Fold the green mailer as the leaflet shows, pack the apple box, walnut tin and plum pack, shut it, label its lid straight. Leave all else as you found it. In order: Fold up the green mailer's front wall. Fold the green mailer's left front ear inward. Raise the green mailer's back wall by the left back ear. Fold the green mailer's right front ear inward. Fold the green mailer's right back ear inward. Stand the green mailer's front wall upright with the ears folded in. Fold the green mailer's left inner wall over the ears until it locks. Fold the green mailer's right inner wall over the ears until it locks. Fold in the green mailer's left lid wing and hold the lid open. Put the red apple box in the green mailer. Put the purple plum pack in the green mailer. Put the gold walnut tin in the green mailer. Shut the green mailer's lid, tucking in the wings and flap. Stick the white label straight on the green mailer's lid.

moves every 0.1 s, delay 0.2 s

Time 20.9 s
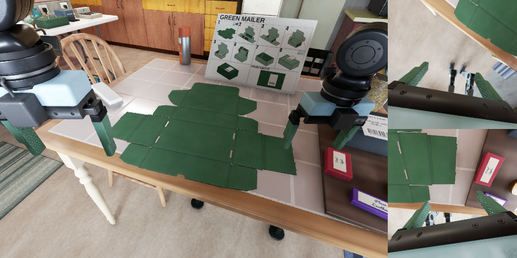C540 R571576328499600500600501500110e625531273 L455554302500600500600500499110e387514269

hold
B502502498
B507507493
B513513487
B519519481
B525524476
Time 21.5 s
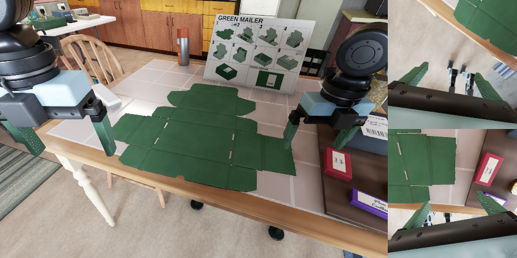C540 R571576328499600500600501500110e624531273 L455554302500600500600500499110e387514268

B529528472
B532531469
B534533467
B534532467
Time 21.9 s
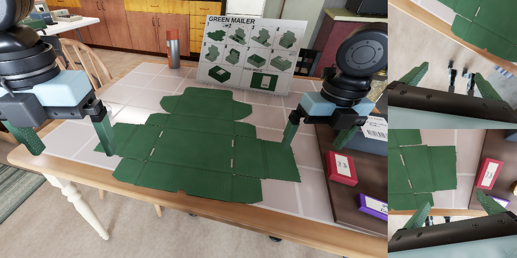C540 R571576328499600500600501500110e625531273 L455554302500600500600500499110e387514269

B532531468
B530529470
B526525474
B521520479
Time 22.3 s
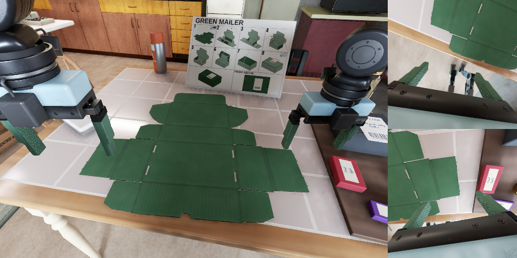C540 R571576328499600500600501500110e625531272 L455554302500600500600500499110e388514266

B515515485
B509509491
hold
hold
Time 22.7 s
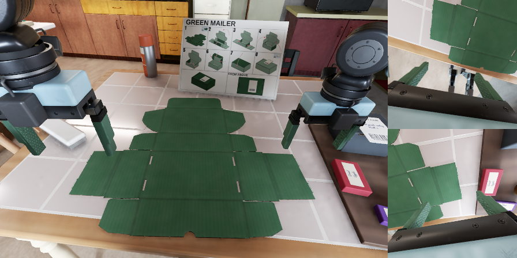C540 R572576328499600500600501500110e625531272 L455554302500600500600500499110e387514268

R477507503501500500500 L514512492500514500460 B500500500
R452515507503500499500 L525526487500529500460
R443518509503500499500 L527533487500534500460
R444517508503500500500e465502525 L528531485500534500460e516511517
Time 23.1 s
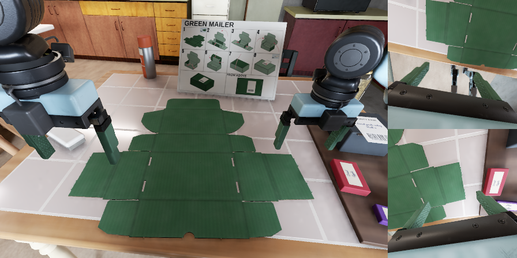C540 R564578329499600501600501500110e622532275 L459558300500600500599500484099e387515270

R446517507503500500500e461502524 L530530484500534500460e518510517
R445516507503500499500e459504522 L530530485500534500460e520511518
R444517508503500499500e456505520 L529531485500533500460
R445517508503500500500 L528531485500533500466
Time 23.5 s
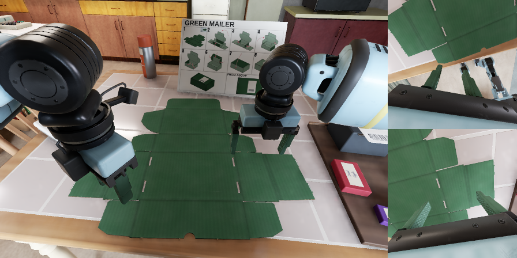C540 R540586332501600505600499500110e606533286 L472572293499600500577500437041e395520278

R445517507503500500500 L529530485500534499500
R449517507503500500500 L529530484500534499500
R468517504 L528531484500533500500
R490518502 L527529486500531500500
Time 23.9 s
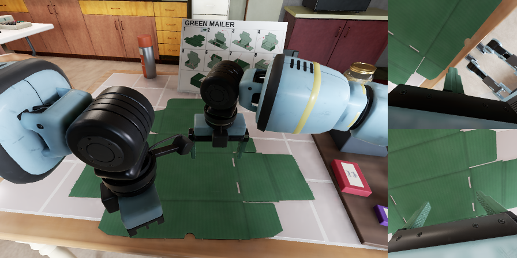C540 R515594335502600509600498500110e585537294 L485586287500600500535500406000e406527286

R501518501501500500500 L519524492500519500500e519513508
R502518500e502506500 L509519497e509508503
R500517500e501505500 L503517499e504508501
R500516500 L503517500
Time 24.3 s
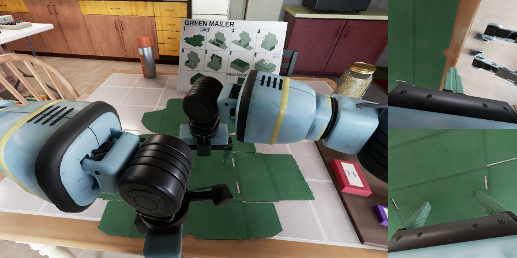C540 R510602336502599511600498500110e577541295 L494598282499600500500500400000e418534292

R500510500 L504518501500500500500
R501510500 L503516501
L501510501
hold
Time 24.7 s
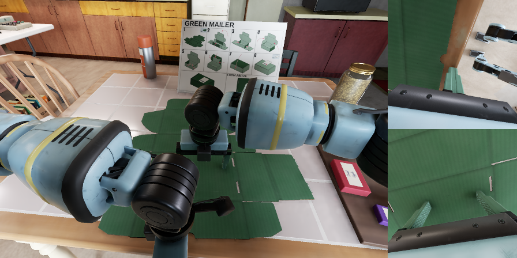C540 R509605336500599511600500500109e578543295 L496605282499600500500500400000e420539293

L500507501500500500500
hold
L500507502
R501514500 L500504507
R501518500 L500502513
L500500513
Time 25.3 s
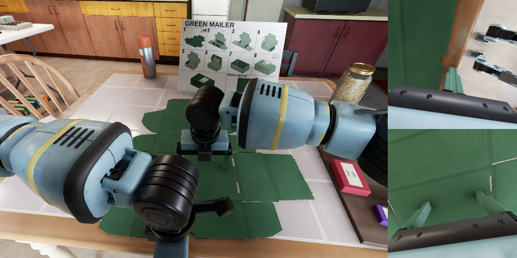C540 R510605336500599511600500500109e578543296 L496605282500600500500500400000e420540294

L500498508
L500491504
L500485505
L500482507
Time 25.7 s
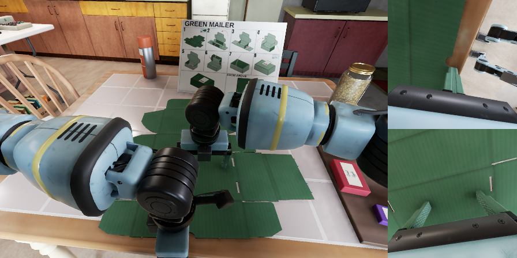C540 R509605336500599511600500500109e578544296 L496605285500600500500500400000e420540294

L500481508
L500482510
L500483512e498488499
L499485512e497487498
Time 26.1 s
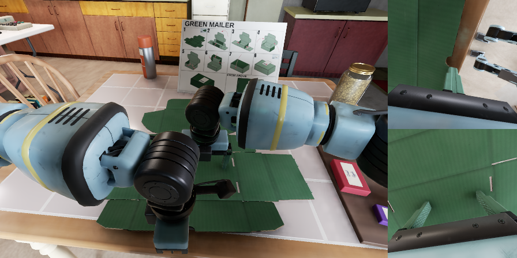C540 R510605336500599511600500500110e578544296 L496599286499600500499500400000e420536293

L499488509
L500502493
L500520476
L500530480
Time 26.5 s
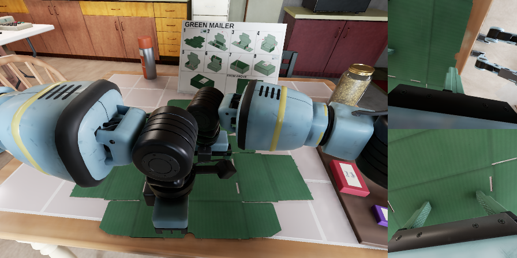C540 R510607337500599511600500500110e578544296 L496592291500600501500501400000e419532293

L499534493
L499524505
L500508512
L500486515
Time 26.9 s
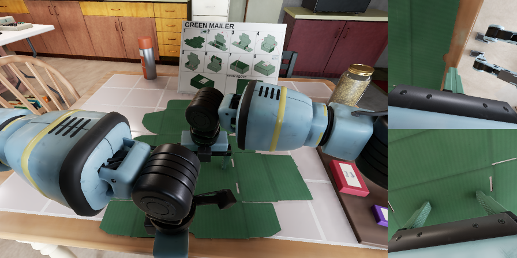C540 R509607337500599511600500500110e578544296 L496603283500600500500500400000e420539294

L500471515e497480499
L500470517
L498475520500500499500
L491480524500500493500
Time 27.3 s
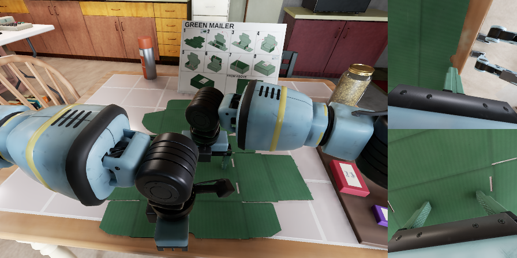C540 R510606337500599511600500500110e578544296 L496598288500600500500500400000e419536293

L483484527499500487500
L475492530499500481500
L470499533499500477500
L469505536499500476500
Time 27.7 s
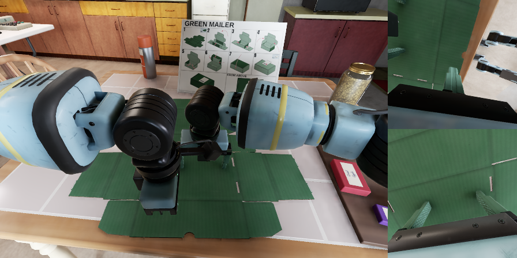C540 R509605336500599511600500500110e578544296 L492588298510599500500500400000e410533290

L473510538500500479500e461523472
L484517534500500487500
L495520527
L500514516
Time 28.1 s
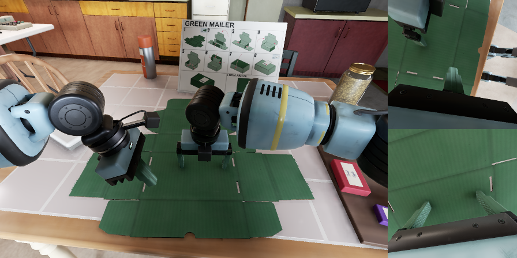C540 R510605336500599511600500500110e578544296 L481588310540592499500499400000e388544277

L499506504
L490502491
L480503481
L476503477
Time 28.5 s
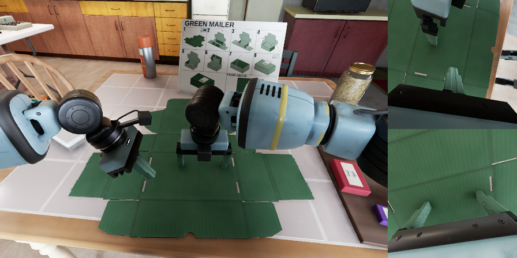C540 R509605336500599511600500500110e578544296 L479594319547588500500500400000e388547277

L474504477500500500500
L464512482e474499469
L457519490
L473514507
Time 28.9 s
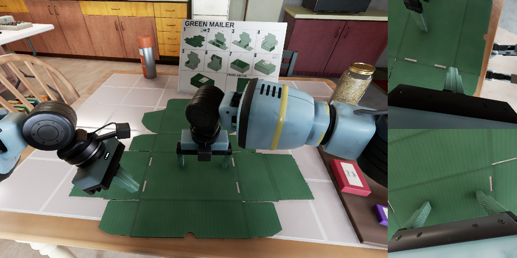C540 R510605336500599511600500500110e578544296 L469595309547588500500501400000e378548267

L497506524
L516501532
L527499530
L542498520e530499533
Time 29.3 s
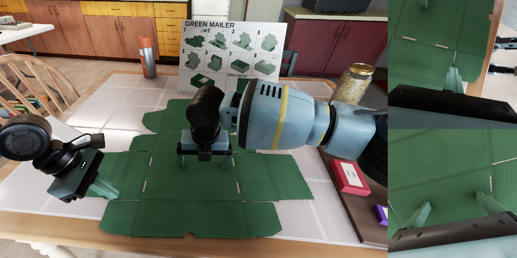C540 R510605336500599511600500500110e578544296 L458600311547588500500501400000e374549261

L549497512500497501500e532497532
L523495514496486503500e520493519
L489492519492473506540
L475491524492467507540
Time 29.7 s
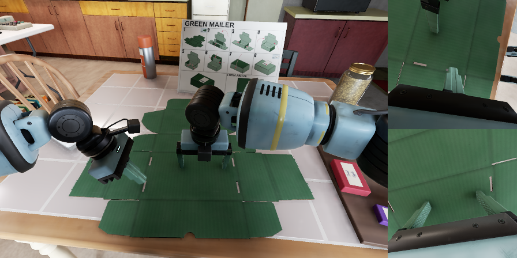C540 R510605336500599511600500500110e578544296 L472599319547588500500500400000e386549275

L477494526491467507540
L484498531491467507540
L491502535491467507540e522489517
L494504536491467507540
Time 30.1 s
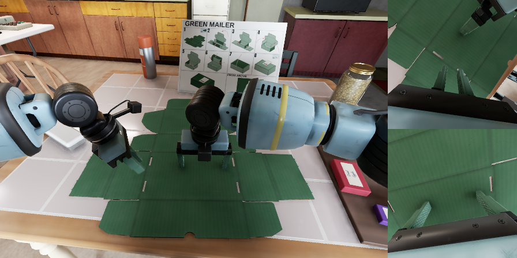C540 R510605336500599511600500500110e578544296 L468595329536593508545490411032e388544277

L494504536491467508526
L495504536491467508500
L495504536491468507500
L495504535492469507500e541494517
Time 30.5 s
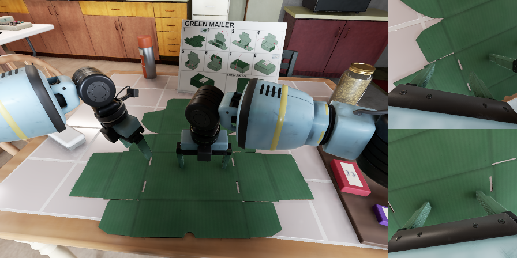C540 R510605336500599511600500500110e578544296 L464595344520598508584487447086e399541285

L495504533492471507500
L497503523495480504500
L499503509498492502500
L499502503
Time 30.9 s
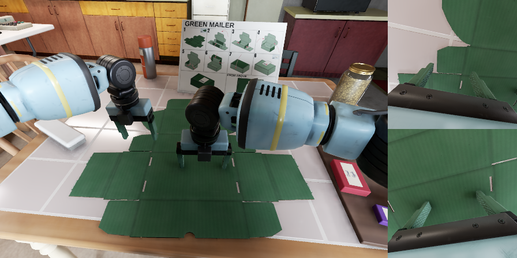C540 R510606336500599511600500500110e578544296 L462596359507600501599493493086e418539293

hold
L499502501500501500460
L500502488500507500460
L501501471500515500460
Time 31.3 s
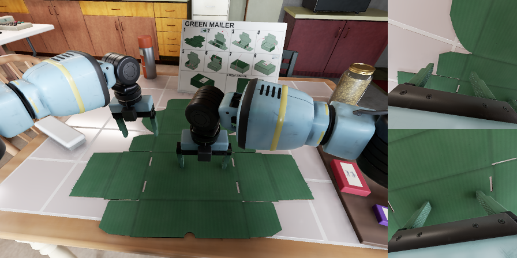C540 R510606336500599511600500500110e578544296 L462597361506600500600494500086e421540294

L501499459501520500460
L502499451501524500460e462495485
L503499445500528501460e466493484
L503499443499529501500e470495484
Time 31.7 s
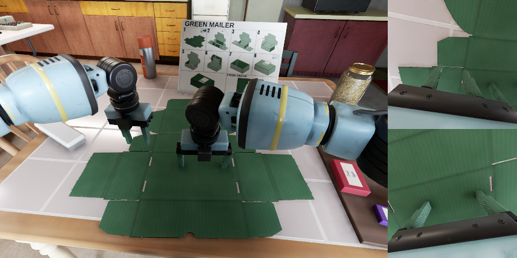C540 R510606336500599511600500500110e578544296 L462596349505600500598495481041e410539290

L503499442500529501500e474497485
L503500442500529501500e478497486
L506499443499529501500e483498489
L515501446499531501500e495499497
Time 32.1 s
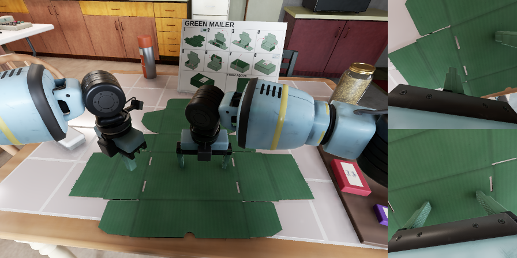C540 R510605336500599511600500500110e578544296 L464595323503600500581497442000e396536283

L526503450500532501500e511498507
L538504458500531501500e527499517
L546506465500530501500e540501523
L550508470500529500500e550503524
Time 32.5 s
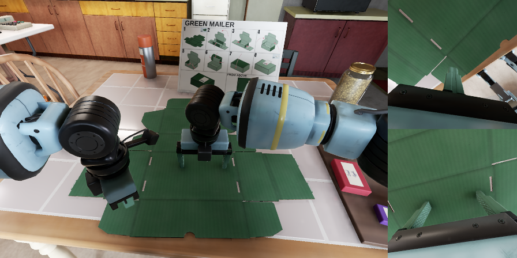C540 R510605336500599511600500500110e578543296 L470595299501600500546500411000e395535282

L548509474500527500500e550503520
L531513486499516500500
L513517497499505500500
L504520501
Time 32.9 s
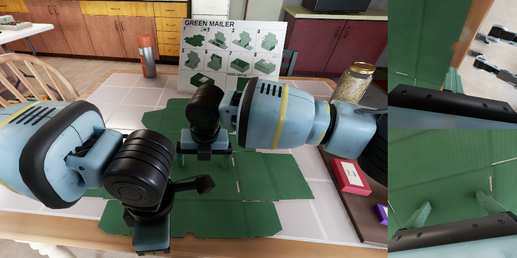C540 R509605336500599511600500500110e578544296 L491598284500600501504501400000e414536292

L504518502
L502512502
hold
hold
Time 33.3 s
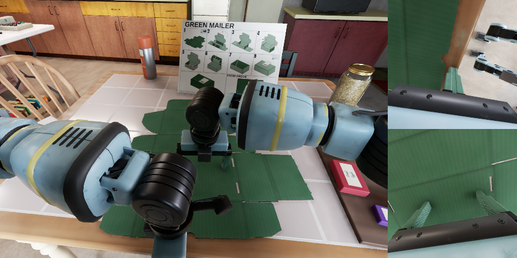C540 R510606337500599511600500500110e578544296 L495606283500600500499500400000e419542294

L501506509
L501506515
L500505515
L500502511
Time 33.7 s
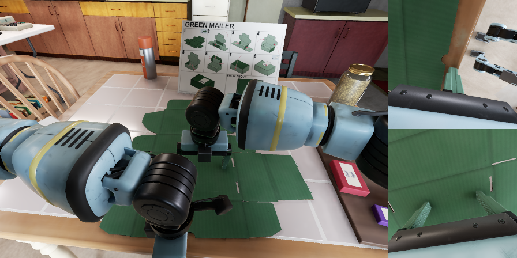C540 R510606337500599512600500500110e578544296 L496606284500600499499499400000e419542294

L500496509
L500488509
R501519499 L500482510
L500481512
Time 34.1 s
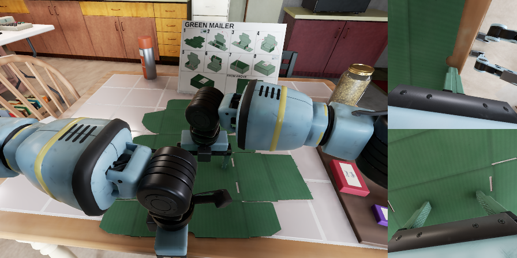C540 R510606337500599512600500500110e578544296 L496606286500600499499499400000e419542294

L500482514
L500483515e497485499
L500484517e498486499
L500487515
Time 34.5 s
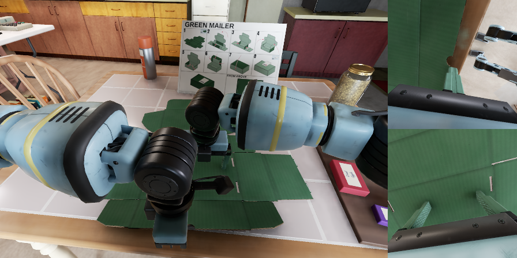C540 R509606337500599512600500500110e578544296 L496598288500600499499499400000e419538293

L500501498
L500517480
L500529480
L499534492
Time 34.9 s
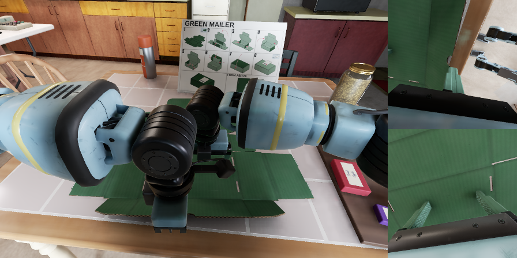C540 R509605337500599512600500500109e578544296 L496593289500600499499499400000e419534293

L499524505
L499509512
L499502510
L500501504
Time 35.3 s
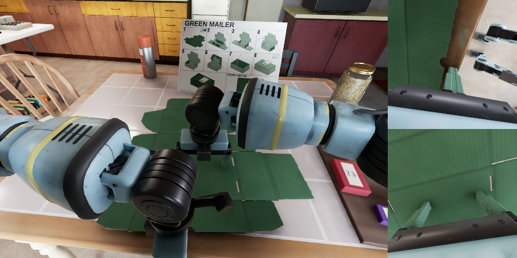C540 R509605337500599512600500500109e578544296 L496605284500600500499500400000e419541293

hold
hold
L499500505
L498496508
L498484512e497487499
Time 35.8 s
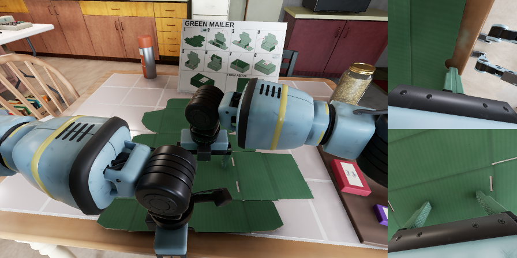C540 R509605337500599512600500500109e578544296 L496605286500600500499500400000e419541293

L499473515e498482499
L499471519e497482498
L498475522500500499500
L491479526500500493500
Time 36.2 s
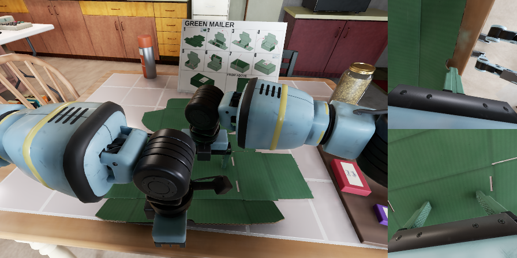C540 R509605337500599512600500499109e578543296 L495598289500600500499500400000e418536293

L482484528500500487500
L472491532500499481500
L468498536500499477500
L468505539500500476500
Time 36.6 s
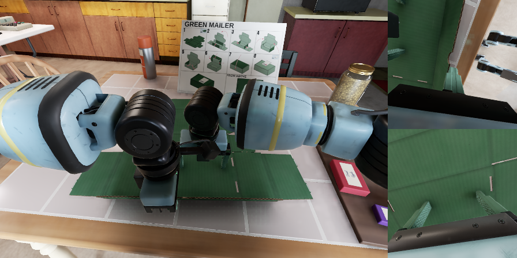C540 R509606337500599512600500499109e577544296 L492589299511599500499500400000e409535290

L471511540500500479500
L481517536500499488500
L491521529500499496500e499510499
L498515518
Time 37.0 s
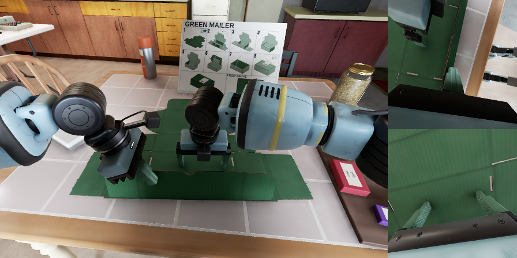C540 R509606337500599512600500499109e578544296 L480590314544590499499500400000e389546277

L496508507
L487506496
L477507485
L472509477
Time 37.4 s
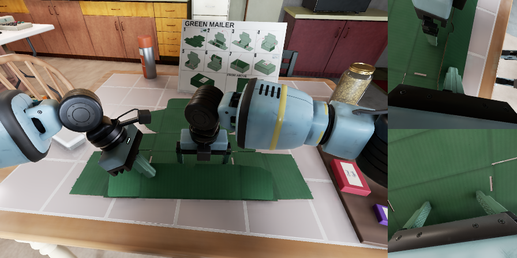C540 R509605337500599512600500499109e578544296 L478594320548588499499500400000e389548277

L471508476500500501500
L462514481
L457519490
L473514507e491501487
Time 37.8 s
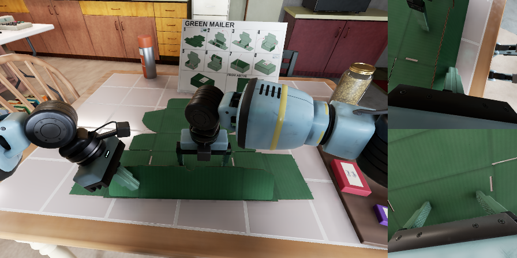C540 R509605337500599512600500499109e578544296 L468596311547588500499501400000e379549267

L497505524e508499511
L515501531e519500525
L526500529
L542498520
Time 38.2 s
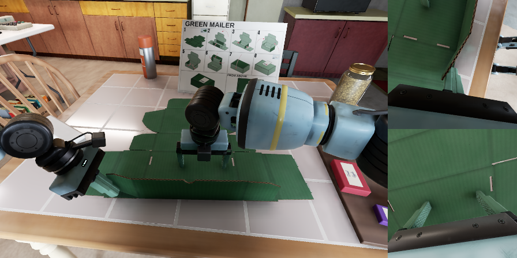C540 R509605337500599512600500499109e578544296 L457601313547588500499501400000e374550261

L550497512500497500500
L524495513496486503500e520493519
L490492519492473506540e505486506
L476491524491468507540e498486500
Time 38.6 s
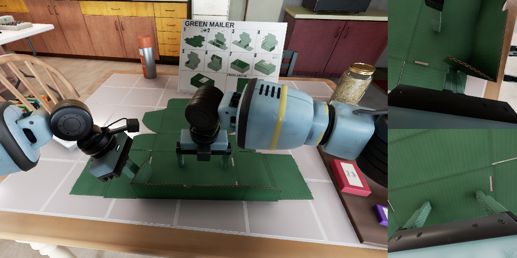C540 R509605337500599512600500499109e578544296 L474600321547588500501500400000e386551275

L478494526491467507540e505488505
L485498531491467507540e512490510
L491501535491467507540e521492516
L494503536491467508538e526493518
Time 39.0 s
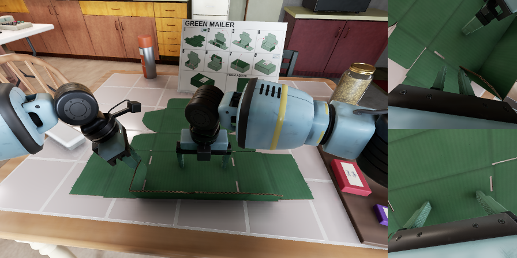C540 R509605337500599512600500499109e578544296 L467596331536593507545490411035e389545277

L495504536491467508500e532493520
L495504536491467507500e534494519
L495504536491468507500e539496519
L495505533492470507500e541498517
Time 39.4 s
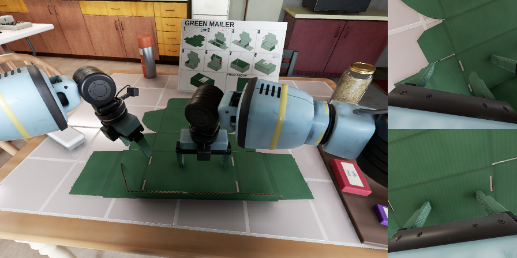C540 R509605337500599512600500499109e578543296 L464596346521597508583487446087e400541285

L497503531493472507500
L497504522494480505500
L499503510497491502500
L499502504
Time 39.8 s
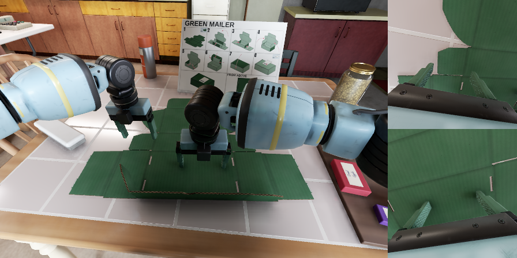C540 R509605337500599512600500499109e578544296 L462597360508600502599492491087e418540293

hold
hold
L500512502
L500522503500501500500
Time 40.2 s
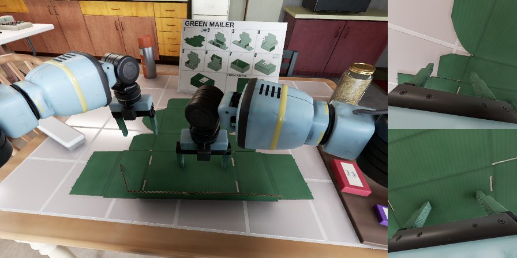C540 R509605337500599512600500499109e578544296 L461597363506600500600494500087e423541294

L501523502
L503516502
L506508501
L511507501
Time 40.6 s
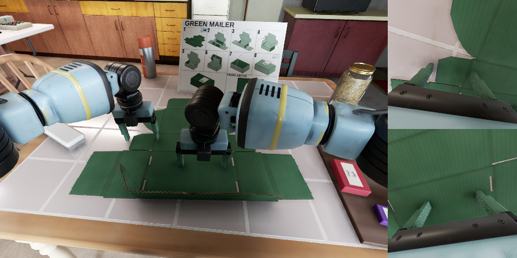C540 R509605337500599512600500499109e578544296 L462604363506600500600494499087e424544294

L511505501
L509503501
L506497501
L507491501
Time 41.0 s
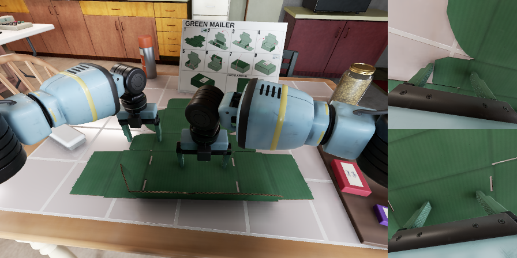C540 R509605337500599512600500499109e578544296 L464604363504600500600496499088e427544295

L508487501
L510486501
L512487501
L513488501e505490501
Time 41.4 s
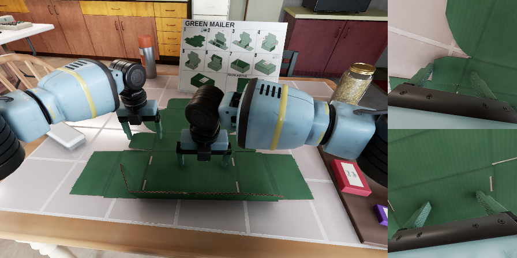C540 R509605337500599512600500499109e578544296 L464601363505600500600495499089e426543295

L514489501
L513492501500501498500
L499503501
L486516501
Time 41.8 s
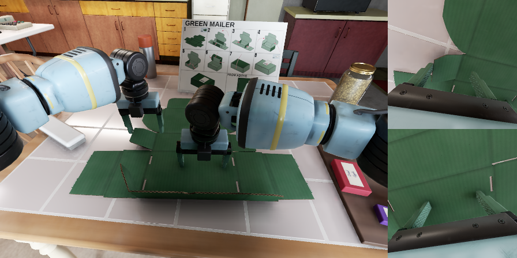C540 R509605337500599512600500499109e578544296 L467594363504600500600496499089e428538295

L485526502
L492528502
L503520501
L509509501
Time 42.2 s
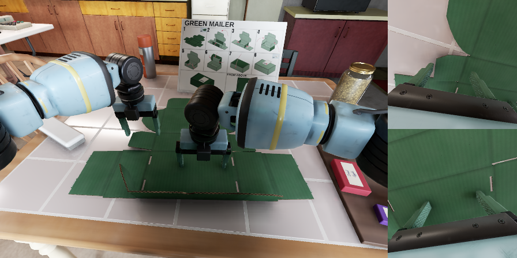C540 R509605337500599512600500499109e578543296 L463599363506600500600494498087e425541295

L508502502
hold
hold
L508489501
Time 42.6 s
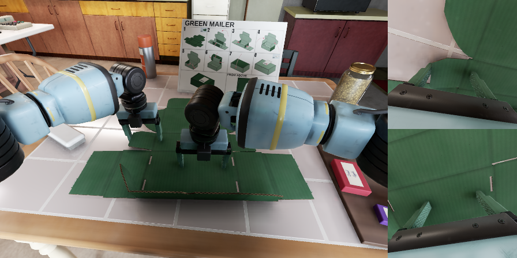C540 R509605337500599512600500499109e578543296 L464604363506600501600494499088e426544295

L513476501
L518474501
L520480501
L522484501e516489502
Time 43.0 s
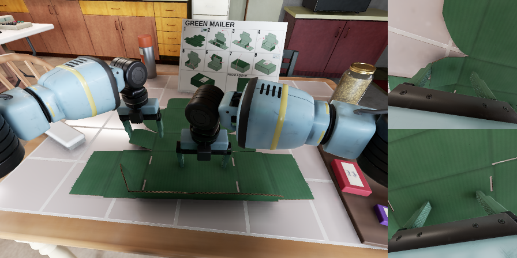C540 R509605337500599512600500499109e578543296 L466598363505600501600495499088e427541295

L522487501500500499462e515491501
L514494501e509496501
L502502502500500500460e503499501
L490509502500500503460
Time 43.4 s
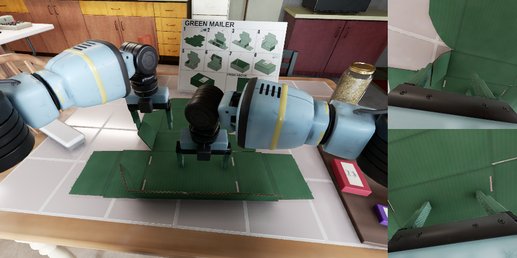C540 R509605337500599512600500499109e578543296 L475590363506600501600494499087e433537296

L484512502500500506460
L488509502500500504469
hold
hold
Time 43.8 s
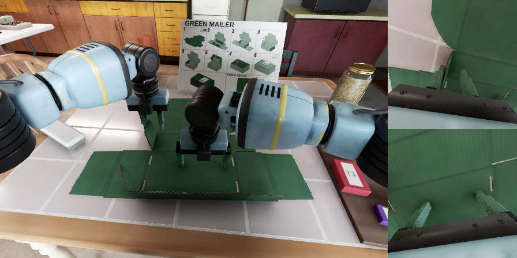C540 R509605337500599512600500499109e578544296 L472592363501600501600499499030e433538296

hold
hold
L500502502
L500503503
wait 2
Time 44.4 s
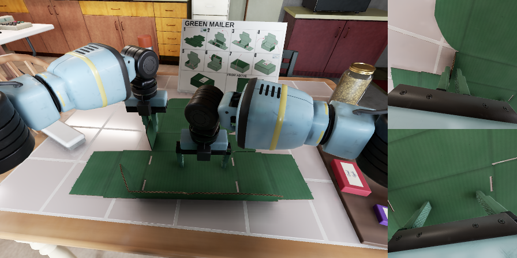C540 R509605337500599512600500499109e578544296 L471593363500600501600500499013e433538296

L500502502499500501496
hold
L501502502500500500497
hold
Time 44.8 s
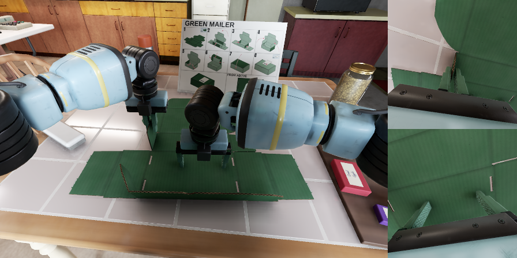C540 R509605337500599512600500499109e578544296 L471593363500600500600500499009e434538296

L499502502500500500497
hold
hold
L499498497503500500506
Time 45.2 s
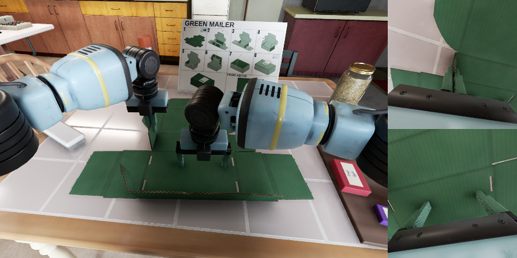C540 R509605337500599512600500499109e578544296 L471593363500600501600500499002e434538296

L499493491507500500500
L499489484508500500500
L499488478509500500500
L500490475510501500500e463488488
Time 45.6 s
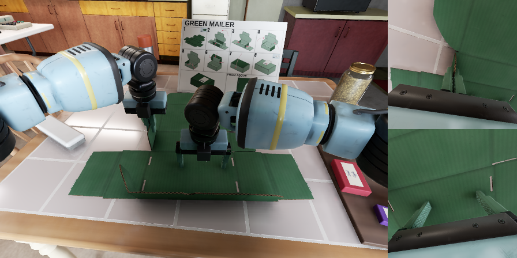C540 R509605336500599511600500500109e578543295 L471592361500600509600500499003e426537295

L501494472511501500500e468488488
L502498471510501500500
L502504471510502500500
L502510472510502500500
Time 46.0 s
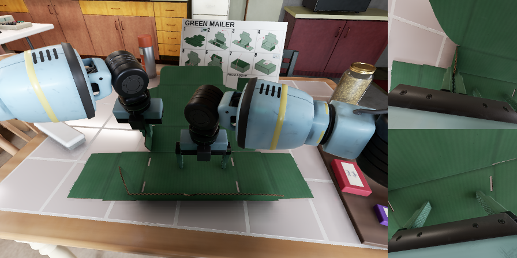C540 R509605336499599511600500501109e578544296 L470589350500596529600500500003e410532290

L502516474509501500500
L501518478508501500500
L501515486503502500500
L501510494499502500500
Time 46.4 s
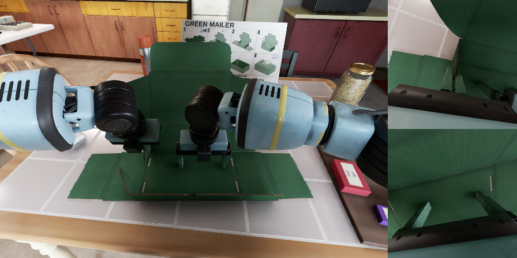C540 R509605336499599511600500501109e578544296 L470591341500590544600500500003e401533285

hold
hold
R504499500 L502506499
R504481500500500498500
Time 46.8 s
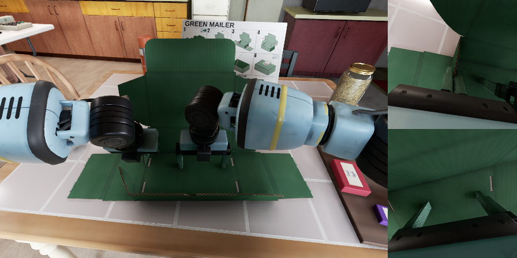C540 R509605336499599511600500501109e578544296 L470593338501587549600500499003e399534284

R504469497503487500500e512480498 L501506499
R505468491505473501500
R506471490505467501500
R506472490505466502500
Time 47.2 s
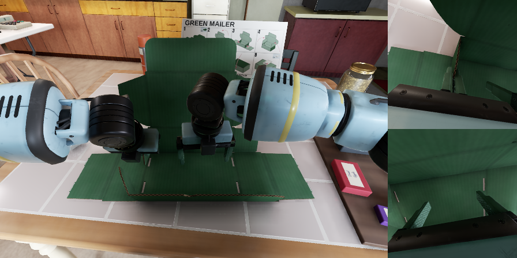C540 R511596334498599514599500515110e580539295 L471593337501587549600500499002e399534284

R505476487505466502500
R503480484505467502500e523491492
R502486479505467502500
R501492475505466502500
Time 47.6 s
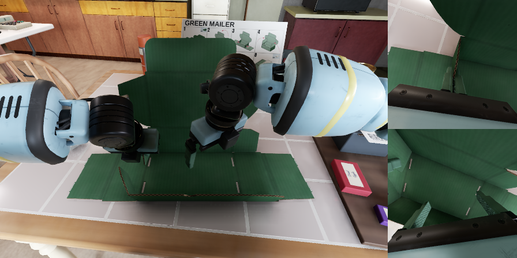C540 R513585329486597518578499563110e591535292 L471593337501587549600500499002e399534284

R500496473505466502500
R500498471505466502500
R500500470505466502500
R499502472505469503500e516505492
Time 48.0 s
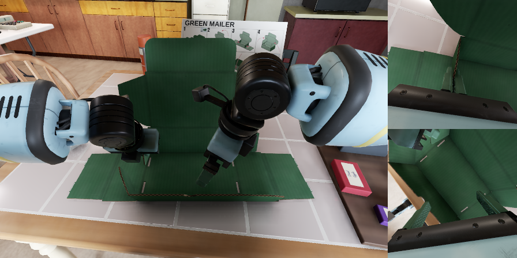C540 R513581317474595516537494593110e601534289 L471593337501587549600500499002e399534284

R499518483503481502500
R500534495
R500537502499499500500
R500529504499500500460
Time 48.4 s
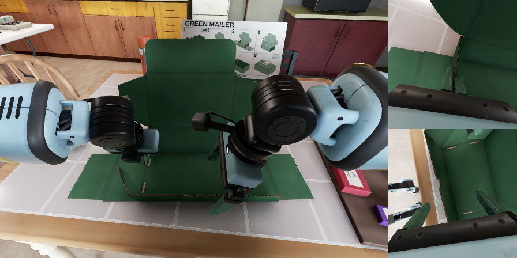C540 R513586308466593511501489599110e607538286 L470593338501587549600500499002e399534284

R500518506500500500460
R500507508500500500460
R500502506500500500460
R500501502500501500460
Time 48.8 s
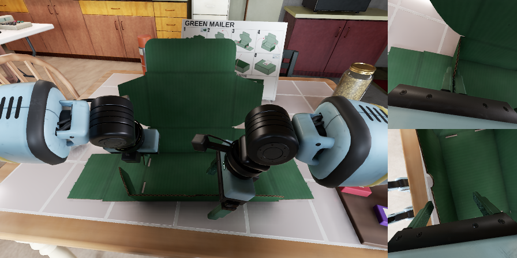C540 R513597309466593510501489599087e607546286 L471593337501587549600500499002e399534284

R500501500500501500460
R500500500500500500460 L501507499
R500500501500500500471 L501513496502500500500
L501520494505500500500
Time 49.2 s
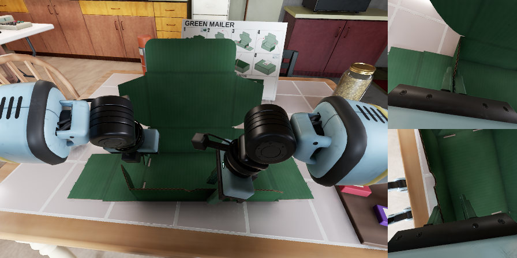C540 R513597310466593510501489599030e607546286 L471593337501587549600500499002e399534284

L500526495503501500500e501510501
L500528498
R500501501 L499524499498500501500
L499521502501500500500
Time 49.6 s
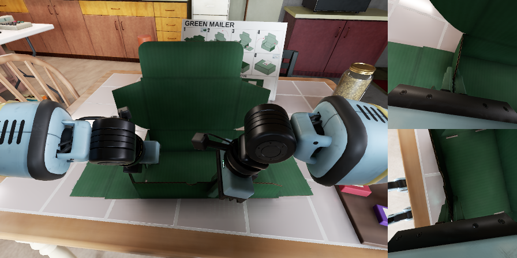C540 R513597310466593511501489599006e607546286 L471598336501583556600500498003e398536284

L499516506510499500500
L499510509517499500500
L499509509516498500500
hold
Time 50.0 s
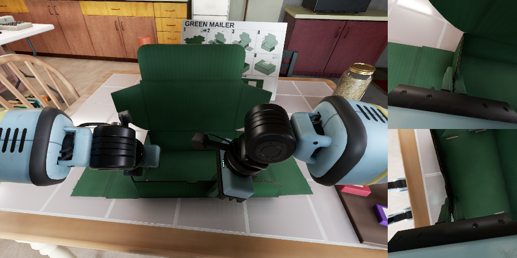C540 R513596310466593511501489599007e607546286 L471599337502580559600500497003e398538284

hold
R500501500
R504501500500500501540
R522502501498499505540e526503484
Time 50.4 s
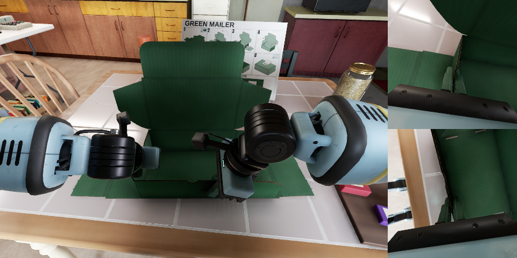C540 R513596310466593511501489599007e607546286 L471598338502576565600500496003e397539283

R542504502496498511540e546507468
R552504503495498514540
R554505503495499514540 L497514503503497500506
R552504503496499513540
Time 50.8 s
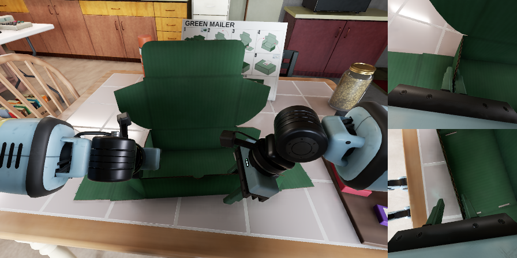C540 R522597311458590507500492600040e618547279 L472598338503575566600500496003e397539283

R548504505496498512534 L499509501499499500506
R530505518497498508500
R510506531
R499505533e486503518
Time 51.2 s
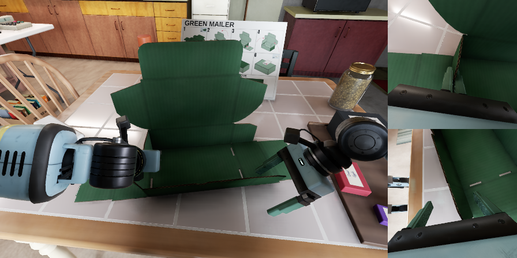C540 R547599314439579500499499600103e635552261 L471599338501572569600500498002e397541283

R498504529e486500518
R496502528e485500518
R492501527e483502518
R477500519e481501519
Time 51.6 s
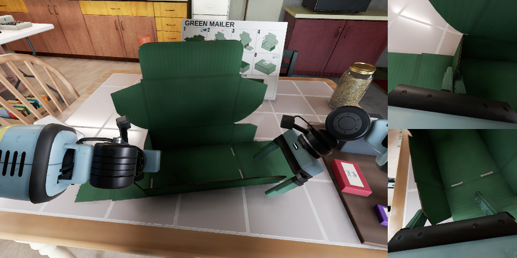C540 R547600327438579499499500600103e630554266 L471599338501572569600500498002e397540283

R462500509e479501520
R456500501500501500500e479502518
R456501496e480501516
R459503491e484501512
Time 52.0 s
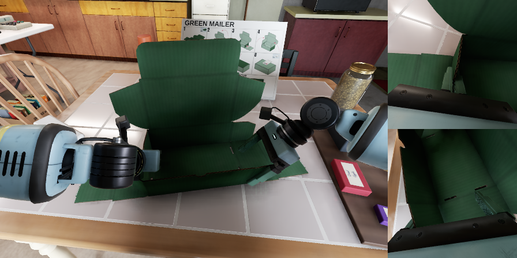C540 R536600333439579499498500600103e622554275 L471599338501572570600500499003e397541283

R464506489e487504509
R476505495e493502505 L507507496498504499506
R492507499 L507507496
R519506503
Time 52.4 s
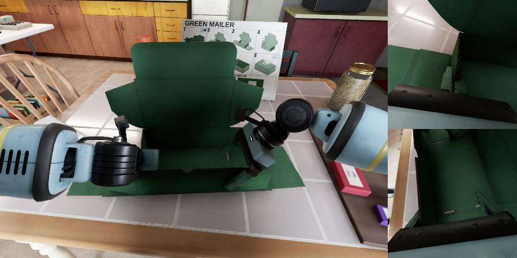C540 R522599329439579497497502600103e615554280 L469600339498572569600500502005e398541283

R544504505
R557503506 L503506498499502500506
R559502506e529499473
R558498505e525495476
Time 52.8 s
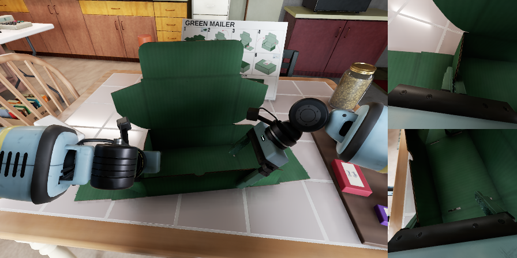C540 R533599330439580498499501600103e619554277 L471600338502573569600500498003e398541283

R553497508e518497481
R533499527e497499503
R506500543
R475500532
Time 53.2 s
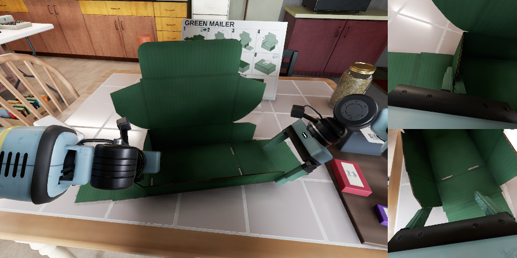C540 R557598334438579500499500600103e630553267 L471600338501573569600500498002e397541283

R456500508
R465500481e500499500
R482501463e518498484
R479503467e512501489
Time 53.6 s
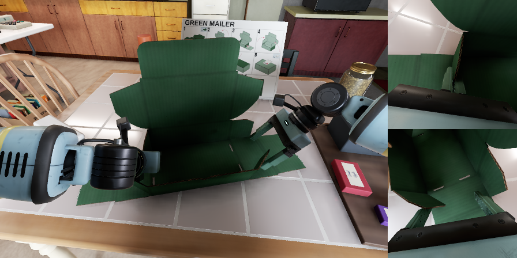C540 R546598343438579499499500600103e620554276 L471600338501572569600500499003e398541283

R465505481e495502504
R457506495e483501515
R458504504
R464502510
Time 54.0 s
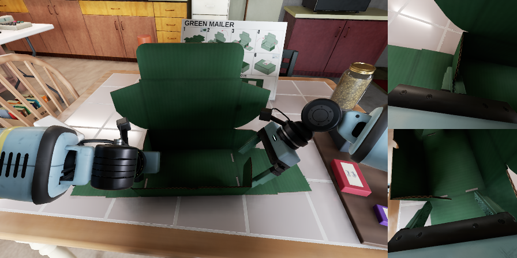C540 R535600331438579499499500600103e623554274 L471601338501572569600500499003e397541283

R471500512
R482500508
R497500502
R523496498
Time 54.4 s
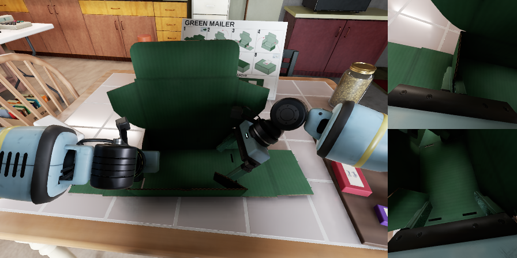C540 R522600334438579499499500600103e612555282 L470600338501572569600500499003e397541283

R545492495
R555489494e534491475
R553491493499502499460
R544494494495514495460
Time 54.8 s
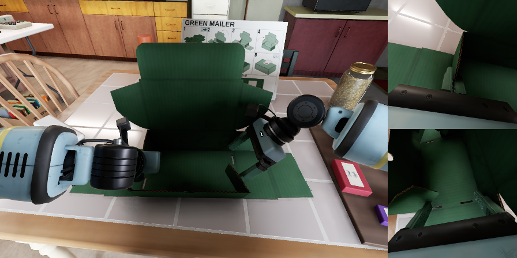C540 R533598333438579500499500600103e617554278 L471600338501573569600500499003e397541283

R534497494491526491460
R530498494489532489460
R529499495489533488460e511482489
R529501497489533488460
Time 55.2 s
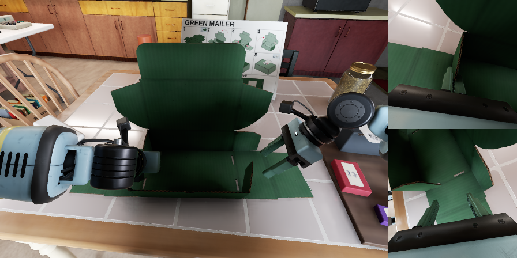C540 R551595330447584508526508596060e629549268 L471600338501573569600500499002e397541283

R530501499489533489462
R530503501488533489500
R529505503488533489500
R529507505489533489500
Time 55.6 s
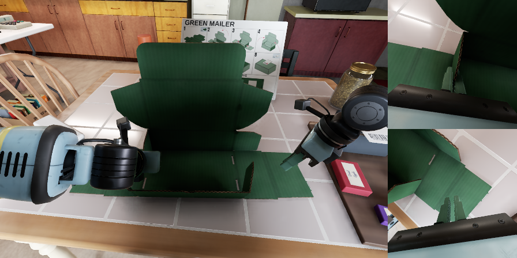C540 R565595329469594514571513569003e633543264 L471600338501573569600500499002e397541283

R529507505489532489500e493492508
R529507505489532489500e490492512
R527506505490531489500e489495513
R516504503493519493500
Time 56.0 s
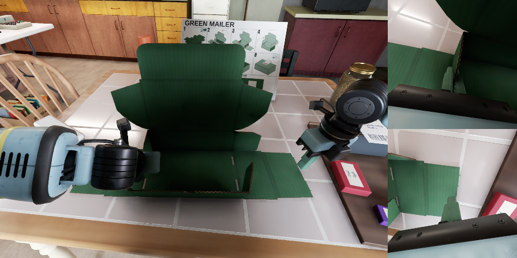C540 R578599331491599507597507524000e631541267 L471601338501573569600500498002e398541283

R505500502498506498500
hold
hold
R492498506506487506533 L500503499495500500492e502495501
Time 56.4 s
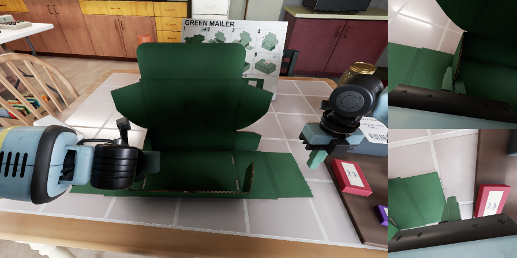C540 R584600332500600500600500501000e628539270 L471600338501573569600500499002e397541283

R484495512512474512500 L500503498490500500500e502492501
R481493514514470514500 L500504498488500501500
R481494514514470514500 L500506497487500501500
R480494514515470514500 L500507497486500501500
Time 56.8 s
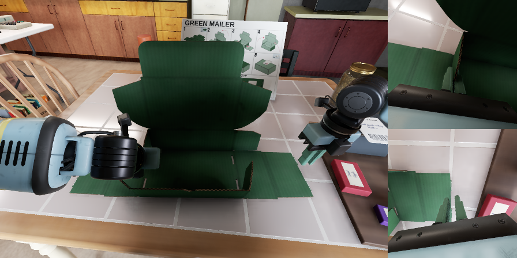C540 R579598336487599510596510526020e630540268 L471600338501577563600500498002e398539283

R481494514515470514500 L500508496485500501500
R481494514514469513500 L499508496484500500500
R481494514514469513500 L499510495485500500500
R480494514514470514500e492512508 L500511495489500501500
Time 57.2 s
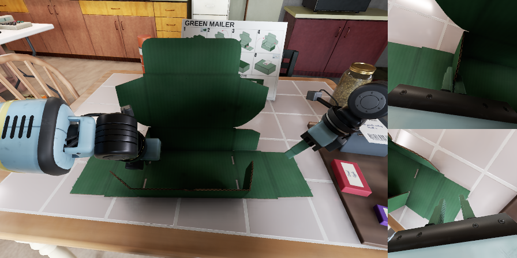C540 R571595342460589519571517569033e632545265 L471599339501586552600500499002e399537284

R481494514514470514500 L500511495492500501500
R481494514515469514500
R480495513514471513493
R476502509508483508500
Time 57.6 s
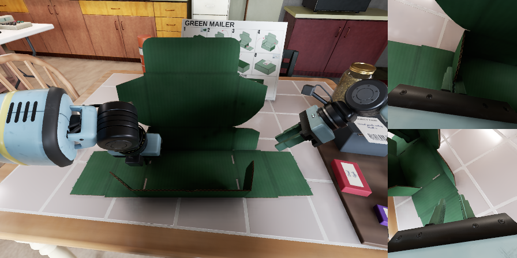C540 R562592348434575512529510595033e628551269 L471599338501589545600500499003e400536285

R472510505503495502493
R471514503
R473514502499500500493e489503508
R476514499 Le502499501
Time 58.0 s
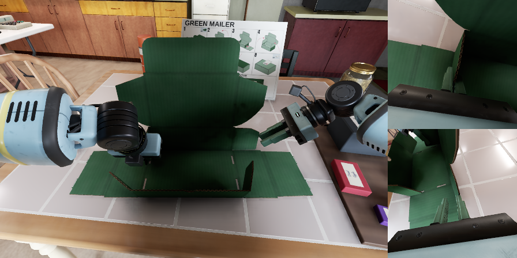C540 R552594351426567505508501600020e620557276 L470599338500590544600500500002e400536285

R487509499499498499495 L504510498496503498500
hold
R501501500500500500497
hold
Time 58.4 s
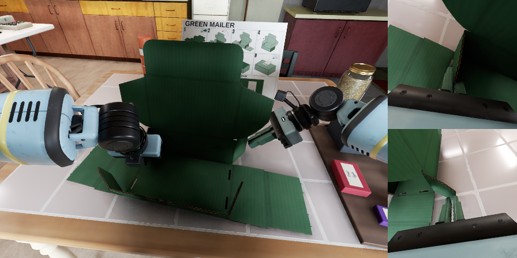C540 R545598351426567504507502600006e616558279 L470599338499590544600501499002e401535285

hold
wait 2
R500501502
hold
R500502502
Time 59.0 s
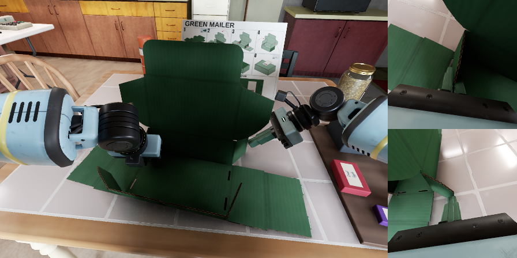C540 R545597351426567504507502600000e617558278 L470599338499590544600501499002e401535285

hold
hold
hold
R508499498498498499500
R516496496497495498540
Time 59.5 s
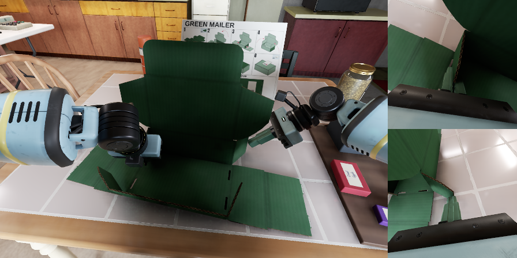C540 R545598352426567504507502600000e616558279 L470599338499590544600501499002e401535285

R520494496496494498540
R519493495496494498540
R518491495496495498528 L501509498
R517490495496495498500
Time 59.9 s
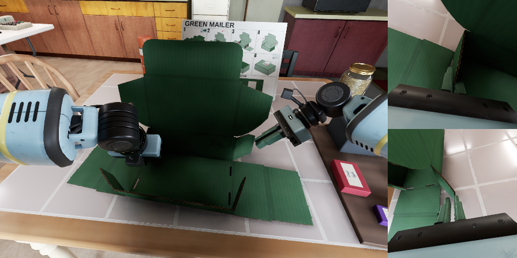C540 R551596350427568497501506600016e616556279 L470599338500590544600501499002e400535285

R516489495497494498500
R515490495497494498500
R509494497
hold
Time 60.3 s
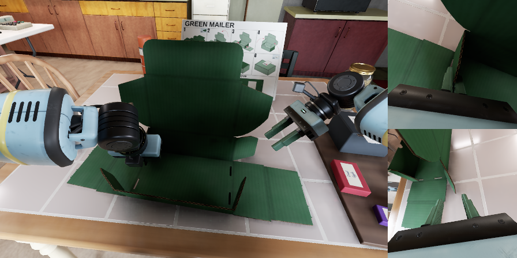C540 R559591347430570487493511599044e616553280 L470599338500590544600501499002e400535285

R500501501
hold
R499502502500499500500
R492505505500493499500
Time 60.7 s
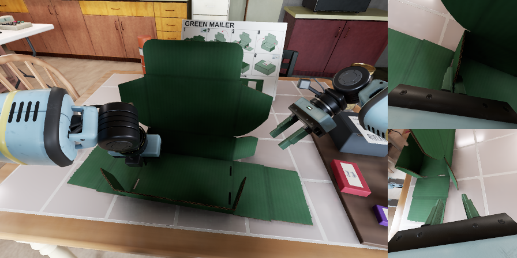C540 R561590346431571484491513599044e616552280 L470599338500590544600501499002e400535285

R485508508500488499494
R480510508500487499500
R479510504500489499495
R479509500500494499500
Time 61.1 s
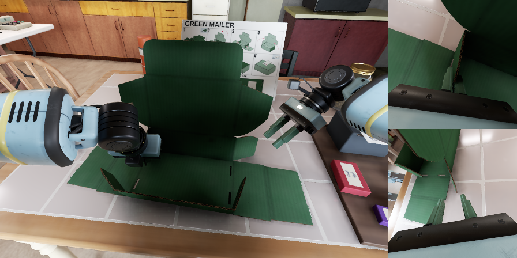C540 R558591348433571478481513597038e608552285 L470599338500590544600501499002e400535285

R480508497500498499494
R488505497500500500500
R496502499500500500494
hold
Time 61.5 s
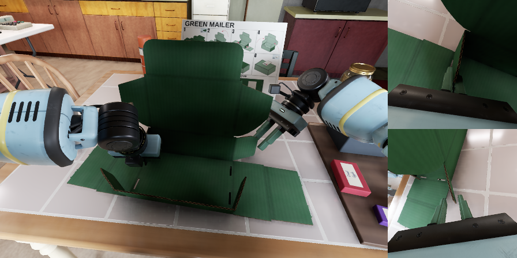C540 R548595348437572471471513595027e600554289 L470599338500590544600501499002e400535285

R500501501500500500494
hold
R500501501500500500494
hold
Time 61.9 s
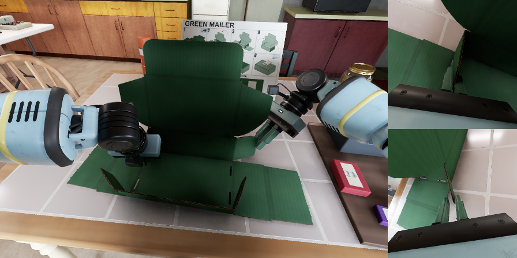C540 R548596348437572471471513595015e600554289 L470599338500590544600501499002e400535285

R500500501500500500497
hold
R500500500500502500497
R501500499500507499500e517498493
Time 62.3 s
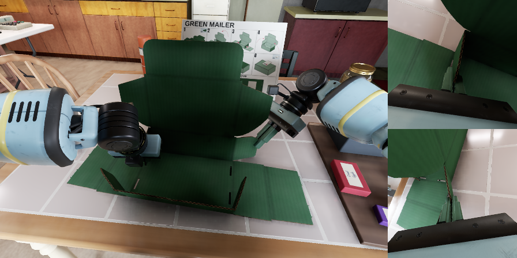C540 R548596348437572471471513595003e600554289 L470599338500590544600501499002e400535285

R502500498500514498500
R502500497500520497504
R502499495500524496500
R500499494500526496500
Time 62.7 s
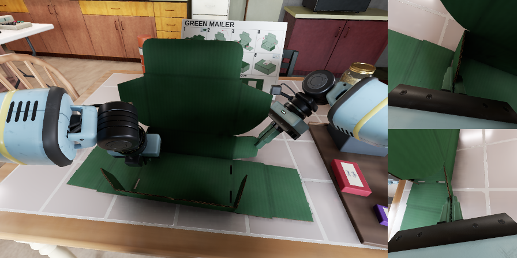C540 R548595347435574481486513598002e607553285 L470599338500590544600501499002e400535285

R498499495500527496500e529492478
R497499495500527496500e523489482
R495499496500526496500e517487486
R494499497500526496500e511488491
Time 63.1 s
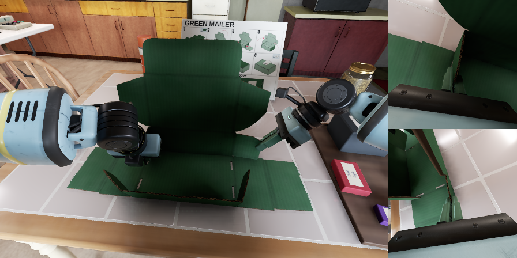C540 R548594344438578507527513595002e621552275 L470599338500590544600501499002e400535285

R492499497500527496500e507489494
R491500497501527496500e503488498
R490500497501526497500
R489501496500526497500
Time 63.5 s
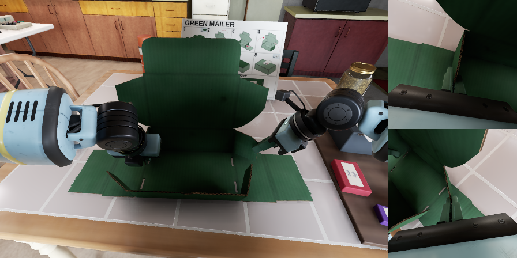C540 R545593342450581530563510577002e627546271 L471599338500590544600500499002e400535285

R488501496500527497500
R488501496500527497500
R487502497500527497500
R487502499500528497500
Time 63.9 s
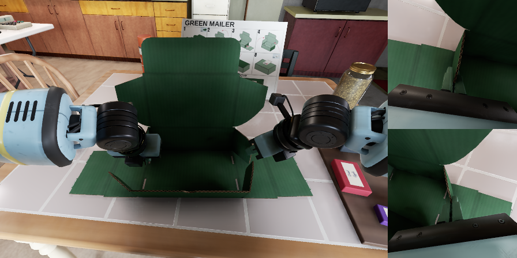C540 R540592339470583547589506546002e625543274 L471599338501590544600500499002e400535285

R487502500501527497500e466497524
R489502501500523498500
R492502502500517498500
R497502501500510499500
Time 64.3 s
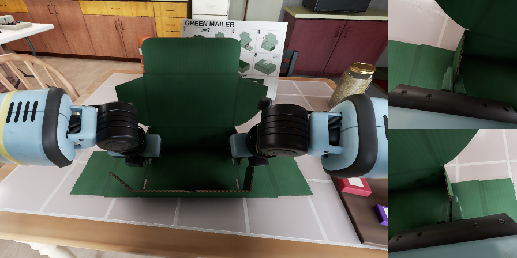C540 R534593337495583555600501508002e613542283 L471599338501590544600500498002e400536285

R500502501
hold
hold
R501504501 L500508498496500501540
R501505501 L501504497496500501540
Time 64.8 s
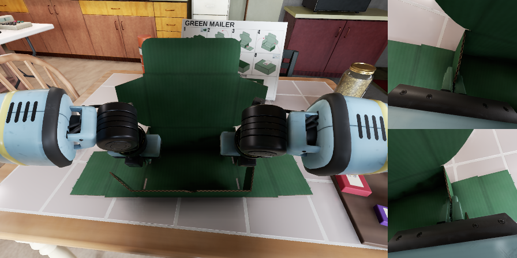C540 R533593337502583555600500496002e606542287 L471599338501590544600500498002e400536285

R501507500 L503485493497500500540
R501507499 L506463487498503500540
R502507499e500502500 L513467486498514501540e498481496
L520480489498527501540e500487498
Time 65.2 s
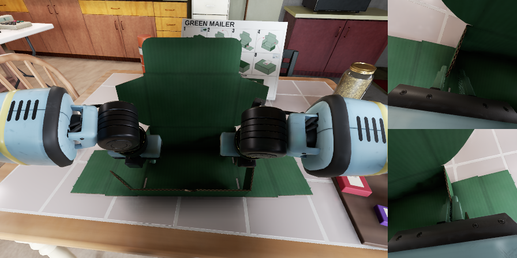C540 R533593337503583556600500496002e606542287 L471597336501591542600500499035e400534284

L523486490498533502540
R501507499 L523486490499533502532
L522488488499533501500
L518491485498534501500
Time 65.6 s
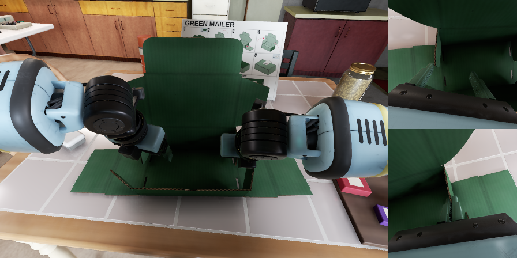C540 R533593337502582557600500496002e606542287 L479586330513592537594501465092e400529283

L514493481498534501500
L511495478499533501500e497500499
L508498475499533502500e496500498
L507499473499534502500e497502499
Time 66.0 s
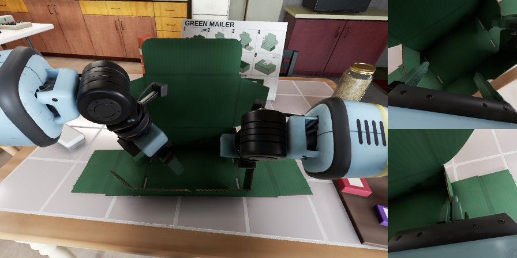C540 R533593337503582557600500496002e606542287 L487581323528593525564502423110e399529283

L506499472498534501500
L505502474498531501500
L503518485499519501500
L501535496
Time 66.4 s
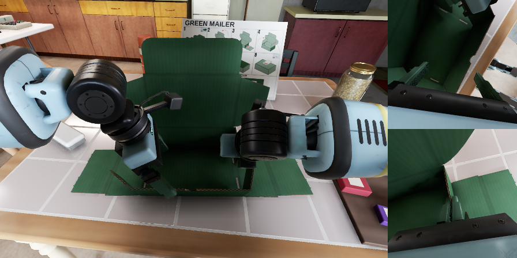C540 R533593337503582557600500496002e606542287 L490580311534594507518501402110e398530283

R501506500 L500537501500501500500e501517502
L500530504500500500493e500511501
L500517507
L500507508500500500493
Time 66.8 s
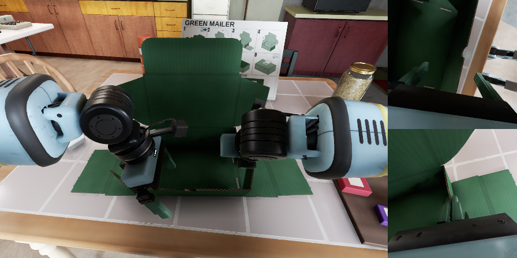C540 R533593337503582557600500496002e606542287 L491590307534594500501500400110e399537284

hold
L500501502500500500493
L500500501
L500500501500500500493
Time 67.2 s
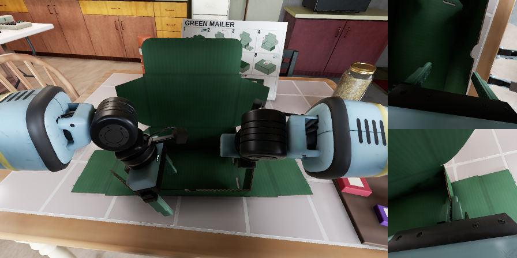C540 R533593337503582557600500496002e606542287 L491596310534594500500500400096e399539284

hold
L500500501500500500493
hold
L500500501500500500493
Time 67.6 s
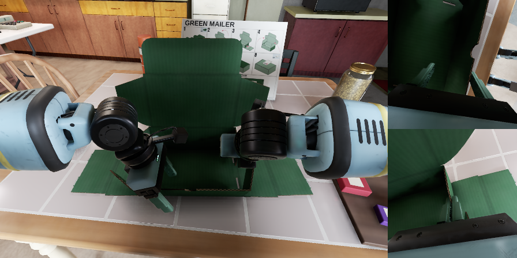C540 R533593337503582557600500496002e606542287 L491596310534594500500500400082e399539284

hold
L500501500500500500493
hold
L500501500500500500493
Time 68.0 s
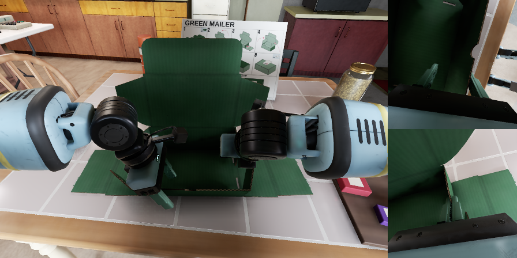C540 R533593337503582557600500496002e606542287 L491596310535594500500500400068e399539284

hold
L501500501500500500493
hold
L500500501500500501493
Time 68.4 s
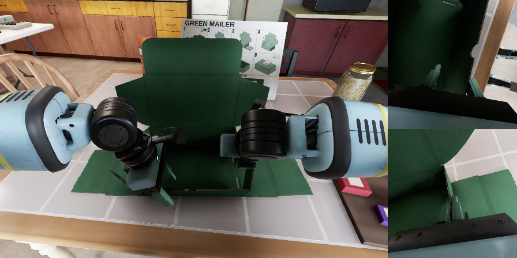C540 R533593337503582557600500496002e606542287 L491596310535594501500501400054e399539284

hold
L500501500500500500493
hold
L500500501500499500493
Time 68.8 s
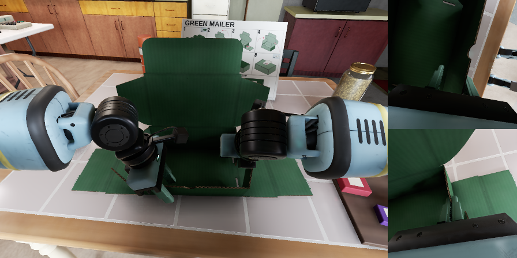C540 R533593337503582557600500496002e606542287 L491596310534594501500501400040e400538284

hold
L500500501500500500493
hold
L500501500499500500493
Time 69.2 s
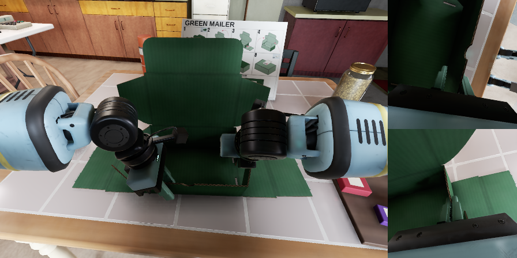C540 R533593337503582557600500496002e606542287 L491596310534594501501501400026e399538284

hold
L500501500500500500495
R501506500498500500506 L500501500500500500496
L499501501500501500497
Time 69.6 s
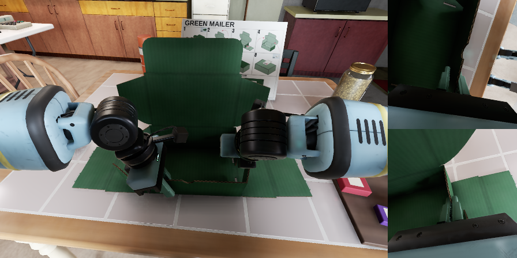C540 R533593337503582557600500496002e606542287 L491596310534594501501501400013e399539284

L499500503501502501500
L500500505502502501500
L500500505502502500497
R502506501506500499500 L500500504501502500500
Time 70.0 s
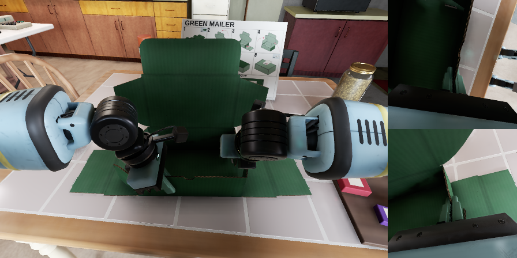C540 R532593337502582557600500496003e606542287 L491596311534594503500503400003e399539284

R501505500515499499500
R501503500517499499500 L500499499500500500506
R500502501517500499500
R500503501514500499500e499507500 L500500499
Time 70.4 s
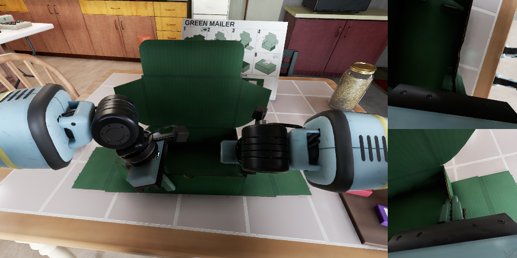C540 R533595336502576565600500497003e607544286 L491596313534594504497505400003e400538284

R501506500509501499500
R501512500507501500500
R500517500
R500518500
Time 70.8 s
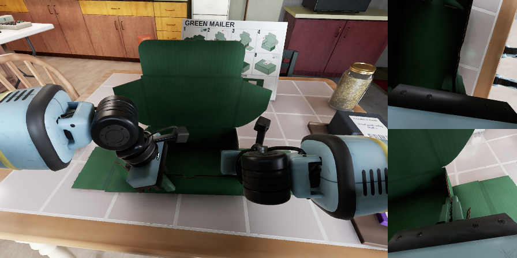C540 R533594337502564577600500498003e608547286 L491596313534594505498507400003e400538284

hold
L500500501499501500500
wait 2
R501515500507501499490 L500500500499501500540
R501513500509501499500 L500500500499501500540
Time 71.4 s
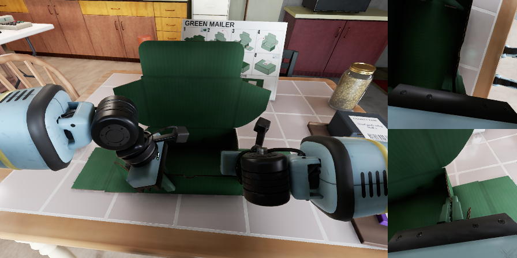C540 R533595337501564577600500498002e608547286 L491596313534594505498506400003e400538285

R501513501509501500500 L500500501499500500540
L497501502499500499540
L479502503498500494540
L459503503498500489540
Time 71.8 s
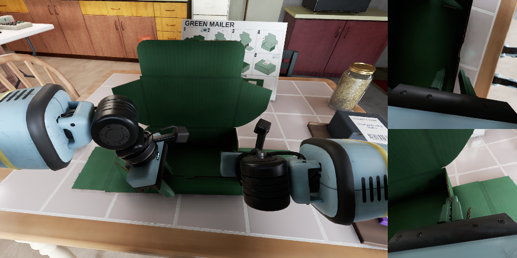C540 R533594337502561579600500498002e608548286 L491596312534594505497506400038e400538285

L449504503497500487535e450512460
L449504503497500487500
L451504504497500487500
L454504507497500488500
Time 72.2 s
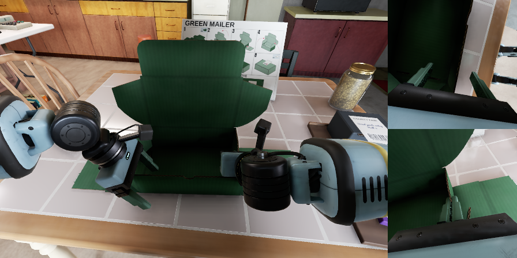C540 R533594337502561579600500498002e608548286 L476596313547588502498503400096e384543273

L471505521498500492500
L491507537
L504506546e522503527
L511505544e527500531
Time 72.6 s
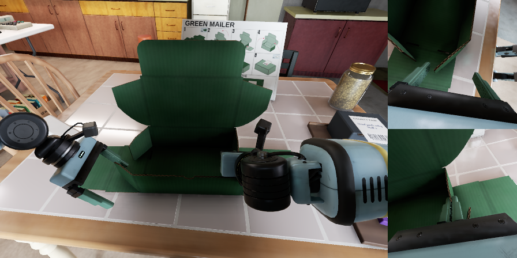C540 R533594337502561580600500498002e608548286 L458598317561579500499500400102e374548260

L525502527
L539501510
L544500501
L544501496e518498515
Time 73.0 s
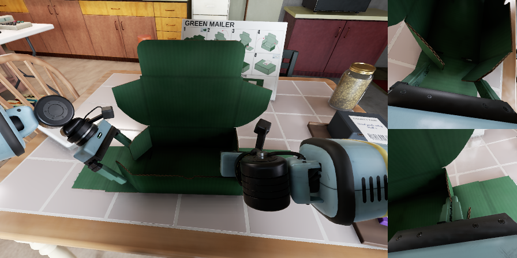C540 R533594337502561579600500498002e608548286 L463599333562579499498500400102e384549272

L540501491e515497512
R500515502506500500500 L533501488e511498508
L519501492
L503501498
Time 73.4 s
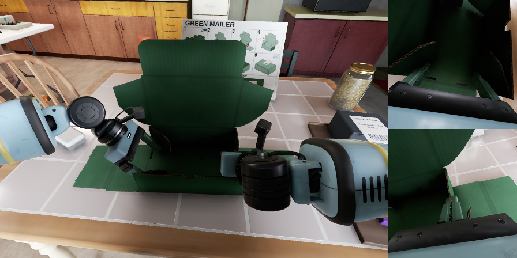C540 R533594337502561579600500497002e608548286 L478599333561579499498500400102e392549279

L478500502
L454499506
L442498508e473498478
L442498508e477497480
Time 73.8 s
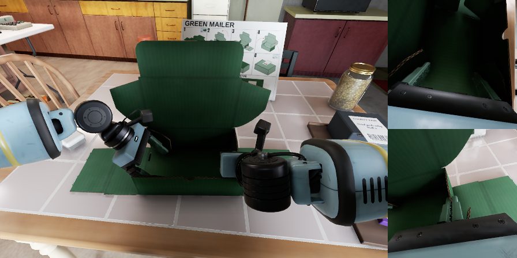C540 R532594337501561579600500499002e607548286 L481599330561579499498500400102e391549278

L444498508e479498479
L448499511e486499485
L468500527e505499505
L495501541
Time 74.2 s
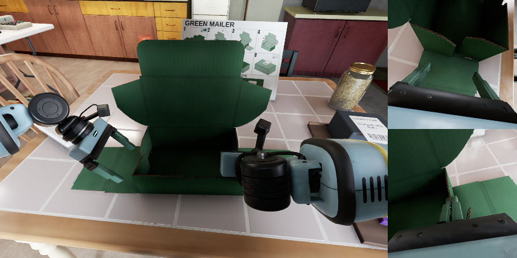C540 R532594337501561579600500498002e608548286 L456598333561579500499501400102e380549269

L526501530
L544501508
L534501483
L517502467e483496486
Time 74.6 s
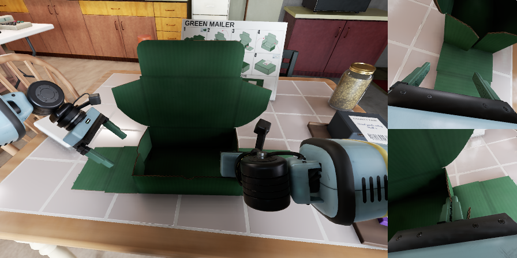C540 R532594337502561579600500498002e607547286 L452597345562579499498500400102e387549275

L520504470
L535505482
L542506495
L540505504
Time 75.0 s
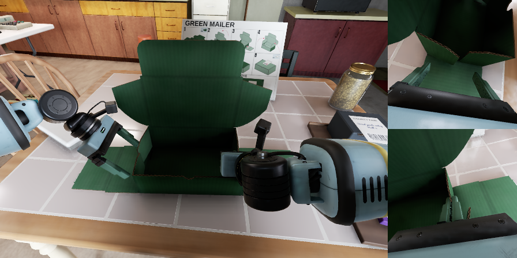C540 R533594337502561579600500498002e608548286 L464598335561579500499501400102e385548273

L537503509e525499519
L532502511
L519501508
L502500504
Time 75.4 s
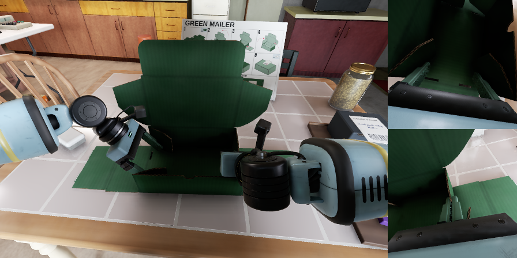C540 R533594337502561579600500497002e607548286 L481599335561579499498500400102e393549280

L477496500
L455492498
L445491496e467494475
L446492496499497501460e469492474
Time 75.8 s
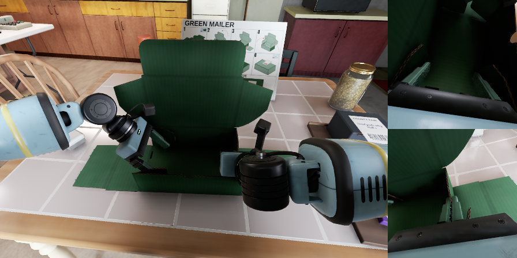C540 R532594337502561579600500497002e607548286 L481598336561579499498500400102e394549281

L456495496495486505460e474490476
L466497496491474509460e480486480
L470498496489468511460e484482483
L470499496489467512460
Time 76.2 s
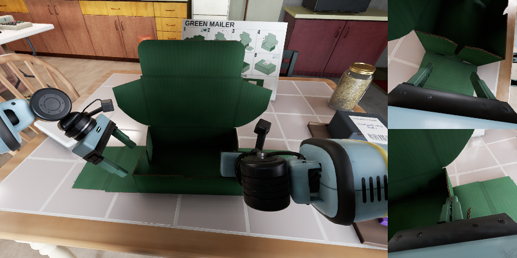C540 R533594337502561579600500498002e608548286 L459595333559581503508498400082e381546270

L471501498489467512460
L471502501489467511461
L471504503488467511500
L471506505488467511500e504488504
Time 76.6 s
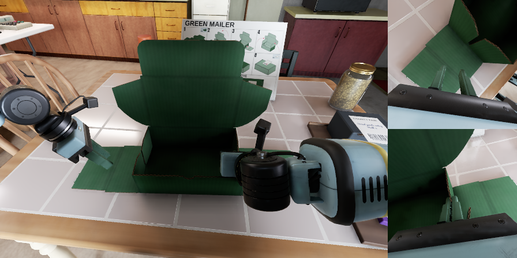C540 R533594337502561579600500498002e607548286 L446594331539591513556488418025e376539264

L471507506489468512500
L471507507489468512500
L472508507489467512500
L474507506490469511500
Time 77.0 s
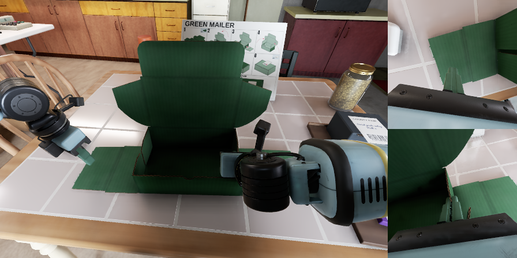C540 R532595337502561579600500498002e607548286 L432597332517598511590489457000e377536265

L484504504494481507500
hold
hold
L500501502
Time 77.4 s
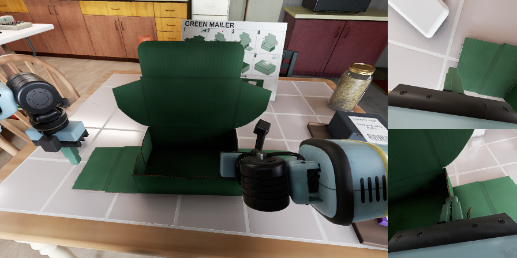C540 R532595337502561579600500498002e607548286 L422599334500600501600500499000e381535270

hold
L500503502
L499511503
L497518505
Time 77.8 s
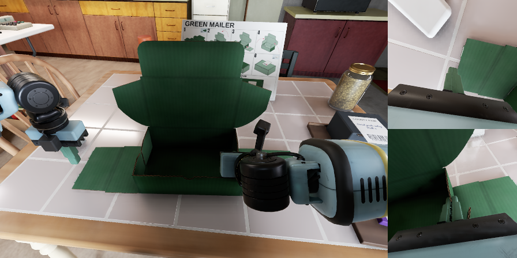C540 R532595337502561579600500498002e607548286 L422599334499600501600501499000e381535270

L498519504e503504504
L502514503
L508507502
L513505501
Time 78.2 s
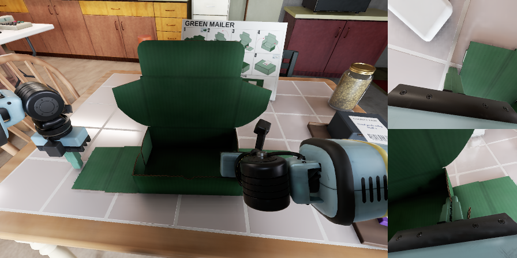C540 R533594337502561579600500498002e608547286 L421605335499600500600501499000e382536270

L513505501
L508502501
L506496501
L507489501
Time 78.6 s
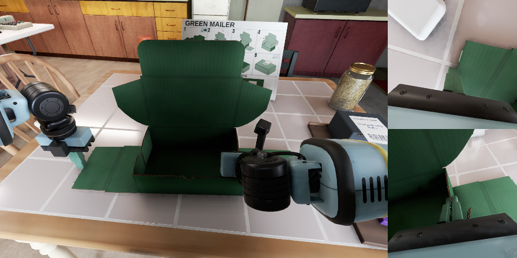C540 R533594337502561579600500498002e608548286 L423605335498600500600502499000e383536272

L509484501
L511483500
L512483501
L513485501
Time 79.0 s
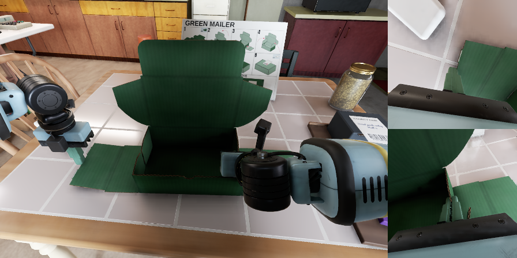C540 R533594337502561579600500498002e608548286 L424600335498600501600502499000e383535272

L515487501
L516487500
L518488500e505493504
L514493500e505492502
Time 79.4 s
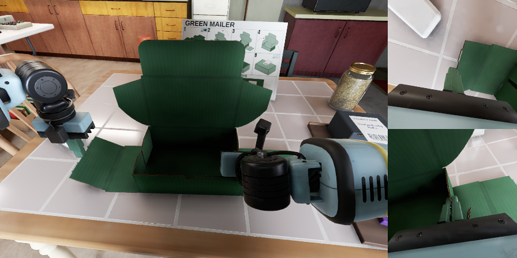C540 R533594337502561579600500498002e608548286 L428592335498600501600502499000e384532273

L492507501
L471523502
L474536501
L489539501
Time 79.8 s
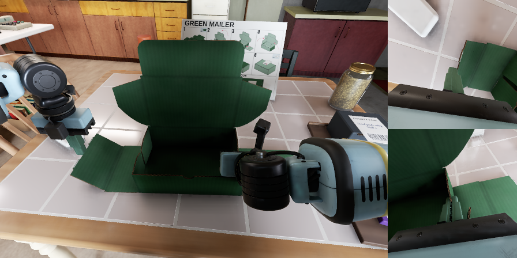C540 R532594337502561579600500498002e607548286 L426592335499600500600501498000e385530273

L504527501
L510510501
L508502501
hold
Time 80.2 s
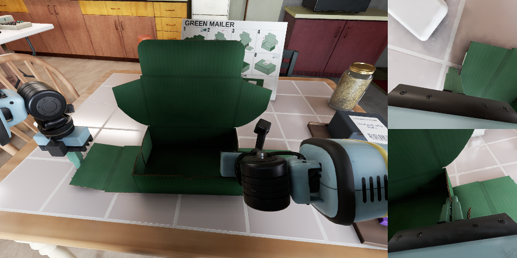C540 R533594337502561579600500498002e608548286 L423605335499600500600501499000e382537271

hold
hold
L511485502499500488500
L519470502498501475500e489496488
L526470501499501470500
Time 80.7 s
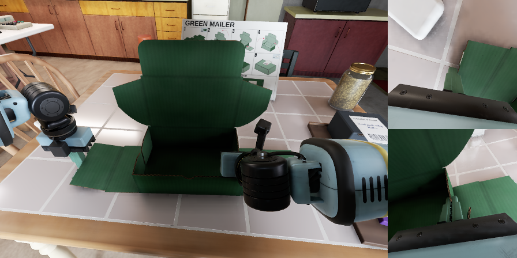C540 R533594337502561579600500498002e608548286 L424605335499600501600501499000e383537272

L529478501499500470500
L530489500499500470500
L529500500499500472500
L520520500499500483500
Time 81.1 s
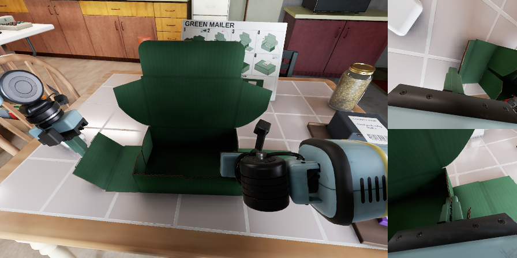C540 R533594337502561579600500497002e607548286 L434593336539592499592461498000e379538267

L516533500
L513517501500500499500
L514491501501499499519e501493502
L517478502504497499500
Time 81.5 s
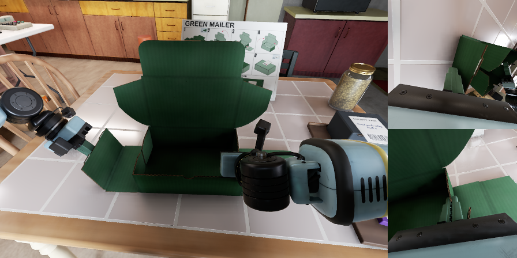C540 R533594337502561579600500497002e607548286 L442599335561579498579439498000e378547266

L517479504507494500537
L518481506509493500500
L521482506510492500537
L526486506510492500500
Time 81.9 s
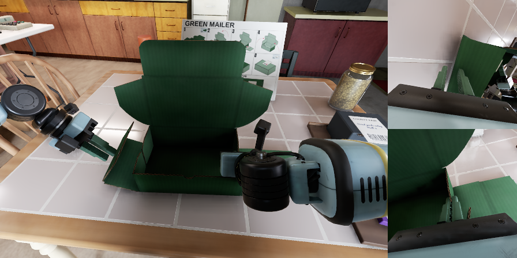C540 R533594337503561579600500497002e607548286 L448592336562578506579438499032e377543265

L529490506510492500521
L529496506510492501500e505491506
L527499506510492503488
L525499504507495512500
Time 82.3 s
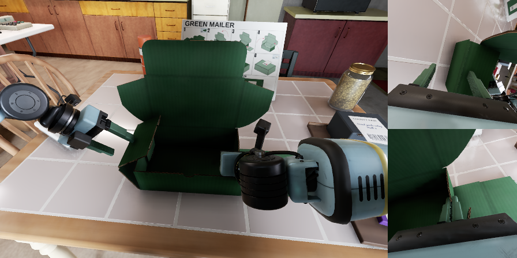C540 R533595337504562579600500495002e607548286 L459585337560576524579438498078e376541265

L523498503503498521493
L519501503501499527500
L515505503501500529500e543472530
L514506502501500527500e546473527
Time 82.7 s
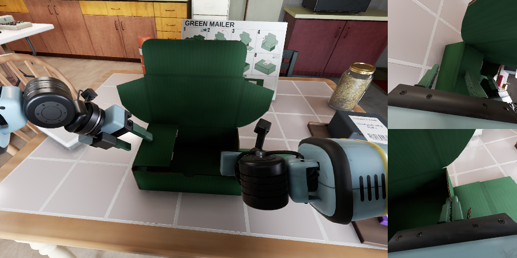C540 R533594337504561579600500496002e607548286 L470584338545582536588453498064e384533272

L513505501501499524496
L507510501500499517500
L501515501500500510494
L497519502
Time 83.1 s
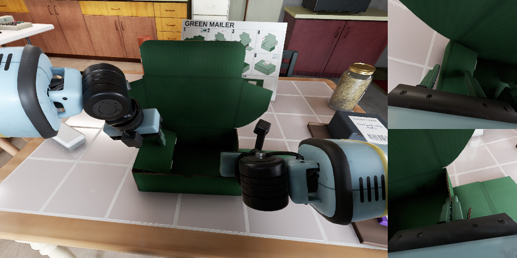C540 R533595337503561579600500497002e607548286 L476586338510592538600490498059e402523284

L497522501499500501492
L494521502
L494520501499500500490
L489518502500500500492e494505498
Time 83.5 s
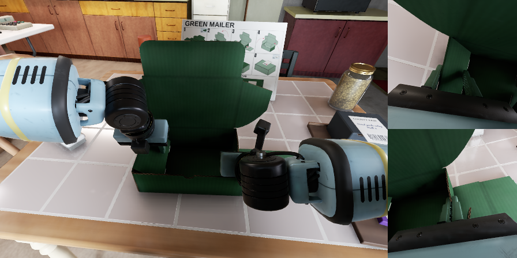C540 R533595337502561579600500497002e607548286 L476591338501593538600500498048e406525287

L488518501
L490513501
L494508501499500501462
hold
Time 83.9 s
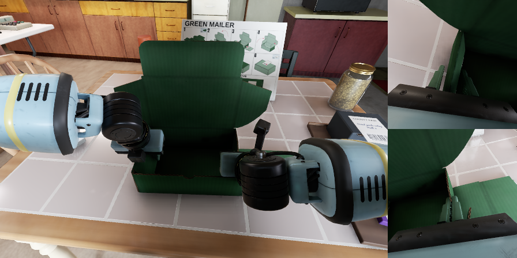C540 R533595337502562579600500497002e607548286 L472599338502593538600499498038e404528286

L495507501500500501500
hold
hold
hold
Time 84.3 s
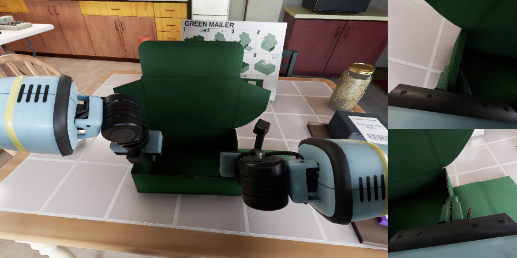C540 R532595337502561579600500497002e607548286 L471600338500593537600500499012e404528286

L500506502
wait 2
L500512502501500500507
L500518502
L498520502501500502507
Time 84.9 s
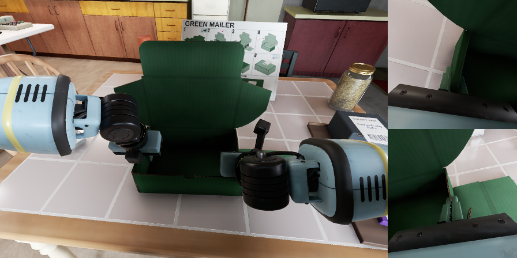C540 R533595337502561579600500497002e607548286 L471600338501593536600500498009e404528286

L497521501501500505507
L496521502501499506500
L496519502501499506507
hold
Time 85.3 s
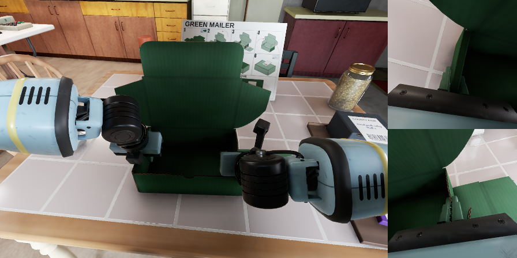C540 R533595338502562578600500497002e607548286 L470601339500593537600502497010e404529287

hold
hold
R501507502 L496521501501499505510
R501501502508500500520 L495523501501499506500
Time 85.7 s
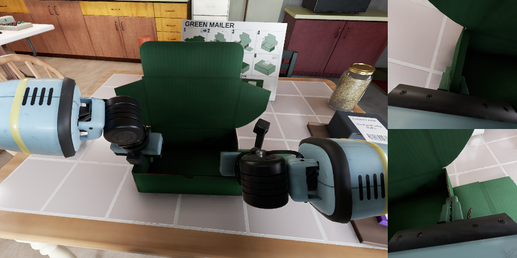C540 R533595338502562578600500497002e607548286 L470601339499593537600503497011e405529287

R501500503
hold
hold
R499507502501500500500
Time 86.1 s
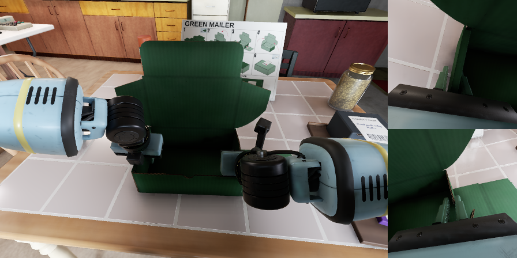C540 R533593338502560580600500497021e607548286 L470602338496593535600506496021e405528287

R499508504491500500500e497495502
R498509506481500500500e497489503
R498507507477500501500e496488503
R497505506475500501500
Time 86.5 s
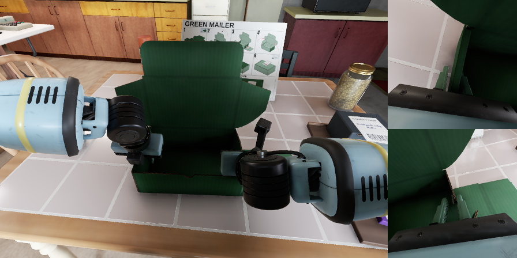C540 R533594338502564577600500497022e607547286 L470601338495594535600507496021e406528287

R497505505474500501500
R496505506476499501514
R488510507486499501500
R478515509495500501500
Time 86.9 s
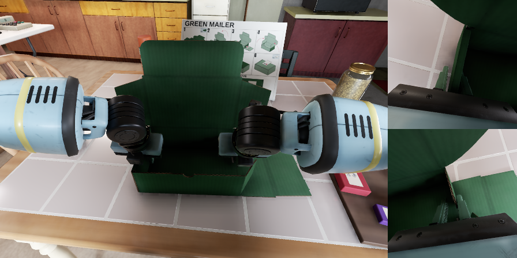C540 R532596340502587549600499497022e604543288 L470601338495594535600507496021e406528287

R469513514e468504512
R466506519e464500512
R473502523
R484501524
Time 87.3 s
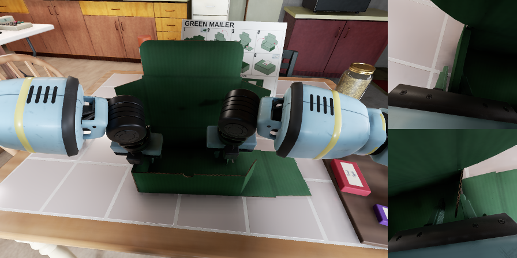C540 R523600343501593537600500498036e593544292 L469601338495594535600507496021e406528287

R493502516
R501502505500500500539
R517501492497500500500
R534500481493500500500
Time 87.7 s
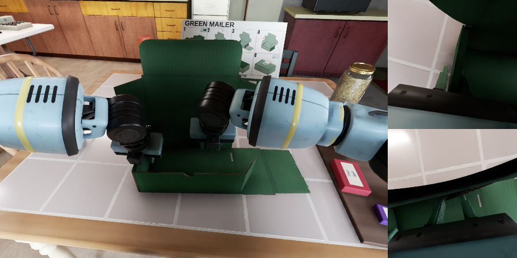C540 R515600351501593537600500497036e583544295 L470601338495594535600507497021e406528287

R541500477491500500500e540496488
R538500475490500501500e537496487
R522501469487500501500e523498491
R505503463485500500500
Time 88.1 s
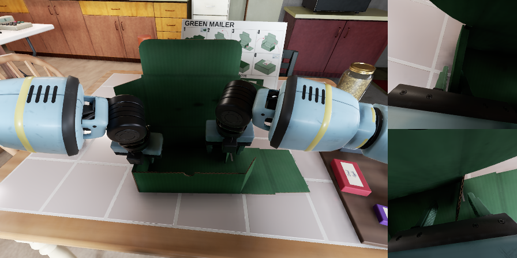C540 R527599344501596529600500497075e594544292 L470601338495594535600507497021e406528287

R497504461484500500500
R492505463484500500475
R471505480489500500500
R450504495496500500462e457501516
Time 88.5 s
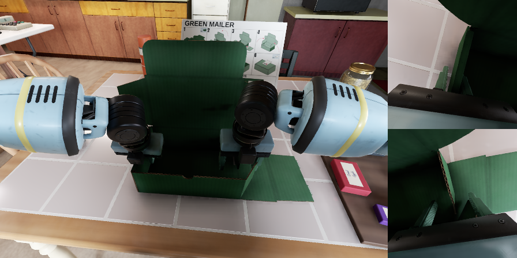C540 R532600328500600509600500498076e601544289 L470601338495594535600506496022e406528287

R454504491e464500512
R472503482e483500505
R488503485
R496500494
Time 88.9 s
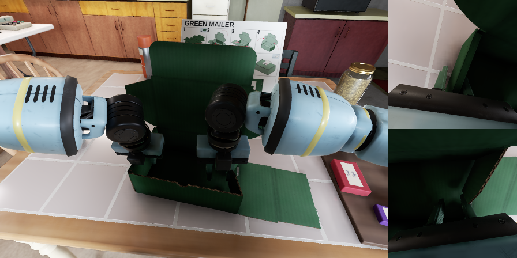C540 R518600322501600501600499498035e589545293 L471601338499594534600504493024e406528287

R503484504
R507466512
R509457517 L490521505
R513460518499501500464
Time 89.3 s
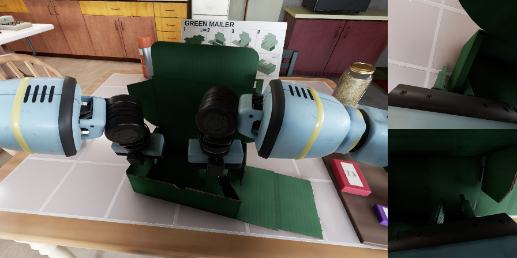C540 R515598319500600500600500499036e588544294 L471601337500594534600503492023e405528287

R531475515e521486493
R551490511e539493486
R561499509e546500481
R560504509e542503480
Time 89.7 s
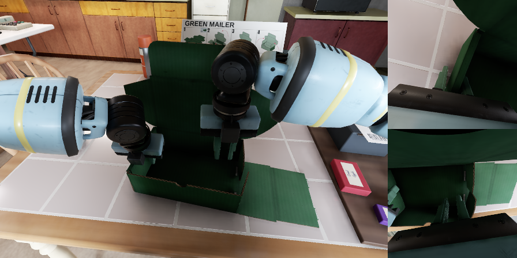C540 R523581325500600500600500498012e592535292 L471601338497594534600505495022e406528287

R557514508e540508478
R555524508e534512479
R555529508e531513478
R554530507e528512478
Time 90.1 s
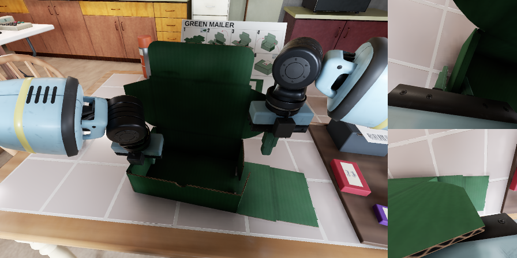C540 R550583329499600500600501498000e612537284 L470601338497594535600505495022e405528287

R553531507
R548528507
R530517505
R510507503
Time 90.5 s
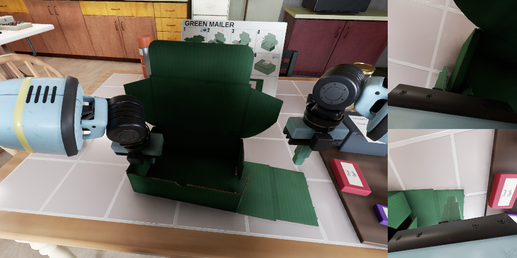C540 R574596331500600500600500498000e625543274 L470601338497594535600506495022e405528287

hold
hold
R499501502
hold
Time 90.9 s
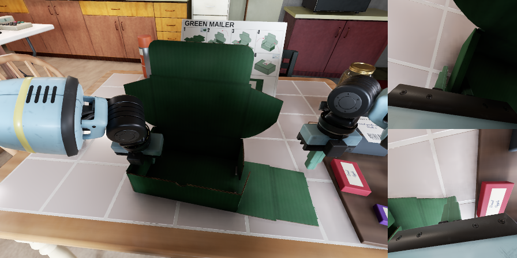C540 R582600332500600500600500498000e628545271 L470601338497594535600506495022e406528287

R498501503
hold
hold
hold
L495518504504497501478
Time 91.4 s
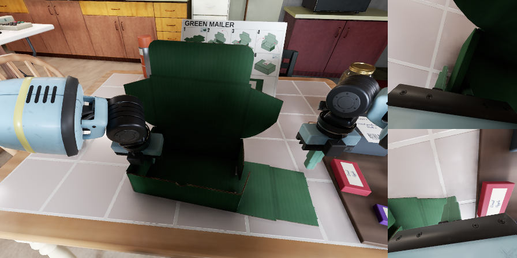C540 R582600333500600500600500498000e628545271 L470601338497594535600506495022e406528287

L496514504503496498500
L496511504503496497500
L497508504504497497500
hold
hold
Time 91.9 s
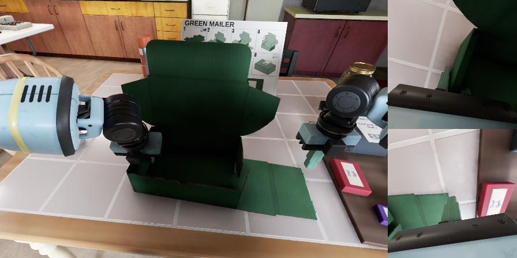C540 R582600333500600500600500498000e628545271 L471601338501594534600501497014e404529286

L497508504
L498508504504498502500
L498510503
L498512503e503502502
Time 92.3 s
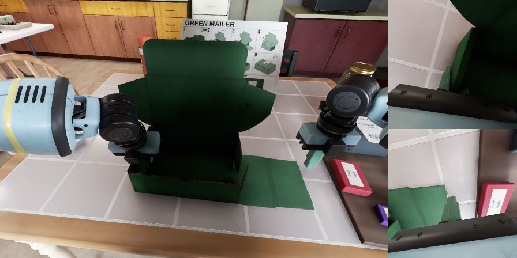C540 R582600332500600500600500498000e628545271 L470601338502594534600498498011e403529285

Le504500502
hold
hold
hold
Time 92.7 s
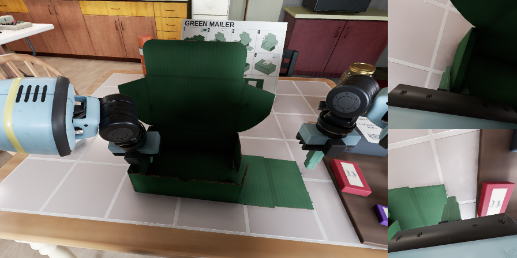C540 R582600333500600500600500497000e628545271 L470601338503594534600498498011e403529286

L498507503
L498502503
L499501503
L499503503
L500509502
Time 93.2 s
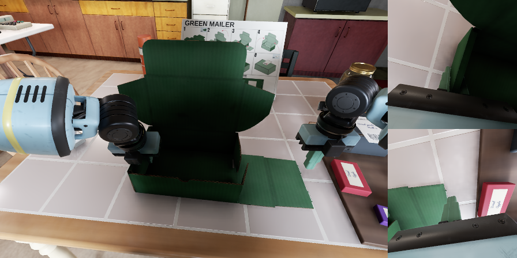C540 R582600332500600500600500498000e628545270 L470601338502594534600498498011e403528285

L499515502
L499516501
hold
hold
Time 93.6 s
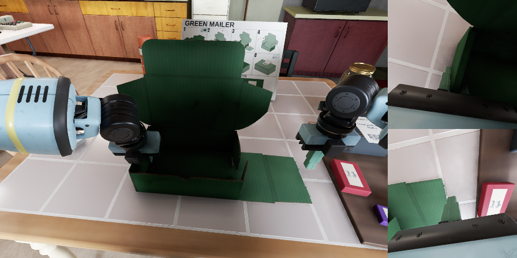C540 R582600333500600500600500498000e628545271 L470601338502594534600499498010e403529286

R499509486500503500500
R499516472500506500500
R500517479
R497514494499501500500
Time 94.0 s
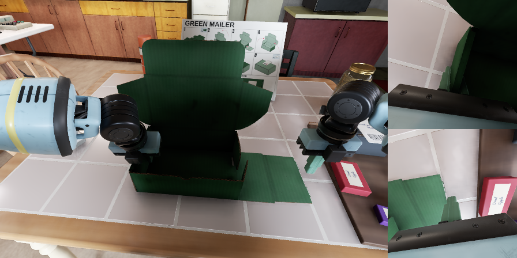C540 R582603328500600500600500494000e629545269 L470601338502594534600499498010e403529286

R492509502
R488505503
R488504503
R492501502
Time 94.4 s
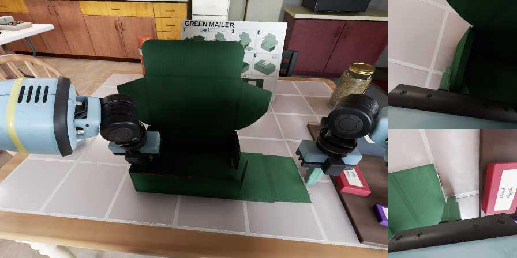C540 R580606325501600500600499492000e631548267 L470601339502594534600499498010e403529286

R494495502500500501500
R493488502e499492502
R492483502
R490483502
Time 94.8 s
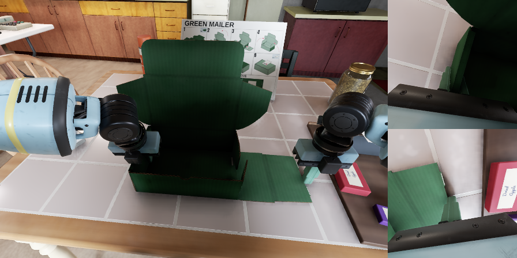C540 R579605325502600499600498491000e630547268 L470601338502594534600499498010e403529286

R488484502
R487485503
R485486503
R483487503
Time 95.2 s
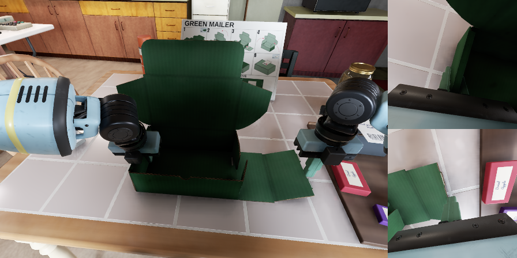C540 R577597325502600499600498491000e629544269 L470601339502594534600499498010e403529286

R482489503
R486493502
R507507500
R528523498
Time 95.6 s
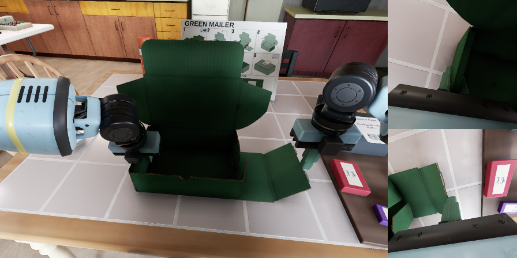C540 R572591325502600500600498491000e627542272 L470601339502594534600499498010e403529286

R526536499e514511484
R511539501e506512492
R497526502e498509502
R491511502
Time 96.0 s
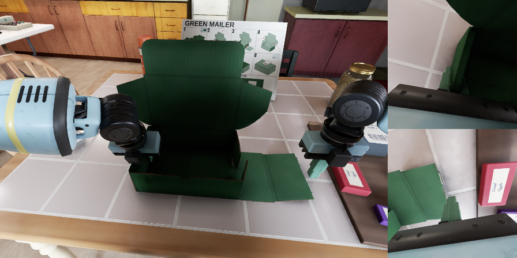C540 R580601325500600499600500492000e631544267 L470601339502594534600499498010e403529286

R492502502
hold
hold
R490485506501500512500
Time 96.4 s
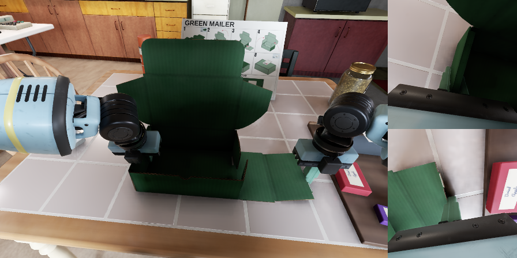C540 R578606325501600500600499492000e630547268 L470601338502594534600499498010e403529286

R482471510502500524500
R475470508503500529500
R471479506503500529500
R468489505502499530500
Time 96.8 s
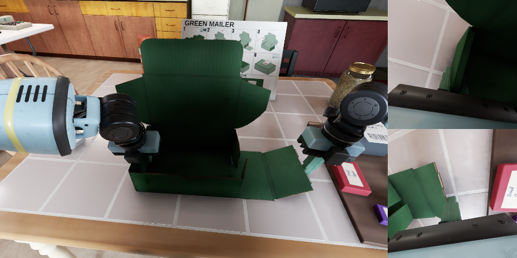C540 R574597327478598502597522492000e632546266 L470601339501594534600499499010e403529286

R470498504502499528500e505514490
R480519503502500518500e502514494
R484533503
R487518502
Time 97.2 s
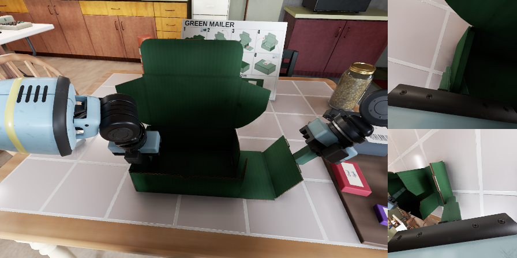C540 R562594328441581504581559493000e635551261 L470601339501594534600499499010e403529286

R486490503501501500519
R484478505504503500500
R483478506507506500540
R482481508509507500530
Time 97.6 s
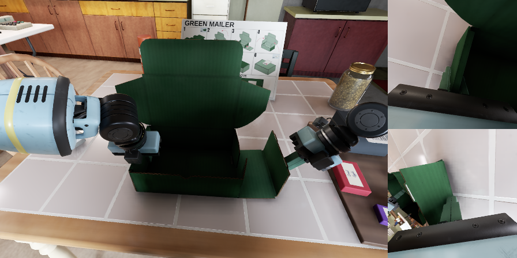C540 R557597329439579507579561493007e634554262 L470601339501594534600499499010e403529286

R480482509510508499540
R475486509510508499527
R472490510511508499522
R472496510511509498500e490496513
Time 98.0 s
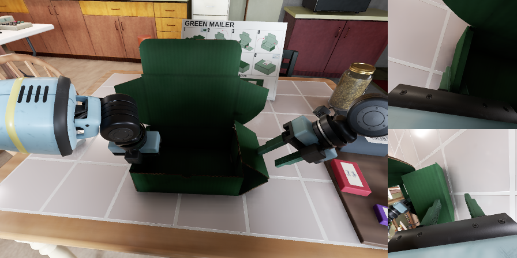C540 R549588331442578523579561493065e634551262 L470601339501594535600500499010e403529286

R474499510509508496487e488494516
R476499508505505487500
R479499506500502478490
R482501505498501473500
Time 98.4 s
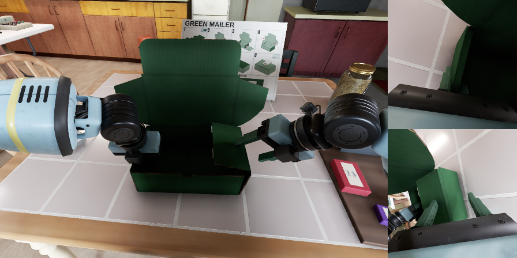C540 R537586333449576540581558494067e630549268 L470601339500594535600500499009e403529286

R486505505497501471500
R486506504497501473500
R487506503498501476497
R493510502498500483500e469489515
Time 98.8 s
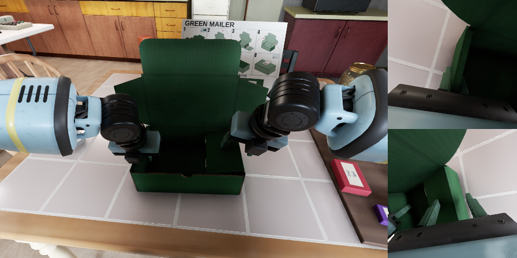C540 R529586335483591539597522492063e613542283 L470601339500594535600500499009e403529286

R499515502499500490493
R503519502
R504522501499500499493
R506520501
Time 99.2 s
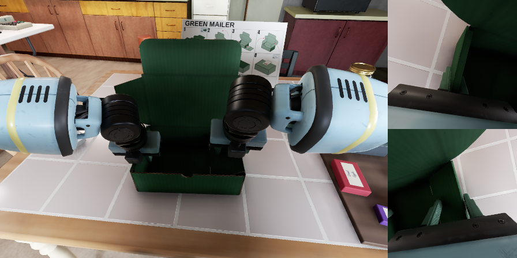C540 R527590335503593538600500492053e599537290 L470601339500594535600500499009e404529286

R507519500500500499492
R511518500500500500500
R513517500
R510513501
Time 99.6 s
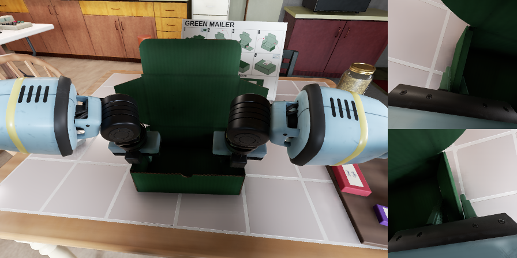C540 R529598334503593538600500492038e600542290 L470601338500594535600500499009e403529286

R506509501499500499462
hold
hold
hold
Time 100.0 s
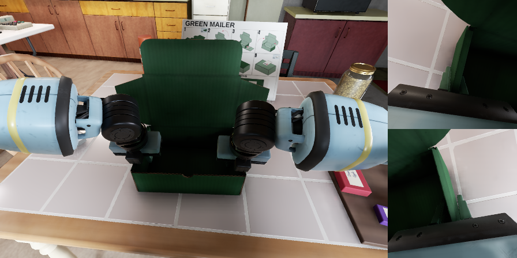C540 R532601334503593537600500492019e603544289 L470601339501594535600500499009e404529286

hold
hold
R500513503501499498497e498501501
R498519503501497498500
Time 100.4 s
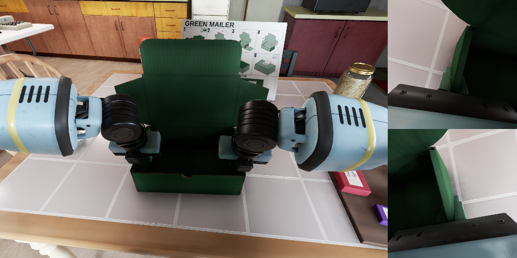C540 R532601334501593536600501494010e604544288 L470601339501594535600500499009e404529286

R499522503500498496500
R501523503500499495500
R502523503500500494507
R503523503500500493500
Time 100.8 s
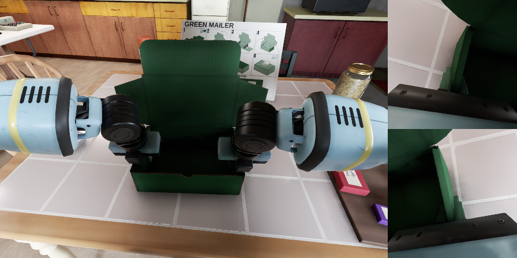C540 R532601335502593537600499498010e603543289 L470601339500594535600500499009e403529287

R502520503500501494507
R502520503500501495500
hold
hold
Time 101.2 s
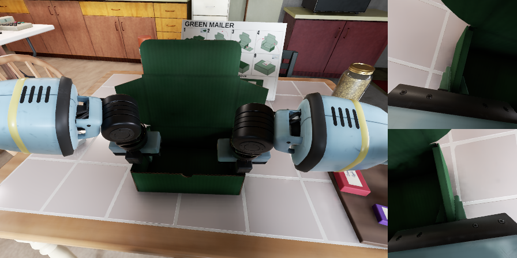C540 R532602334504593537600496498011e602543289 L470601339501594535600500499009e403529287

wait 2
R502521503500501495510 L500514502503499500529
R502523503500501494500 L500512502
R502524503 L500510502
L500506500
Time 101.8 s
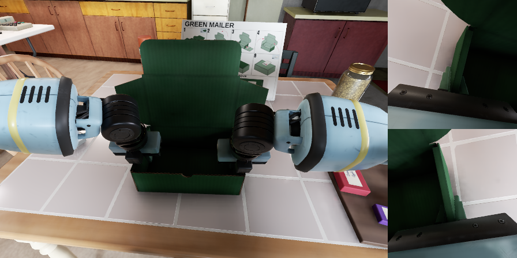C540 R532602334504593537600496499015e602543289 L470601339501594535600500499013e404529287

R501522504 L501489494
L502470488e494481493
L502457488e492474490
R501518503503502497517 L499457488502502499521e490477488
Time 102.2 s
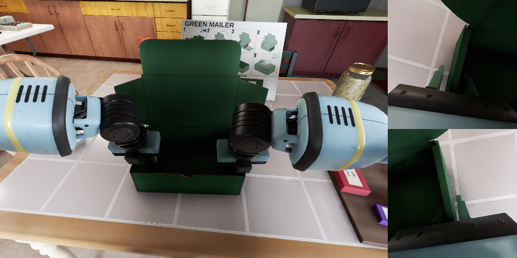C540 R533603334506594535600494499021e601543289 L470599337500594535600500499038e403528286

R498501498 L490468497506512495500e469491478
R494479492 L480478507512523490500e452506467
R491459488 L475483510514528488500
R490451488502500499540 L477483510514528488500
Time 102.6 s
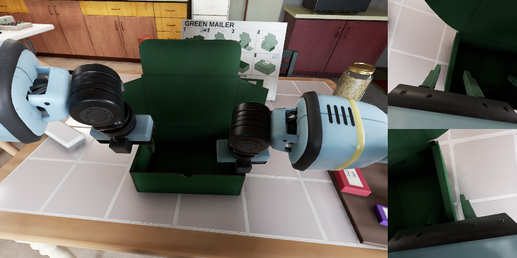C540 R532602332508594534600492498038e600542289 L469582331506591540600497491059e395520278

R482463498498500501540e484480505 L482488512512525489500
R472476509493501502540e472484509 L485492516511523490500
R467489513491501502538 L488495517511522491500
R468503511491501502500 L490497518511521491500e493526494
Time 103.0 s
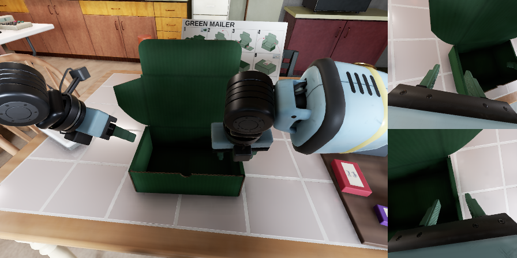C540 R527584329508593535600492498067e597534290 L460574336540578548586486451059e376528263

R469514509491501503500 L492499520510520492500e499532502
R476523507492500503500 L493500521510520492500e504534507
R488533504492500503500 L494500522511520491500e509535511
R497540501492501503500 L494500522511521491500e516536517
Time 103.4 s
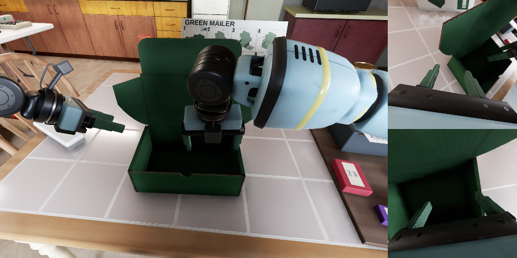C540 R513584333506598521600495497105e582533294 L455572344565563543564485424059e373539259

R499533500495500502500 L495499521511521492500e521529520
R500524500 L495500520510519492500
R500519500 L495500519509518492500
R500521500 L497500513507512494500
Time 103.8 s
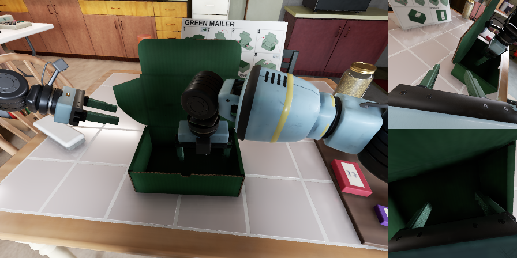C540 R509599334502599510600498497105e578542295 L452571354584547528536493407059e379553266

R501525500
R501520499
L499501501500500500500
hold
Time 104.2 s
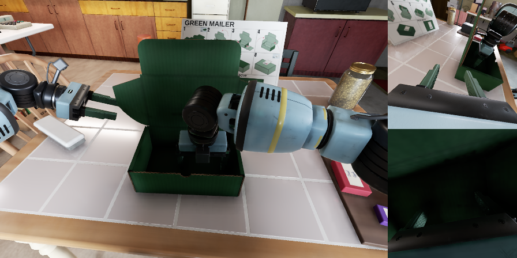C540 R509605335500599511600500498104e578547295 L450571360591537517518500402059e388557275

L500502503
hold
L500501503
L499501513
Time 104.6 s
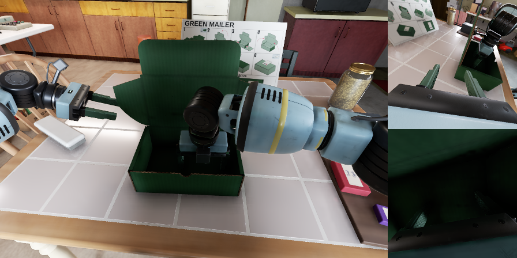C540 R509605335500599511600500498104e578547295 L450571360591537517518500402059e388557275

L498502525
L498502531499501501500
L510502522
L528501507
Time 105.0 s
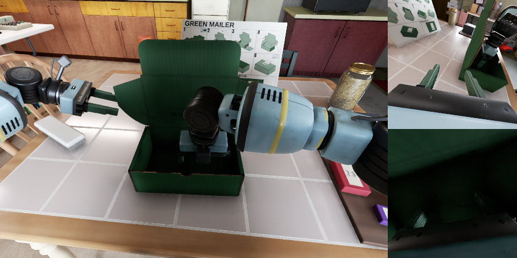C540 R509605335500599511600500498104e578547295 L450571366591537516517500402059e393556279

L527502490e486506490
L514501474e467507477
L504501465e462507472
L510500467500504499500e476505481
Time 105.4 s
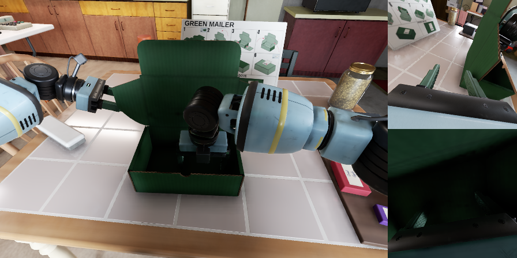C540 R509605335500599511600500498104e578547295 L459570366591538516517500401059e399556283

L521498473500510499500
L529492482499514499500
L531487489499514500485
L532485497500510500500
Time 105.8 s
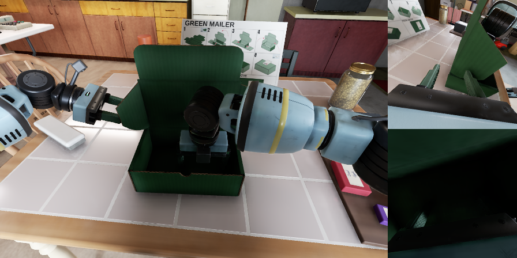C540 R509605335500599511600500498104e579547295 L465570352592538508508500400059e389558275

L531485505500504500469
L524488507e515491511
L514491505499500499490e508492506
L506496504500500499491
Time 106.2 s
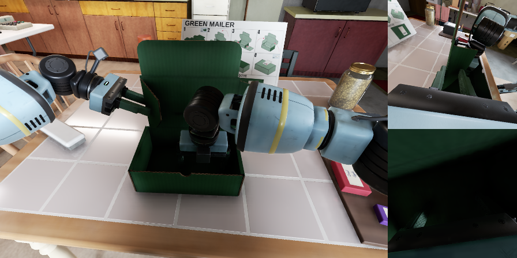C540 R509605335500599511600500498104e578547295 L478563351592538497497500400025e398556282

L501502505500500500490
L500504507500500500484
L500504507
L500504506
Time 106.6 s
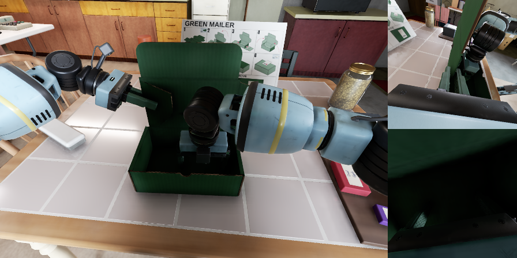C540 R509605335500599511600500498104e578547295 L481561353593538497496500400008e400554284

hold
hold
R501507499
R501495499498500497476
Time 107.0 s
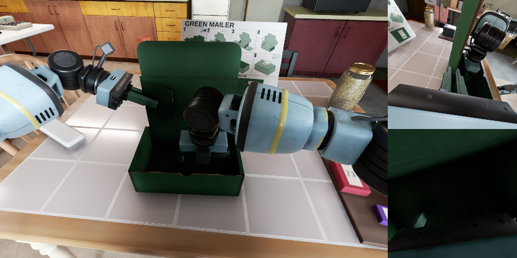C540 R509605335500599511600500498104e578547295 L481561354593537495495501400007e402554285

R501480498
R500466498e501479500
R500463498e501477500
R501464498e502481499
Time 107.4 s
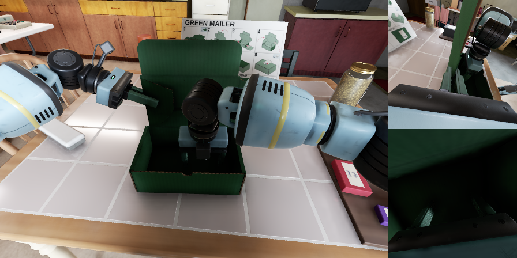C540 R509599334502600509600498498080e578545295 L481561353593537496496500400007e402553285

R506464497e506482498
R514467496500501500500e512483497
R533480494500502500500e531491493
R552493492499503500500e548499488
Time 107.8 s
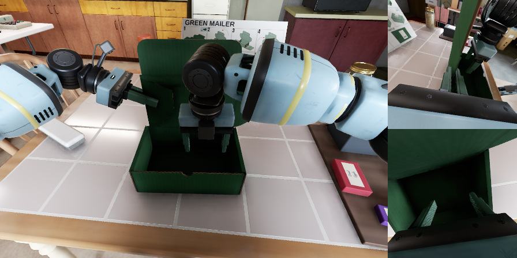C540 R511583332502599510600498497080e579535295 L481561353593537496496500400007e402553285

R560499491497504501500e554503483
R560500492497504501500e552502479
R559501492498504500500e547501477
R559502492498504500500
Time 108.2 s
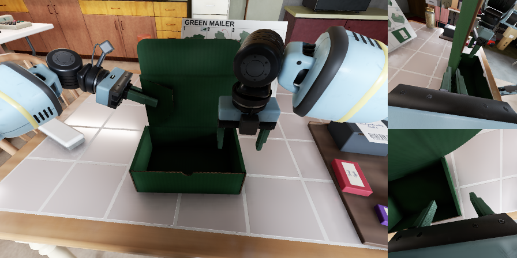C540 R534579329502600508600499492080e597533290 L481561353593537496496500400007e402553284

R560504493497504500500
R560507494497504500500
R559510496498504500500
R558512497498504501500e532505468
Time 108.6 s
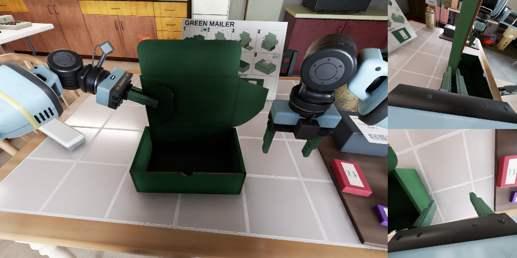C540 R560580326501600504599499486080e618535279 L481561354593537496496500400007e402553285

R558513497498504501500e526503471
R558512498498504500500e524504470
R559513498498504500500
R554512498498504500500
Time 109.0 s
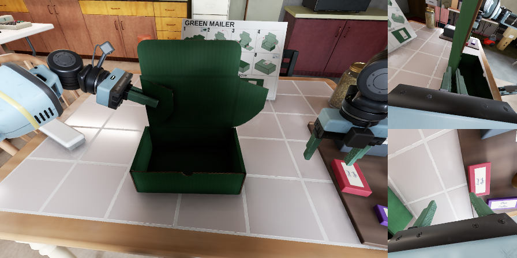C540 R586585325500600502598500480080e632538265 L481561354593537496496500400007e402553285

R533508498
hold
R500500501
hold
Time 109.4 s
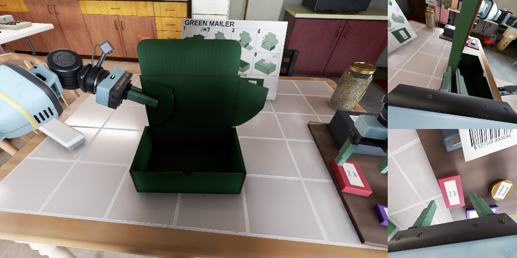C540 R605589324500600500597500476080e639540256 L481561353593537496496500400007e402553285

R500502500500500500496
R500512501
R501524502500500500496
R501530502
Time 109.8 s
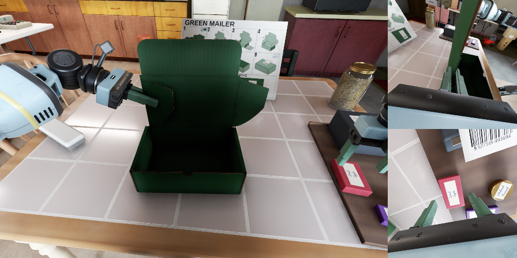C540 R605590324500600500597500476076e639540256 L481561353593537496496500400007e402553285

R500528501500500500496
R499517500
hold
hold
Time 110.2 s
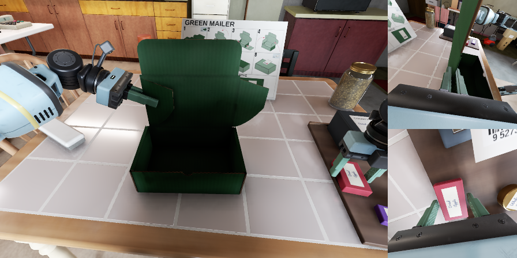C540 R605601325500600500597500476068e639544256 L481561353593537496496500400007e402553285

R500500500500500500496
hold
R500500501500500500496
hold
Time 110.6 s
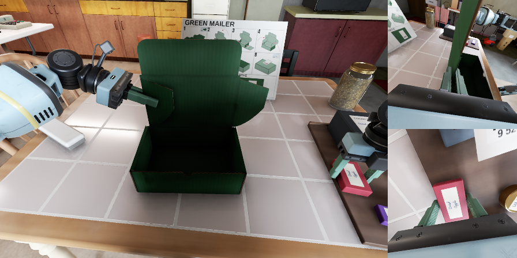C540 R605602325500600500597500476064e639545256 L481561353593537496496500400007e402553285

R500501500500500500496
hold
R500501500500500500496
hold
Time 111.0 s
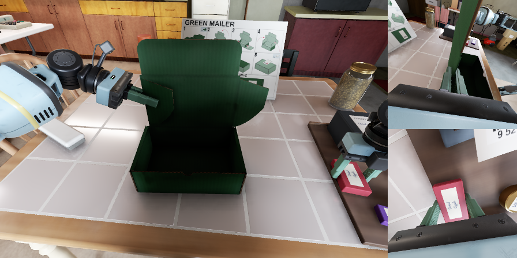C540 R605602325500600500597500476057e639545256 L481561353593537496496500400007e402553285

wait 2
R500485500e500493500
R496471500500499500500e499487502
R478467501500498500500
R459471501500497500500
R449477503500497500500
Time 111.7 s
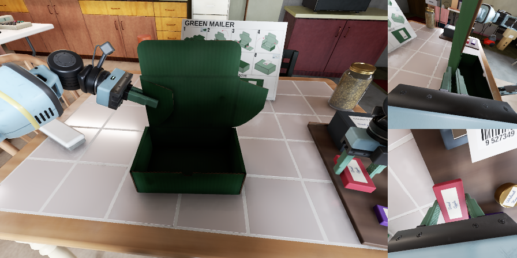C540 R604596325500600500597500477056e639543256 L481561354593537496496500400007e402554285

R444482502500497500500e479492528
R442485502500497500500e475492530
R443485502500498500500e472492530
R443486502500498500500e468491530
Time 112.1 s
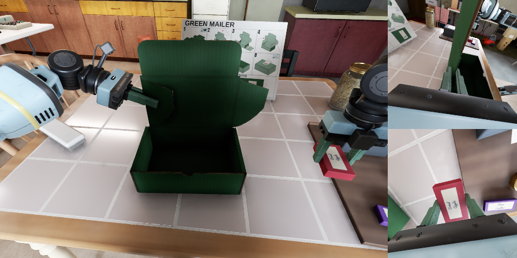C540 R583586325500600500598500481056e632539266 L481561354593537496496500400007e402553285

R443487503500497501500e465490529
R442490504500497501500
R441494505500497500500
R441497507500497500500
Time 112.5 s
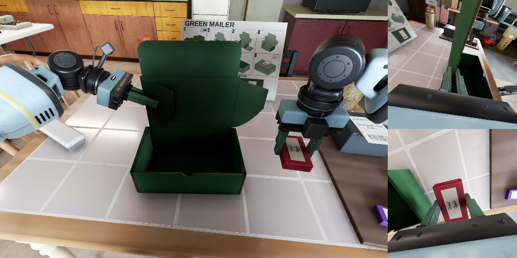C540 R558580326500600500599500485056e618535279 L481562354593537496496500400007e402554285

R442499508500497501500
R442500508500497501500e450494519
R441501508500496500500
R441500508501496500500
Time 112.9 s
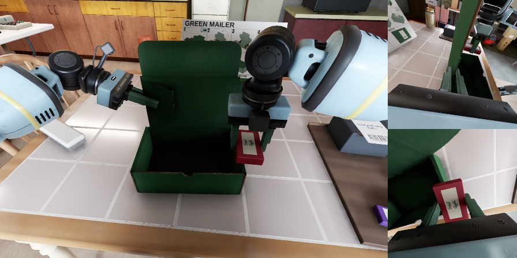C540 R531578328500600499599500490056e597534290 L481562354593537496496500400007e402554285

R441501508501497500500
R442503507500497501500
R445508507500496501500e444501499
R459525506e457509498
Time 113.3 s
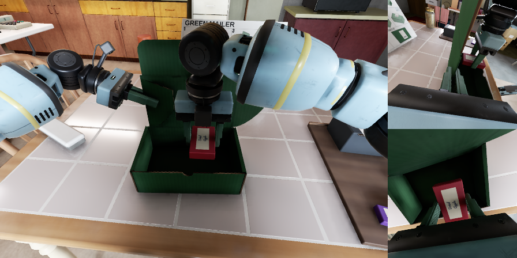C540 R505577331501600500600499495056e572532295 L481561354593537496496500400007e402553285

R474542504501499500500e474520498
R489546503
R498539502
R501531500
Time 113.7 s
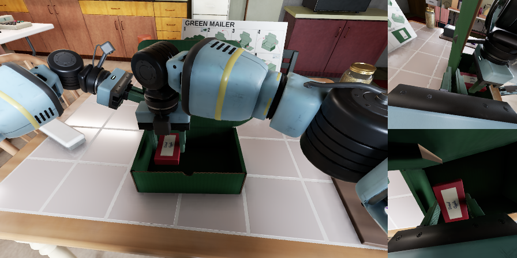C540 R486588333501600500600499498056e553537294 L481561354593537496496500400007e402553285

R501525500
R500518500
R500512500500500500510
R500506500
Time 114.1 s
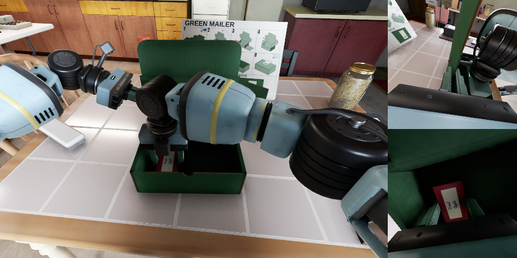C540 R486603333500600500600500498056e552545294 L481561354593537496496500400007e402553285

hold
hold
hold
hold
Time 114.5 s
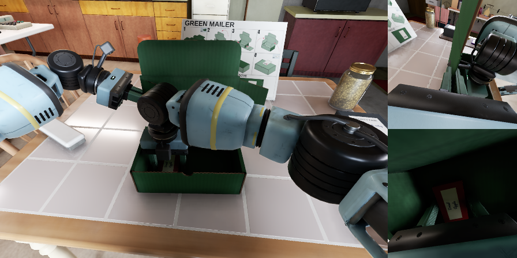C540 R486605333500600500600500498066e552547294 L481561354593537496496500400007e402554285

R500485500
R500469500e500480501
R500461501
R501462501
R507462500
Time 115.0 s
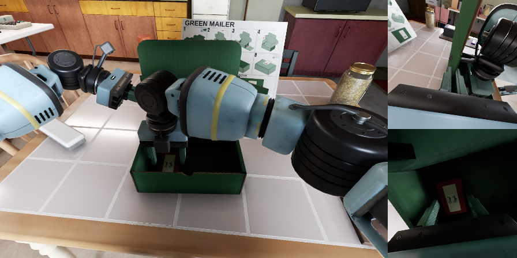C540 R486597333500600500600500498066e553543294 L481561354593537496496500400007e402553285

R516464498500499500497
R530477489500494500500e536487503
R542492479499488500500e554496502
R551499474499485500500e561502499
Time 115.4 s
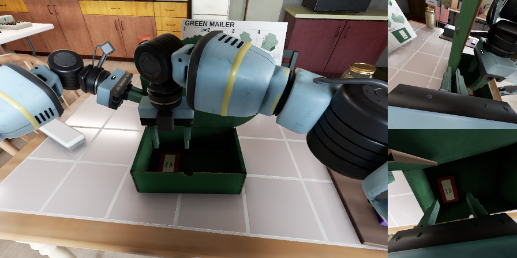C540 R491581332500600500600500500063e556534295 L481561354593537496496500400007e402554285

R554500472499484500500e561502494
R555500471499484499500
R555501470500484499500
R555501470499484500500
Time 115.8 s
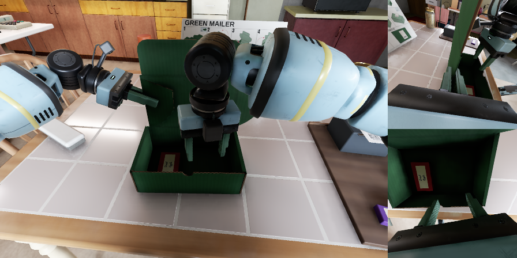C540 R510579322500600500598500520063e582533294 L481561353593537496496500400007e402553284

R555500470499483500500
R556500471499483499500e553501470
R556501472499484499500e551500465
R557502475499484499500
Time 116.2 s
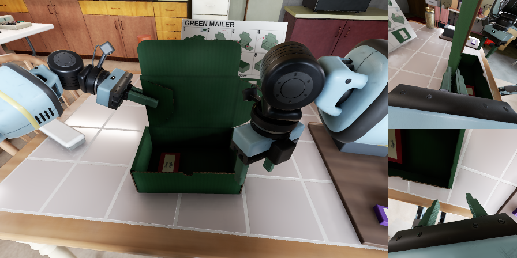C540 R537579308499600501589500546063e607536286 L481561354593537496496500400007e402554285

R559504480499483499500
R561507487499483500500
R561510493499483500500
R561511496499484499500
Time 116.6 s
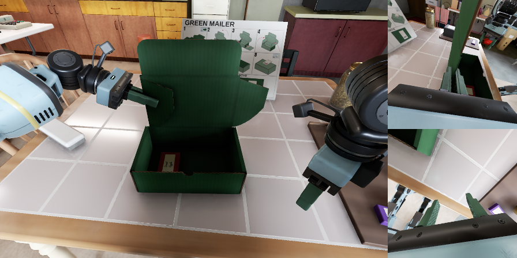C540 R563580298500600500574500567063e630537268 L481561354593537496496500400007e402553285

R561510498499484499500e524503453
R561510499499484499500e520500454
R561510499500483499500
R561511498500483500500
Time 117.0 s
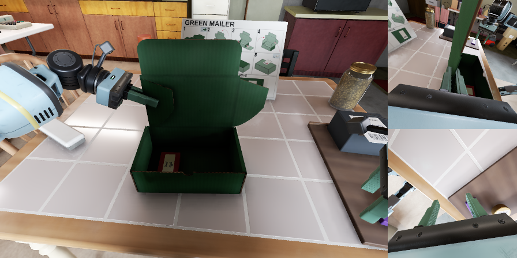C540 R591584297500600500555500583063e644540246 L481561353593537496496500400007e402553285

R559511498500484500500
R542507499500489499500
R517503500500495499500
hold
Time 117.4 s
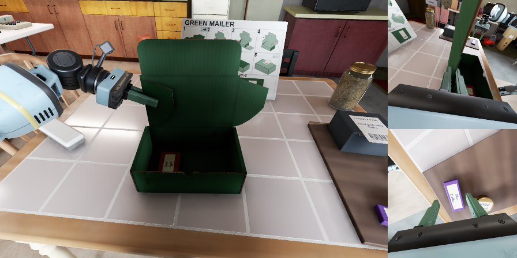C540 R617589297500600500534500594063e650541228 L481561354593537496496500400007e402553285

hold
hold
hold
hold
R500499500
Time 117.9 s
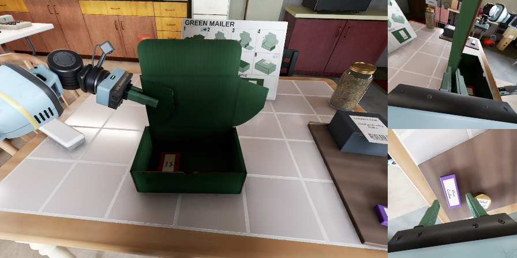C540 R619589297500600500532500595063e650541226 L481561353593537496496500400007e402553285

hold
hold
R500508499500500500496
R500516499
R500519500
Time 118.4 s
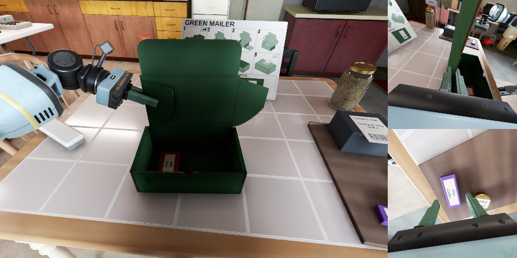C540 R619589296500600500532500595063e650541226 L481561353593537496496500400007e402553285

R500519501500500500496
R500521500
R500521500500500500496
R500513500
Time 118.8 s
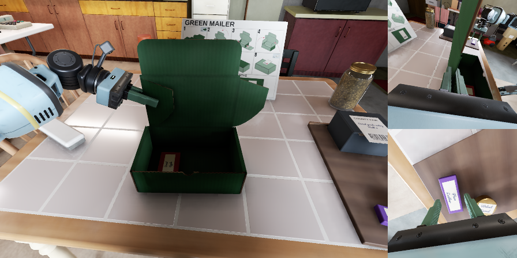C540 R619596296500600500532500595055e650542226 L481561353593537496496500400007e402553285

hold
hold
R500500500500500500496
hold
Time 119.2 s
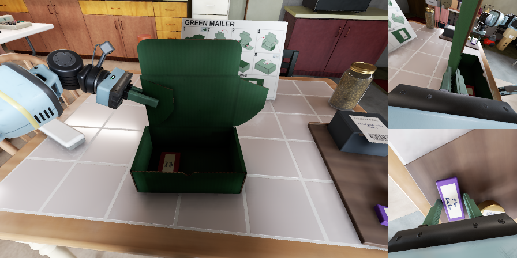C540 R619602296500600500532500595051e650543226 L481561353593537496496500400007e402553284

R500500501500500500496
hold
R500500500500500500496
hold
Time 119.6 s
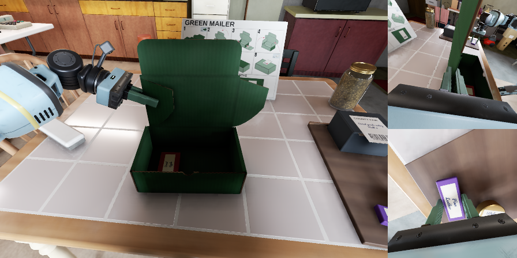C540 R619602296500600500532500595043e650543226 L481561353593537496496500400007e402553285

R500500500500500500496
hold
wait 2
R499484501500504500500
R495469501500508500500
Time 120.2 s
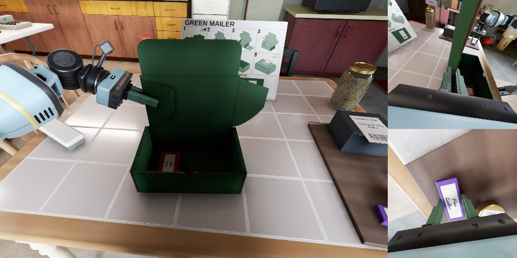C540 R619602296500600500532500595041e650543226 L481561353593537496496500400007e402553285

R476468501500511500500
R457474501500514500500e496495524
R445480502500514500500
R441485502500514500500
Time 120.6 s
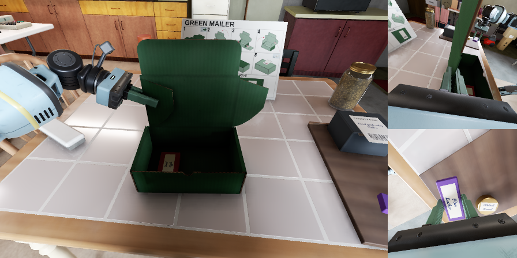C540 R611591296500600500545500590041e650542228 L481561354593537496496500400007e402554285

R440488501500514501500
R440488502500514501500e480494546
R440487502500514501500
R440487502500514501500
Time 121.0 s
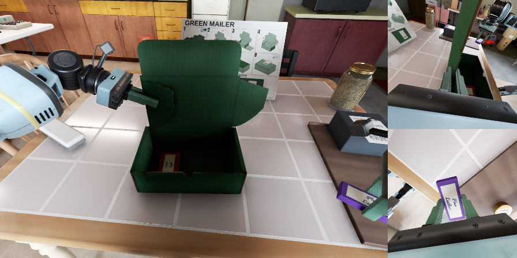C540 R585584296500600500563500578041e645541245 L481561354593537496496500400007e402554285

R440489504500515501500
R441490509500515500500e459489548
R443493519500517500500
R446496528501519501500
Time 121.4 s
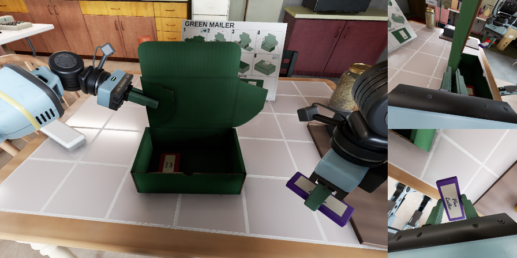C540 R562580297500600500576500565041e631539267 L481562354593537496496500400007e402554285

R449498534501519501500
R451500537500518501500
R451500538500518501500e450495524
R452501539501519500500e447493520
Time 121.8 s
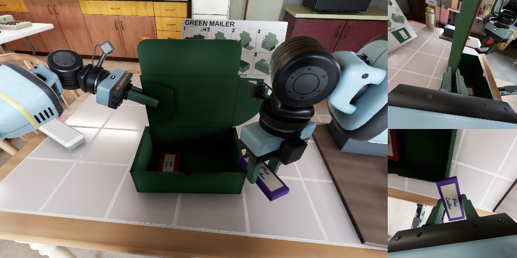C540 R535577310501600499592500539041e610534284 L481561354593537496496500400007e402553285

R452501539501520500500e445495516
R454507537501519501500
R465525529501514501500
R478543519501508500500
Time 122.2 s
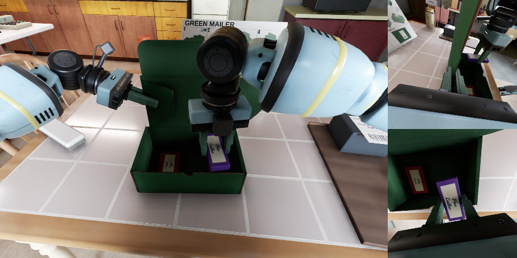C540 R513578326501600499599500510041e585532294 L481561354593537496496500400007e402554285

R490546510
R498541504501501501500
R502534502e504515500
R502527501
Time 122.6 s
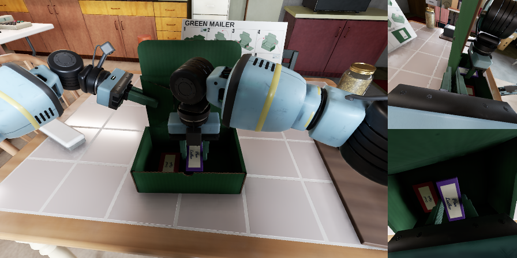C540 R504594332501600500600499500041e571540296 L481561354593537496496500400007e402554285

R501518501
R501512501500500500510
hold
R500502500
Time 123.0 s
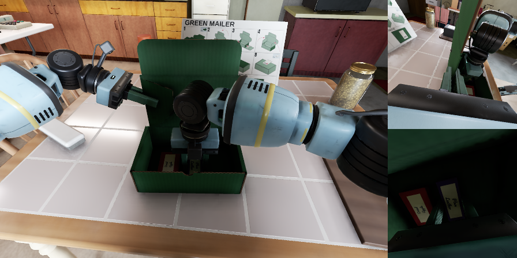C540 R504604332500600500600500499042e572545295 L481561354593537496496500400007e402553285

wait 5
R501501500
hold
hold
hold
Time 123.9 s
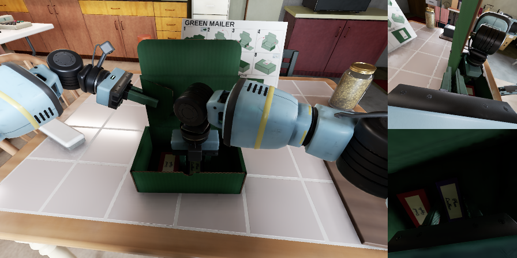C540 R504605332500600500600500499052e572546295 L481561354593537496496500400007e402553285

R500484500
R500468500
R500461500
R501462500e499478500
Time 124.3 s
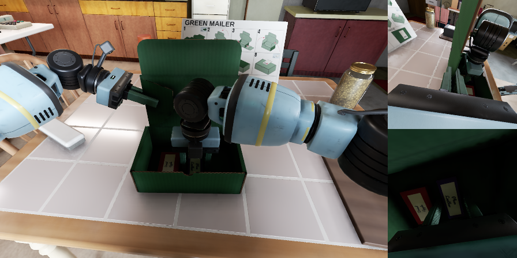C540 R504600332500600500600500499051e572545295 L481561353593537496496500400007e402553284

R507462500e505478499
R516464498499499500530e513481498
R533478490499496500500e533490495
R548491482500493500500e552498490
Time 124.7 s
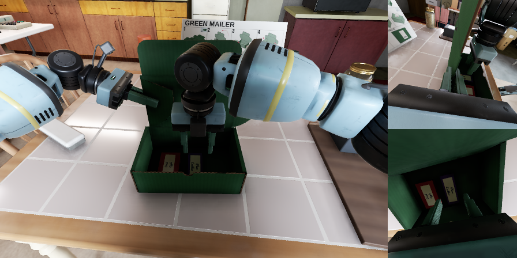C540 R507583332500600500600500500051e574536295 L481561354593537496496500400007e402553285

R555499477500491500500e558501485
R556500476500491499500
R555500477499491499500
R555500477499491500500
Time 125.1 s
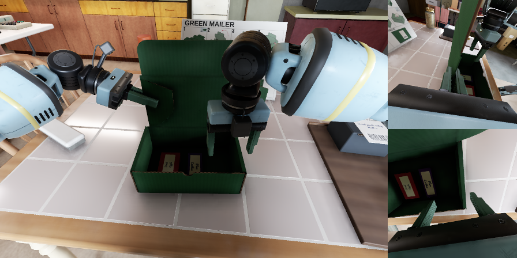C540 R527579324500600501599500511081e593534291 L481561354593537496496500400007e402554285

R556501479499491500500
R558502481499491499500e547503465
R558504486499491499500e542502463
R558505491499491500500e537503462
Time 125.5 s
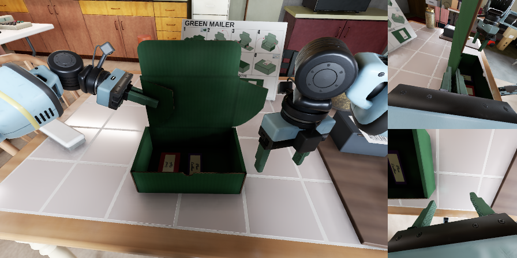C540 R552579315500600500597500524081e617536280 L481561354593537496496500400007e402554285

R558507495500491500500
R559509497500491499500
R559508499499491499500
R559508500499491500500
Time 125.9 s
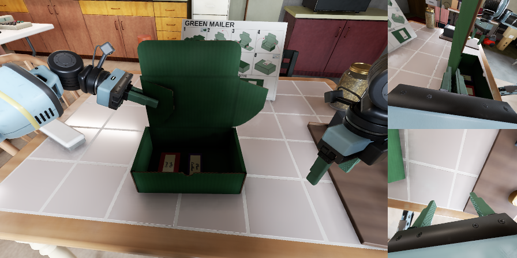C540 R578582311500600500593500537081e634538263 L481561354593537496496500400007e402554285

R558508499500491500500
R559508499500491499500
R559508499500491499500
R558508499500491500500
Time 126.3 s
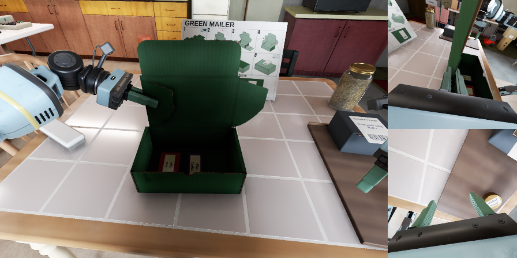C540 R605585311500600500587500550081e644540247 L481561354593537496496500400007e402554285

R558508500500491500500
R555508500500491499500
R533505499500494499500
R510501500
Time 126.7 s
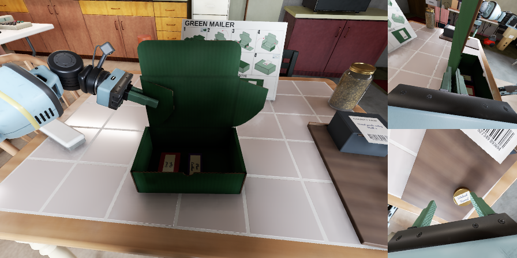C540 R631589311499600500579501561081e648542237 L481561354593537496496500400007e402554285

hold
R499500501
hold
hold
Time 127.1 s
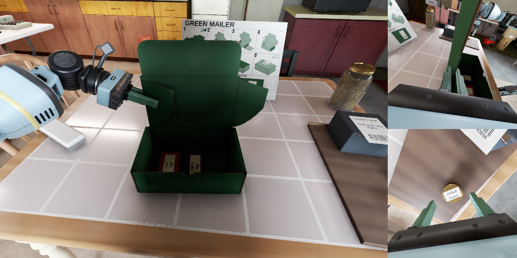C540 R637589311500600500577500564081e648542235 L481561354593537496496500400007e402554285

R500512500500500500496
R501524501e501501498
R501530501500500500496e500502500
R500528501e500504500
R500519500500500501496
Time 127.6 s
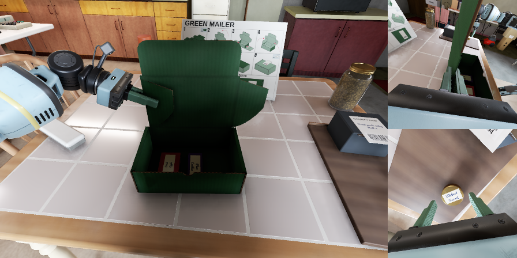C540 R637595311500600500577500564077e648542235 L481561354593537496496500400007e402554285

hold
hold
R500500500500500500496
hold
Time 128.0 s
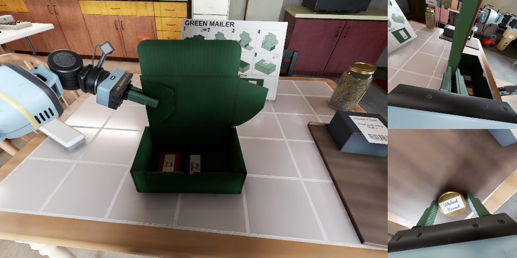C540 R637603311499600500577500564069e648543235 L481561354593537496496500400007e402554285

R500500500500500499496
hold
R499500500500500500496
hold
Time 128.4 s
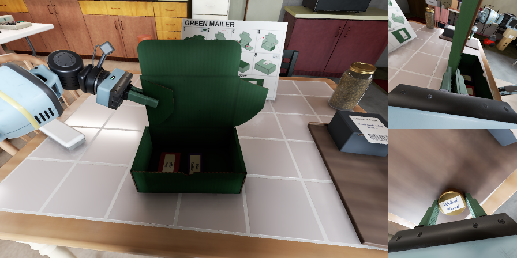C540 R637603311500600500577500564061e648543235 L481561354593537496496500400007e402554285

R500500501499500500496
hold
hold
hold
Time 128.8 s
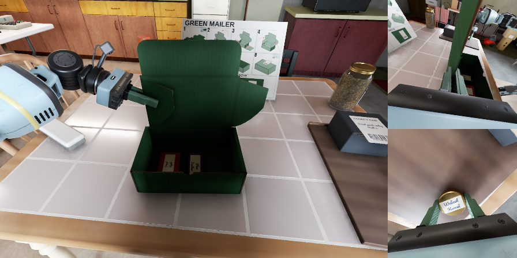C540 R637603311500600500577500564057e648543235 L481561354593537496496500400007e402554285

R499485500500498500500
R495470500500495500500
R477469501500492500500
R458475501500490500500
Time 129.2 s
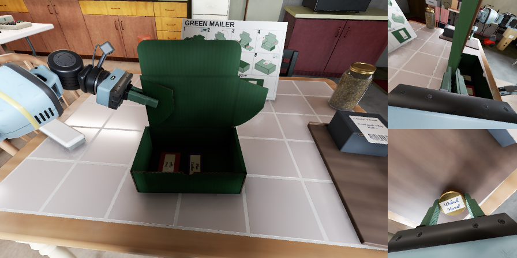C540 R637600311500600499576500565057e648543235 L481561354593537496496500400007e402554284

R446482501500490500500
R442488501500490500500e494495519
R441491502500490500500
R441490502500490501500
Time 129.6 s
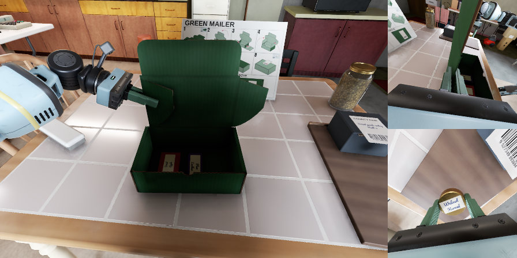C540 R620588311500600500566500575057e647541239 L481561354593537496496500400007e402554285

R441491501499490501500
R441491502500491500500
R441490502500491500500e478492536
R440490502500490501500
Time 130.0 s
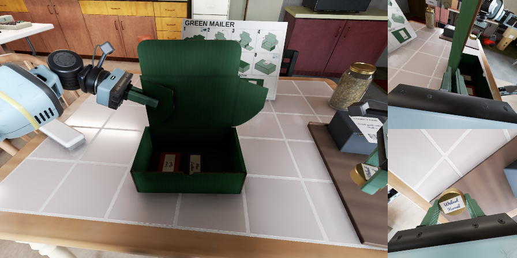C540 R594584311500600500554500584057e641540252 L481561354593537496496500400007e402554285

R440490502500490501500
R441491504500490500500
R443493510500489500500e460492538
R444495517500488500500e456491536
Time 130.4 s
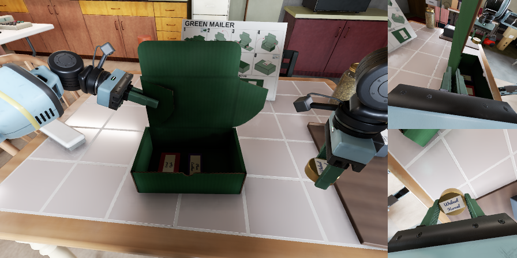C540 R567580312500600500541500591057e630538268 L481562354593537496496500400007e402554285

R446497525500486501500
R448499531500485501500
R450502533500485500500
R453507532501485500500
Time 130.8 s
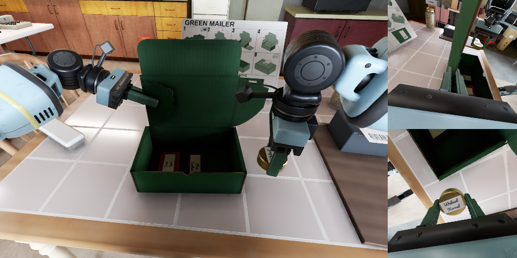C540 R542577318500600499523501597057e610534284 L481561354593537496496500400007e402553285

R464525525501489501500e463509513
R478543516500494501500
R491546508
R498540503
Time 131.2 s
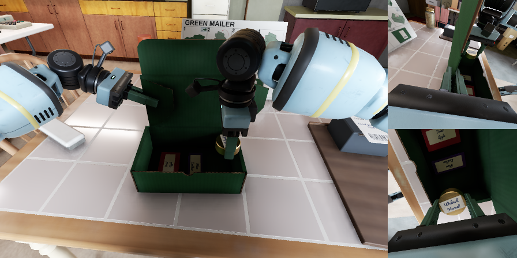C540 R522582331500600499503501600057e589536293 L481561354593537496496500400007e402553285

R501532501501500500500
R501526500
R501518500
R501512500500500500510
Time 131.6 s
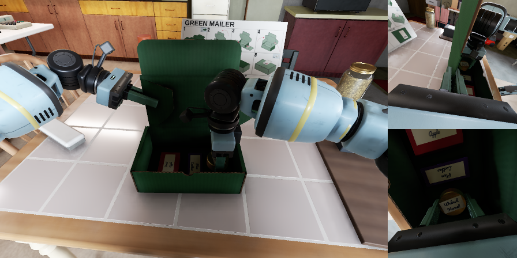C540 R519599333500600500501500600057e586545294 L481561354593537496496500400007e402553285

R500506501
hold
hold
R500500500
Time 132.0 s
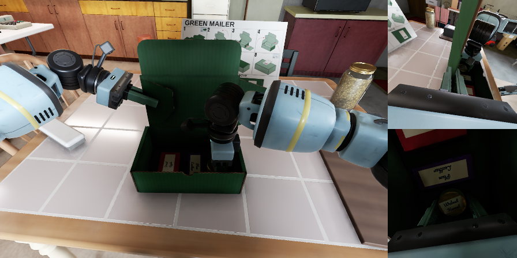C540 R520605333500600500501500600067e586548293 L481561354593537496496500400007e402553285

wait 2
R500484500e500488501
R500468500e501480501
R500461501e499479501
R502462500e500481500
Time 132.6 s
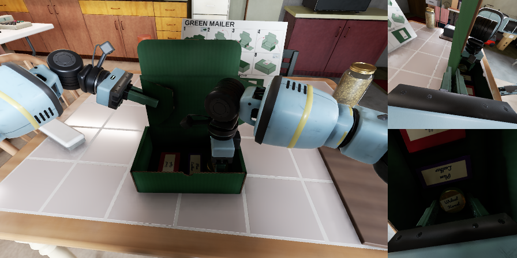C540 R519600333500600500500500600067e586547293 L481561354593537496496500400007e402553284

R507461500e505480498
R515463500500500502500
R525465499500500510500
R534469499500500519460
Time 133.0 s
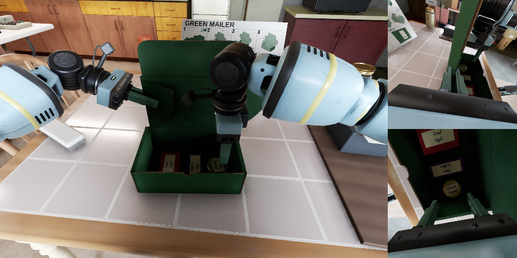C540 R522583333499600500500500600067e587538293 L481562354593537496496500400007e402554285

R537471503500500525460
R537473508500500526460
R535477517500500526460
R534480526500500526461e523511485
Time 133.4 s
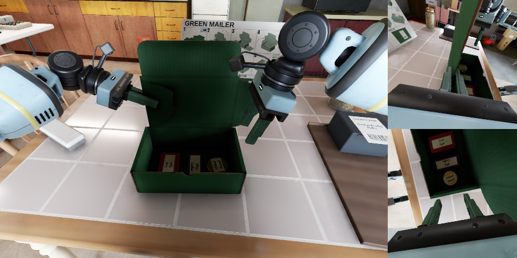C540 R536569334470595500501500600046e606538286 L481562354593537496496500400007e402554285

R533481531500500526500
R531482532500500524500
R519490535500500514500
R505498539
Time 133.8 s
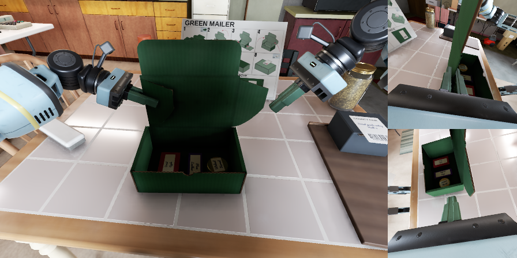C540 R551559345435576500501500600000e618543279 L481561354593537496496500400007e402553285

R491501533500500500500
R474501518
R466501499e491498506
R474500479501500499500
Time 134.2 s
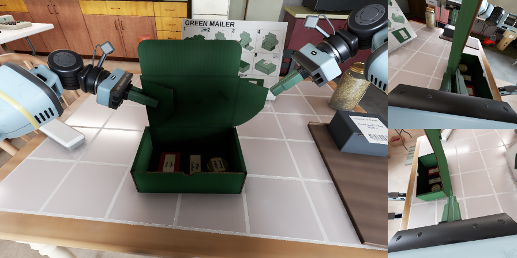C540 R552558359429570500501501600000e607541286 L481561354593537496496500400007e402553284

R484500466
R483501463
R474501468 L499504502
R467501476
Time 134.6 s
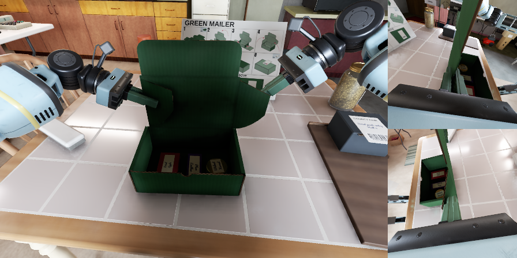C540 R542558350429571501501500600000e610544284 L481561353593537495495500400007e402553285

R469501485
R482500493
hold
hold
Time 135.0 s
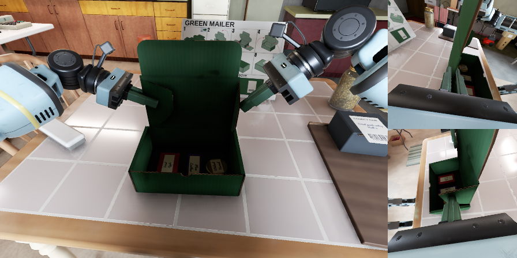C540 R530558340429571500501500600000e613546283 L481561353593537495495500400007e402553285

hold
hold
R499505494e506500496 L499505496508498501500
R499510487 L499506490516498501500
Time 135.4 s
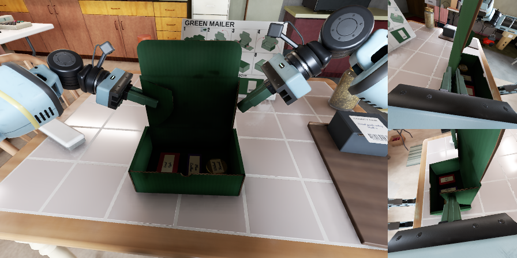C540 R529558340429571500501500600000e612546283 L481561353593537495495500400007e402553285

R500512485 L499507487519499501500
R500513487 L499508487519499501500
R500515488 L499509488519499501500
R499516489 L499510488520500501500e481509482
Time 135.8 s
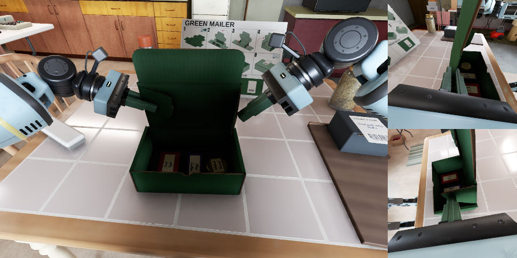C540 R529562335429571500501500600000e616548280 L481562349593537505496523403007e395556280

R499516490 L499512488520500501500e483508483
R499516491 L499513488519500501500e485510483
R499517492 L499514489519500501500e487512484
R499516494 L499514490517501501500e489511485
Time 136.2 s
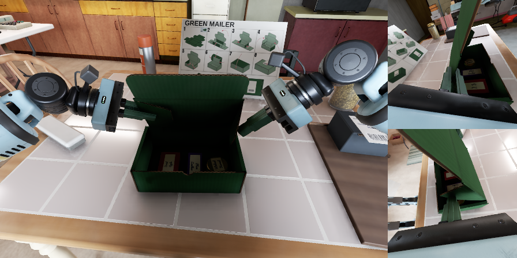C540 R529568330429571500501500600000e619551277 L481565343593533517497552414007e387560272

R500510497 L499511494510501501500e494507491
L499507498e499504497
Le500501499
hold
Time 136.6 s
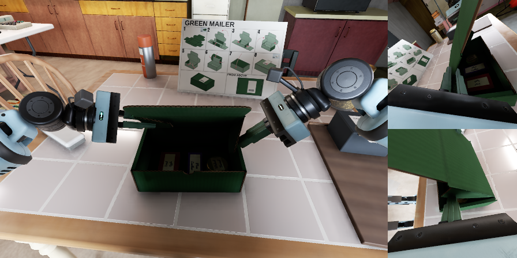C540 R529574327429571500500500600000e621554275 L481567339593529523497568427007e383564267

R501497501501500499540 L499505500499500501500
R511479504504502493540
R521458509507503486540
R517446513508503483540e491454511
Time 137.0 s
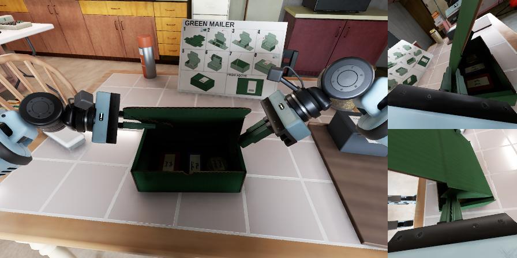C540 R530572328431572501501499600009e621554275 L481567339593529523497569427007e383565266

R506444516507504483529
R493448515508504482500
R479457512509504481500
R462475506509504481500
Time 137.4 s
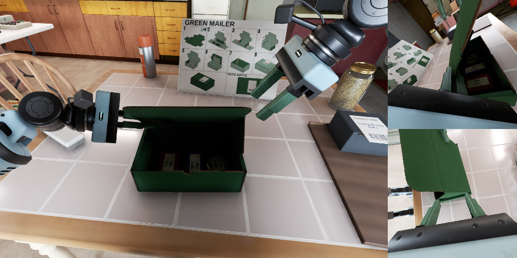C540 R535548334451586514504487599060e617536279 L481567339593529523497569427007e383565266

R448492501508504483500
R443499499508503484500e442471514
R443500498508503484500
R443500498508503485500
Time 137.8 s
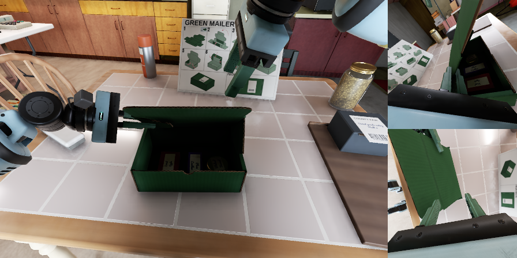C540 R517539335477593527504473596059e597520288 L481567339593529523497569427007e383565266

R446502496507503486500
R467507487505502491500
R489515479
R501522480e510505502
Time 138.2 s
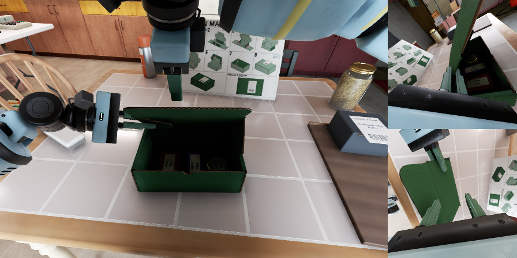C540 R493540333499592538500462592059e568510290 L481567339593529523497569427007e383565266

R502527485
R500531493
R500535502499499500496
R501534512
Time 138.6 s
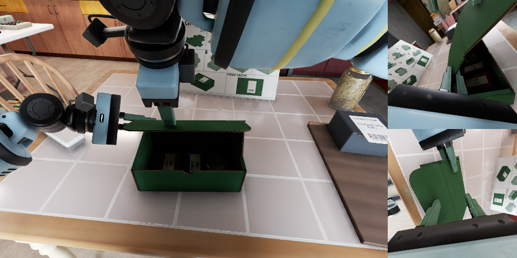C540 R493549325500592540500460592059e567512291 L481568339593530523495570428007e383565266

R501529518500500500479
R501521518
R501512516
R501508510
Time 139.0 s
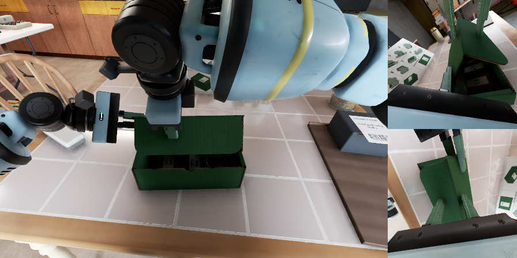C540 R492562328500592538500462592037e568519293 L480568340592530525497569428007e382564266

R501505505
hold
hold
R501508499504500500500 L501505495504502499500
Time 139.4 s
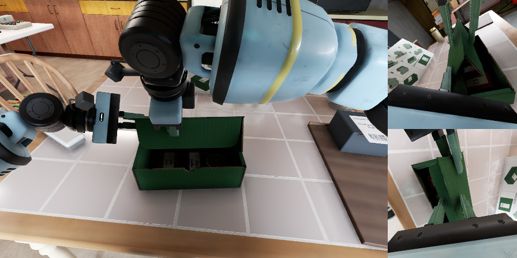C540 R492563331500592538500462592035e568521293 L480568340592530525497569428007e382564266

R501514495507500500500 L501509492510502499500
R500516494510500500500e506501500 L501511491512502500500
R500515495513500500500 L501511491512502500500
R500514495515501500500 L501512491512502500500
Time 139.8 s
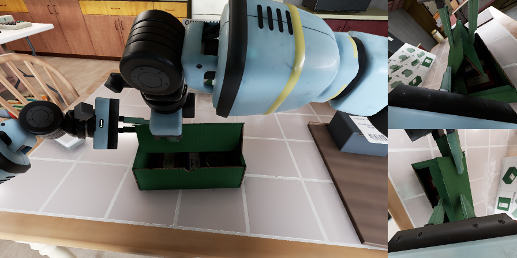C540 R493567329500589545500455589035e569522293 L480570339592526528497577437007e382567264

R500513496514501500500 L500512492511501500511
R500508499508500501500 L500508495506500498500
R500504501503500501500 L497503499501499497500
R501502502501500500497 L488500501
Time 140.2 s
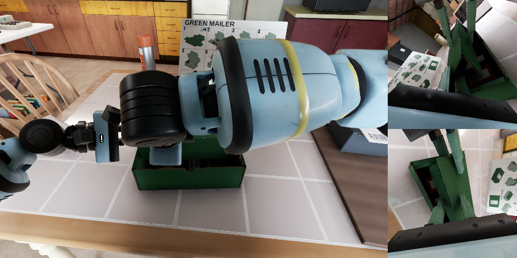C540 R492572326500579561500439579036e569522293 L480574336592520532497588452018e380572260

R501503501502500499508 L477500500e491497489
R501507498506500500500 L470500500e489496486
R500511496508500500510 L468500501498499501500e488493487
R501508494494501500505 L476498502488496507500
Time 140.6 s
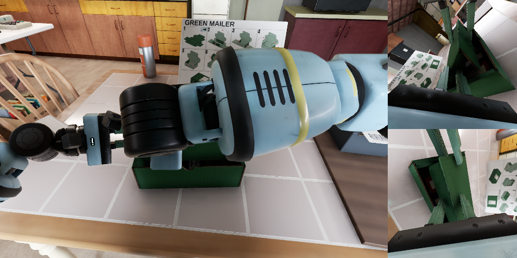C540 R492573326500577564500436577035e570522293 L473574336592518533500588453018e378573256

R501503493477501500500 L483494504478492514500
R501501492472500500503 L486492505475490517500
R500503492473500500517 L486493505474489518500
R499507491476500501500e497508502 L485493505473488518500
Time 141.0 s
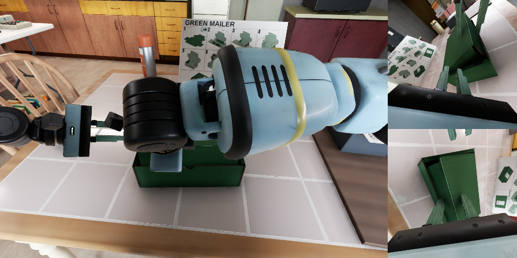C540 R493576324500583555500445583041e570524294 L464573336588534534494578438018e373564254

R500511490480500501500 L486493505473489518500
R500514492487500500500 L487493504473489518500
R500515496494500500500 L487493504473489518500e524472530
R500509498 L487493503473490518500e528472530
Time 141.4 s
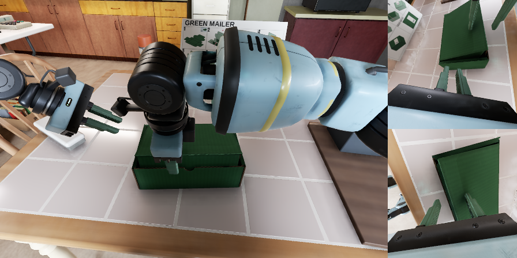C540 R493579319500598520500480598058e569528295 L457569339566572524490540409018e376550263

L488493503475491516500e529477526
L493496501485494510500
L498499500495498504500
hold
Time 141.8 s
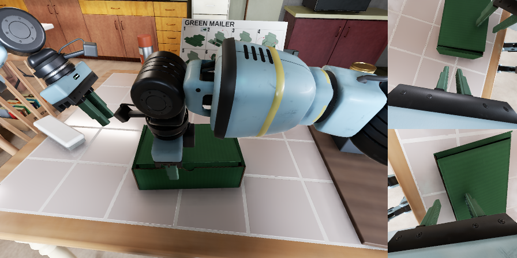C540 R493582319500599517500483599058e569531295 L452566340544590501499502400018e387539276

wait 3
L500499499
L500499498
hold
hold
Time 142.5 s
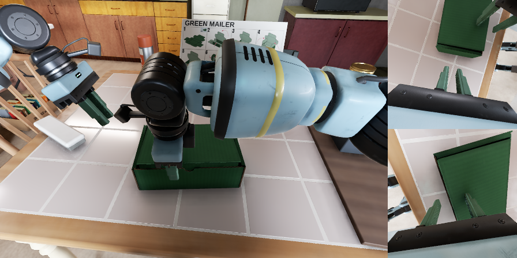C540 R493582319500599517500483599058e569531295 L452567340542591500500500400018e389538277

R500513500 L500500500
R500524499
R500519499
R500511499
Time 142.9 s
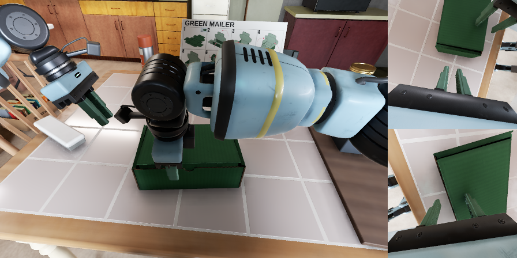C540 R493584319500598517500483598058e569532295 L452566340542591500500500400018e389538277

hold
hold
R504485500502500499473
R511462502506501499500
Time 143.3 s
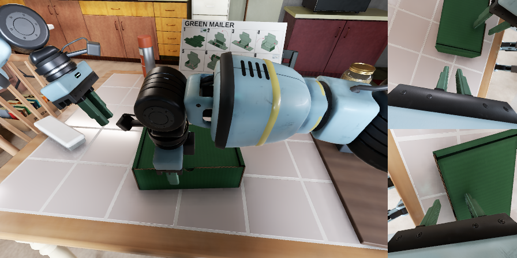C540 R492587319500598520500480598058e569533296 L452566340542591500500500400018e389538277

R529461510510502499500e526475494
R548478515510502499500e542483492
R557490519510502499500e552492489
R559494520510502499500
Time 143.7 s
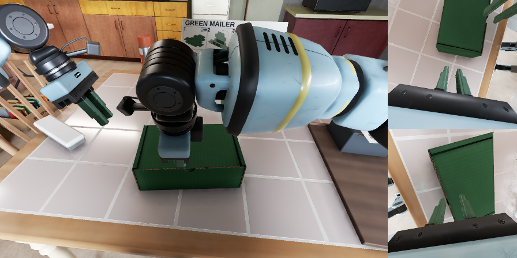C540 R499575321501596529501471596031e575526294 L452566340542591500500500400018e389538277

R559495519510502499500
R558495519510502499500
R558496520510502499500e546503477
R559497519510502499500e544504474
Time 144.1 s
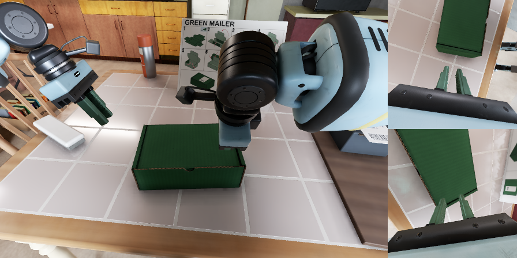C540 R525571329503590544504456590031e598524288 L452566340542591500500500400018e389538277

R559496517510502499500e543507471
R559497515510502499500e541508468
R560499509510502499500e540511464
R561500501510502498500e539512459
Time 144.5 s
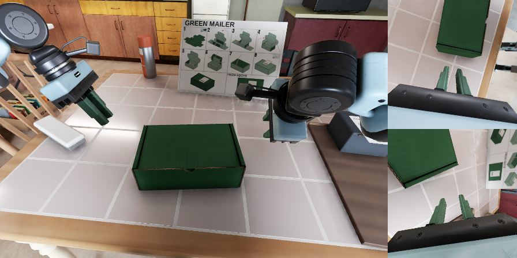C540 R551570338505582557506443582031e619527277 L452566340542591500500500400018e389538277

R560503493510502498500e539512452
R559506488510502499500
R558506486510502499500
R558506485510502499500
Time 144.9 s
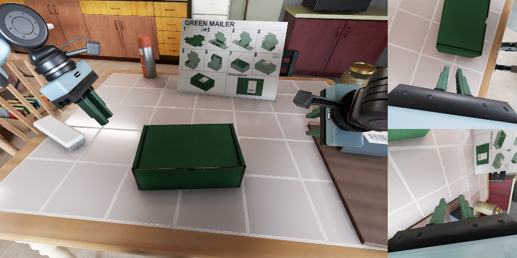C540 R578570339509572569507431572031e637532258 L452566340542591500500500400018e389538277

R558505485510502499500
R558506485510502499500
R558506485509502499500
R555505486509501499500
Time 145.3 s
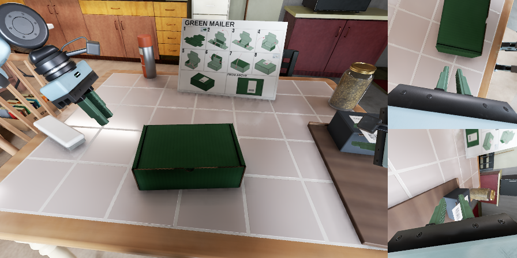C540 R604573333512561579508420560031e649539232 L452566340542591500500500400018e389538277

R534503491
R511502497502501500500
hold
hold
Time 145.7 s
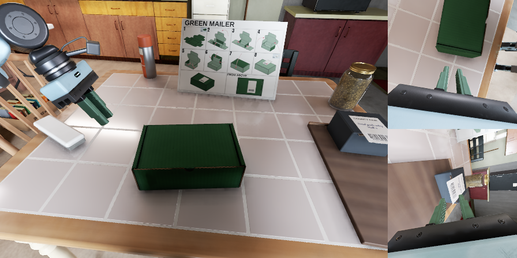C540 R625575328513550585508414550031e651542212 L452566340542591500500500400018e389538277

R502507507
R504514515
R505517518499499500500
R505516518
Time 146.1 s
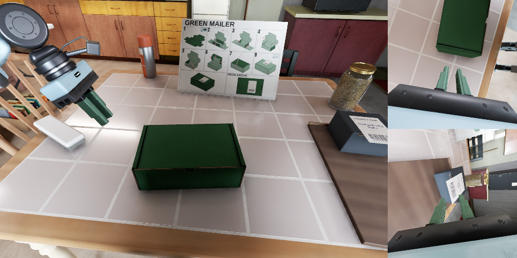C540 R626576329514550586508413549031e651542213 L452566340542591500500500400018e389538277

R505512519
R504507520500500500483
R502499514
R501493507
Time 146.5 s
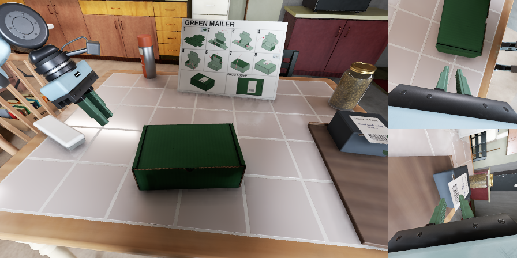C540 R628583337513551585508414550031e651542221 L452566340542591500500500400018e389538277

R500493502
hold
hold
R500500500500500500486
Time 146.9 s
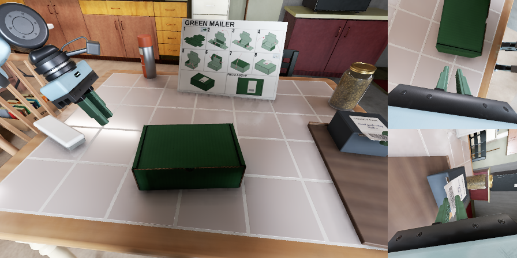C540 R629581342513551585508414550014e651542224 L452566340542591500500500400018e389538277

hold
hold
hold
R500504498
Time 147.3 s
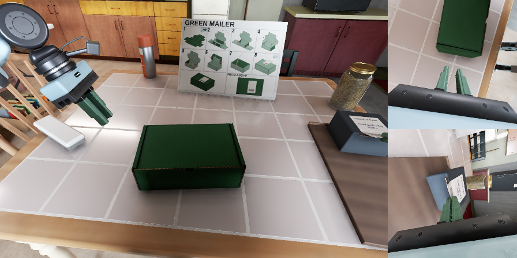C540 R629580342514550586508413549000e651542224 L452566340542591500500500400018e389538277

hold
hold
R500496499
R501488501
R501482502
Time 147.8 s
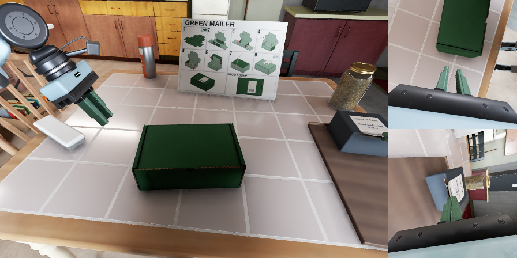C540 R629580342514549586508413549000e651542224 L452566340542591500500500400018e389538277

R501482502
R500476502500499500500
R498471501
R490465502501499500500
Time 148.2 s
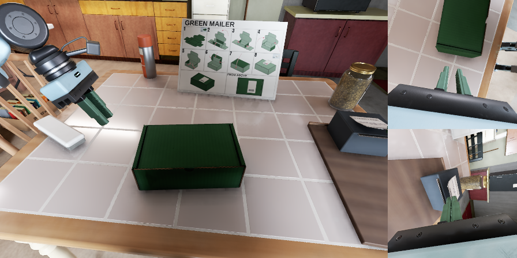C540 R629574343513550585508414550000e650541224 L452566340542591500500500400018e389538277

R478464504501498500500
R464478506501497500500e497490519 Le499500500
R453493508
R449498509501498500500
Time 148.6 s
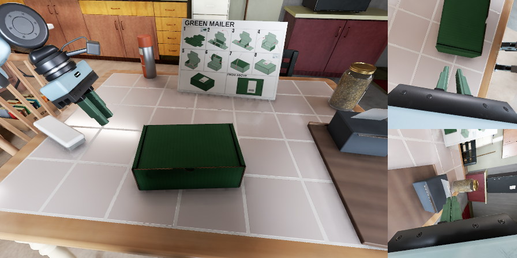C540 R624559344511550586507413549000e650540227 L452566340542591500500500400018e389538277

R448502508501498500500
R448502508501498500500
R448502508501498500500
R448501509501498500500e483492538
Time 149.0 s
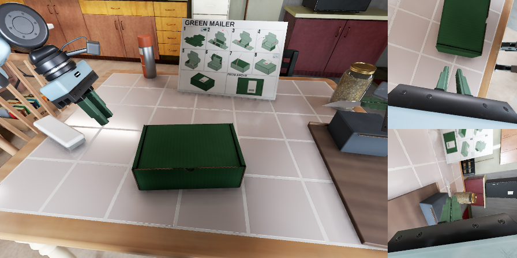C540 R602557347509549587505413548000e647536240 L452566340542591500500500400018e389538277

R449501509501497500500e479491538
R448500507
R448502504500498500500
R448501498501498500500
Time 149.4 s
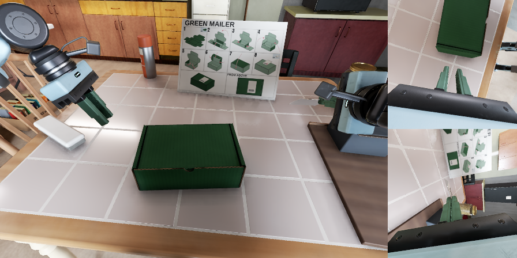C540 R579558351506547588503412547000e638533256 L452566340542591500500500400018e389538277

R450501492501498500500e472494530
R451501486501497500500
R451501482501497500500 L503500501500500500482
R452501480 L518502504500499499500
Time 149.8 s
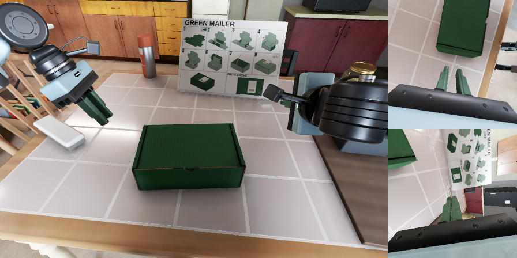C540 R556559350503547588502412547000e626532271 L452566340542591500500500400018e389538277

R452501479501498500500e463494525 L535503508
R453502480501498500500e462493523 L542504510500499499500
R453502480500498500500 L543503511500498498500
R452506483500498501500 L543503511
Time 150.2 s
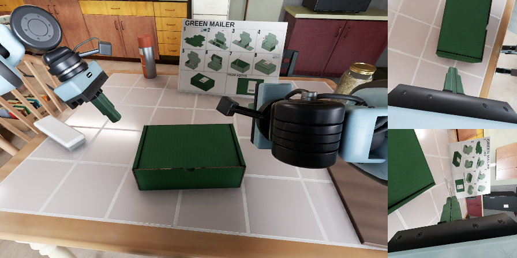C540 R535559341500545589500411545000e611530283 L460567342543590500501500400000e394538280

R453511487501498500500 L542504510501499498500e528499514
R462515492501498500500 L542504510501498498500e527498512
R472515497 L539503509500498498500e529499512
R485510500500499500500 L525502506
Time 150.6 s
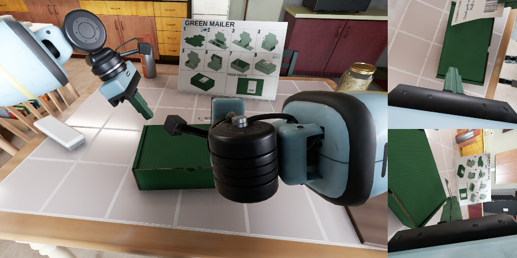C540 R514562333498545590499410544000e591531292 L478569346545589501503500400000e406538288

R495503500
hold
hold
hold
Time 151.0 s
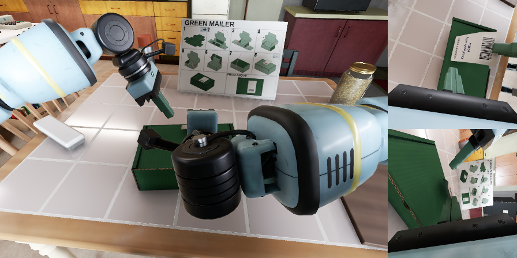C540 R506566332496544590498410544000e584533294 L489569349547588501505499400000e414538291

hold
hold
R501499500
hold
hold
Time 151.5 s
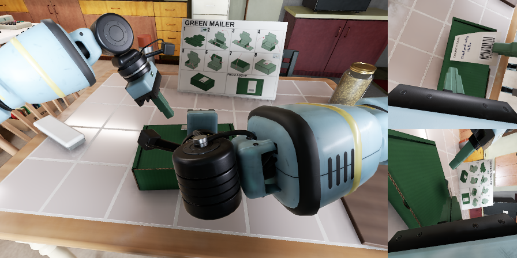C540 R506566332496544590498410544000e584533294 L489569349547588502505499400000e414538291

hold
R499507499 L512506499500500503500
R498514497 L525512498500500505500
R499520493 L530514497500500506500
R500522489e498510502 L529514497500500506500
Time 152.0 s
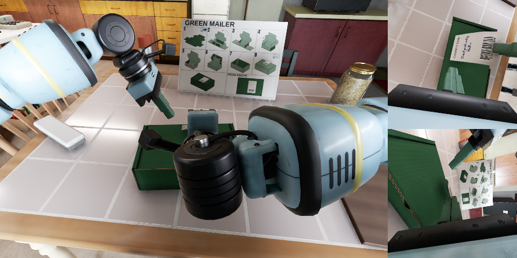C540 R506567332496544590498410544000e584534294 L491570349545589502505499400000e416538292

R500522490e497509501 L528513497500500506500e529497506
R500520493 L526514497500500506500
R500512497 L516517499
R500505499500500500513 L505522499
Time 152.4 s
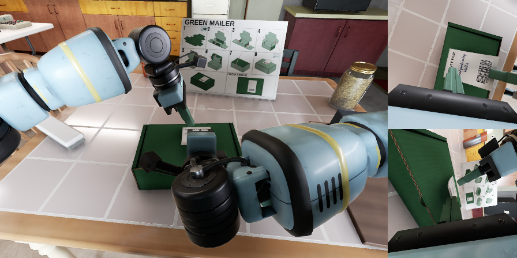C540 R506576328496544590498410544000e582538294 L504576348537593501505499400000e428538295

L499513500
R500500500 L499509500
hold
hold
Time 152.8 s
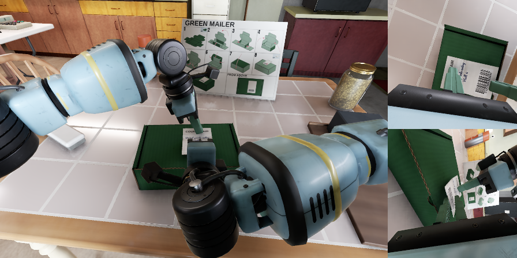C540 R506579327496544590498410544013e582540295 L508581348535594502504500400000e432540296

hold
hold
hold
R500501502
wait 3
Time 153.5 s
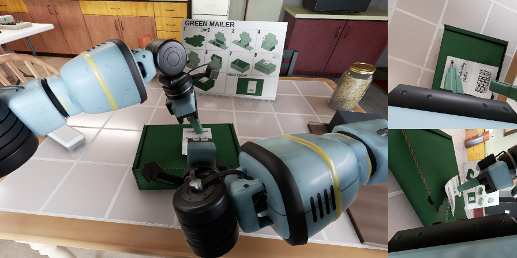C540 R506579327496544590498410544013e582540295 L508582348535594502504500400000e432540295

R500500494497500500500
R500499486495500500500
R500498484494500500500
R501496485494500500500 L499507500
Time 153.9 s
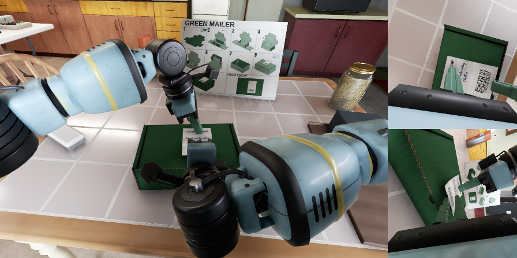C540 R506579325496546589498411546013e582540295 L508582348535594502504500400000e432540295

R509486489492500499500 L499502498
R517476493489500499540e522480495 L499496494
R525477500487500500540 L500494479
R530483507486500500540 L501495469e480496497
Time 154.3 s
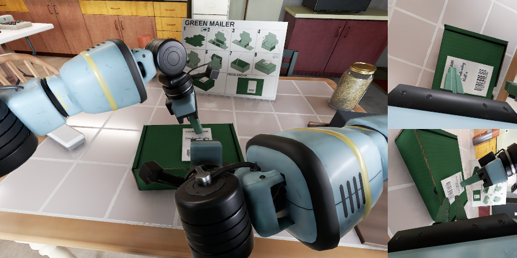C540 R509575319497556583497417556013e583539294 L508581347534594501505500400000e432540295

R534490513486500499540 L501505478
R535494516487500499540 L501512492
R535496517487500500529 L500510499
R535496516487500500500
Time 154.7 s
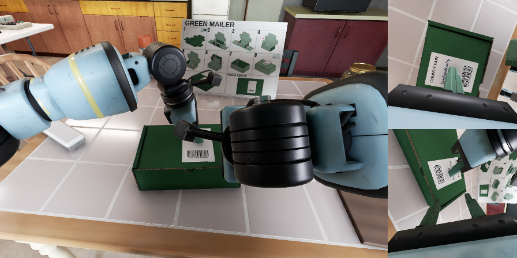C540 R522568323497572569497431572066e599533289 L508582337534594502505500400000e426539294

R535497516488500499500 L500500498
R534496516488500499500 L500495493
R534496516487500500500 L501492480
R532495514488500500500 L502495469
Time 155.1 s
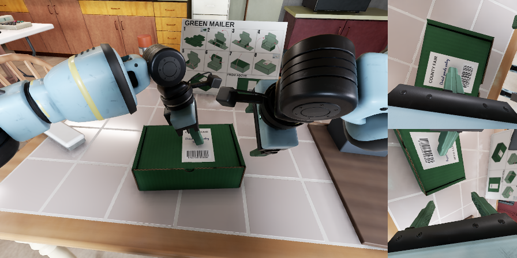C540 R537566330497584554496446584088e612533283 L508582336534594501505500400000e425540294

R520498509 L501505478
L500514493e496504499
L499512499
R499500500 L500506500
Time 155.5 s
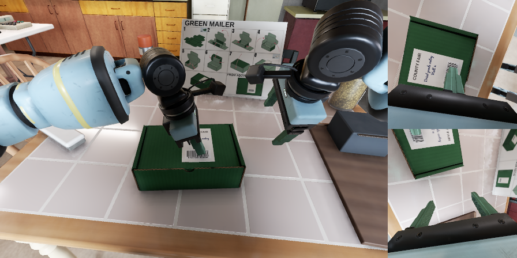C540 R548565335497591542496458591088e617533279 L509582327534594502505500400000e421540293

R500500500499500500500
hold
hold
hold
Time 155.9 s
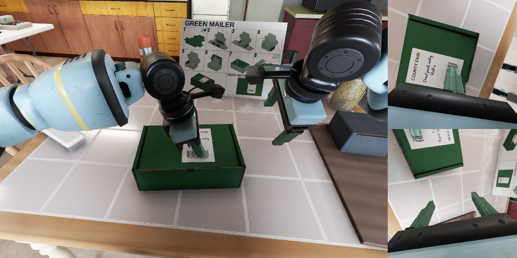C540 R548565335497591542496458591088e617533279 L509583327535594502505500400000e421540293

L490483501500500501540
L478463503500500501540
L461464508500500500540
L447482512499500500540e466494488
Re500497500 L441492514499500500540e463498485
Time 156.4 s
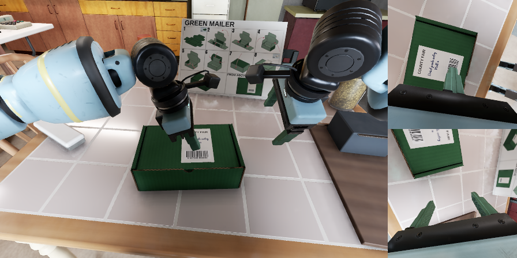C540 R548565335497591542496458591088e617533279 L504575328534594502505500400000e418536292

L440494514500500500540e465500484
L440494514500500500540e468499483
L441495514500500500540
L441495514500500500531
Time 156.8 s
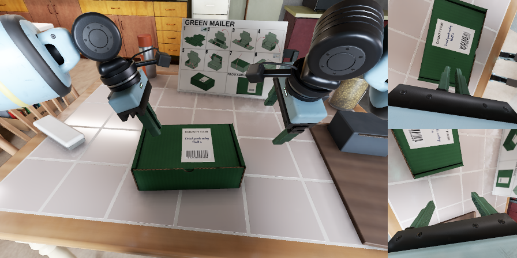C540 R548564335497591542496458591088e617531279 L480568333534594501505500400020e402535285

L445496513
L466497508
hold
hold
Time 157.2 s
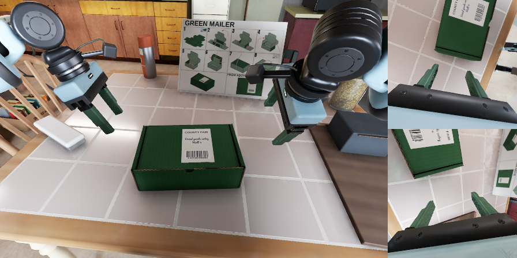C540 R548565335497591542496458591088e617532279 L454566339535594501505500400066e391536278

L501500500
hold
hold
hold
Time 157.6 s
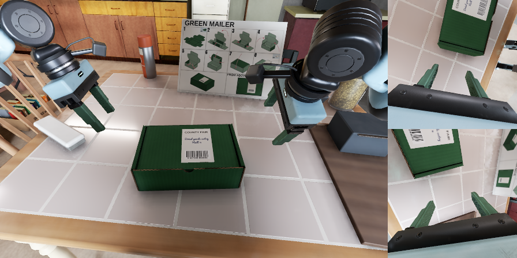C540 R548565335497591542496458591088e617532279 L451566340534594501505500400066e390536278

hold
hold
hold
hold
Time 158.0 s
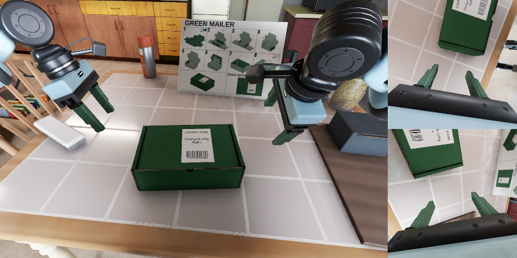C540 R548565335497591542496458591088e617532279 L451566340534594501505500400066e390536277

hold
hold
hold
hold
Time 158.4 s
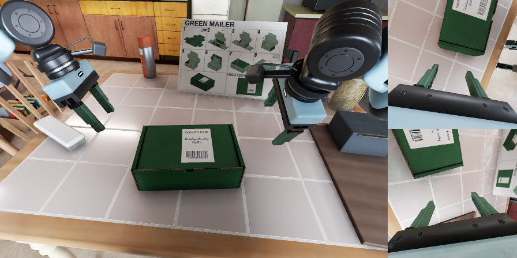C540 R548565335497591542496458591088e617532279 L451566340534594501505500400066e390536278

done
